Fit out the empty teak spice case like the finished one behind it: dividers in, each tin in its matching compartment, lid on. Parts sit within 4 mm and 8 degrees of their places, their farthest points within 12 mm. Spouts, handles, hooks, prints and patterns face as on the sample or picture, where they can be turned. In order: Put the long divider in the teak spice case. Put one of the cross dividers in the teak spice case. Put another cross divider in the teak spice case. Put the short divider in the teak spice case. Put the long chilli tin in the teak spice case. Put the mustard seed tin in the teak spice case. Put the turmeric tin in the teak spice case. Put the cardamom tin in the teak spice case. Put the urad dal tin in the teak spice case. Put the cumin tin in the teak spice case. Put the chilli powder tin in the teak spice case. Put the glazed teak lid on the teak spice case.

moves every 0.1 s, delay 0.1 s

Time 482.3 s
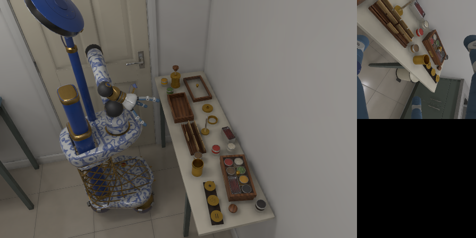C546 R469761513582558503533457416142t500418647i571541647m429541647e390722588

hold
Rt500506500i495497500m505497500
R501501500t500512500i490494500m510494500
Rt500511500i490494500m510494500
R501500500t500509499i491495499m509495499
Rt500506500i491495500m509495500
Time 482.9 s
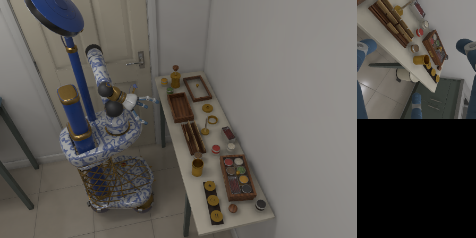C546 R470762513582558503533457416121t500431647i559534647m441534647e390722587

Rt500505500i490495500m510495500
Rt500506500i490494500m510494500
Rt500507500i490494500m510494500
Rt500508500i490494500m510494500
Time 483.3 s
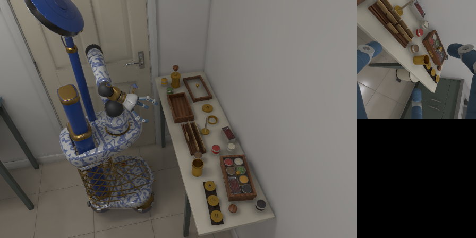C546 R470762513582558503533457416102t500437647i549529647m451529647e390722587

Rt500508500i490494500m510494500
Rt500508500i490494500m510494500
R503501498500498502500t500508500i490494500m510494500
R507504496499495505500t500509500i489494500m511494500
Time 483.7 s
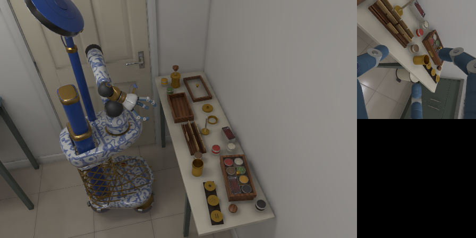C546 R470762513581558503533457416077t500447647i538522647m462522647e390722587

R513507494498493508500t500510500i489494500m511494500e506488476
R518509492497490511500t500512500i489494500m511494500e508486467
R524512491496487514500t500512500i489494500m511494500e515484458
R532516490495483516500t500512500i489493500m511493500e524484452
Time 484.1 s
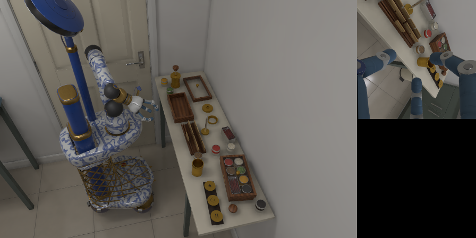C546 R475765510572568511549461422050t500460647i525515647m475515647e392717578

R539520492493481517500t500513500i495497500m505497500e533485450
R545525494491479518500t500513500i495497500m505497500e542489450
R551529498490477518500t500513500e551494453
R557533503489476517500t500503498i493496497m507496497
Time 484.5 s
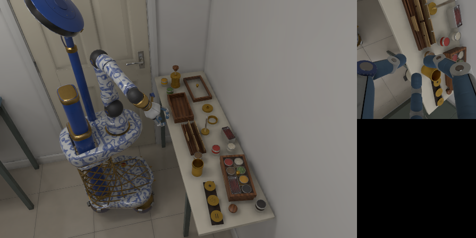C546 R491775507547586521578471444027t500476647i517510647m483510647e405711557

R562538510488475515500t500510495i484491491m516491491
R563541518487475513500t500502499i498499499m502499499e566513476
R560541524487476511500t500509498i493496497m507496497
R557541529487477510500t500513495i488493493m512493493
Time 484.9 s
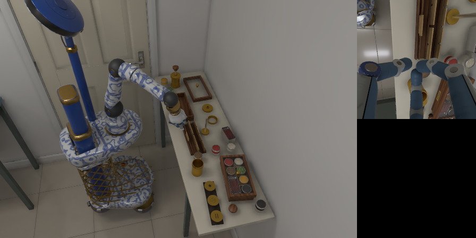C546 R516791511518597518597485481008t500483644i508505643m491505643e431714541

R551541531488479508500t500516492i483490488m517490488
R543537532490482506500t500495503i506504503m494504503
R535532531492484504500t500492505i510507505m491507505
R527526525494487502500t500492504m490507505
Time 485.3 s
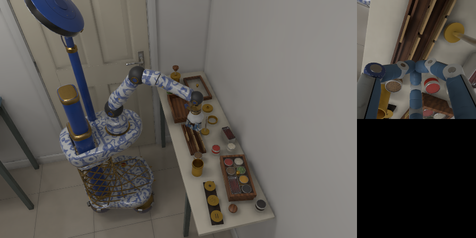C546 R537809525501600504599498514007t500487645i509505644m491505644e460726541

R518518518495491501500
R509510511m498501501
hold
hold
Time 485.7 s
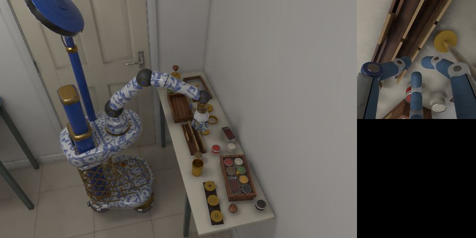C546 R543815530500600500597500522019t500483646i515508646m485509647e465730543

hold
R500500500500499500500
R500501500
R500505501
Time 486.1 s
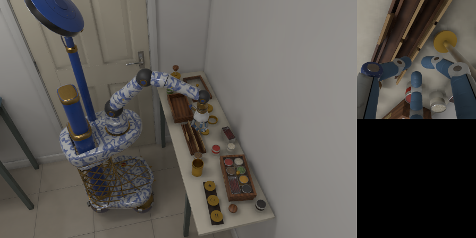C546 R542815530500600500597500523019t500482646i515509646m485508647e465730543

R500510502
R501515504
R501519505
R501520505
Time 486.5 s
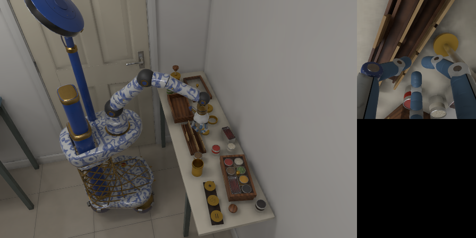C546 R543820531500600500597500523019t500482646i515509646m485508647e466731543

R501518503
R500515501
R499513501t500503500i497499500m503498500
R500511500t500504500i496498500m504498500
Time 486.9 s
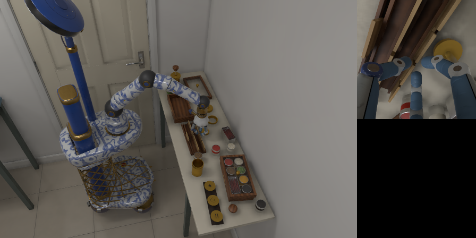C546 R543827532500600500597500523019t500483646i515509647m485508647e468733543

R500509500t500504500i496498500m505497500
R500506500t500504500i496497500m505497500
Rt500504500i496497500m505497500
R500500500t500502500i496497500m501500500
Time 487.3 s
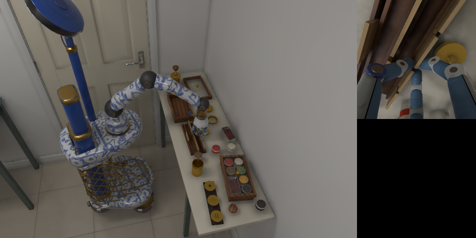C546 R543830532500600500597500523009t500487647i511506647m490506647e469734543

Rt500499500i495497500
Ri494497499
Rt500502499i498498498m502498498
Rt500512495i487492491m514491492
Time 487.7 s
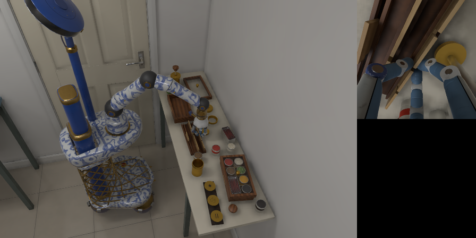C546 R543830532500600500597500523006t500486647i507505647m491506647e469734543

R500498500t500521489i478487482m524486483
R500492500t500525485i473483476m528483477
R499484502
R496476508
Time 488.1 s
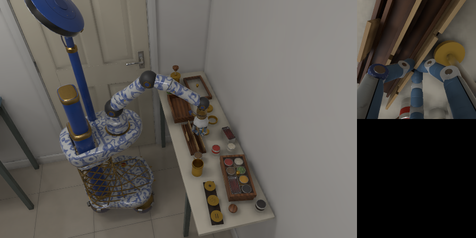C546 R543828532500600500597500523000t500489646i505504646m495504645e469733543

R491472517
R484476530
R479482541
R476487548501500501500
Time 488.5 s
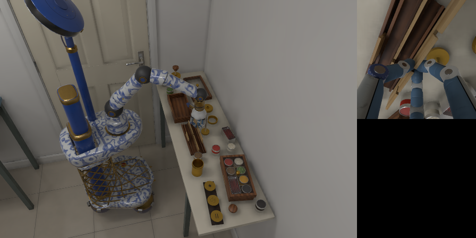C546 R538818541500600500597500523000t500489646i505504646m495504645e463728547

R475490550
R475491550
R475491551501500500500
R475493550
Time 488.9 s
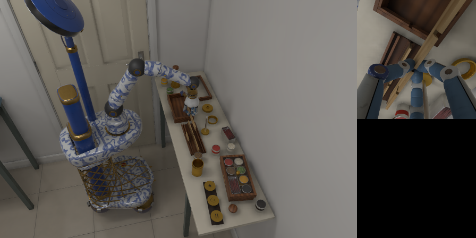C546 R529814562500600500597500523000t500489646i505504646m495504645e454722554

R475494550502500501500
R475494550
R476496548
R479504542
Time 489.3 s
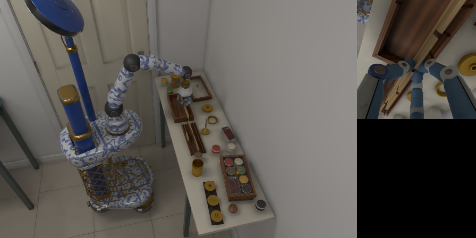C546 R518811586500600502597500523000t500489646i505504646m495504645e446718561

R484510533
R491514519
R496514509
hold
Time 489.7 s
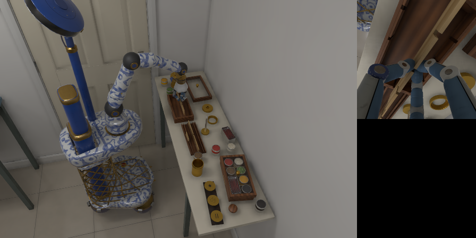C546 R513816596500600502597500523000t500489646i505504646m495504645e446719564

R500502500
R500500499
hold
hold
R501502500500500501500
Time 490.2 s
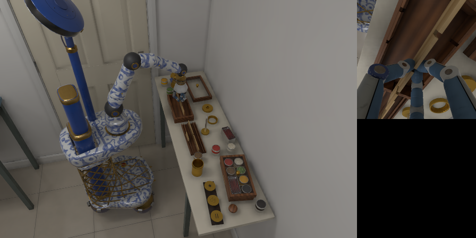C546 R513817596500600502597500523000t500489646i505504646m495504645e446719564

R501504500499500502500
R502505500499500503500
R502504500499500503500
R501505500
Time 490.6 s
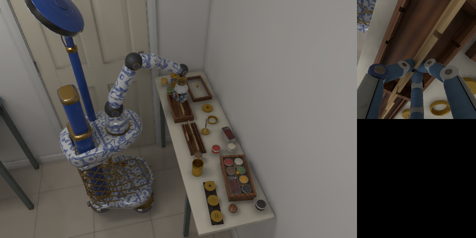C546 R514819596496600501597503523000t500489646i505504646m495504645e449720565

R501505500
R500504500
hold
R500502499499500500500
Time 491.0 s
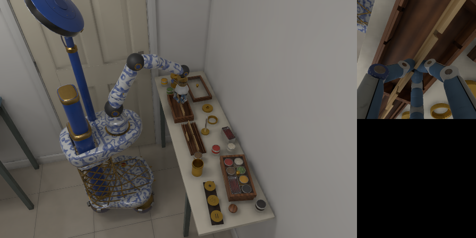C546 R514821596495600501597504523000t500489646i505504646m495504645e450721565

hold
R500501499499500500500
R500501499499500499500
R500503500498500499500
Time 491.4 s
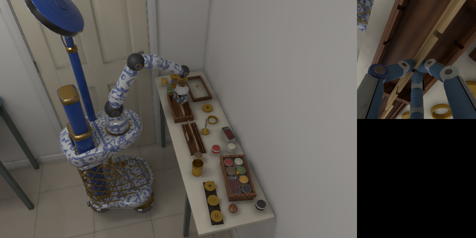C546 R514821596495600500597505523000t500489646i505504646m495504645e451721566

R500503500
R500502500499500500500
hold
hold
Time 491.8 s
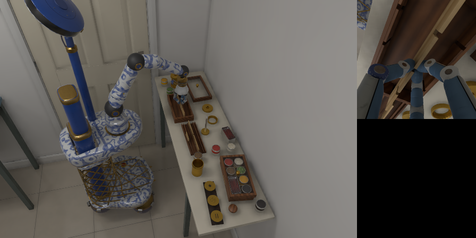C546 R514822596496600498597504523000t500490646i505504646m495504645e451721566

R500504500
R500508500
R500510499501500500500
R500511499
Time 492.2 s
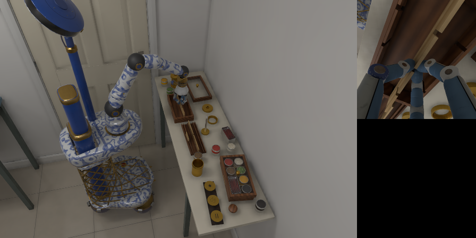C546 R514824596496600497597504523000t500490646i505504646m495504645e451722567

R500512499
R500512500501500500500
R500511500
R500510500
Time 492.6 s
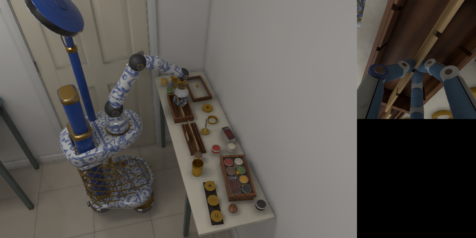C546 R514828596496600499597504522000t500490646i505504646m495504645e453723567

hold
Ri474484477
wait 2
Rt500512493i486491490m514491490
Rt500499500i499500500m501500500
R501500501i501500500m499500500
Rt500499500i501501500m499501500
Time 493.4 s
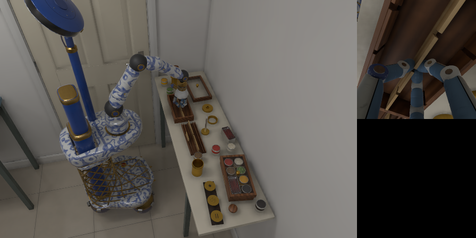C546 R514830596496600499597504523001t500489646i506504646m495504645e454723567

R500499501t500499499i501501499m499501499
R500498500t500498499i502501499m498501499
R500492500t500497499i502501499m498501499
R501486499i502501500m498501500
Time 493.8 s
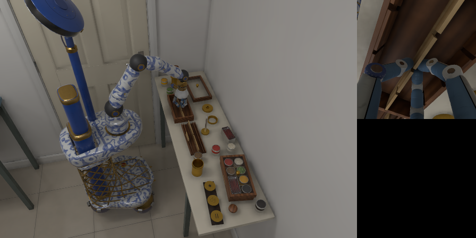C546 R514830596496600499597504523006t500486646i508506646m493506645e454723567

R502480495i503502501m497501501
R505478488t500499501i505502501m495502501
R509481475i505502501m495502501
R513487464
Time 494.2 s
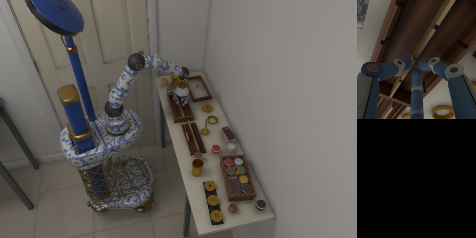C546 R515823594496600499597504523012t500483646i511507646m489507645e451721565

R516492455500500499500m497501501
R517494451
R516495450500500498500i501500500
R517497449
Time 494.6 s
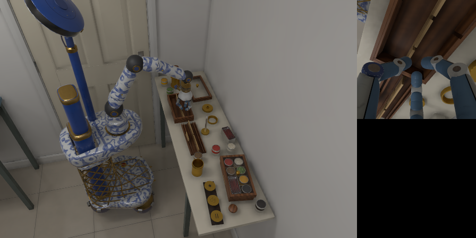C546 R520818576497600500597503523018t500483647i514509647m485509646e450720559

R517498450500500499500
R517499452500500499500
R515503458
R511508467
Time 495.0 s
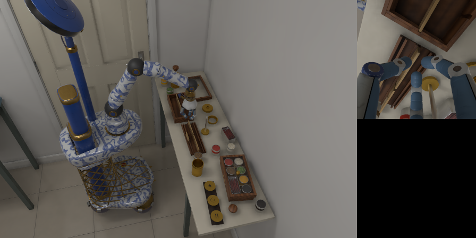C546 R527817555499600500597501523018t500483647i515509647m485509647e453721553

R507512479499500499500
R503513490
R501508497
hold
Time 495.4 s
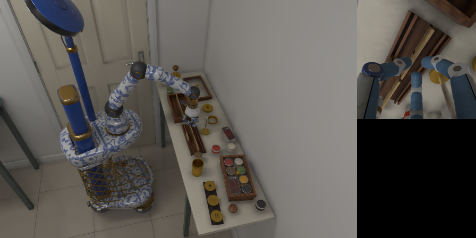C546 R530822545500600500597500523018t500483647i515509647m485509647e457724550

hold
hold
R500504500
R499509500
R499513500
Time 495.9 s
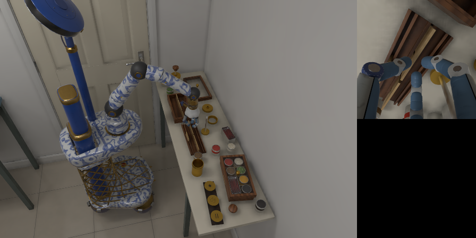C546 R530823545500600500597500523018t500483647i515509647m485509647e458724550

R500513500t500503500i498499500m502499500
R500512500t500505500i496498500m504497500
R500510500t500505500
R500506500t500505500i496498500m504497500
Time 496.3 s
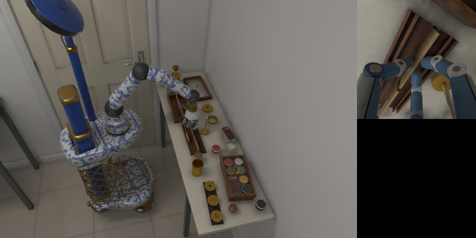C546 R530828545500600500597500523015t500485647i514508647m486508647e459725550

Rt500505500i496497500m505497500
Rt500500499i496497500m500500499
Rt500499499i495497499m499500499
Ri494496499
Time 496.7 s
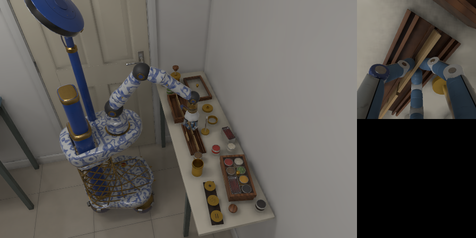C546 R530830545500600500597500523008t500488648i510506647m490507647e460726550

Rt500507497i494496496m506496497
Rt500517492i485490489m518490490
R500498500t500524486i477485480m527485481
R500492500t500524485i474483477m526484479
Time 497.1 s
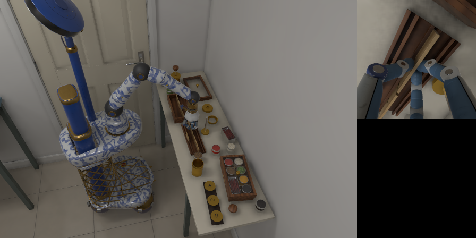C546 R530830545500600500597500523001t500489646i505505646m493505645e460726550

R500485501501498500500
R497478507501492500500
R495474514500487500500
R493475519500483500500
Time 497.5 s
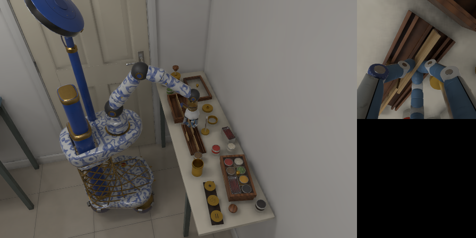C546 R530824546500600501596500527000t500490646i505505645m495505644e457724550

R492480521501481501500
R491484521501481501500
R492487522501481500500
R492489521500481501500
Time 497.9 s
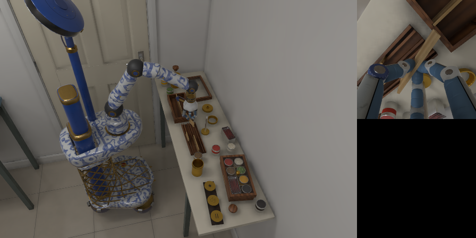C546 R527815555499600501586500551000t500490646i505505645m495505644e452721551

R493491520500480501500
R493492520501481501500
R492493520501481501500
R493494520501481501500
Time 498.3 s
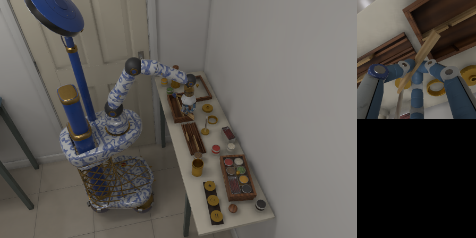C546 R524811563498600501569500573000t500490646i505505645m495505644e449719553

R493495520500481501500
R493496520500481501500
R492497520501481500500
R492499521501481501500
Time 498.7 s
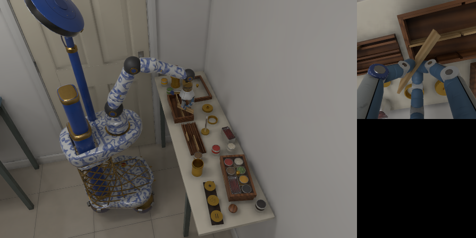C546 R521809572497600501546501589000t500490646i505505645m495505644e448719554

R492500521500481501500
R493502522500481501500
R492503522500481501500
R492505524500481501500
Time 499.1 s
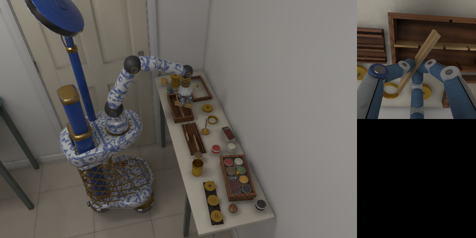C546 R518809581495600501520500598000t500490646i505505645m495505644e448719556

R491507525500481500500
R491511526501481500500
R491514524500482501500
R494516517500486501500
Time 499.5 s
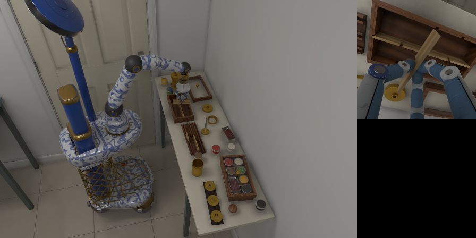C546 R515812591495600499492500600000t500490646i505505645m495505644e449720559

R496515510500491500500e508504500
R498509503
hold
hold
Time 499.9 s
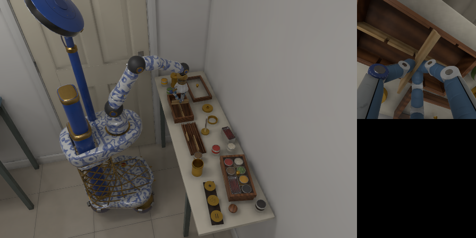C546 R513818596494600498477500597000t500490646i505505645m495505644e452721559

R500499500
R500499500500500500500
R500501500498499500500
R500503500497499500500
R500504500
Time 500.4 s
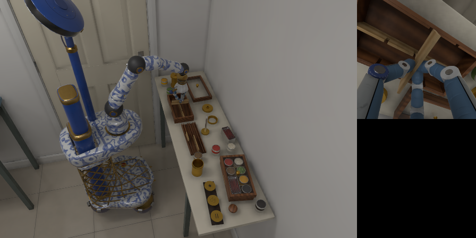C546 R513818596494600497477501597000t500490646i505505645m495505644e452721560

R500504500499500500500
R499504500
R500504500
R500502500500500499500
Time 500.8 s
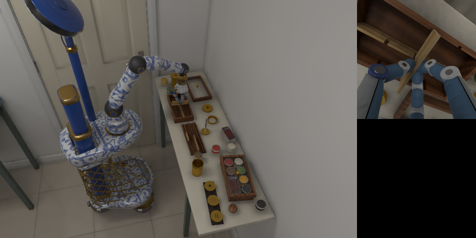C546 R513820596494600495477503597000t500490646i505505645m495505644e454722560

R501501500500500498500
R501501501501500497500
R500502500501500497500
R499502499501500497500
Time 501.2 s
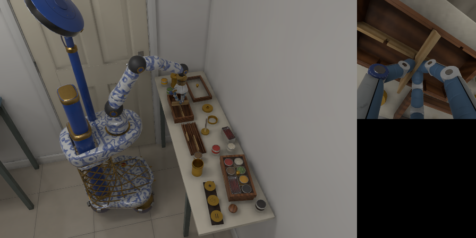C546 R513821596497600495477504597000t500490646i505505645m495505644e453722561

R499502500501500497500
R499502500i475484477
hold
hold
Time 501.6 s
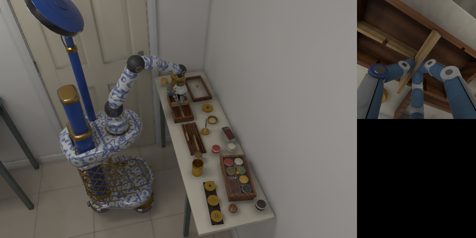C546 R513822596501600497477503597000t500490646i505505645m495505644e451721560

hold
R500503500
R500506500
R500508500
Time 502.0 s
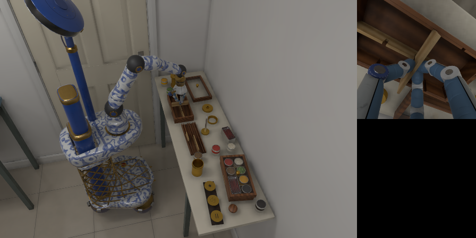C546 R512822596500600497477503597000t500490646i505505645m495505644e451721560

R500508500500500501500
R501506500
hold
R500501500
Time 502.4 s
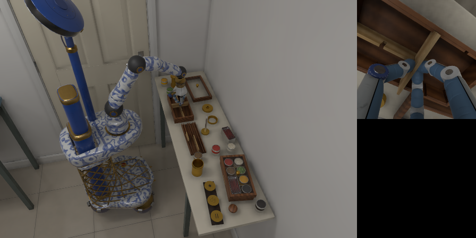C546 R512825596500600497477503597000t500490646i505505645m495505644e453722560

hold
Rt500518490i480487485m519488486
R500500500t500506497i493495496m507496496
R500499500t500499500i501500500m499500500
Rt500499500i501501500m499501500
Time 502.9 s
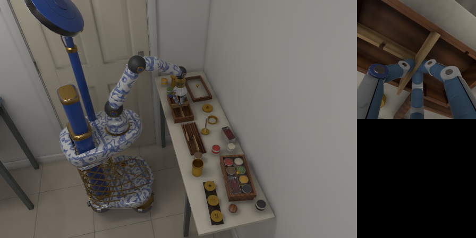C546 R512825596500600497477503597001t500489646i505505646m494505645e453722560

R500499500t500499499i501501499m499501499
Rt500498499i501501499m499501499
R500497500i501500499
R500492500501500500500i501500500m499500500
R500487499502500500500i503501501m498500501
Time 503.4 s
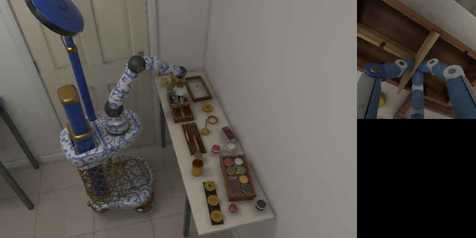C546 R512824596500600497477503597007t500486646i508507645m492507644e452721560

R501487496502500500500t500500501i504501501m497500502
R502492493502500500500t500499501i504501501m496501502
R502500494i503500501
R501506497i502500500
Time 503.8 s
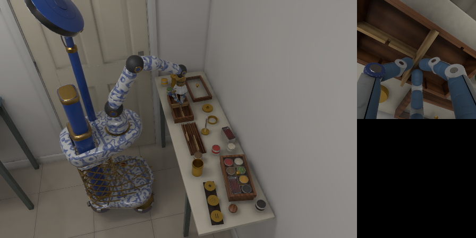C546 R513820595500600500477500597011t500485646i511508646m490507646e450720559

R500510500m498500500
R500511500
R500512500i502501501m498501501
R500511500
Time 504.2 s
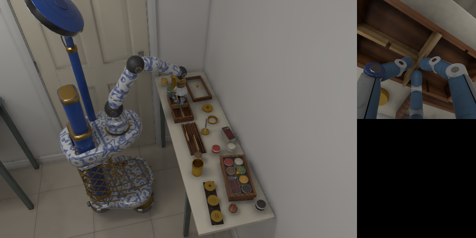C546 R513823594500600500477500597013t500485647i512507646m488507646e452721559

R500508500i502501501
Ri502501501m497501502
Ri503500501
hold
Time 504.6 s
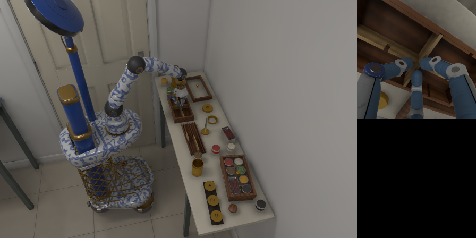C546 R513825594500600500477500597013t500485646i512508646m488508646e452721559

R499501500
R500495500500501501500t500499501m496500502
R501487497500503501500t500497500i505502501m495502501
R504479487500508500500i502501500m497501500
R507476476500513500500i500501500m500501499
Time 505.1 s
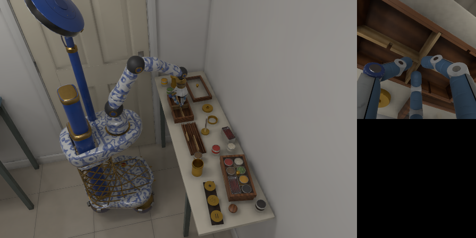C546 R514821592499600500482500598020t500483646i516509647m484509647e450720558

R511481467500517500500
R513489462500518500500
R513494461500519500500
R512497463500520500500
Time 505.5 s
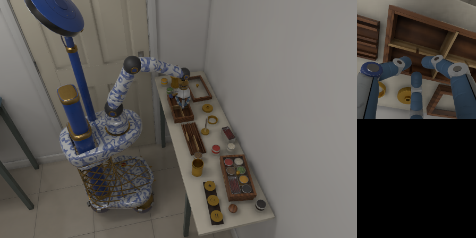C546 R518815579500600500504500600019t500482646i515509647m485509647e448719555

R511498466500520500500
R511498467500520500500
R511498468499520500500
R510499469499520500500
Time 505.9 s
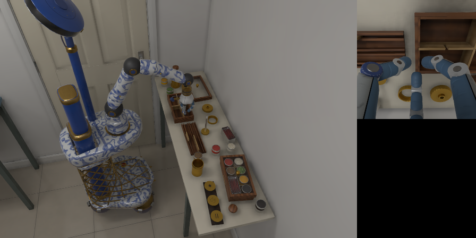C546 R522814564500600501533499594019t500482646i515509647m485509647e448719552

R510499469500519500500
R510499469500519500500
R511499469500520500500
R511499469500520500500
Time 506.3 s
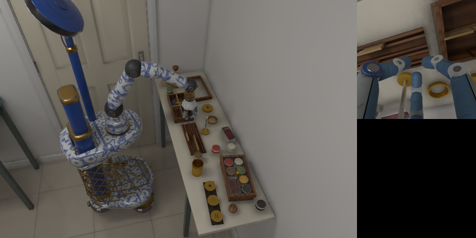C546 R526814552499600501558500582019t500482646i515509647m485509647e450720549

R511499468499520500500
R510500468499520500500
R511501467500520499500
R512501465500519499500
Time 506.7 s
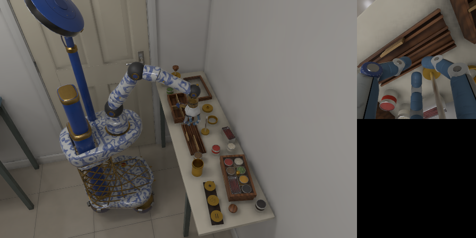C546 R530814538499600500579500561019t500482646i515509647m485509647e454722546

R512501462500519500500
R513503461500520500500
R512510463500518500500
R511517467499516500500
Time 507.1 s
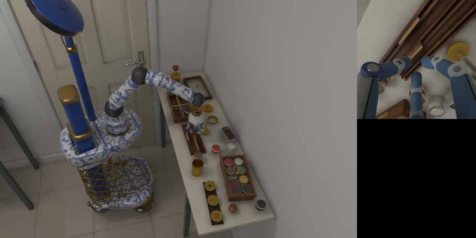C546 R535815523500600501593500537019t500482646i515509647m485509647e459726542

R508520478499511499500
R503517490499507499500
R500510498
R500504500500501500500
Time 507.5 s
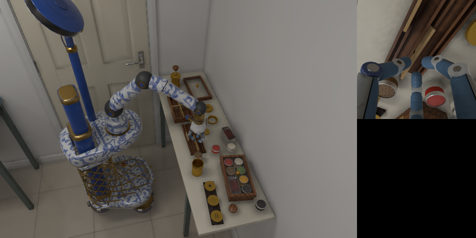C546 R537822515500600500597500523019t500482646i515509647m485509647e464730538

hold
hold
R500504501
R500509500
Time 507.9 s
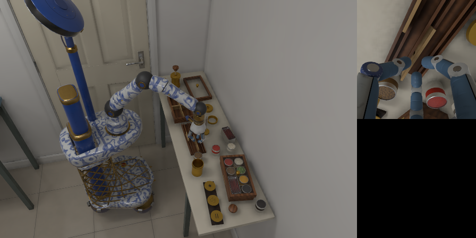C546 R537823515500600500597500523019t500482646i515509647m485509647e465731538

R500512500
R500512500t500502501i497498500m503498500
R500512500t500504501i495497500m505497500
R500510500t500505500
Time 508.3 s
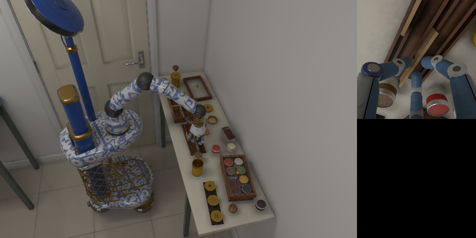C546 R537828515500600500597500523017t500483647i514508647m486508647e466732538

R500506500t500506500i495497500m505497500
Rt500506500i495497500m505497500
Rt500501500i497498500m505497500
Ri500499499m506496499
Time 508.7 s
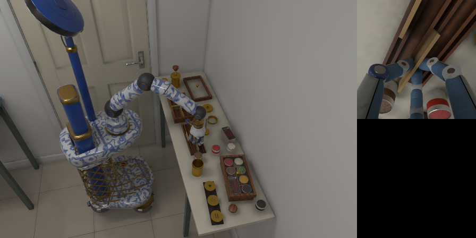C546 R537830515500600500597500523007t500488648i509506648m491506648e467733537

Rt500507497i493495496m506495496
Rt500518491i482489488m516490488
Rt500525485i473484479m525484478
R500498500t500526483i472482475m527483475
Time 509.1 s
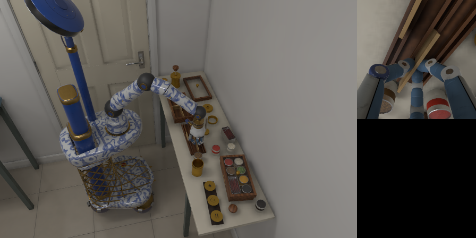C546 R537830515500600500597500523001t500489647i506505646m494505646e467733537

R500492500i473483476
R500485501500499500500t500525484
R498476506500496500500
R495470515500491500500
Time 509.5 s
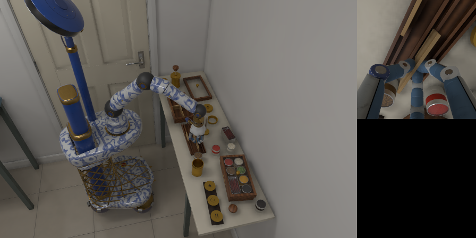C546 R537824516500600500597500525000t500490647i505505646m495505646e465731538

R491472529500487500500
R487478540501484500500
R486486545501482501500
R486490544501481501500
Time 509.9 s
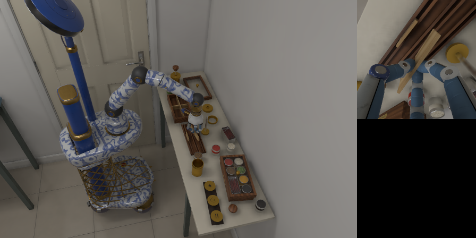C546 R533814531500600501589500546000t500490647i505505646m495505646e457724544

R487494542501481501500
R487495540501481501500
R488496539500480501500
R489496537500480501500
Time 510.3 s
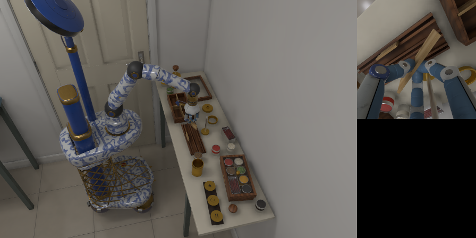C546 R528812546499600501576500566000t500490647i505505646m495505646e453721547

R489496536501481501500
R489496536501481501500
R488497536501481501500
R489497536501481501500
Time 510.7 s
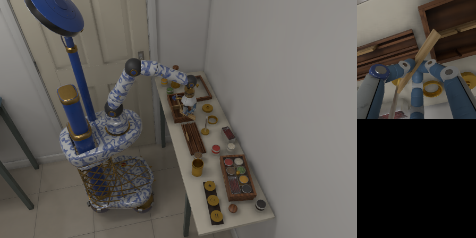C546 R524811561498600501554500584000t500490647i505505646m495505646e450720551

R489496536501481501500
R489497536500481501500
R488497538500481501500
R488498538501481501500
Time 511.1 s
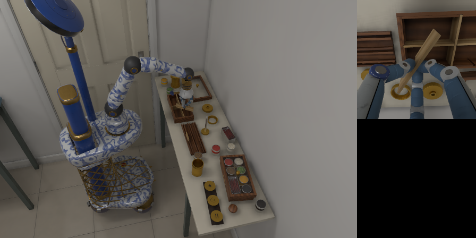C546 R520810576496600500529501596000t500490647i505505646m495505646e448719555

R487498539501481501500
R487499542500481501500
R486500545500481500500
R486503546501482500500
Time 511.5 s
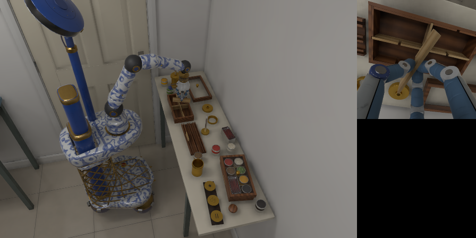C546 R514809596495600499498501600000t500490647i505505646m495505646e449720560

R487511541501484501500
R489519532500488501500
R493520519500492500500
R496516508500495500500e508505501
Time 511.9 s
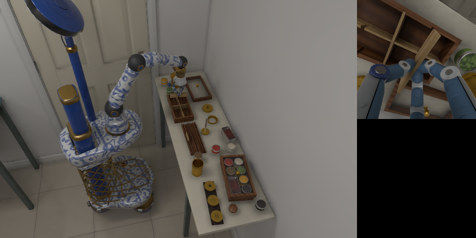C546 R510815609494600498480501598000t500490647i505505646m495505646e452722564

R499509502
hold
R500500500501500500500
hold
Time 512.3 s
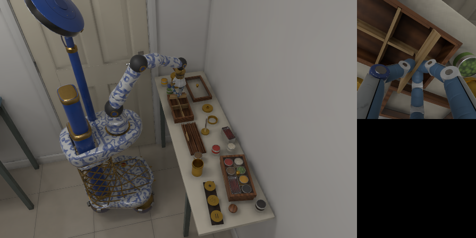C546 R509818610494600498477500597000t500490647i505505646m495505646e454723565

R500500499
hold
R500501500498499500500
R501502500496499501500
R501504501
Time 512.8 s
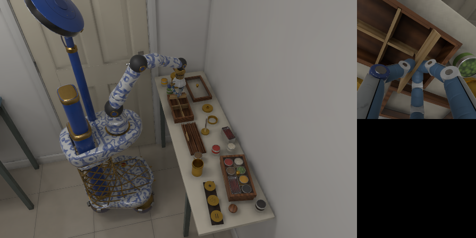C546 R509818610494600497476501597000t500490647i505505646m495505646e455724565

R500505500
R500504500499500500500
R500503500
R501502500500500499500
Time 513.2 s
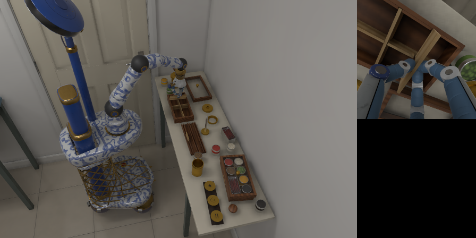C546 R510820610493600494476504597000t500490647i505505646m495505646e456725566

R501501500501500498500
R500501500501500497500
R499502500501500497500
R499502500501500497500
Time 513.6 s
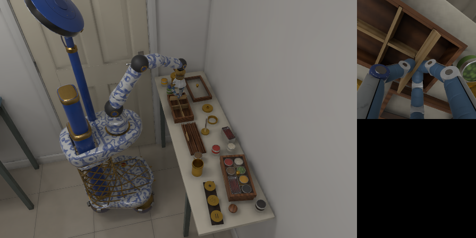C546 R510821610495600495476504597000t500490647i505505646m495505646e455724566

R499502500501500497500
R499502500
hold
hold
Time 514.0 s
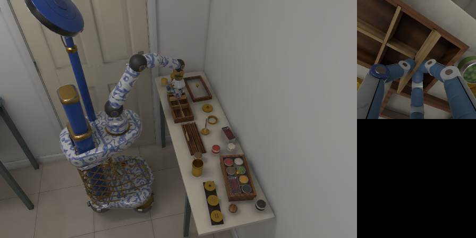C546 R509822610499600496477503597000t500490647i505505646m495505646e453723566

hold
R500503500500500501500
R500507500500500502500
R500509500500500502500
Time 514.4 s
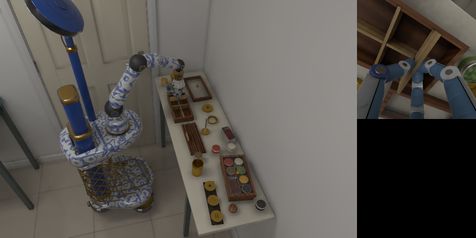C546 R509822610499600496476503597000t500490647i505505646m495505646e454723566

R500509500500500502500
R500506500
Rm526483477
hold
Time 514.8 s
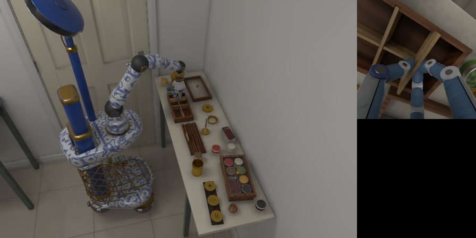C546 R509825610497600496476503597000t500490647i505505645m495505646e456724566

hold
R500500500t500513493i485491490m514491490
R500499500t500501500i499500500m501500500
Rt500499500i501500500m499500500
R500499500t500499500i501500500m499500500
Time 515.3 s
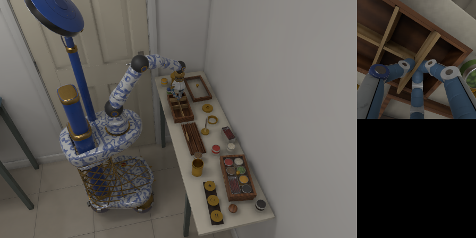C546 R509825610496600496476503597003t500489647i506506646m494506647e456724566

R500499500t500498499i502500499m499500499
R500498500t500498499i502501499m498501499
R500492500501500499500t500496499i505502500m496502500
R500487499502500498500i506502500m495502500
R500488496502500498500t500499500i505501501m496501501
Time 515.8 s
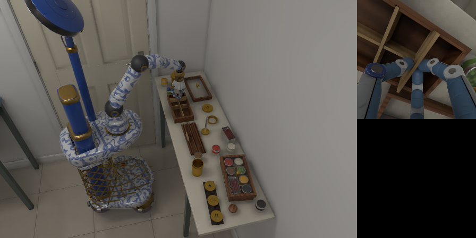C546 R509823610497600497476502597009t500485647i509507646m491507646e455724566

R501493493502500498500
R501500494
R501506497m499500500
R501509500
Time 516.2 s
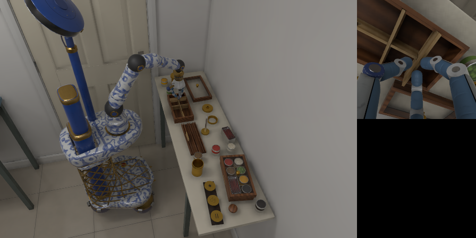C546 R510820608500600499477500597015t500484646i513508646m487508647e452722564

R500511500
R500511499m498500501
R500511499m498500501
R500507500m498500501
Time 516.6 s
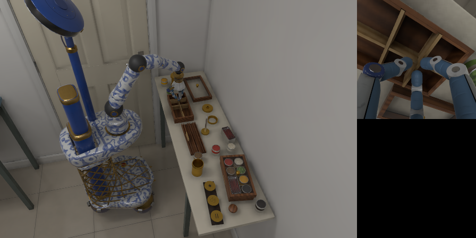C546 R510825608500600500476500597014t500484647i513508646m488508646e454723564

Ri501499501
hold
Rm497500501
R500501500500501500500
R501495499500502500500i502500501
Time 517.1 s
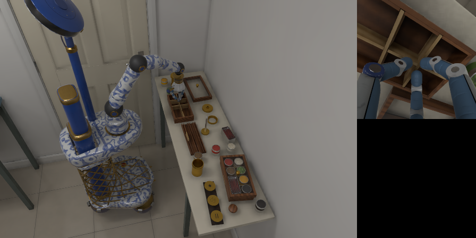C546 R510825608500600499476501597014t500484646i512508646m487508646e454723564

R501487497500503500500t500498501i504501501m496501501
R503479487500508500500t500498500i503501500m498501500
R505476475500513500500i501501500m500501500
R507481465500517500500
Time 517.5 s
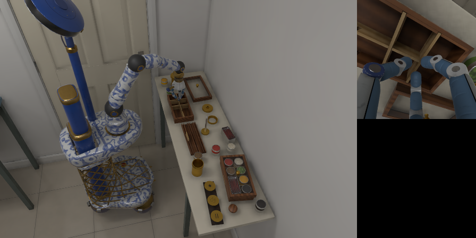C546 R510821606500600499482501598019t500483647i515508647m484508647e451721563

R508489461500518500500
R508495462500519500500
R508497464500520500500
R507497465500520500500
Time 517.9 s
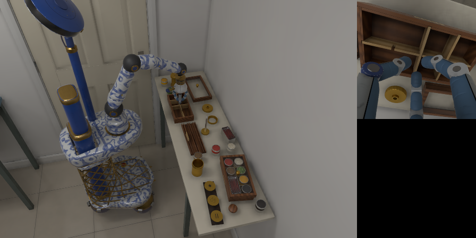C546 R513815591500600500508500600019t500482647i515509647m485509647e446718558

R507498466500520500500
R507499467500520501500
R507499468500520501500
R506499469499519500500
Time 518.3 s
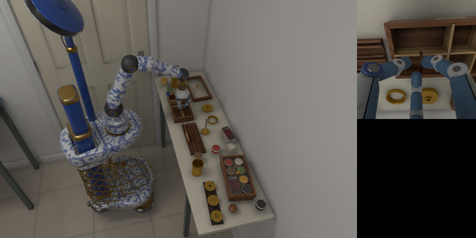C546 R516814577500600501537500593019t500482647i515509647m485509647e444717555

R506499469499519500500
R507499469500520500500
R507499468500520500500
R507499468500519499500
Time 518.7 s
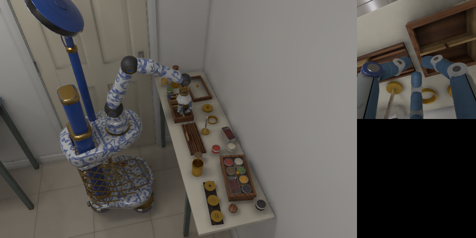C546 R518814564499600500561500579019t500482647i515509647m485509647e445717553

R507499467500520500500
R507500467500520500500
R507501465499520500500
R508502462499519500500
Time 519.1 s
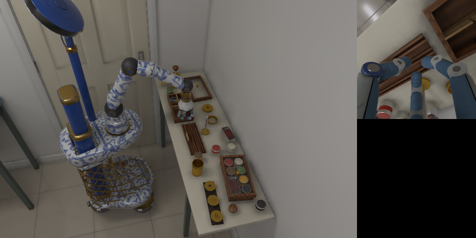C546 R521814548500600501583500555019t500482647i515509647m485509647e446718549

R509503461500519500500
R508510462500518500500
R507516467499516499500
R504519478499511499500
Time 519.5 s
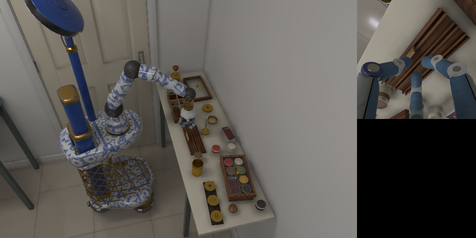C546 R523816534500600501594500534019t500482647i515509647m485509647e450720546

R502516490500506500500
R500510497500503500500
hold
hold
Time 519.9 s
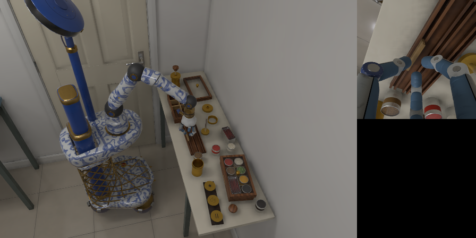C546 R525822528500600500597500523019t500482647i515509647m485509647e454722544

hold
R500505501
R500509501
R500512501
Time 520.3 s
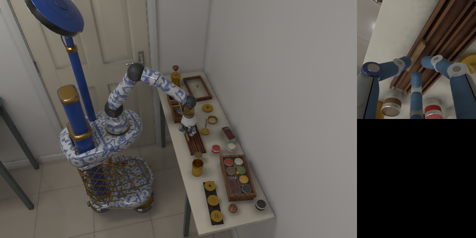C546 R524823528500600500597500523019t500482647i515509647m485509647e454722544

R500513500t500503500i496498499m503498499
R500512500t500505500i495497499m505497499
R500510500i495497500m505497500
R500506500t500505500i496498500m504498500
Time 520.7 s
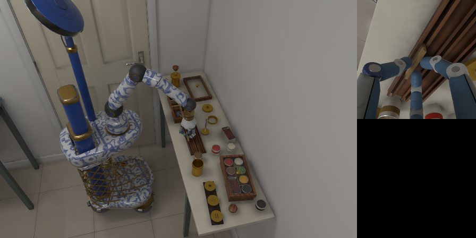C546 R524828528500600500597500523014t500485647i513507647m487508647e456723544

Rt500505500i496498500m504498500
Rt500499500i499500500m505497500
Rt500499500
Rt500499499m505496499
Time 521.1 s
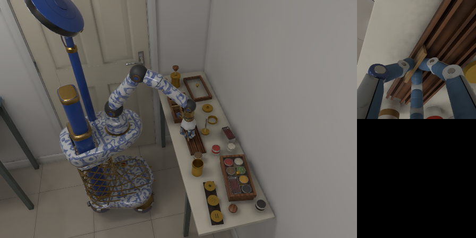C546 R524830528500600500597500523007t500488647i509506647m491506647e456724544

Rt500507497i493495496m506496496
Rt500517492i482489488m516490488
R500498500t500525486i473484479m525485479
R500492500t500525485i473484477m526483477
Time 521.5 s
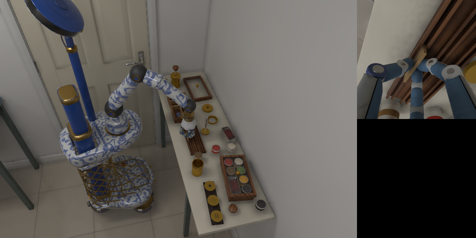C546 R524830528500600500597500523002t500488646i507505646m495504646e456724544

R500485501500502500500
R499480508500507500500m526483476
R499477515500513500500
R499482522500517500500
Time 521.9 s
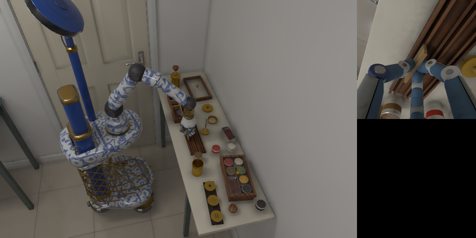C546 R524823530500600500599500516000t500490646i505505645m495505646e453722546

R499488525500519500500
R499493526500519500500
R499495524500519500500
R499496523501519500500
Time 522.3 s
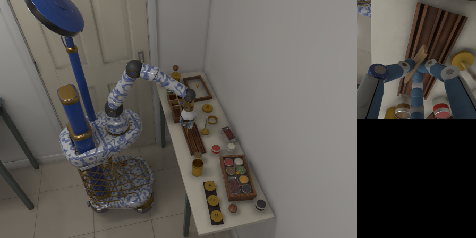C546 R524818540500600499599499489000t500490646i505505645m495505646e451720551

R499497522501519501500
R498497521500519501500
R499497521500519500500
R499496520500519500500
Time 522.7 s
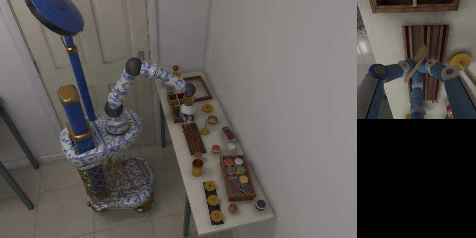C546 R524817548500600500594500465000t500490646i505505645m495505646e450720554

R499497520501519500500
R499497520501518500500
R499497521500519500500
R499497521500519500500
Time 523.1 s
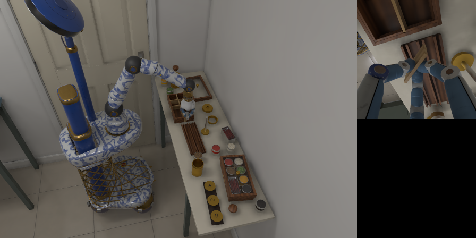C546 R524816557500600500581500441000t500490646i505505645m495505646e449720557

R499497521500519500500
R499497522501519500500
R498498523501519500500
R498498524500519500500
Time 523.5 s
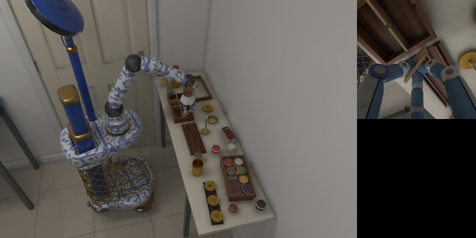C546 R524815566500600500561500421000t500490646i505505645m495505646e449720561

R498499525500519500500
R499502527500519500500
R499505527500518500500
R499510520500514500500
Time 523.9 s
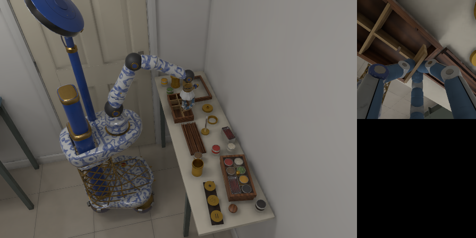C546 R523815578500600499534500406000t500490646i505505645m495505646e449721566

R499512510501509500500
R500509503501504500500
hold
R500500500500500500500
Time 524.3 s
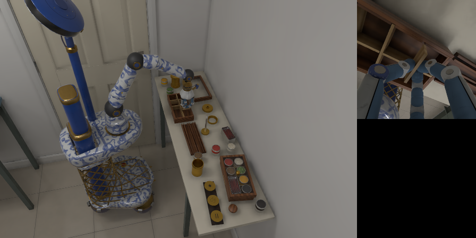C546 R523819582500600500523500403000t500490646i505505645m495505646e450722568

hold
hold
R500501499502500501500
R500502499503499502500
R500503499
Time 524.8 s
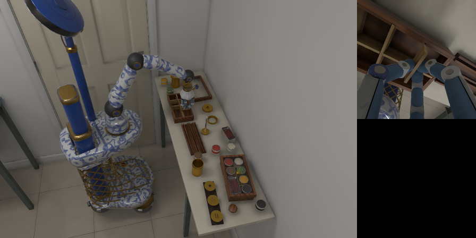C546 R523819582499600501523502403000t500490646i505505645m495505646e451722568

R499504500
R499505500
R500504500
R501503500
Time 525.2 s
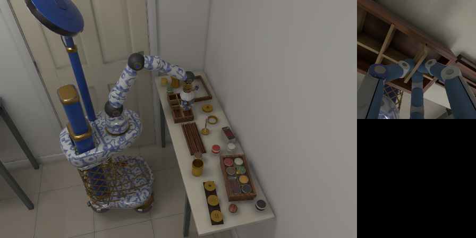C546 R523821582498600503524503403000t500490646i505505645m495505646e452722567

R501503500
hold
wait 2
R500501500
R500504500
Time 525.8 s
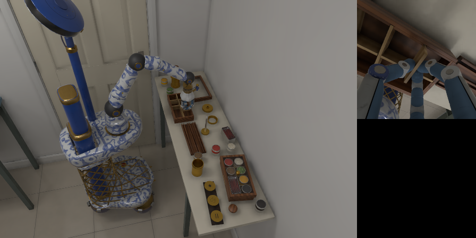C546 R523822582498600503524503403000t500490646i505505645m495505646e452723568

R501506500
R501506500
R501505500500500499500
R500505500
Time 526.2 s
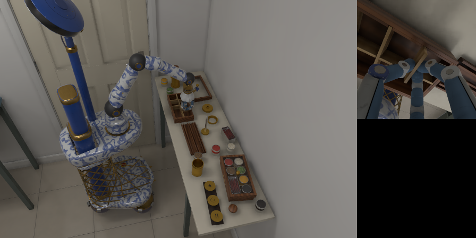C546 R523823582498600503524503403000t500490646i505505645m495505646e453723568

R500505500
R500505500
R500505500
R500506500
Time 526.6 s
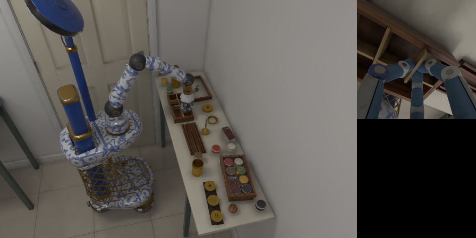C546 R523825582499600503524503403000t500490646i505505645m495504646e453723568

R501506500
R500506500
R500505500
hold
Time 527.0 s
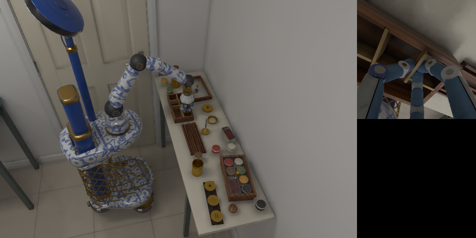C546 R523827582499600503524503403000t500490646i505505645m495505646e454724568

hold
hold
Rt500512494i486491491m514491490
R500500500t500499500i499500500m501500500
R500499500i501500500m499500500
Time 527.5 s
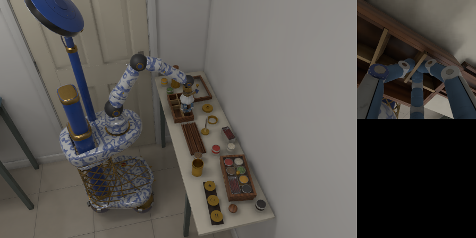C546 R523828582499600503524503403001t500489646i505505645m495505646e454724568

Rt500499500i501501500m499500500
R500499500t500499499i501500499m499500499
R500498500t500498499i502501499m498501499
R500493500499500500500t500497499i502501499m498501499
R500488501m498501500
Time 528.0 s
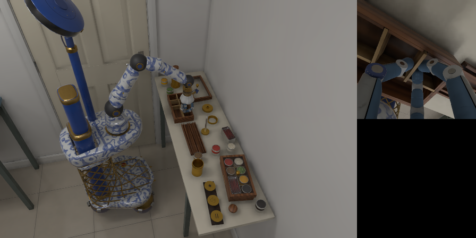C546 R523827582499600503524503403007t500486646i508507645m492506646e454724568

R499487503498501500500t500500501i502501500m497501500
R499490505498501500500i503500501m496501500
R499498506i503500501
R499505503499501500500i503500502m497500501
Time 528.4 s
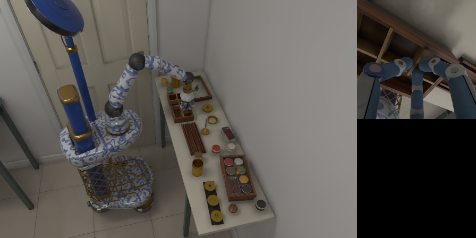C546 R523823583499600500523500403011t500485647i510508645m489507646e452723569

R499508501
R500508501t500499500m499500501
R500506500i502501501
hold
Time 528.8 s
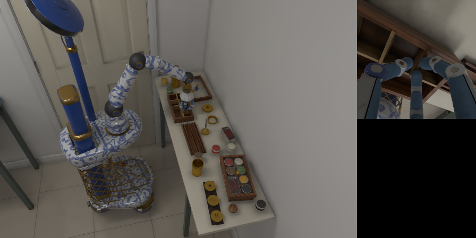C546 R523825584499600499523499403013t500485647i512507646m487507646e453723570

hold
R499495501m499501501
R496487502i503501501
R489476506i501500500
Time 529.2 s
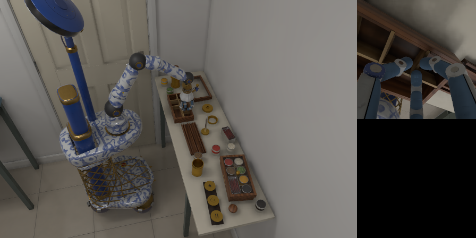C546 R523825584499600499523499403014t500484647i513508647m487507647e453723570

R481467510
R474461515
R471459517
R473464515
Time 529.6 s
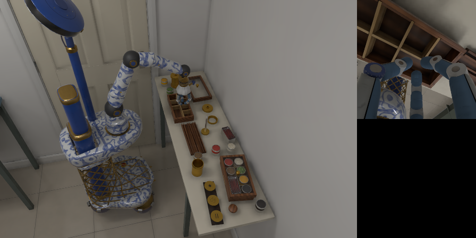C546 R516812588499600499523500403015t500484647i514508647m486508647e443718568

R478472512
R485484509
R490493506
R495499503
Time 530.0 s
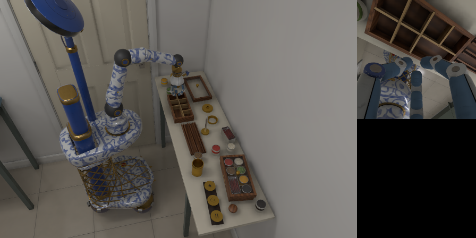C546 R506800594500600499523499403015t500484647i514508647m486508647e434715565

hold
hold
hold
B500498499
B501492497
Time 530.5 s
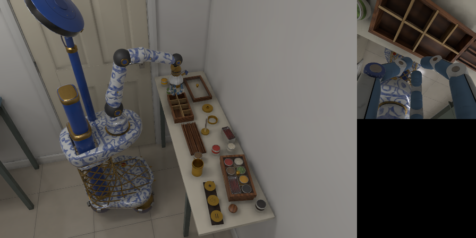C546 R505800595499600499523499403015t500484647i514508647m486508647e433714565

B503484494
B504475490
B505467487
B506459484
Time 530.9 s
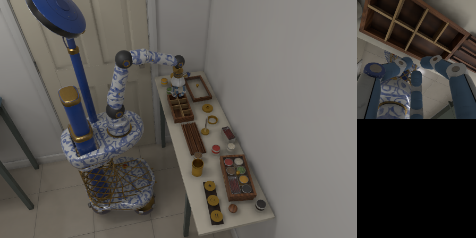C546 R510800588499600499521499402015t500484647i514508647m486508647e437714560

R501500499 B507452482
B507446479
B508441477
B508437475
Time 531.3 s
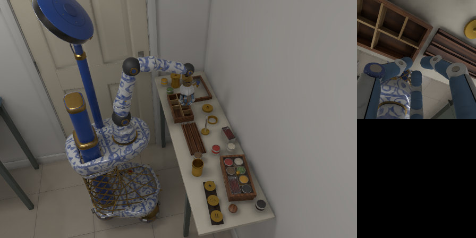C546 R524800567499600499516499401015t500484647i514508647m486508647e450714542

B509434474
B509432474
B509431474
B509432474
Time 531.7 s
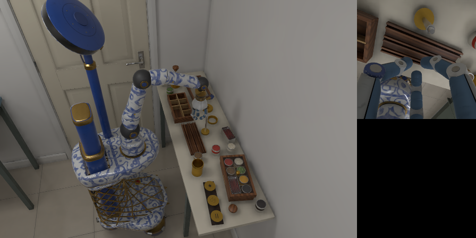C546 R542800535499600499508500400015t500484647i514508647m486508647e466714516

B509435474
B509437475
B508440477
B507445479
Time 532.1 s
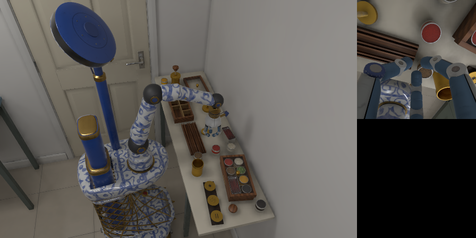C546 R559800498499600500500500400015t500484647i514508647m486508647e483714483

B506452481
B506458484
B505466487
B504473490
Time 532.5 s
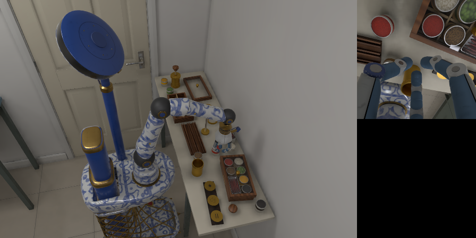C546 R567800477499600500495500400015t500484647i514508647m486508647e490714468

B503483493
B502492496
hold
hold
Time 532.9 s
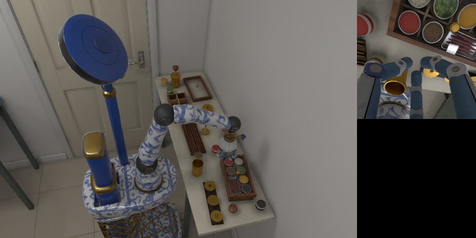C546 R571800466499600500493500400015t500484647i514508647m486508647e493714459

hold
hold
R501493502500497500500t500497500i503502500m497502500
R502487507500493500500t500491500i507505500m492504500
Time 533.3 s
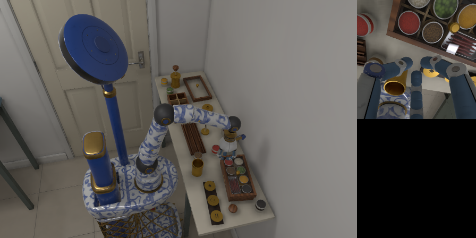C546 R571800467499600500493500400016t500484647i514508647m486508647e493714459

R504487517500488500500t500486500i512507500m488507500
R506492526500484500500t500483500i515509500m485509500
R508499529500482500500t500482500i516509500m484509500
R508504528500480500500t500482500i517509500m483510500
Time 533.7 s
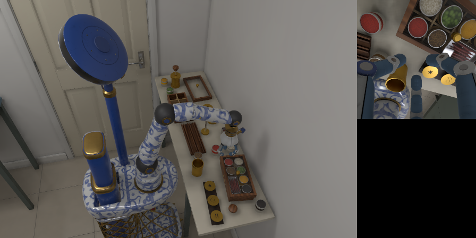C546 R573795473499600499509499400040t500471647i524514647m476514647e494715461

R507506526501480500500t500486500i514508500m486508500
R506507525501481500500
R506507523500480499500
R506506522500480499500
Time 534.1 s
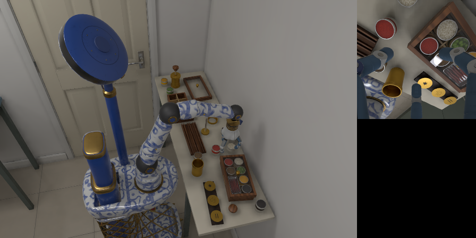C546 R576798484499600499537500407079t500452647i541523647m459524647e499717464

R505506522501480500500
R506506522501480500500
R506506521500481500500
R505505521500481499500
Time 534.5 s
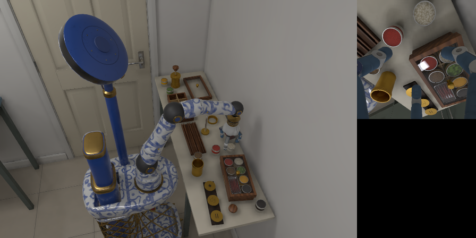C546 R578800493499600499562500421082t500452647i543524647m458524647e504719467

R505506520500480499500
R505506520501480500500
R506507520501480500500
R505506520500481500500
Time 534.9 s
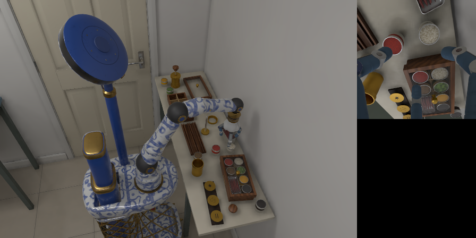C546 R581803502500600499582500442082t500452647i543525647m458524647e508722470

R505506520500481500500
R505507522500480500500
R506507522501480500500
R505507522501480499500
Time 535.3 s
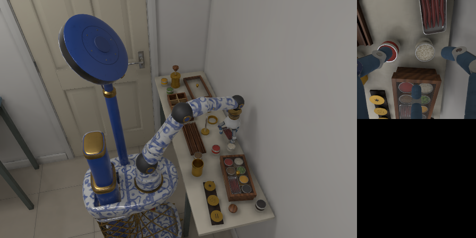C546 R583806510499600499595500467082t500452647i543525647m458524647e513726473

R506508522501480499500
R506508523500480500500
R507510524500481500500
R507511525500481500500
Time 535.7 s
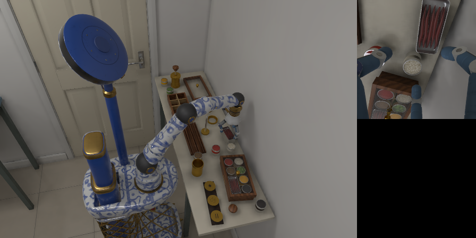C546 R586809520500600500600500496082t500451647i543525647m458524647e518731477

R506516526501481500500
R506520524501482499500
R505520516501486499500
R502517508500490500500
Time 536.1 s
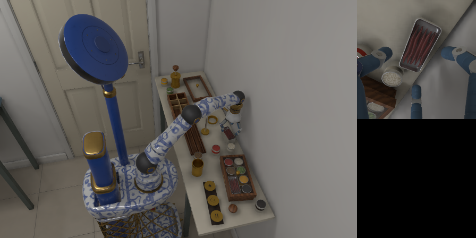C546 R589817531500600500597500526082t500451647i543525647m458524647e525740484

R500510502
hold
R500500500
hold
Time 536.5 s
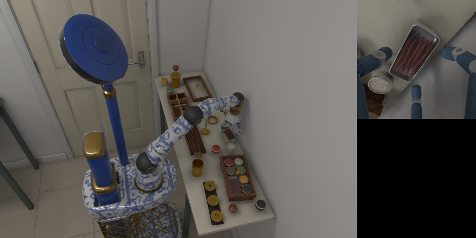C546 R590820532499600500595501532082t500451647i543525647m458524647e526741484

hold
R500503500
R500507500500499499500
R500511500
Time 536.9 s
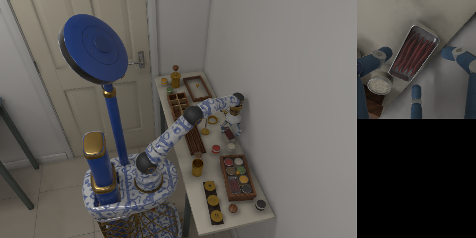C546 R590821533500600500595500532082t500451647i543525647m458524647e526741484

R500511500t500503500i498499500m502499500
R501510500t500505500i496498500m504498500
R500508500
R500505500t500505500i496497500m504497500
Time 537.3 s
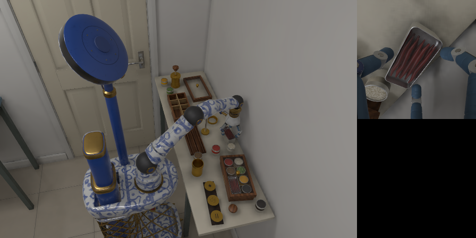C546 R590826533500600500595500533076t500455647i541523647m460523647e527742485

Rt500505500i496497500m505497500
Rt500506500i496497500
Rt500500499i495497500m501499500
Rm500500499
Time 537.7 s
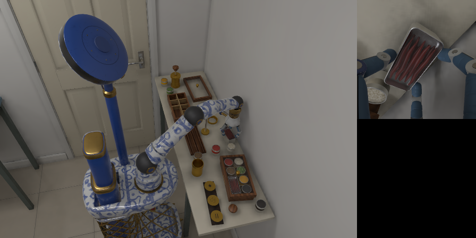C546 R590827533500600500595500533069t500459647i537522647m463522647e527742485

Rt500504499i498498499m504497499
Rt500510499i495496499m509494498
Rt500514498i491494497m513492497
Rt500513497i489492497m512491497
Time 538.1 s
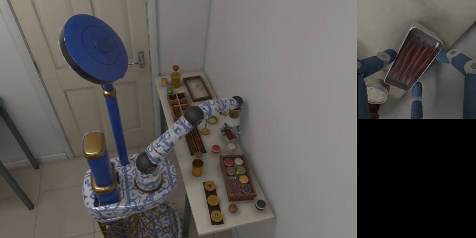C546 R590827533500600500595500533064t500459647i534521647m467521646e527742485

R499498499m508491497
R499493500i495492498m505491498
R498486502i496491498m504491498
R494477508
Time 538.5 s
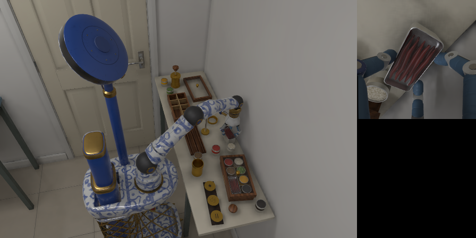C546 R590825533500600500595500533059t500459647i530520646m471520646e527742485

R487471514500501501500i497491498m503490498
R479470523
R473471530500501500500i498491498m502490498
R469475534500501500500
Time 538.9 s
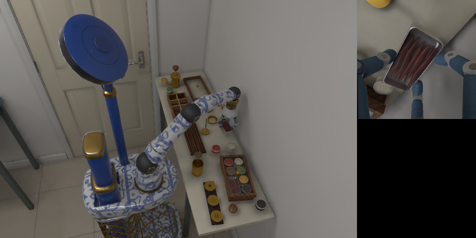C546 R582812542500600500595500532059t500458647i530519645m470519646e521739488

R466477536500502500500i499491499
R464480535
R462482533500502501500i500491499m501491499
R459483530500502501500i493494498m507494498
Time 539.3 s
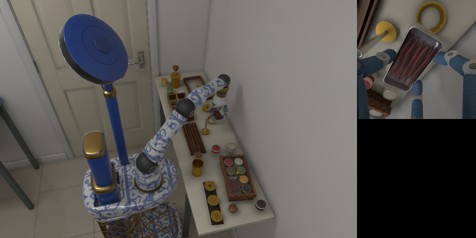C546 R569804555500600500596500530059t500458647i530519646m470519645e517737493

R457485527
R454487523500501500500
R452490520500502500500
R450494518500502501500
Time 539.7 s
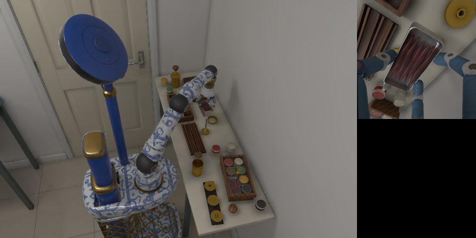C546 R551799566500600500596500527058t500459646i529520645m472520645e509735498

R449499517500502501500m505492498
R449504517
R450507516500501501500
R451513514500501501500
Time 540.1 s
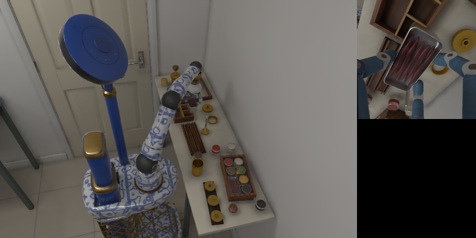C546 R528800575500600499597501525058t500459646i529520645m472520645e498731500

R454518513
R465524510500501500500i495492498m505491498
R477528507
R490524503
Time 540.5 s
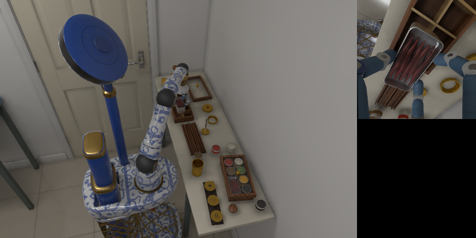C546 R514808580500600499597500523058t500459646i529520645m472520645e493730502

R496517500501501501500
R500509499
hold
Ri496491498m504490498
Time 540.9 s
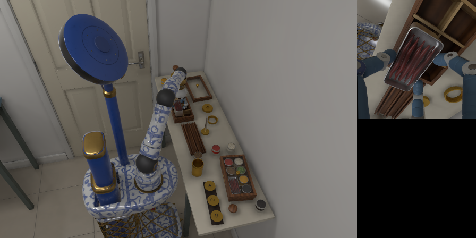C546 R512814580499600500597501522058t500459646i529520645m472520645e493731503

R500499500
R500500500
R500502500
R501505501499500500500
R501507501
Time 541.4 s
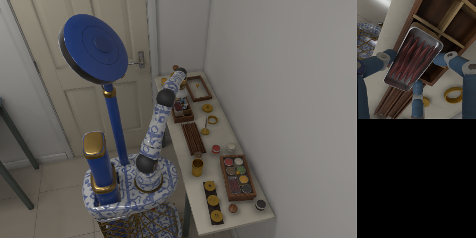C546 R512815580499600500597501522058t500458646i529520645m472519645e493731503

R501509500
R500510499
R500511500
R500512500
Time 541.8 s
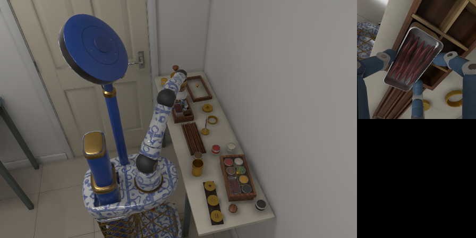C546 R512819580499600499597501522058t500458646i529519645m472519645e494733505

R500513499i497491499
R500512499
R500510500
R500506500
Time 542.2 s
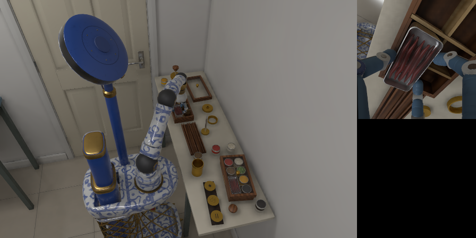C546 R512824580499600499597501522058t500458646i529519646m472519645e494734506

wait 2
R500500500t500510499i497495499m503494499
Rt500503500i499498500m501498500
R500500500t500499500i501500500m499500500
R500498500i501501500m499501500
R500492500t500499500i502501500m498501500
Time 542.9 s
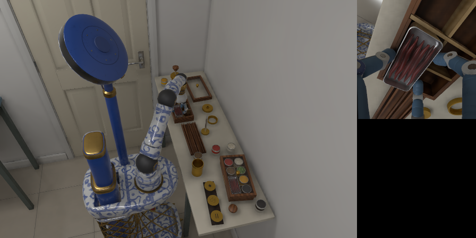C546 R512825580499600499597501522060t500456647i529520646m471520646e494734506

R500484499t500498500i503501500m497501500
R503474495t500495499i507503500m493503500
R508469488t500496500i509503501m491503501
R516467476500499500500t500499500
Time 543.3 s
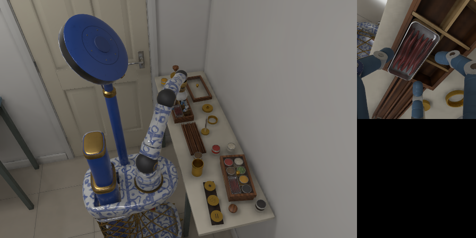C546 R513817579499600499597501522069t500453646i534522646m467522646e494732504

R522470465m495501500
R526475458i502500500m497500500
R528480455t500501500
R529485453
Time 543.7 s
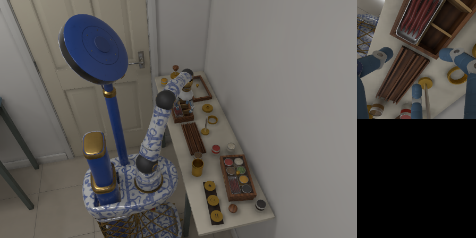C546 R522806564499600500597501523076t500453647i539523647m460523646e493724492

R530489453i501500500
R530492453
R531494453
R531495452499500499500
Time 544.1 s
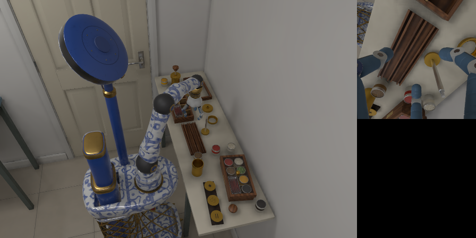C546 R535801542499600500597501523077t500453647i540523647m460523646e491717477

R531496452
R530496453
R531497452499499500500t500503500i498499500m502499500
R531498452t500505500i496497500m504498500
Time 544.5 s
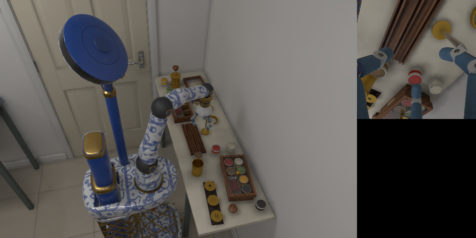C546 R546799524499600500597501523077t500453647i540523647m460523646e490715470

R531498452t500505500
R531498453t500505500i496497500m504498500
R531499453t500501500i499500500m501499500
R531500452500500499500t500505499i494497499m506497499
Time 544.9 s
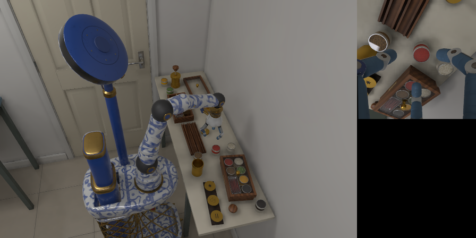C546 R559799504499600500597501524067t500459647i536520647m464521647e490714465

R531500452t500502500i498499500m502499500
R531500453t500503500i496498500m503498500
R532500453t500500501i500501500m500500501
R531501452499499500500
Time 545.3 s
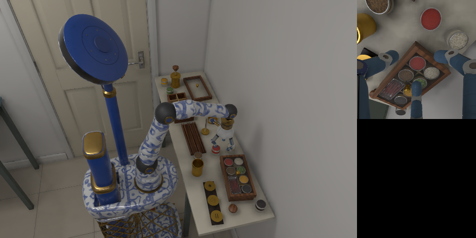C546 R573799481499600500597500524060t500462647i532519647m467519646e496716461

R530501452t500499500i501500500
R531502453
R531502453500500499500
R531503452
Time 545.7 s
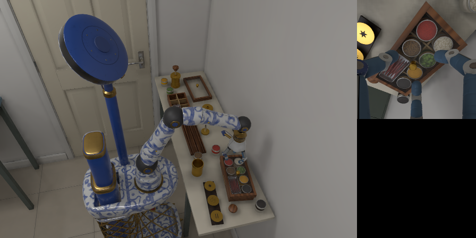C546 R584799463499600500597501525061t500461647i533519647m467519647e503718459

R530504452
R531506452
R531507454
R531510454
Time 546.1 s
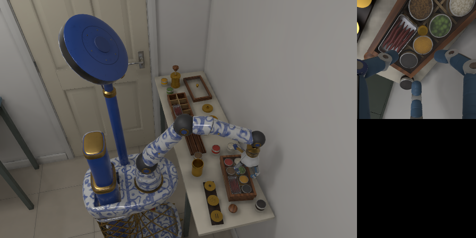C546 R598802440499600500597501525061t500461647i533519647m467519647e518727451

R529513454
R529519455
R527523458
R523527466500499499500
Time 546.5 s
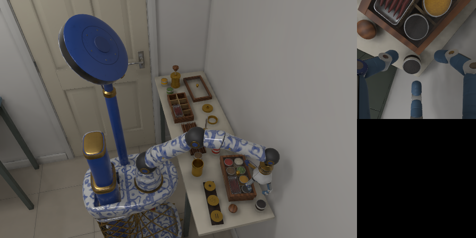C546 R608808423499600500597501525061t500461647i533519647m467519647e528735445

R517528474
R510524485
R505518493
R501509498
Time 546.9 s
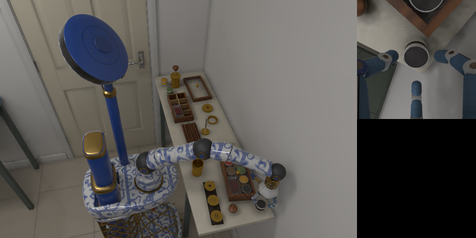C546 R614819414499600501596501526061t500461647i533519647m467519647e536747438

R500503500
hold
hold
R499504501
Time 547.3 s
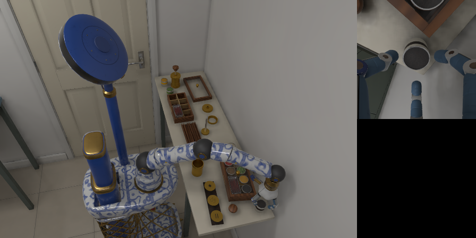C546 R614820414500600500597500526061t500461647i533519647m467519647e537747438

R499509501
R499511501
R499512500t500503500i497499500m503498500
R499511500t500505500i496498500m505497500
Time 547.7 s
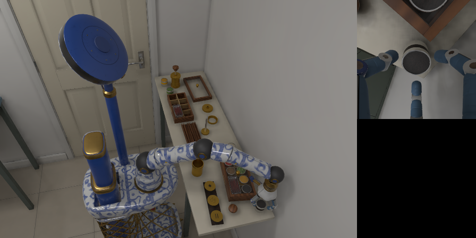C546 R614824414500600500597500526061t500461647i533519647m467519647e537747438

R500509500t500505500i496498500
R500505500t500505500i496498500m505497500
R500502500t500505500i496498500m505497500
Rt500505500i496498500m505497500
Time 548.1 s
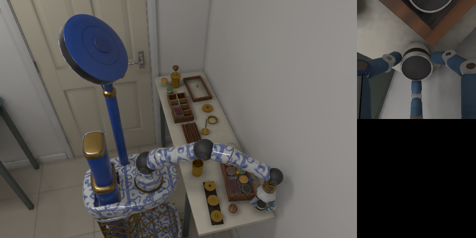C546 R614827414500600500597500526049t500467647i529517647m472516647e537748438

Rt500501500i496498500m501499500
Rt500509497i489494496m512493495
R500499500t500518492i478487489m523486488
R500493500t500526488i470482482m532482481
R500485500i470483483
R498474502i471483484
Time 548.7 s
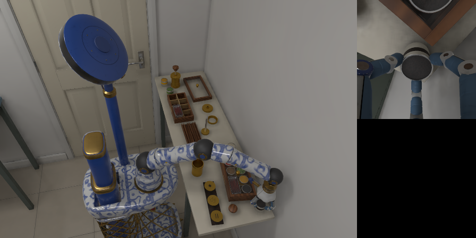C546 R614826414500600500597500526043t500470646i526515646m475515646e537748438

R495464504m530482483
R489458511
R482457518
R475463527
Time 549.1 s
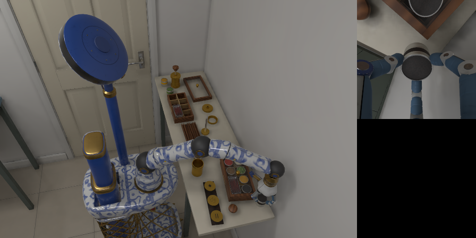C546 R612813416500600500597500526043t500471646i526515646m475515646e534742439

R469472533
R465481537
R463486538
R463488538
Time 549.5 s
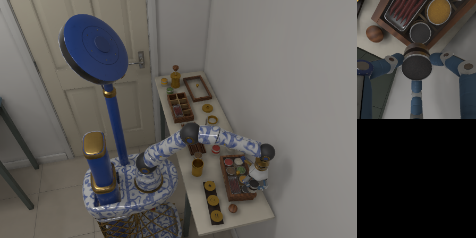C546 R600800429501600500597499526043t500471646i526515646m475515646e520728447

R462489539
R462490539
R462490538
R462491539
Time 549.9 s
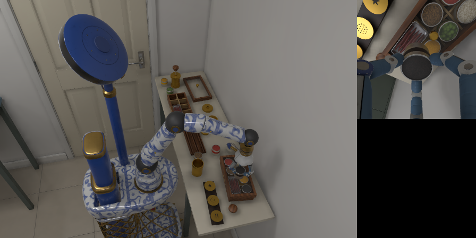C546 R585796445501600500597499526043t500471646i526515646m475515646e504718453

R462493539
R462496539
R462499539
R462503539
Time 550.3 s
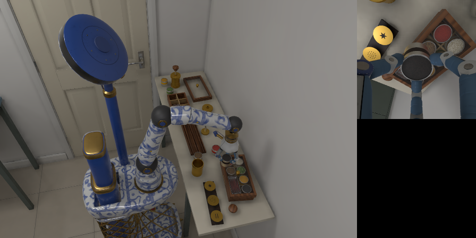C546 R569793462501600500597499526043t500471646i526515646m475515646e489713456

R463507540
R464512539
R466517536
R472522529
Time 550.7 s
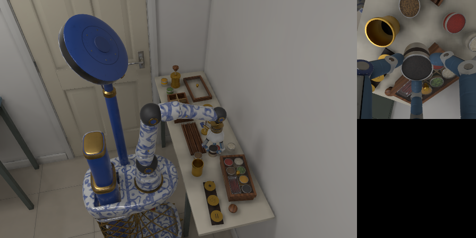C546 R554796478501600500597499526043t500471646i526515646m475515646e478711456

R480524521
R489522512
R495516505
R498509502
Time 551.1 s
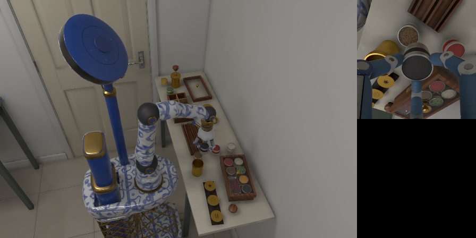C546 R545805488500600500597500526043t500471646i526515646m475515646e476711457

hold
hold
hold
B500502500
B500506500
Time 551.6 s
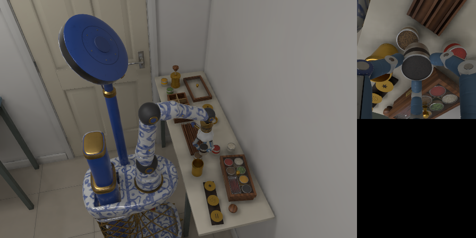C546 R545808488500600500597500526043t500471646i526515646m475515646e477711457

B500512500
B500519500
B500526500
B500532500
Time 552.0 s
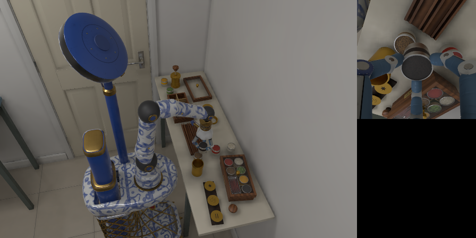C546 R544807493500600500597500526043t500471646i526515646m475515646e476711461

B500537500
B500541499
B500545499
B500549500
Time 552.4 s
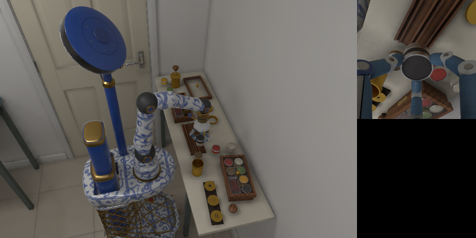C546 R541807507500600500597500526043t500471646i526515646m475515646e473711476

B500552500
B500553500
B500554500
B501555500
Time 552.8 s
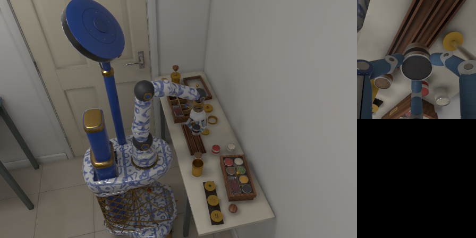C546 R536807528500600500597500526043t500471646i526515646m475515646e468711497

B501554499
B500552499
B500550500
B500547500
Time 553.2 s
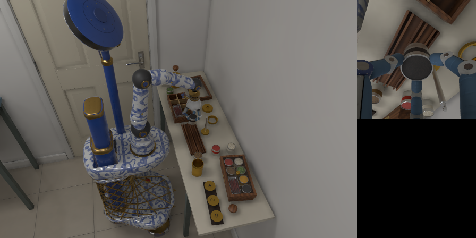C546 R531807552500600500597500526043t500471646i526515646m475515646e462711524

B500543500
B500538500
B500532500
B500527500
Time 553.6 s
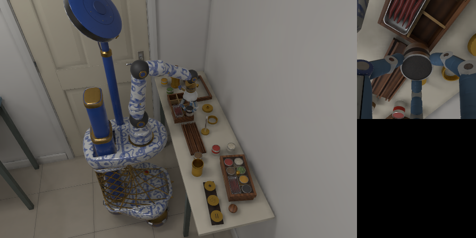C546 R527807568500600500597500526043t500471646i526515646m475515646e459711536

B500521500
B500514500
B500507500
hold
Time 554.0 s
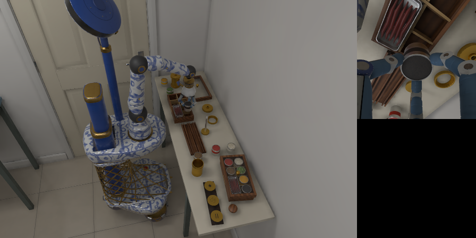C546 R525807577500600500597500526043t500471646i526515646m475515646e457711545

hold
hold
hold
R500499499500493500500
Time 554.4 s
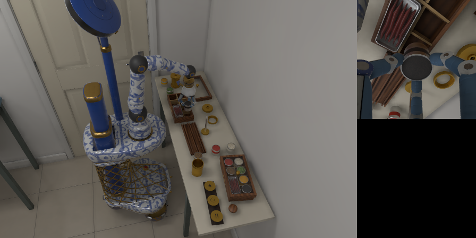C546 R525807577500600500597500526043t500471646i526515646m475515646e457711546

R500499499500485500500
R500500499500482500500
R500502499500481500500
R500503499500482500500
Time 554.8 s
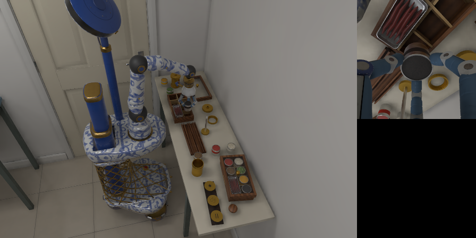C546 R525807577500600500591500542043t500471646i526515646m475515646e457711546

R500503499499482500500
R500503499499482500500
R500503499500482500500
R500503499500481500500
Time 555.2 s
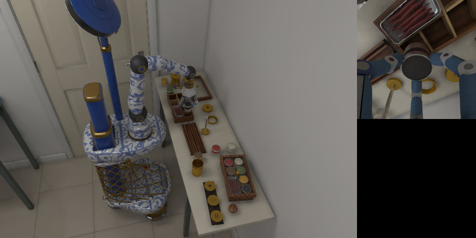C546 R525809576500600500577500564043t500471646i526515646m475515646e458711546

R500503499500481500500
R501503500500482500500
R501503500500482500500
R500504500500482500500
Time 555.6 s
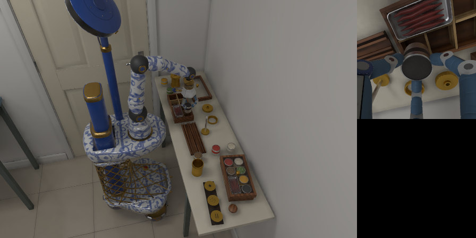C546 R525810576500600500557500582043t500471646i526515646m475515646e458711546

R499505499500484500500t500523490i471482483
R500508499500490499500
R500510500
R500507500
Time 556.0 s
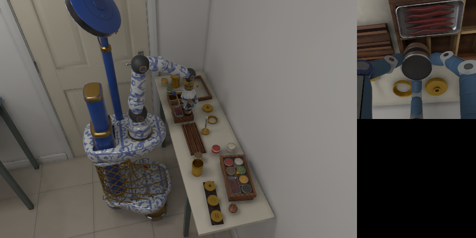C546 R525813576500600500537500593043t500471646i526515646m475515646e459711547

R500502500
hold
hold
R500502500500500501500
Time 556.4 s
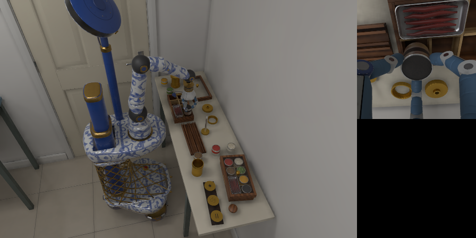C546 R525815576501600500537500593043t500471646i526515646m475515646e460712547

R501505500500500502500
R501508500500500502500
R500509500
R499510500
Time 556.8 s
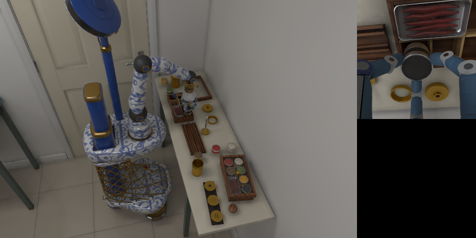C546 R525817576498600500537501593043t500471646i526515646m475515646e462712547

R500511500
R500512500
R500511500
R500510500
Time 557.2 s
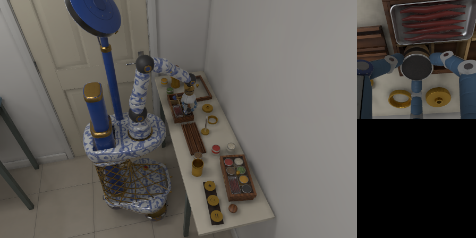C546 R525822576498600500537501593043t500471646i526515646m475515646e465712548

R500508500
R500505499
hold
hold
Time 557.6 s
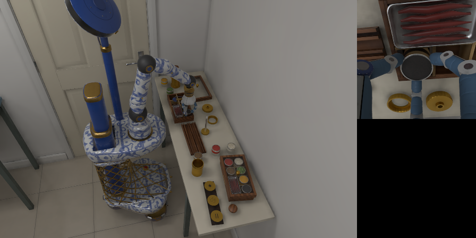C546 R525825576498600500537501593043t500471646i526515646m475515646e467713549

R500500500
Rt500518493i476487489m522486489
Rt500506498i491495497m508495497
Rt500499500i501500500m500501500
R500499500t500499500i501500500m499501500
R500497500t500499500i501501500m499501500
R500491500t500498500i501501500m499501500
R499484501t500496500i503502500m497501500
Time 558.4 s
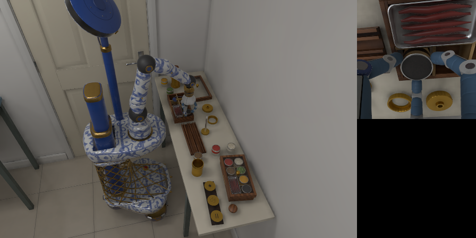C546 R525824576498600500537501593048t500468646i528516646m473516646e466713549

R495475505500499500500
R489469511500497500500t500498500i502501500m497501500
R478468521500495500500t500497500i503501500m496502500
R469472530500494500500i502501500
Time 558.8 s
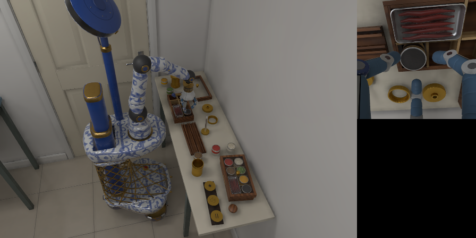C546 R522813579499600500535501594055t500464646i531518646m470517647e457711547

R463477537500493500500
R462482539500492501500i501501500
R462487542500492501500
R463490544500491501500
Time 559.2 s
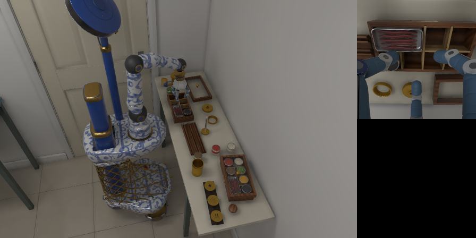C546 R509805592499600499526501597060t500462646i533519646m467519647e451711545

R464493546500490500500
R466495547501490500500
R467497548501490501500
R468498549501490501500
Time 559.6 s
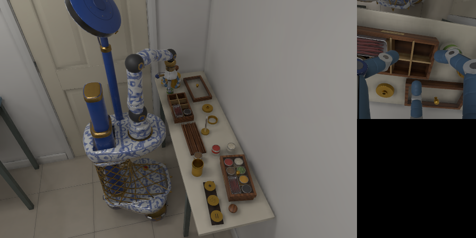C546 R493801614500600499511501599060t500462646i533519646m467519647e454711550

R470500550501491501500
R472502552501491500500
R478506554501491500500
R485511554501491500500
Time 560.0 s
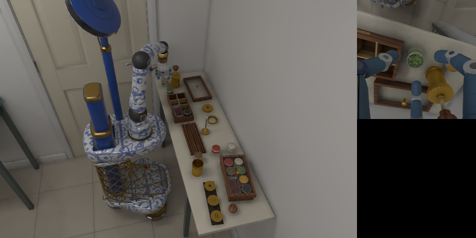C546 R483801632500600499499501600060t500462646i533519646m467519647e461713559

R496518552501492500500
R506525548501493500500
R511531538501494501500
R511533526502495500500
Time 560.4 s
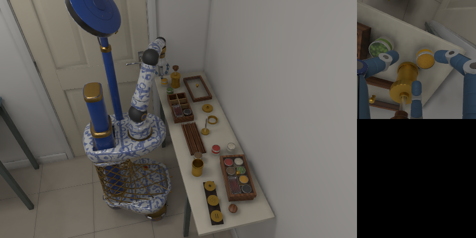C546 R480808654500600498488502599060t500462646i533519646m467519647e472722577

R507528514
R504521506501498500500
R502512502
hold
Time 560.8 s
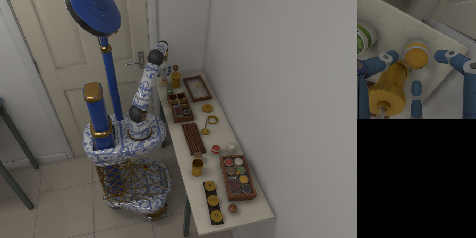C546 R483819661500600499483501598060t500462646i533519646m467519647e476728585

hold
hold
hold
R501504500
R501508500
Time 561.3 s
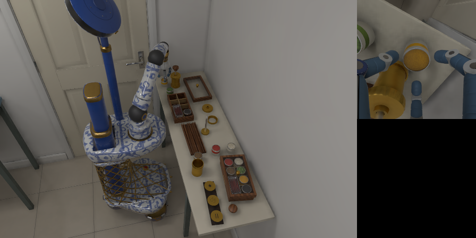C546 R484820661500600500482500598060t500462646i533519646m467519647e477728586

R501511501
R500511501t500502500i498499500m502499500
R500511500t500504500i496498500m504497500
R500509499t500504500
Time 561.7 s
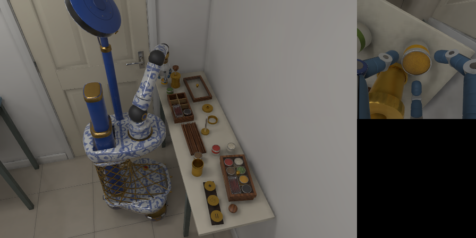C546 R484824662500600500482500598060t500462646i533519646m467519647e478729587

Rt500504500i496498500m504497500
R500501500t500504500i496498500m504498500
Rt500504500i496498500m504498500
Rt500504500i496498500m505498500
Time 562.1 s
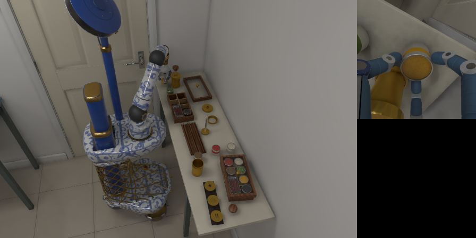C546 R484827662500600499482500598049t500468646i528517646m472516647e478730588

Rt500504499i495497498m506497498
R500499500t500513495i483490493m517490492
R500493500500501500500t500522491i473484486m527484485
R499484498t500524489i470483483m530483483
R496474492501503500500
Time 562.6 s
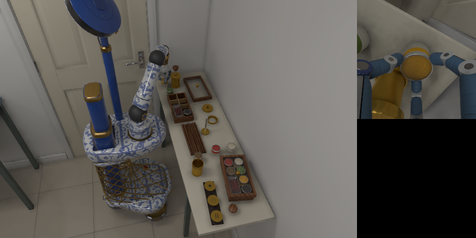C546 R484826662500600499483500599044t500470646i526515646m475515646e478730587

R494468484500504500500i471483484m529483484
R493466474500505500500t500523490
R495469465499507500500
R504475458499508500500
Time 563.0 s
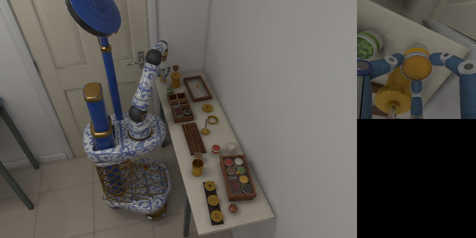C546 R481812654500600500489500599043t500471646i526515646m475515646e471720575

R515480454499509500500
R524484453499510500500
R529486453499511501500
R532490455499511501500
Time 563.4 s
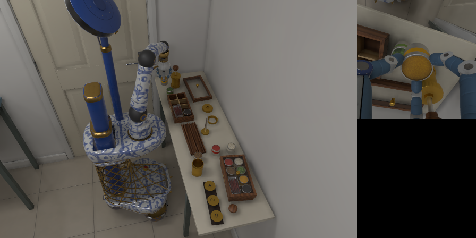C546 R486805637500600500501500600043t500471646i526515646m475515646e465715563

R534492455499511500500
R535494455499511500500
R535495455499511500500
R536498456499511500500
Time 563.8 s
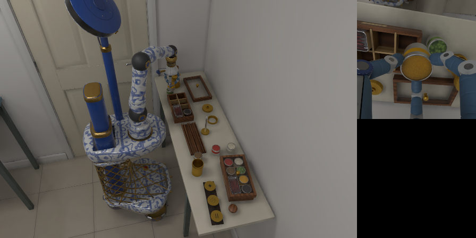C546 R499801618499600500517500599043t500471646i526515646m475515646e458712553

R536501456499510500500
R535507459499509500500
R534514461499508500500
R527522470499506500500
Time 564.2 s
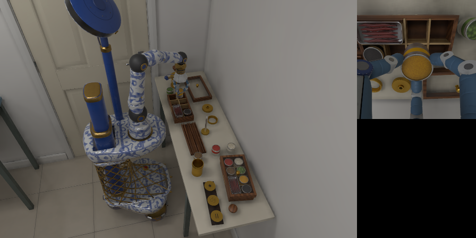C546 R514802600499600500531500595043t500471646i526515646m475515646e457711549

R518527480499504499500
R509525490499502499500
R502519496
R500509499
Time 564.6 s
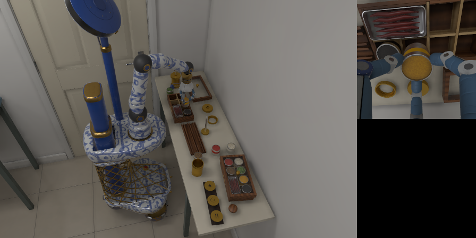C546 R522812590498600499537501593043t500471646i526515646m475515646e462712549

hold
R500500500
hold
hold
R500502500
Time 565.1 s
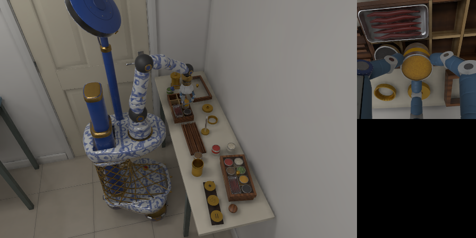C546 R522815590499600499537501593043t500471646i526515646m475515646e463712550

R500505499m528482484
R500507499501500500500
R500508500
R500510500
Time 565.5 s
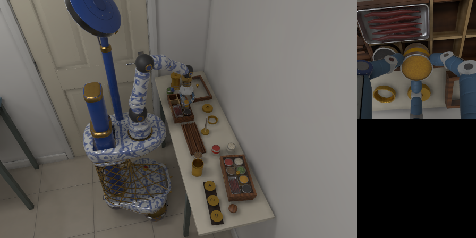C546 R522817590499600500537500593043t500471646i526515646m475515646e464712550

R500511500
R500512500
R500512500
R500511500
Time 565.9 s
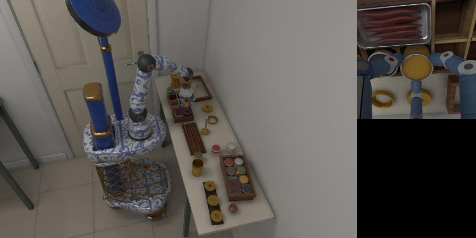C546 R522823590499600500537501593043t500471646i526515646m475514646e467713551

R500509500
R500505500
hold
hold
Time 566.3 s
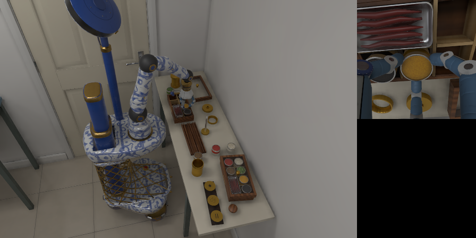C546 R522825590499600500537500593044t500470646i526516646m474515646e469714552

Rt500512496i485491494m515490494
Rt500499500i499500500m501500500
R500499500i501500500m499500500
R500497500t500499500i501501500m499501500
R500492500t500499500i501501500m499501500
R499486500t500498500i502501500m498501500
R497481504500501500500t500497500i502501500
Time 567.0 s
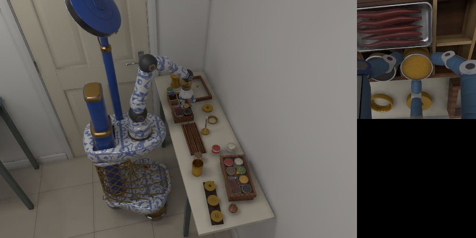C546 R522823590499600500537500593049t500468646i528517646m472516646e467713551

R494479510500503500500m497501500
R487483521500504500500t500496500i504502500m496502500
R480489531500506500500t500496500m496502500
R475495539500508500500
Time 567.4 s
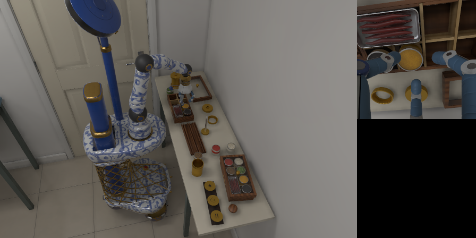C546 R518815596499600500541500591056t500464646i531518646m469518647e463712551

R473498542500509500500m499501500
R472499544500509500500
R472500544501510500500
R472501544501510500500
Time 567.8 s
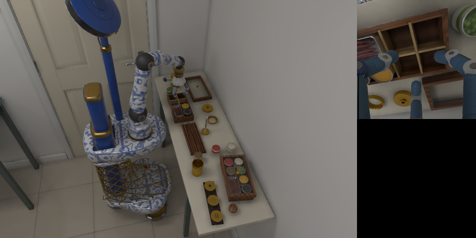C546 R509814612500600499551501586060t500462646i533519646m467519647e464713555

R473502542501509500500
R476506537501507500500
R481510529501505501500
R489513518501503501500
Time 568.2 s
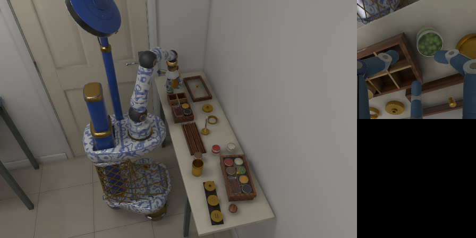C546 R498816629500600499562500579060t500462646i533519646m467519647e468716563

R495513508501502500500
R498508502
hold
hold
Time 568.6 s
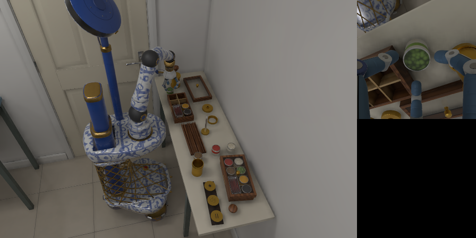C546 R495820634500600500564500577060t500462646i533519646m467519647e470717568

hold
hold
R500504500
R501508500
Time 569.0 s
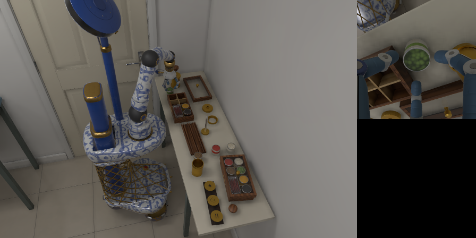C546 R495821634500600500564500577060t500462646i533519646m467519647e470717567

R501510500
R500511500t500502500i498498500m502499500
R500510500t500504500i496497500m504498500
R500509500m504498500
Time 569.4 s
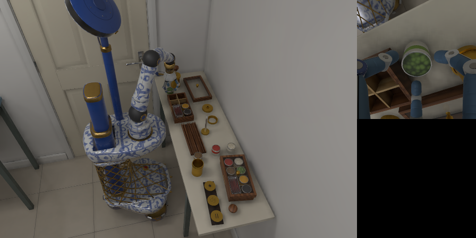C546 R495825634500600500564500577059t500463646i532519646m468518647e471718569

R500505500t500504500i496498500m504498500
Rt500504500i496498500m504498500
Rt500504500i496498500m504498500
Rt500504500i496498500m504498500
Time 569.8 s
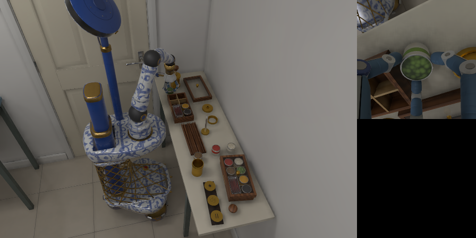C546 R495827634500600500564500577047t500468646i527516647m473516647e472719570

Ri495497499m505497499
R500499500t500512496i483490493m517490493
R500493500t500521491i473484485m527484485
R501484499500501500500t500524489i470483482m530483482
R503474495i471483483m529484483
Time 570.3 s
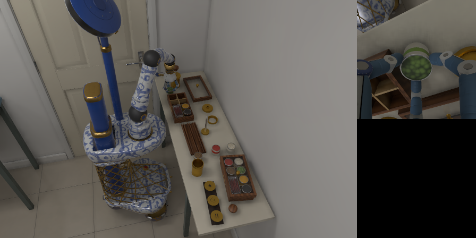C546 R495825634500600500564500577043t500470646i526515646m474514646e472719570

R506467490500502500500m529484484
R513467481499503500500i471483484
R519472472499504500500
R526479465499504501500
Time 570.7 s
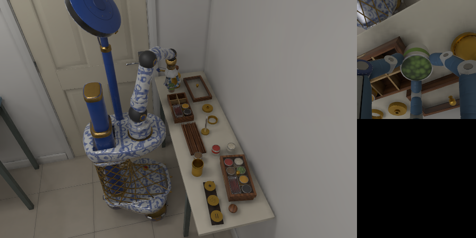C546 R499812629500600500567500574043t500470646i526515646m475514646e467715563

R530483460500504501500
R534490459500504500500
R534498461499504500500
R529508469499503500500
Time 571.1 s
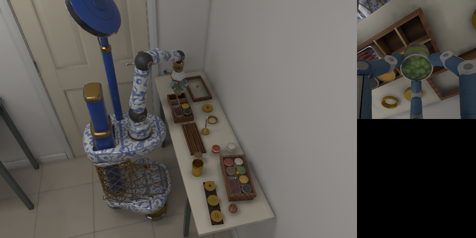C546 R511807612499600501571500570043t500470646i526515646m475514646e463713555

R521515478499502500500
R511518488
R504516496
R501509500
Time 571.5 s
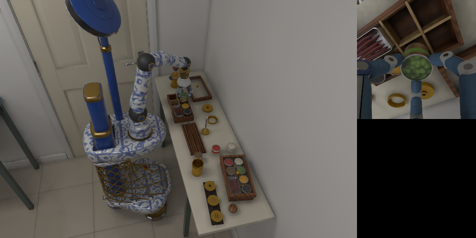C546 R518813604499600500573501569043t500470646i526515646m475514646e466713554

hold
hold
hold
R500503500
R500506500
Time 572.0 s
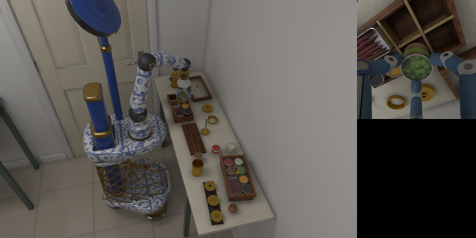C546 R518814604499600500573501569043t500470646i526515646m475514646e467713554

R500507500
R500508500m530485484
R500510500
R500511500
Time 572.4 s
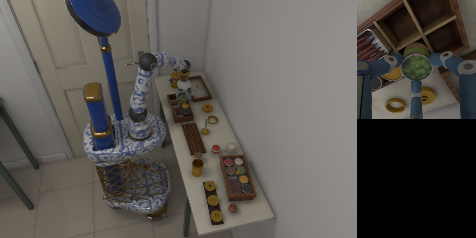C546 R518818604499600500573501569043t500470646i526515646m475515646e468714555

R499512499
R499512500
R500511500
R500509500
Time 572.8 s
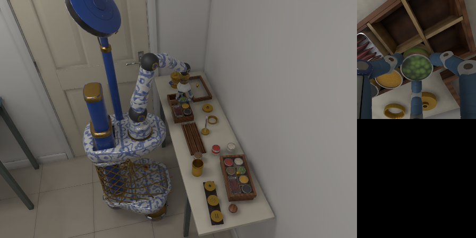C546 R518823604499600499573501569043t500470646i526515646m475515646e470715556

R500505500
R500502500
R500500500
hold
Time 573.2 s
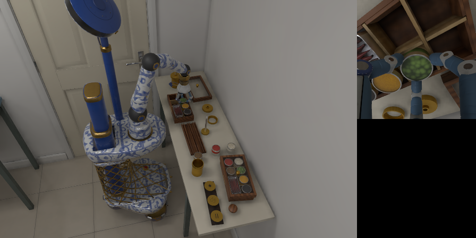C546 R518825604499600500573501569043t500470646i526515646m475515646e472715557

Rt500517493i477486489m523488489
Rt500506498i492495497m508496497
R500499500t500499500i501500500m499500500
Rt500499500i501501500m499501500
R500497500t500499500i501501500m499501500
R500492500t500498500i501501500m499501500
R501484499t500497500i502501500m498501500
R504476496
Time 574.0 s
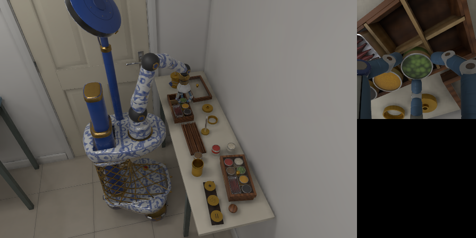C546 R518823604499600500573501569049t500468646i529516646m473516646e471715557

R510469492t500498500i502501500m497502500
R520467483500501500500t500497500i503502500m496502500
R530469475i503502500m496502500
R537474469t500497500
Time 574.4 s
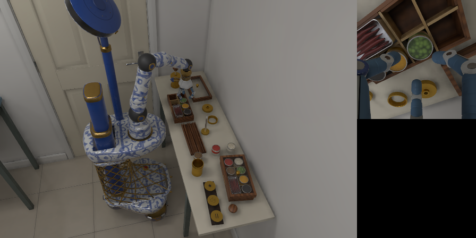C546 R522812600499600500573501568055t500464646i531518646m470518646e467713553

R540480467
R540484464500501499500
R539487461
R538490459
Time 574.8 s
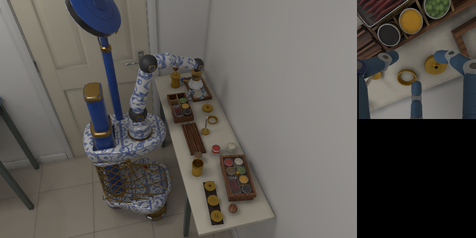C546 R538803586499600500574500568060t500462646i533519646m467519646e470714551

R538493459499501500500
R537495458
R535497457
R534499456500501499500
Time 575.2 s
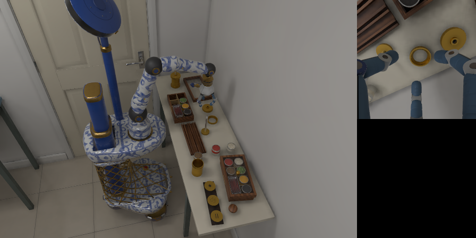C546 R553799569499600500574501567060t500461646i533519646m467519646e477716548

R534501454
R532504455
R530506454499501499500
R529508453
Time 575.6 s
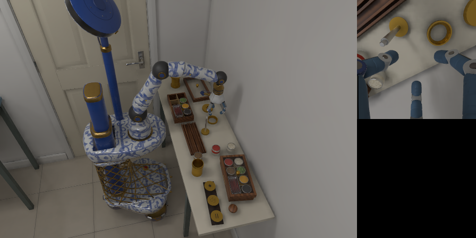C546 R568800547499600501575500566060t500461646i533519646m467519646e490721543

R527509452500501499500
R526512452
R525515452499501499500
R523518453499501499500
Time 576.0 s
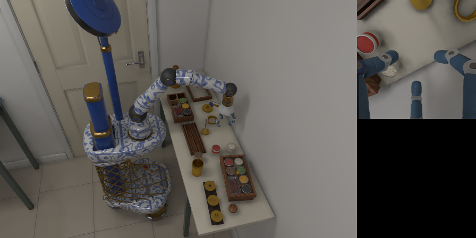C546 R578804529499600501576500565060t500461646i533519646m467519646e498727538

R521521455
R518525462
R514527472
R508523484
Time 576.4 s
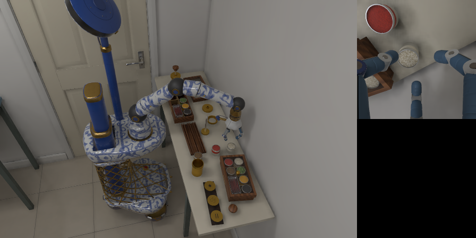C546 R586812511500600500576500565060t500461646i533519646m467519646e508736530

R503517493
R501509498500501500500
hold
R500500500
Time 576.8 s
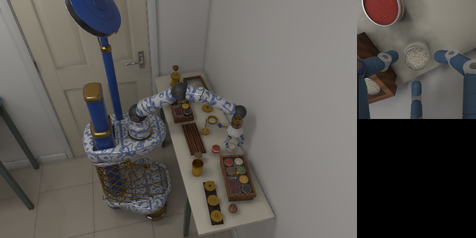C546 R588820506500600500577500564060t500461646i533519646m467519646e512740527

hold
hold
hold
R500505500
R500510500
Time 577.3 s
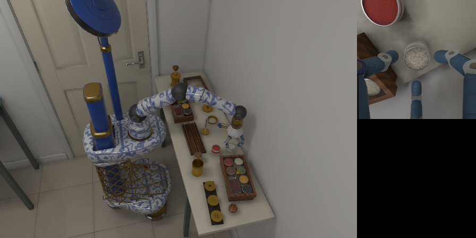C546 R589820506500600500577500564060t500461646i533519646m467519646e512740527

R501513500
R501513500t500501500i498499500m502499500
R500512500t500504500i496498500m504498500
R500510500
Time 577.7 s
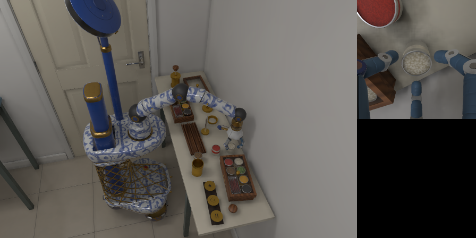C546 R589825506500600500577500564060t500462646i533519646m467519646e513742527

R500506500t500504500i496498500m504498500
Rt500504500i496498500m504498500
Ri496498500m504498500
Rt500503500i496498500m504498500
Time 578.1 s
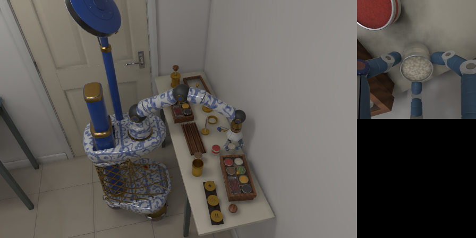C546 R589828506500600500577500564050t500467646i528517646m472517646e513742527

Rt500503501i501500500m499500500
R500498500t500507498i489494496m511494496
R499492500t500516494i478487490m522487490
R498485503t500523489i469482482m531482482
R495476510t500523490i470483483m530483483
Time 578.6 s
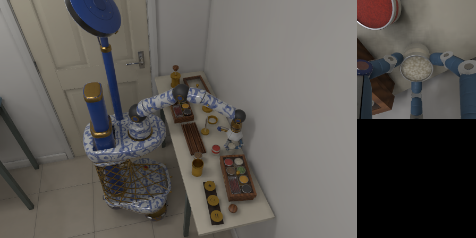C546 R589827506500600500577500564044t500470646i526515646m474515646e513742527

R491470520
R486469531i471483484m529484484
R482471539
R479474545
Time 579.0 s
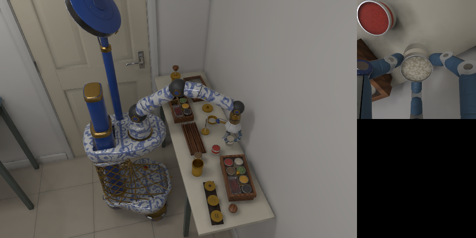C546 R585816514500600500577500564043t500470646i525515646m475515646e507735531

R477478547
R475481547
R474483547
R472485546
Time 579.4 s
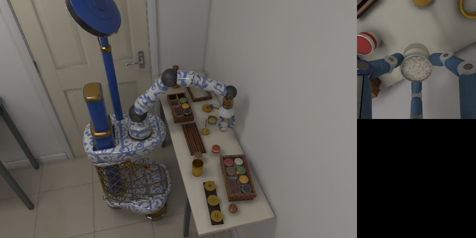C546 R576806533500600500577500564043t500470646i525515646m475515646e497725539

R470487546500501501500
R468489545
R467489544
R466490543
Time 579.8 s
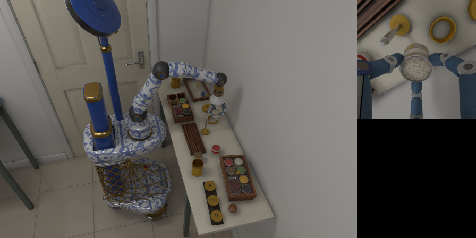C546 R565801553500600499578500563043t500470646i525515646m475515646e485719545

R466492543
R465493543
R464494543
R464496543
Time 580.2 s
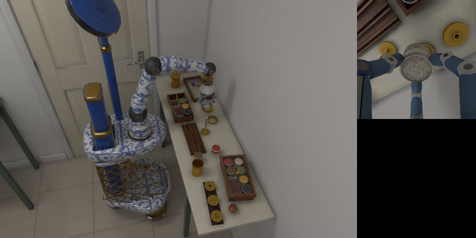C546 R551797571500600499578500563043t500470646i525515646m475515646e475715549

R465498543500501501500
R465501544
R465503544
R466507543
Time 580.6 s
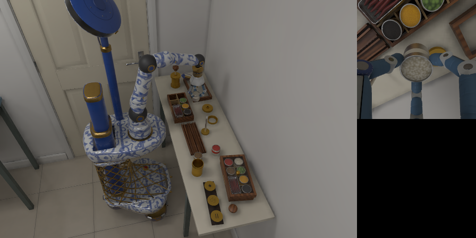C546 R536796590500600499578501562043t500470646i525515646m475515646e468713551

R466510543
R467515542
R469520538
R476527531
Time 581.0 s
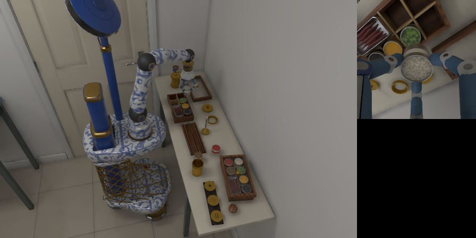C546 R522801608500600499578501562043t500470646i525515646m475515646e467713555

R484529521501501500500
R492526510
R497518503
R500509500
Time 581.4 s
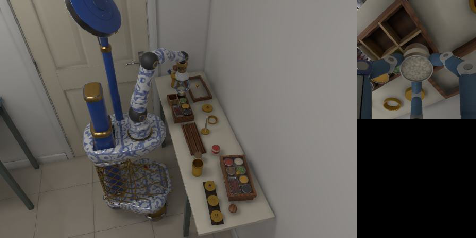C546 R515813618500600499579501562043t500470646i525515646m475515646e470715560

R501503500
hold
hold
R500502500
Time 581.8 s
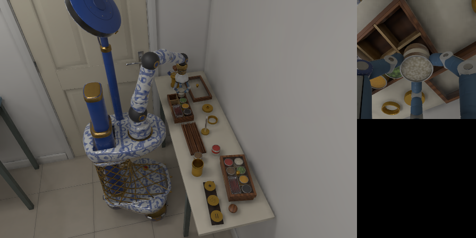C546 R515815618500600499579501562043t500470646i525515646m475515646e471716560

R500505500
R500507500500500501500
R500508499
R500510499
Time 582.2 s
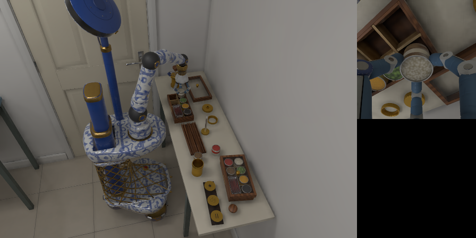C546 R515816618499600499579501562043t500470646i525515646m475515646e472716561

R500511500
R500512500
R500512500
R500511500
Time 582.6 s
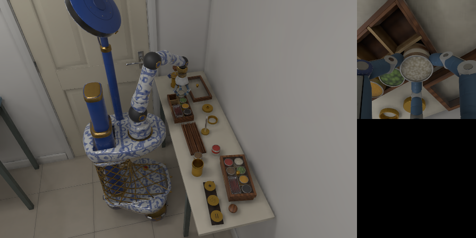C546 R515821618499600499579501562043t500470646i525515646m475515646e473717562

R500510500
hold
hold
R500500500
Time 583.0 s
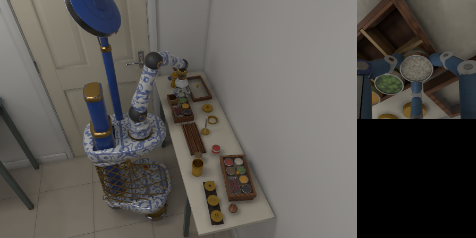C546 R515825618499600499579501562043t500470646i525515646m475515646e475718563

hold
Rt500517493i477487489m523488489
R500499500t500506498i492495497m508496497
Rt500499500i501500500m499500500
R500498500t500499500i501501500m499501500
R500497500t500498500i501501500m499501500
R500491500t500498500i501501500m499501500
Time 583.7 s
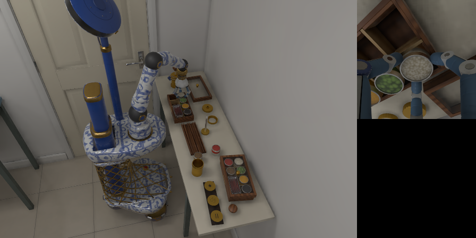C546 R515825618499600499579501562048t500468646i528516646m473516646e475718563

R501484499t500497500i502501500m498501500
R502476492t500498500i502501500m497501500
R503472483t500498500i503501500m497501500
R506474468t500497500i504502500m496502500
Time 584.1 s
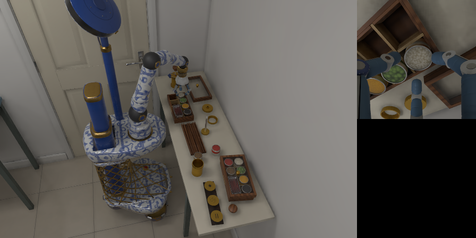C546 R516817616499600500579501562053t500465646i529517646m470517646e472716561

R509481455500501500500
R511489447t500498500
R511494445
R512497443
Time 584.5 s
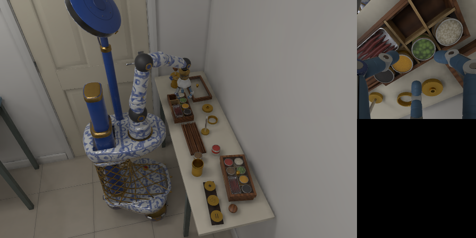C546 R519810597499600501579500561059t500462646i533519646m467519646e463712552

R512498442499501500500
R512498443
R512499443499501499500
R512500442
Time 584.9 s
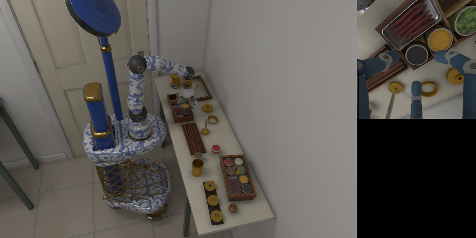C546 R523809571499600501580500560060t500462646i533519646m467519646e455711545

R512499442499501500500
R512500443
R512500443499501500500
R512501443
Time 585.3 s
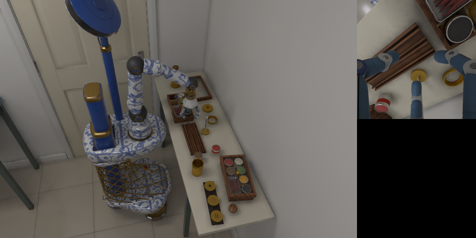C546 R528809547499600501581500559060t500462646i533519646m467519646e454711542

R512501443
R512501443498501499500
R512501442
R512502442
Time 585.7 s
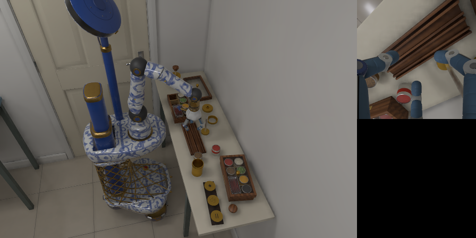C546 R532809523500600501581500558060t500462646i533519646m467519646e460711540

R513503442499501500500
R513505443
R512508445
R510515452
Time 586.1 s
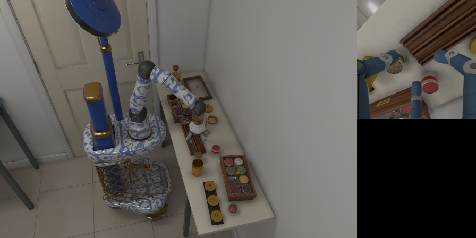C546 R536811500500600501582500558060t500462646i533519646m467519646e472714536

R508521462
R505521477
R503518489499501499500
R501510497
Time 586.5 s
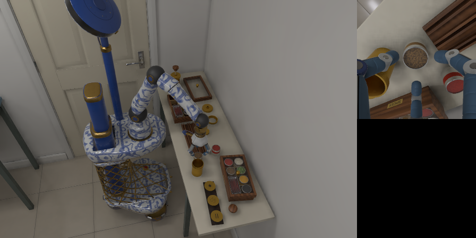C546 R538819489500600501582500558060t500462646i533519646m467519646e480717532

hold
hold
hold
R501504501
R501508500
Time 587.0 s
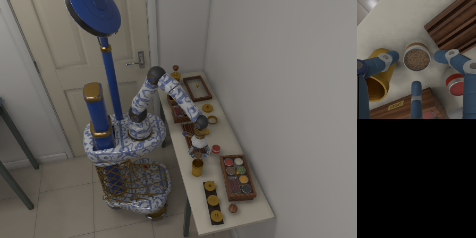C546 R538821488500600500582500557060t500462646i533519646m467519646e481718531

R500510500
R500511500t500502500i498499500m502499500
R500510500t500504500i496498500m504498500
R500509500
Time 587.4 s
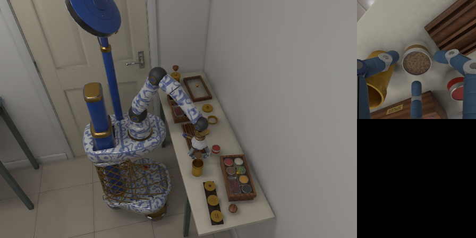C546 R538824488500600500582500557059t500463646i533519646m467519646e483719531

Rt500504500i496498500m504498500
Rt500504500i496498500m503498500
Ri497498500m503498500
R500500500t500504500i496498500m503498500
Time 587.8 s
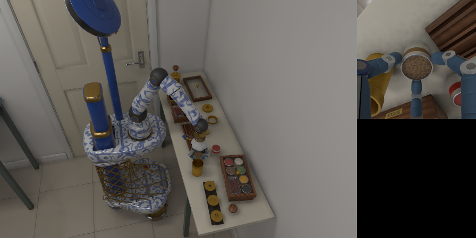C546 R538827488500600500582500557048t500468646i528517646m472516646e484719530

Rt500499500i500499500m500499500
R500499500t500508498i488493496m511493496
R500493501t500518493i477486489m523487489
R499485504t500525489i470483483m530483483
R495476513m529484484
R491472524i472484484
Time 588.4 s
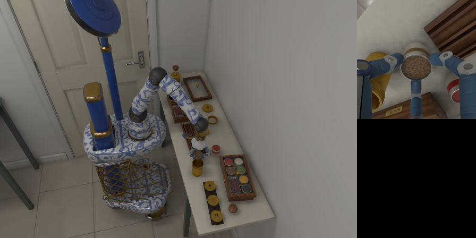C546 R538824489500600500582500557043t500470646i526515646m474515646e482718531

R487475537
R484481547500500501500
R483486552
R483489554
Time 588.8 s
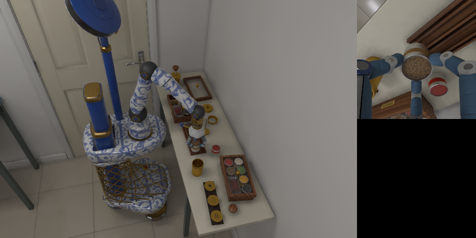C546 R533814503501600499582500557043t500471645i525515646m474515645e469713537

R482491554
R482492555501501501500
R482492554
R482493554
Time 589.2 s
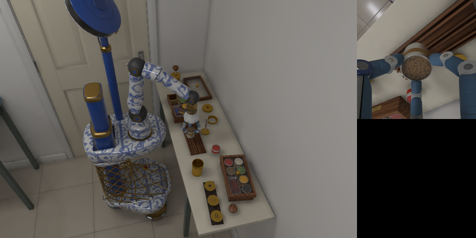C546 R527810526500600499583500557043t500471645i525515646m474515645e455711540

R482493555
R482493556
R482493555
R482493555501501501500
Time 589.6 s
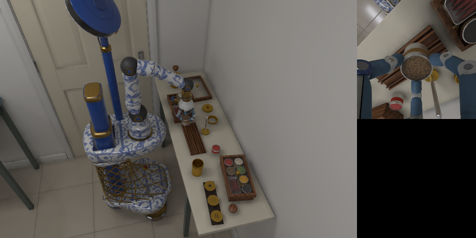C546 R520807548500600499583500556043t500471645i525515646m474515645e446711541

R483494555
R482495556
R482496556
R482497556
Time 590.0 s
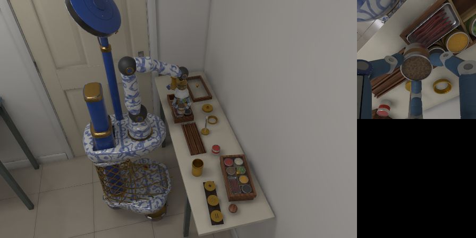C546 R512804574500600499583501555043t500471645i525515646m474515645e444711542

R483500554
R483505551
R487515541
R491524528501501500500
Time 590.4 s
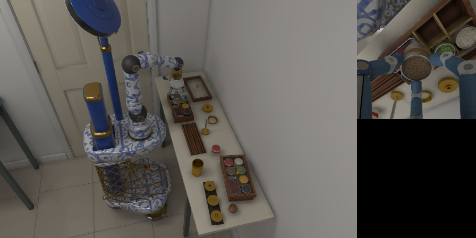C546 R506805595500600499583501555043t500471645i525515646m474515645e451711546

R496524514
R498519505
R500510501
R500503500
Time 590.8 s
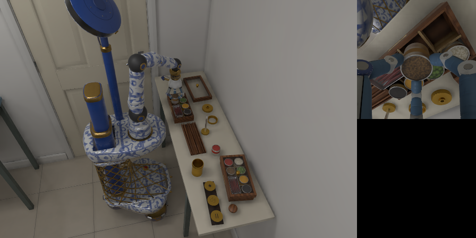C546 R504813601500600499584501554043t500471645i525515646m474515645e455711549

hold
hold
R500502500
R499505500
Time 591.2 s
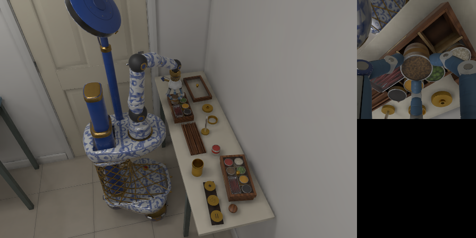C546 R504814601500600499584500555043t500471645i525515646m474515645e456711549

R499508500
R499509500
R500510500
R500511499
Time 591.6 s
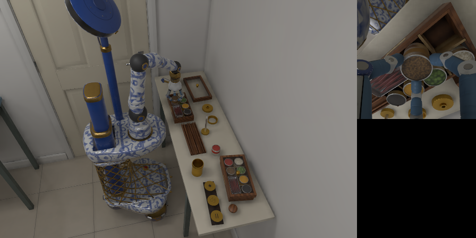C546 R504818601500600499584501555043t500471645i525515646m474515645e458712550

R500512500
R500512500
R500511500
R500509499
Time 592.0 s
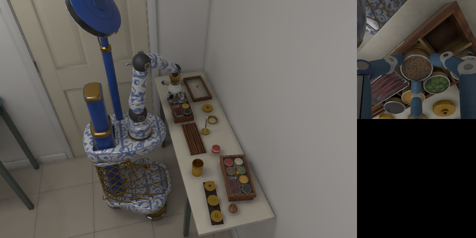C546 R504823601500600499584501555043t500471645i525515646m474515645e460712551

hold
R500501500
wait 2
Rt500517494i478487490m523488490
R500499500t500506498i492495497m508496497
Rt500499500i501500500m499500500
R500497500t500499500i501501500m499501500
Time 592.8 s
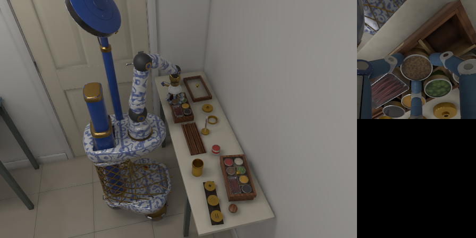C546 R504825601500600499584500555045t500470646i526515646m473515646e461712552

R500491500t500499500i501501500m499501500
R501484499t500498500i501501500m499501500
R504475494t500497500i502501500m498501500
R508468486i503501500
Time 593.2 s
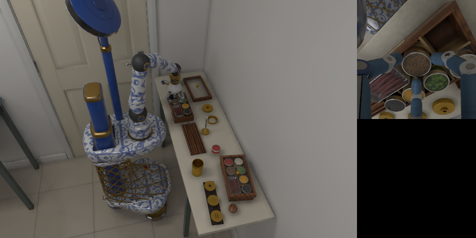C546 R504820600500600500584500555049t500468646i528517646m472517646e459712551

R516468474t500496500i504502500m496502500
R523473463500501500500t500496500i504502500
R528479455
R530483453t500498501m498501501
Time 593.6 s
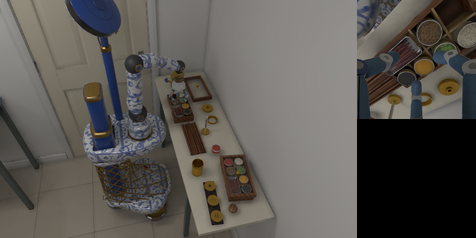C546 R513807586500600501584500554059t500462646i532519646m468519646e450711545

R530487452499501500500
R531490451
R531492451499501499500
R531495451
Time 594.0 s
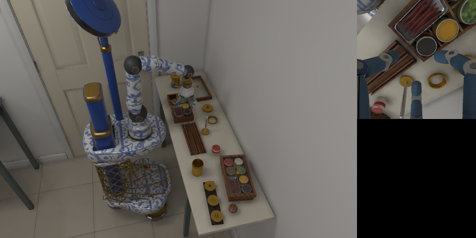C546 R523802568500600501585500553061t500461647i533519646m466519647e450711544

R531496450499501500500
R531497450
R531500450499501499500
R532502451499501499500
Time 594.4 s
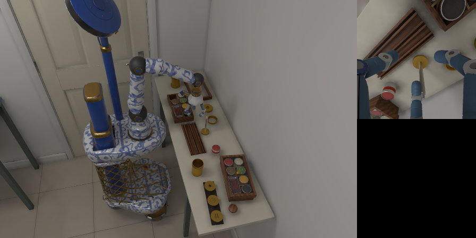C546 R535800547499600501585500552061t500462647i533519646m466519647e457711543

R533504451
R533507452499501500500
R533511453
R534514454499501499500
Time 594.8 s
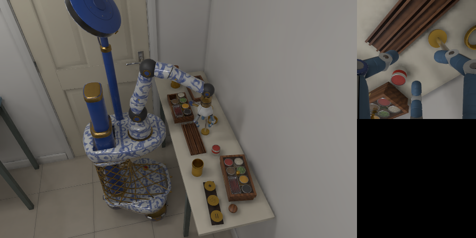C546 R548802527499600501586500551061t500462647i533519646m466519647e470713541

R534519455499501499500
R532523458
R528528464
R521530473
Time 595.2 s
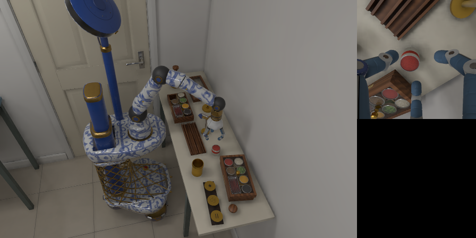C546 R561810508499600500586500551061t500462647i533519646m466519647e487720535

R512526485
R507520493500501499500
R502511499
hold
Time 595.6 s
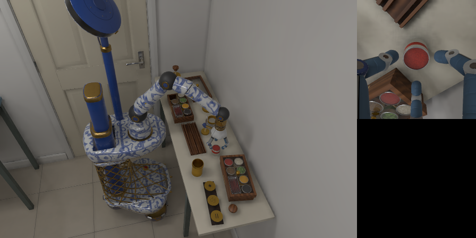C546 R565820502500600501587500550061t500462647i533519646m466519647e496726531

R500500500
hold
R500501500
R500504500
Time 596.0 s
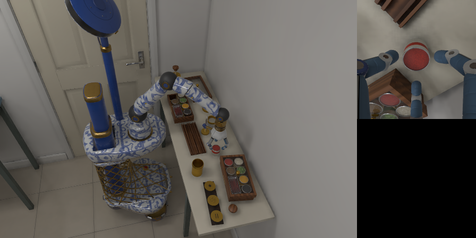C546 R565821502500600500587500550061t500462647i533519646m466519647e496726531

R500507500
R500510500
R500511500t500503500i498499501m503498500
R500511500t500506500i496498501m505497500
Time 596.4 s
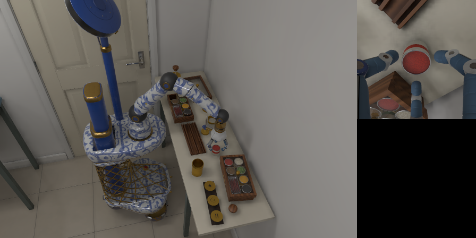C546 R565824502500600500587500550061t500462647i533519646m467519647e497726531

R500509500i496498500
R500505500t500506500i495497500m505497500
Rt500506500i495497500m505497500
Rt500506500i495497500m505497500
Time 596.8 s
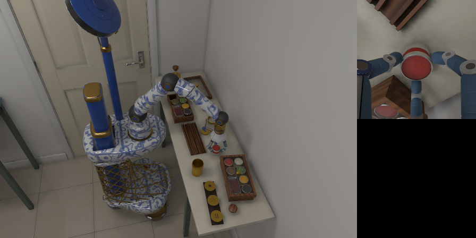C546 R565827502500600500587500550048t500469647i528516647m472516647e498727530

Rt500502499i499499499m502499499
Rt500510496i487492495m513492495
R500499500t500519492i476486488m524485488
R499492500t500526488i469482482m532481481
R497484502m531482482
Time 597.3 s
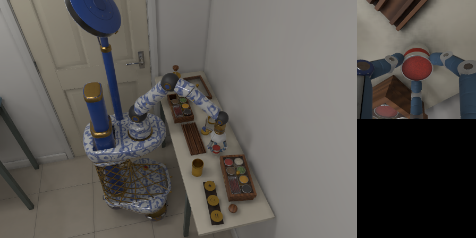C546 R565827502500600500587500550044t500471646i526515646m474515647e498727530

R491475510i470483483
R484469519t500524489
R475468529
R469472536
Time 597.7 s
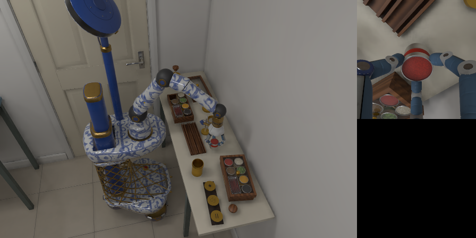C546 R561816508501600500587500550043t500472646i526515646m474515646e492723533

R466476541
R467480544500501501500
R468484546
R468486548
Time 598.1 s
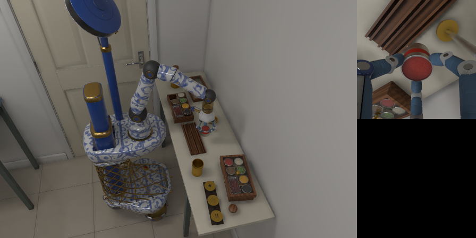C546 R548806525501600500587500549043t500472646i526515646m474515646e475715539

R469487549
R470489550
R472490551
R473491552
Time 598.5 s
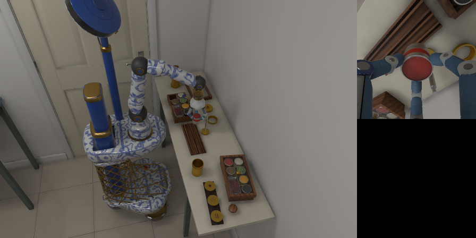C546 R536801546501600499587500549043t500472646i526515646m474515646e460711542

R473492552
R472494552501501501500
R473495552
R473496552
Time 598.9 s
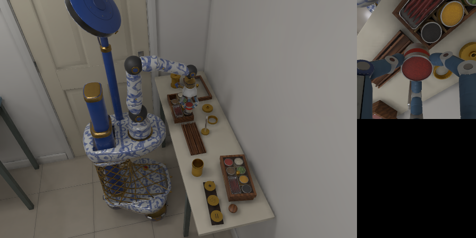C546 R525798567500600499588500548043t500472646i526515646m474515646e451711543

R472498553
R472501553
R473504552
R472507552
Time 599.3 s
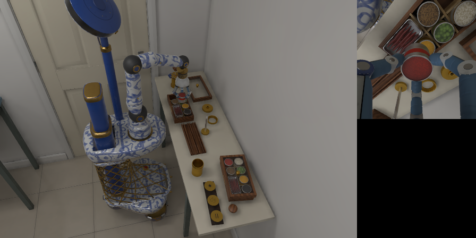C546 R513798592500600499588500548043t500472646i526515646m474515646e450711545

R473512550501501501500
R475517547
R479525538
R485530528
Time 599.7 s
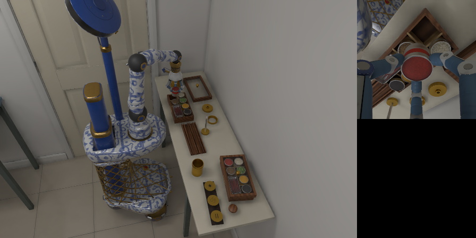C546 R503805611500600499588501547043t500472646i526515646m474515646e457712551

R492527515
R498520505
R500511501
hold
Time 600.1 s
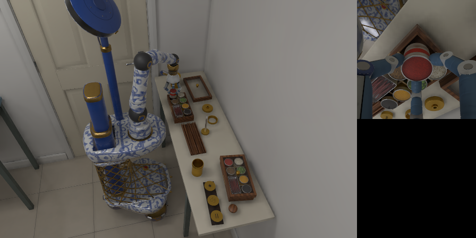C546 R501814615500600500588500547043t500472646i526515646m474515646e462713555

R500500500500500500500
hold
R500500499
R500503500500500499500
R499505500
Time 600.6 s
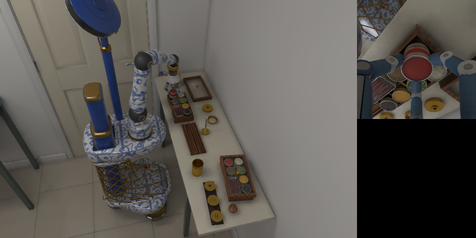C546 R501815615500600500588500547043t500472646i526515646m474515646e462713555

R499507500500500499500
R500508500i470484484m531481482
R500510500
R500511500
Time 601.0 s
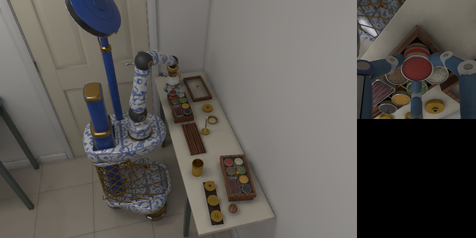C546 R500817615501600499588499547043t500472646i526515646m474515646e463713555

R500512499
R500512499
R500511500
R500510500
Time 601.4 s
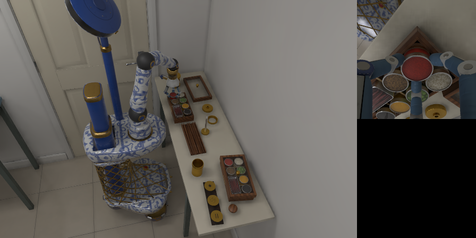C546 R500823615501600499588499547043t500472646i525515646m474515646e465714557

hold
hold
hold
Rt500518493i477487489m524486488
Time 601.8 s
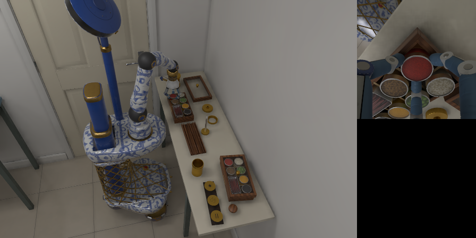C546 R500825615501600500588499547044t500471646i526516646m473515647e467714558

Rt500506498i492495497m509495497
R500499500t500499500i501500500m499500500
R500498500t500499500i501501500m499500500
R500492500t500499500i501501500m499501500
R501485501t500498500i501501500m499501500
R504479504t500496500i503502500m497502500
R511477509t500495500i504502500m497502500
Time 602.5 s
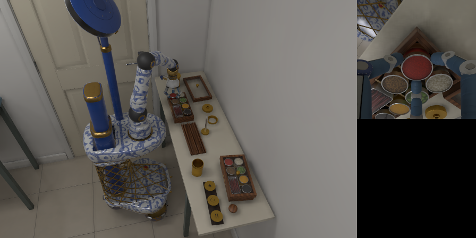C546 R501821615501600500588499548049t500468646i528517646m471517647e465713556

R522482518i503501500
R532489526500499500500
R539495532
R542497534500498500500t500502500i498499500m503498500
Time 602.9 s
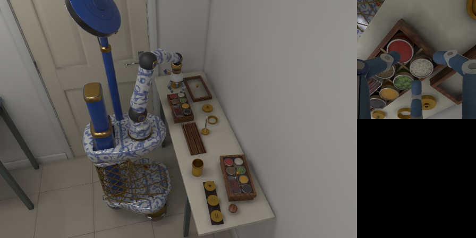C546 R511814623501600499588500548056t500464646i531518646m468518647e474717562

R543498535t500508500i493496500m508495500
R543499535501499500500t500511500i490494500m511494499
R543501534501499500500t500511500i491494500m506496500
R542503534t500506498i492495497m508495497
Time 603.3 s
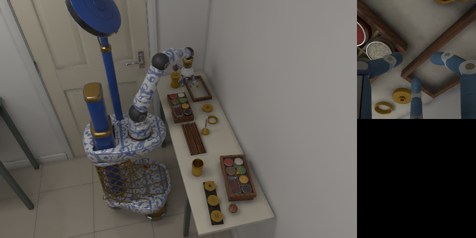C546 R527814635500600499587501549043t500471646i526515646m475515647e485724571

R537507531501499499500t500501500i499499500m501499500
R530511525501499499500t500502500i497498499m504498499
R519513515t500511497i487493495m513493495
R509514507t500499501i501501501m500500501
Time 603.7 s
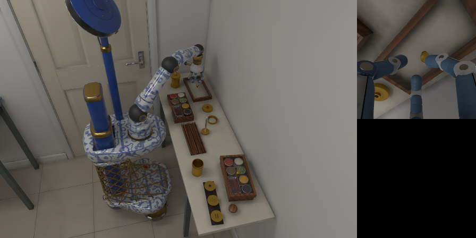C546 R543816647500600499586501551031t500476646i520512646m480512646e497738582

R502508502t500506498i492495497m509495497
R500503501t500495502i506504503m494504503
Rm495503502
hold
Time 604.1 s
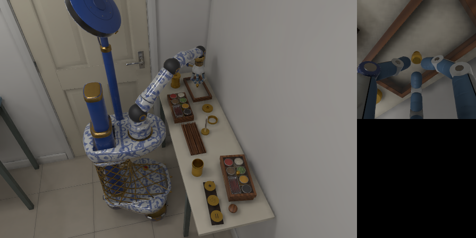C546 R545820649500600500586500551017t500482645i514508644m487508644e499741584

R500500500t500498501
R500503499
R500507499
R500510499
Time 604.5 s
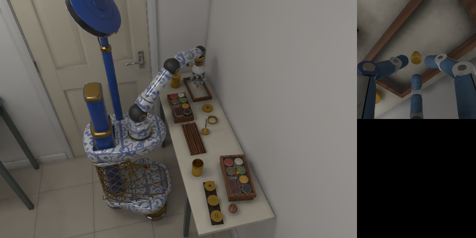C546 R545820649500600500586500551029t500477647i519512646m480512646e499741584

R500511499
R500510500
R500510500t500503500i499499501m502499500
R500509500t500505500i497498501m504497500
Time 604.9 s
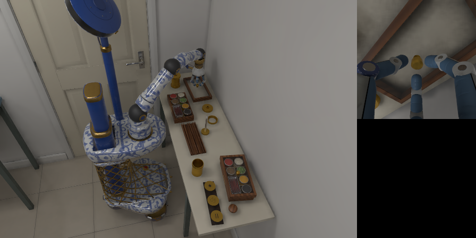C546 R545825649500600500586500551030t500477647i519512646m480512647e500742584

R500508500t500505500
Rt500505500i495497500m504497500
Rt500505500i495497500m504498500
R500500499t500505500i495497500m505498500
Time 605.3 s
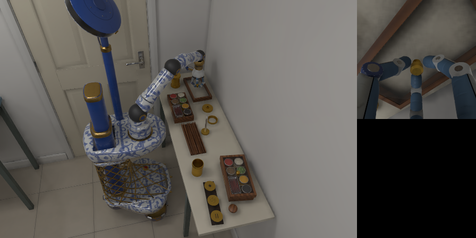C546 R545828649500600500586500551021t500483647i516510647m484509647e500743585

Rt500501500i495497500m501500500
Rt500509495i488493493m511493493
Rt500517490i477487484m522487485
Rt500521487i474484479m526485481
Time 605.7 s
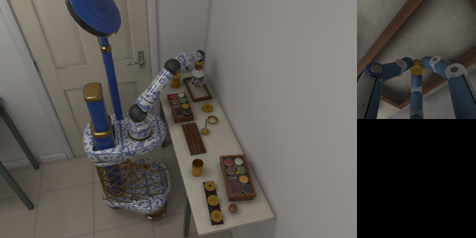C546 R545828649500600500586500551015t500486647i513508647m486508647e500743585

R500498500t500516491i479488485m521488486
R500492499
R500484496t500517491i478487485m523488486
R500476487t500519489i475485482m525486483
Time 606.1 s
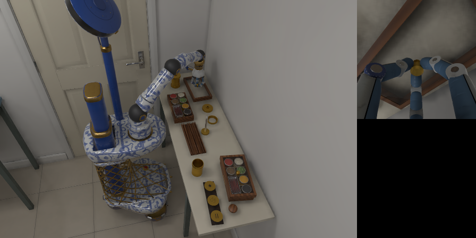C546 R545827649500600500586500551014t500486646i513508647m486508646e500742584

R500471477t500517491i478487485m523488486
R500468465500500499500t500519489i475486482m525486483
R498469457500501499500t500521488i472484479m528484480
R493471454500501499500t500522486i471483477m529484478
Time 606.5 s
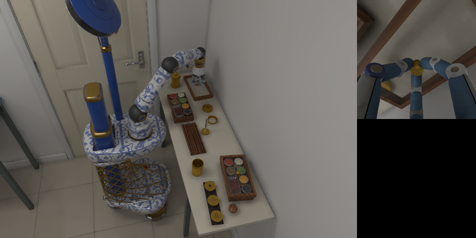C546 R545814635502600500586498551013t500487646i513508647m486508646e494731573

R487473454500501499500t500522487m529484479
R478475456500501498500
R470478460i471484477
R463484462499501499500
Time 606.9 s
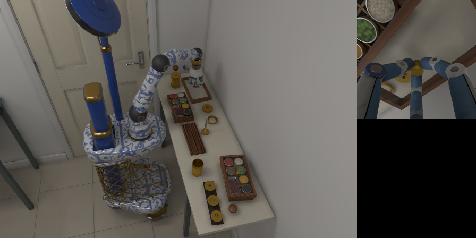C546 R538805619504600501587496549013t500487646i513507646m486508646e484721563

R461491463499501499500
R460499462500501499500
R462506463500501499500
R468513468
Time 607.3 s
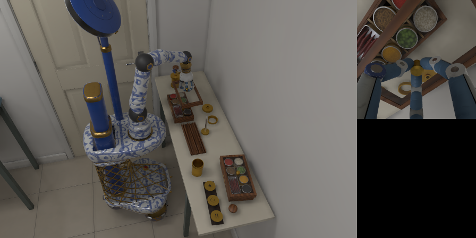C546 R522802604506600502587494548013t500487646i513508646m486508646e464713552

R475518475499501500500
R485517485
R492514493
R498508498
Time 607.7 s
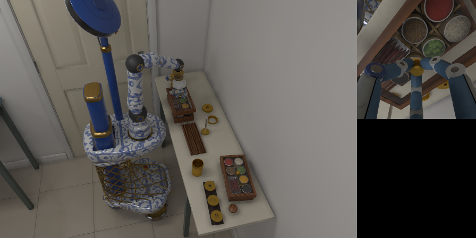C546 R512809595507600501588493547013t500487646i512508646m486508646e452711547

hold
hold
hold
R499500500
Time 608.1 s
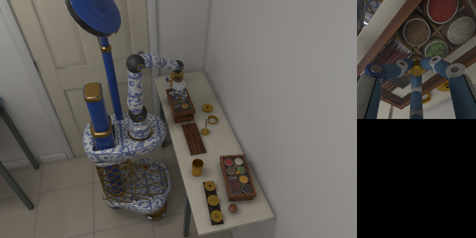C546 R512811595507600501588494547013t500487646i513508646m486508646e453711547

R498501499501501499500
R498503499
R499503499
R499504500
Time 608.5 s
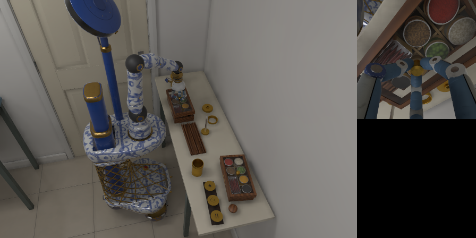C546 R511812595508600502588493546013t500487646i513508646m486508646e452711547

R499504500
R499504500
R499504500
R499504499
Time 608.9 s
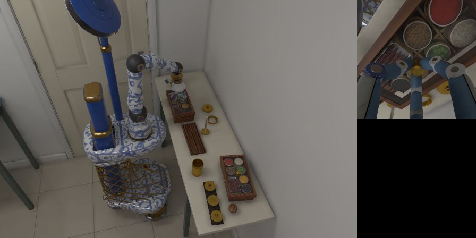C546 R511815595507600502588493547013t500487646i513508646m486508646e453711547

R499504499
R501503500
R502502501
R503501501
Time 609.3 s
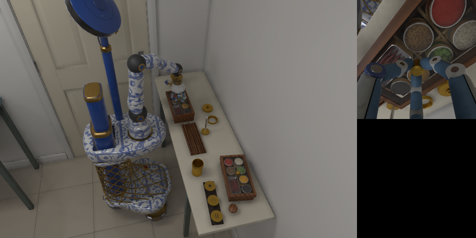C546 R511817595507600502588493547013t500487646i513508646m486508646e454711548

R502503500499500502500
R502504500499500504500
R502505500499500504500
R502504500499500504500
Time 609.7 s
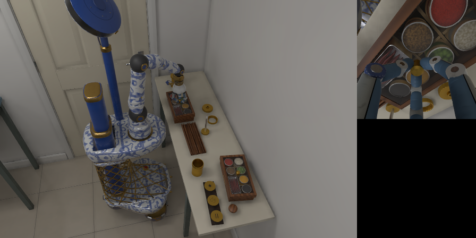C546 R512819595503600500588497547013t500487646i512508646m486508646e458712549

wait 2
Rt500519489i473486480m527486482
Rt500509495i487493492m513493493
R500499500t500499500i500500501m500500501
R500498500t500499500i501500500m499500500
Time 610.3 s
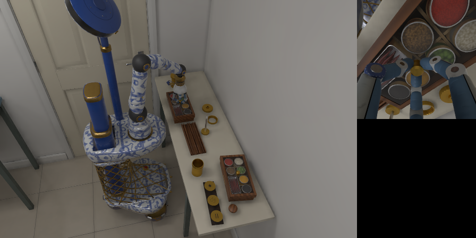C546 R512819595501600500588499547014t500486646i513508647m486508646e460712550

R500493500t500499500i501501500m499501500
R499487500t500499500i501501499m499501499
R499481500501500499500t500497499i503502499m497502499
R500476500502500498500t500494500i505503499m495503499
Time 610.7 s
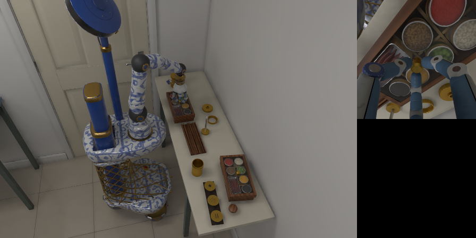C546 R512816595501600500588499547019t500484646i515509647m484509647e458712549

R499470499505500494500t500494500m496502500
R498467498509500490500t500496501m498501501
R496467496511500488500
R496468496511500488500
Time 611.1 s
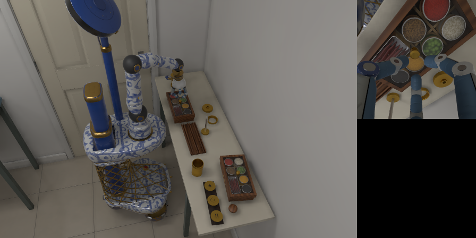C546 R512803595512599509588485546029t500478646i519512646m480511646e441711542

R495470496510500489500i500500501
R494472495508500490500
R494477495506500493500
R496484496504500496500
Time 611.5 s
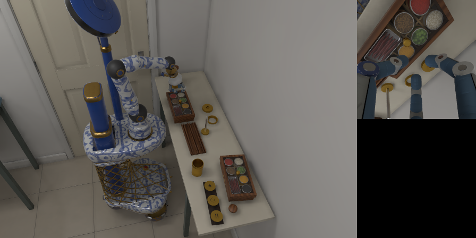C546 R510790593528594522584465543030t500477647i520512647m480511647e425715535

R498492498
hold
hold
hold
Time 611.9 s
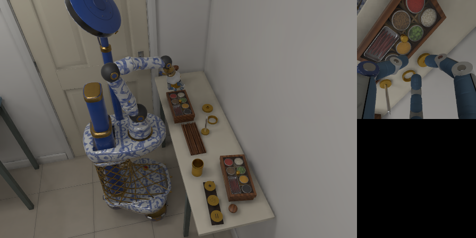C546 R509787593530592524583463542030t500477647i520512647m480511647e423715534

hold
hold
hold
hold
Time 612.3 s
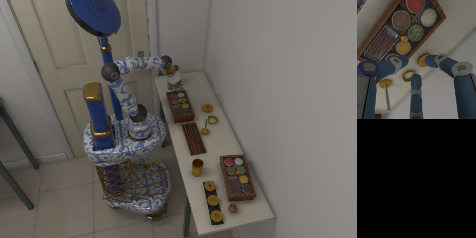C546 R509787593529592524583463542030t500477647i520512647m480511647e423715534

hold
hold
hold
hold
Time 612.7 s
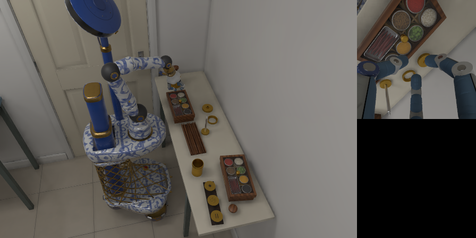C546 R509787593529592524583463542030t500477647i520512647m480511647e423715534

done
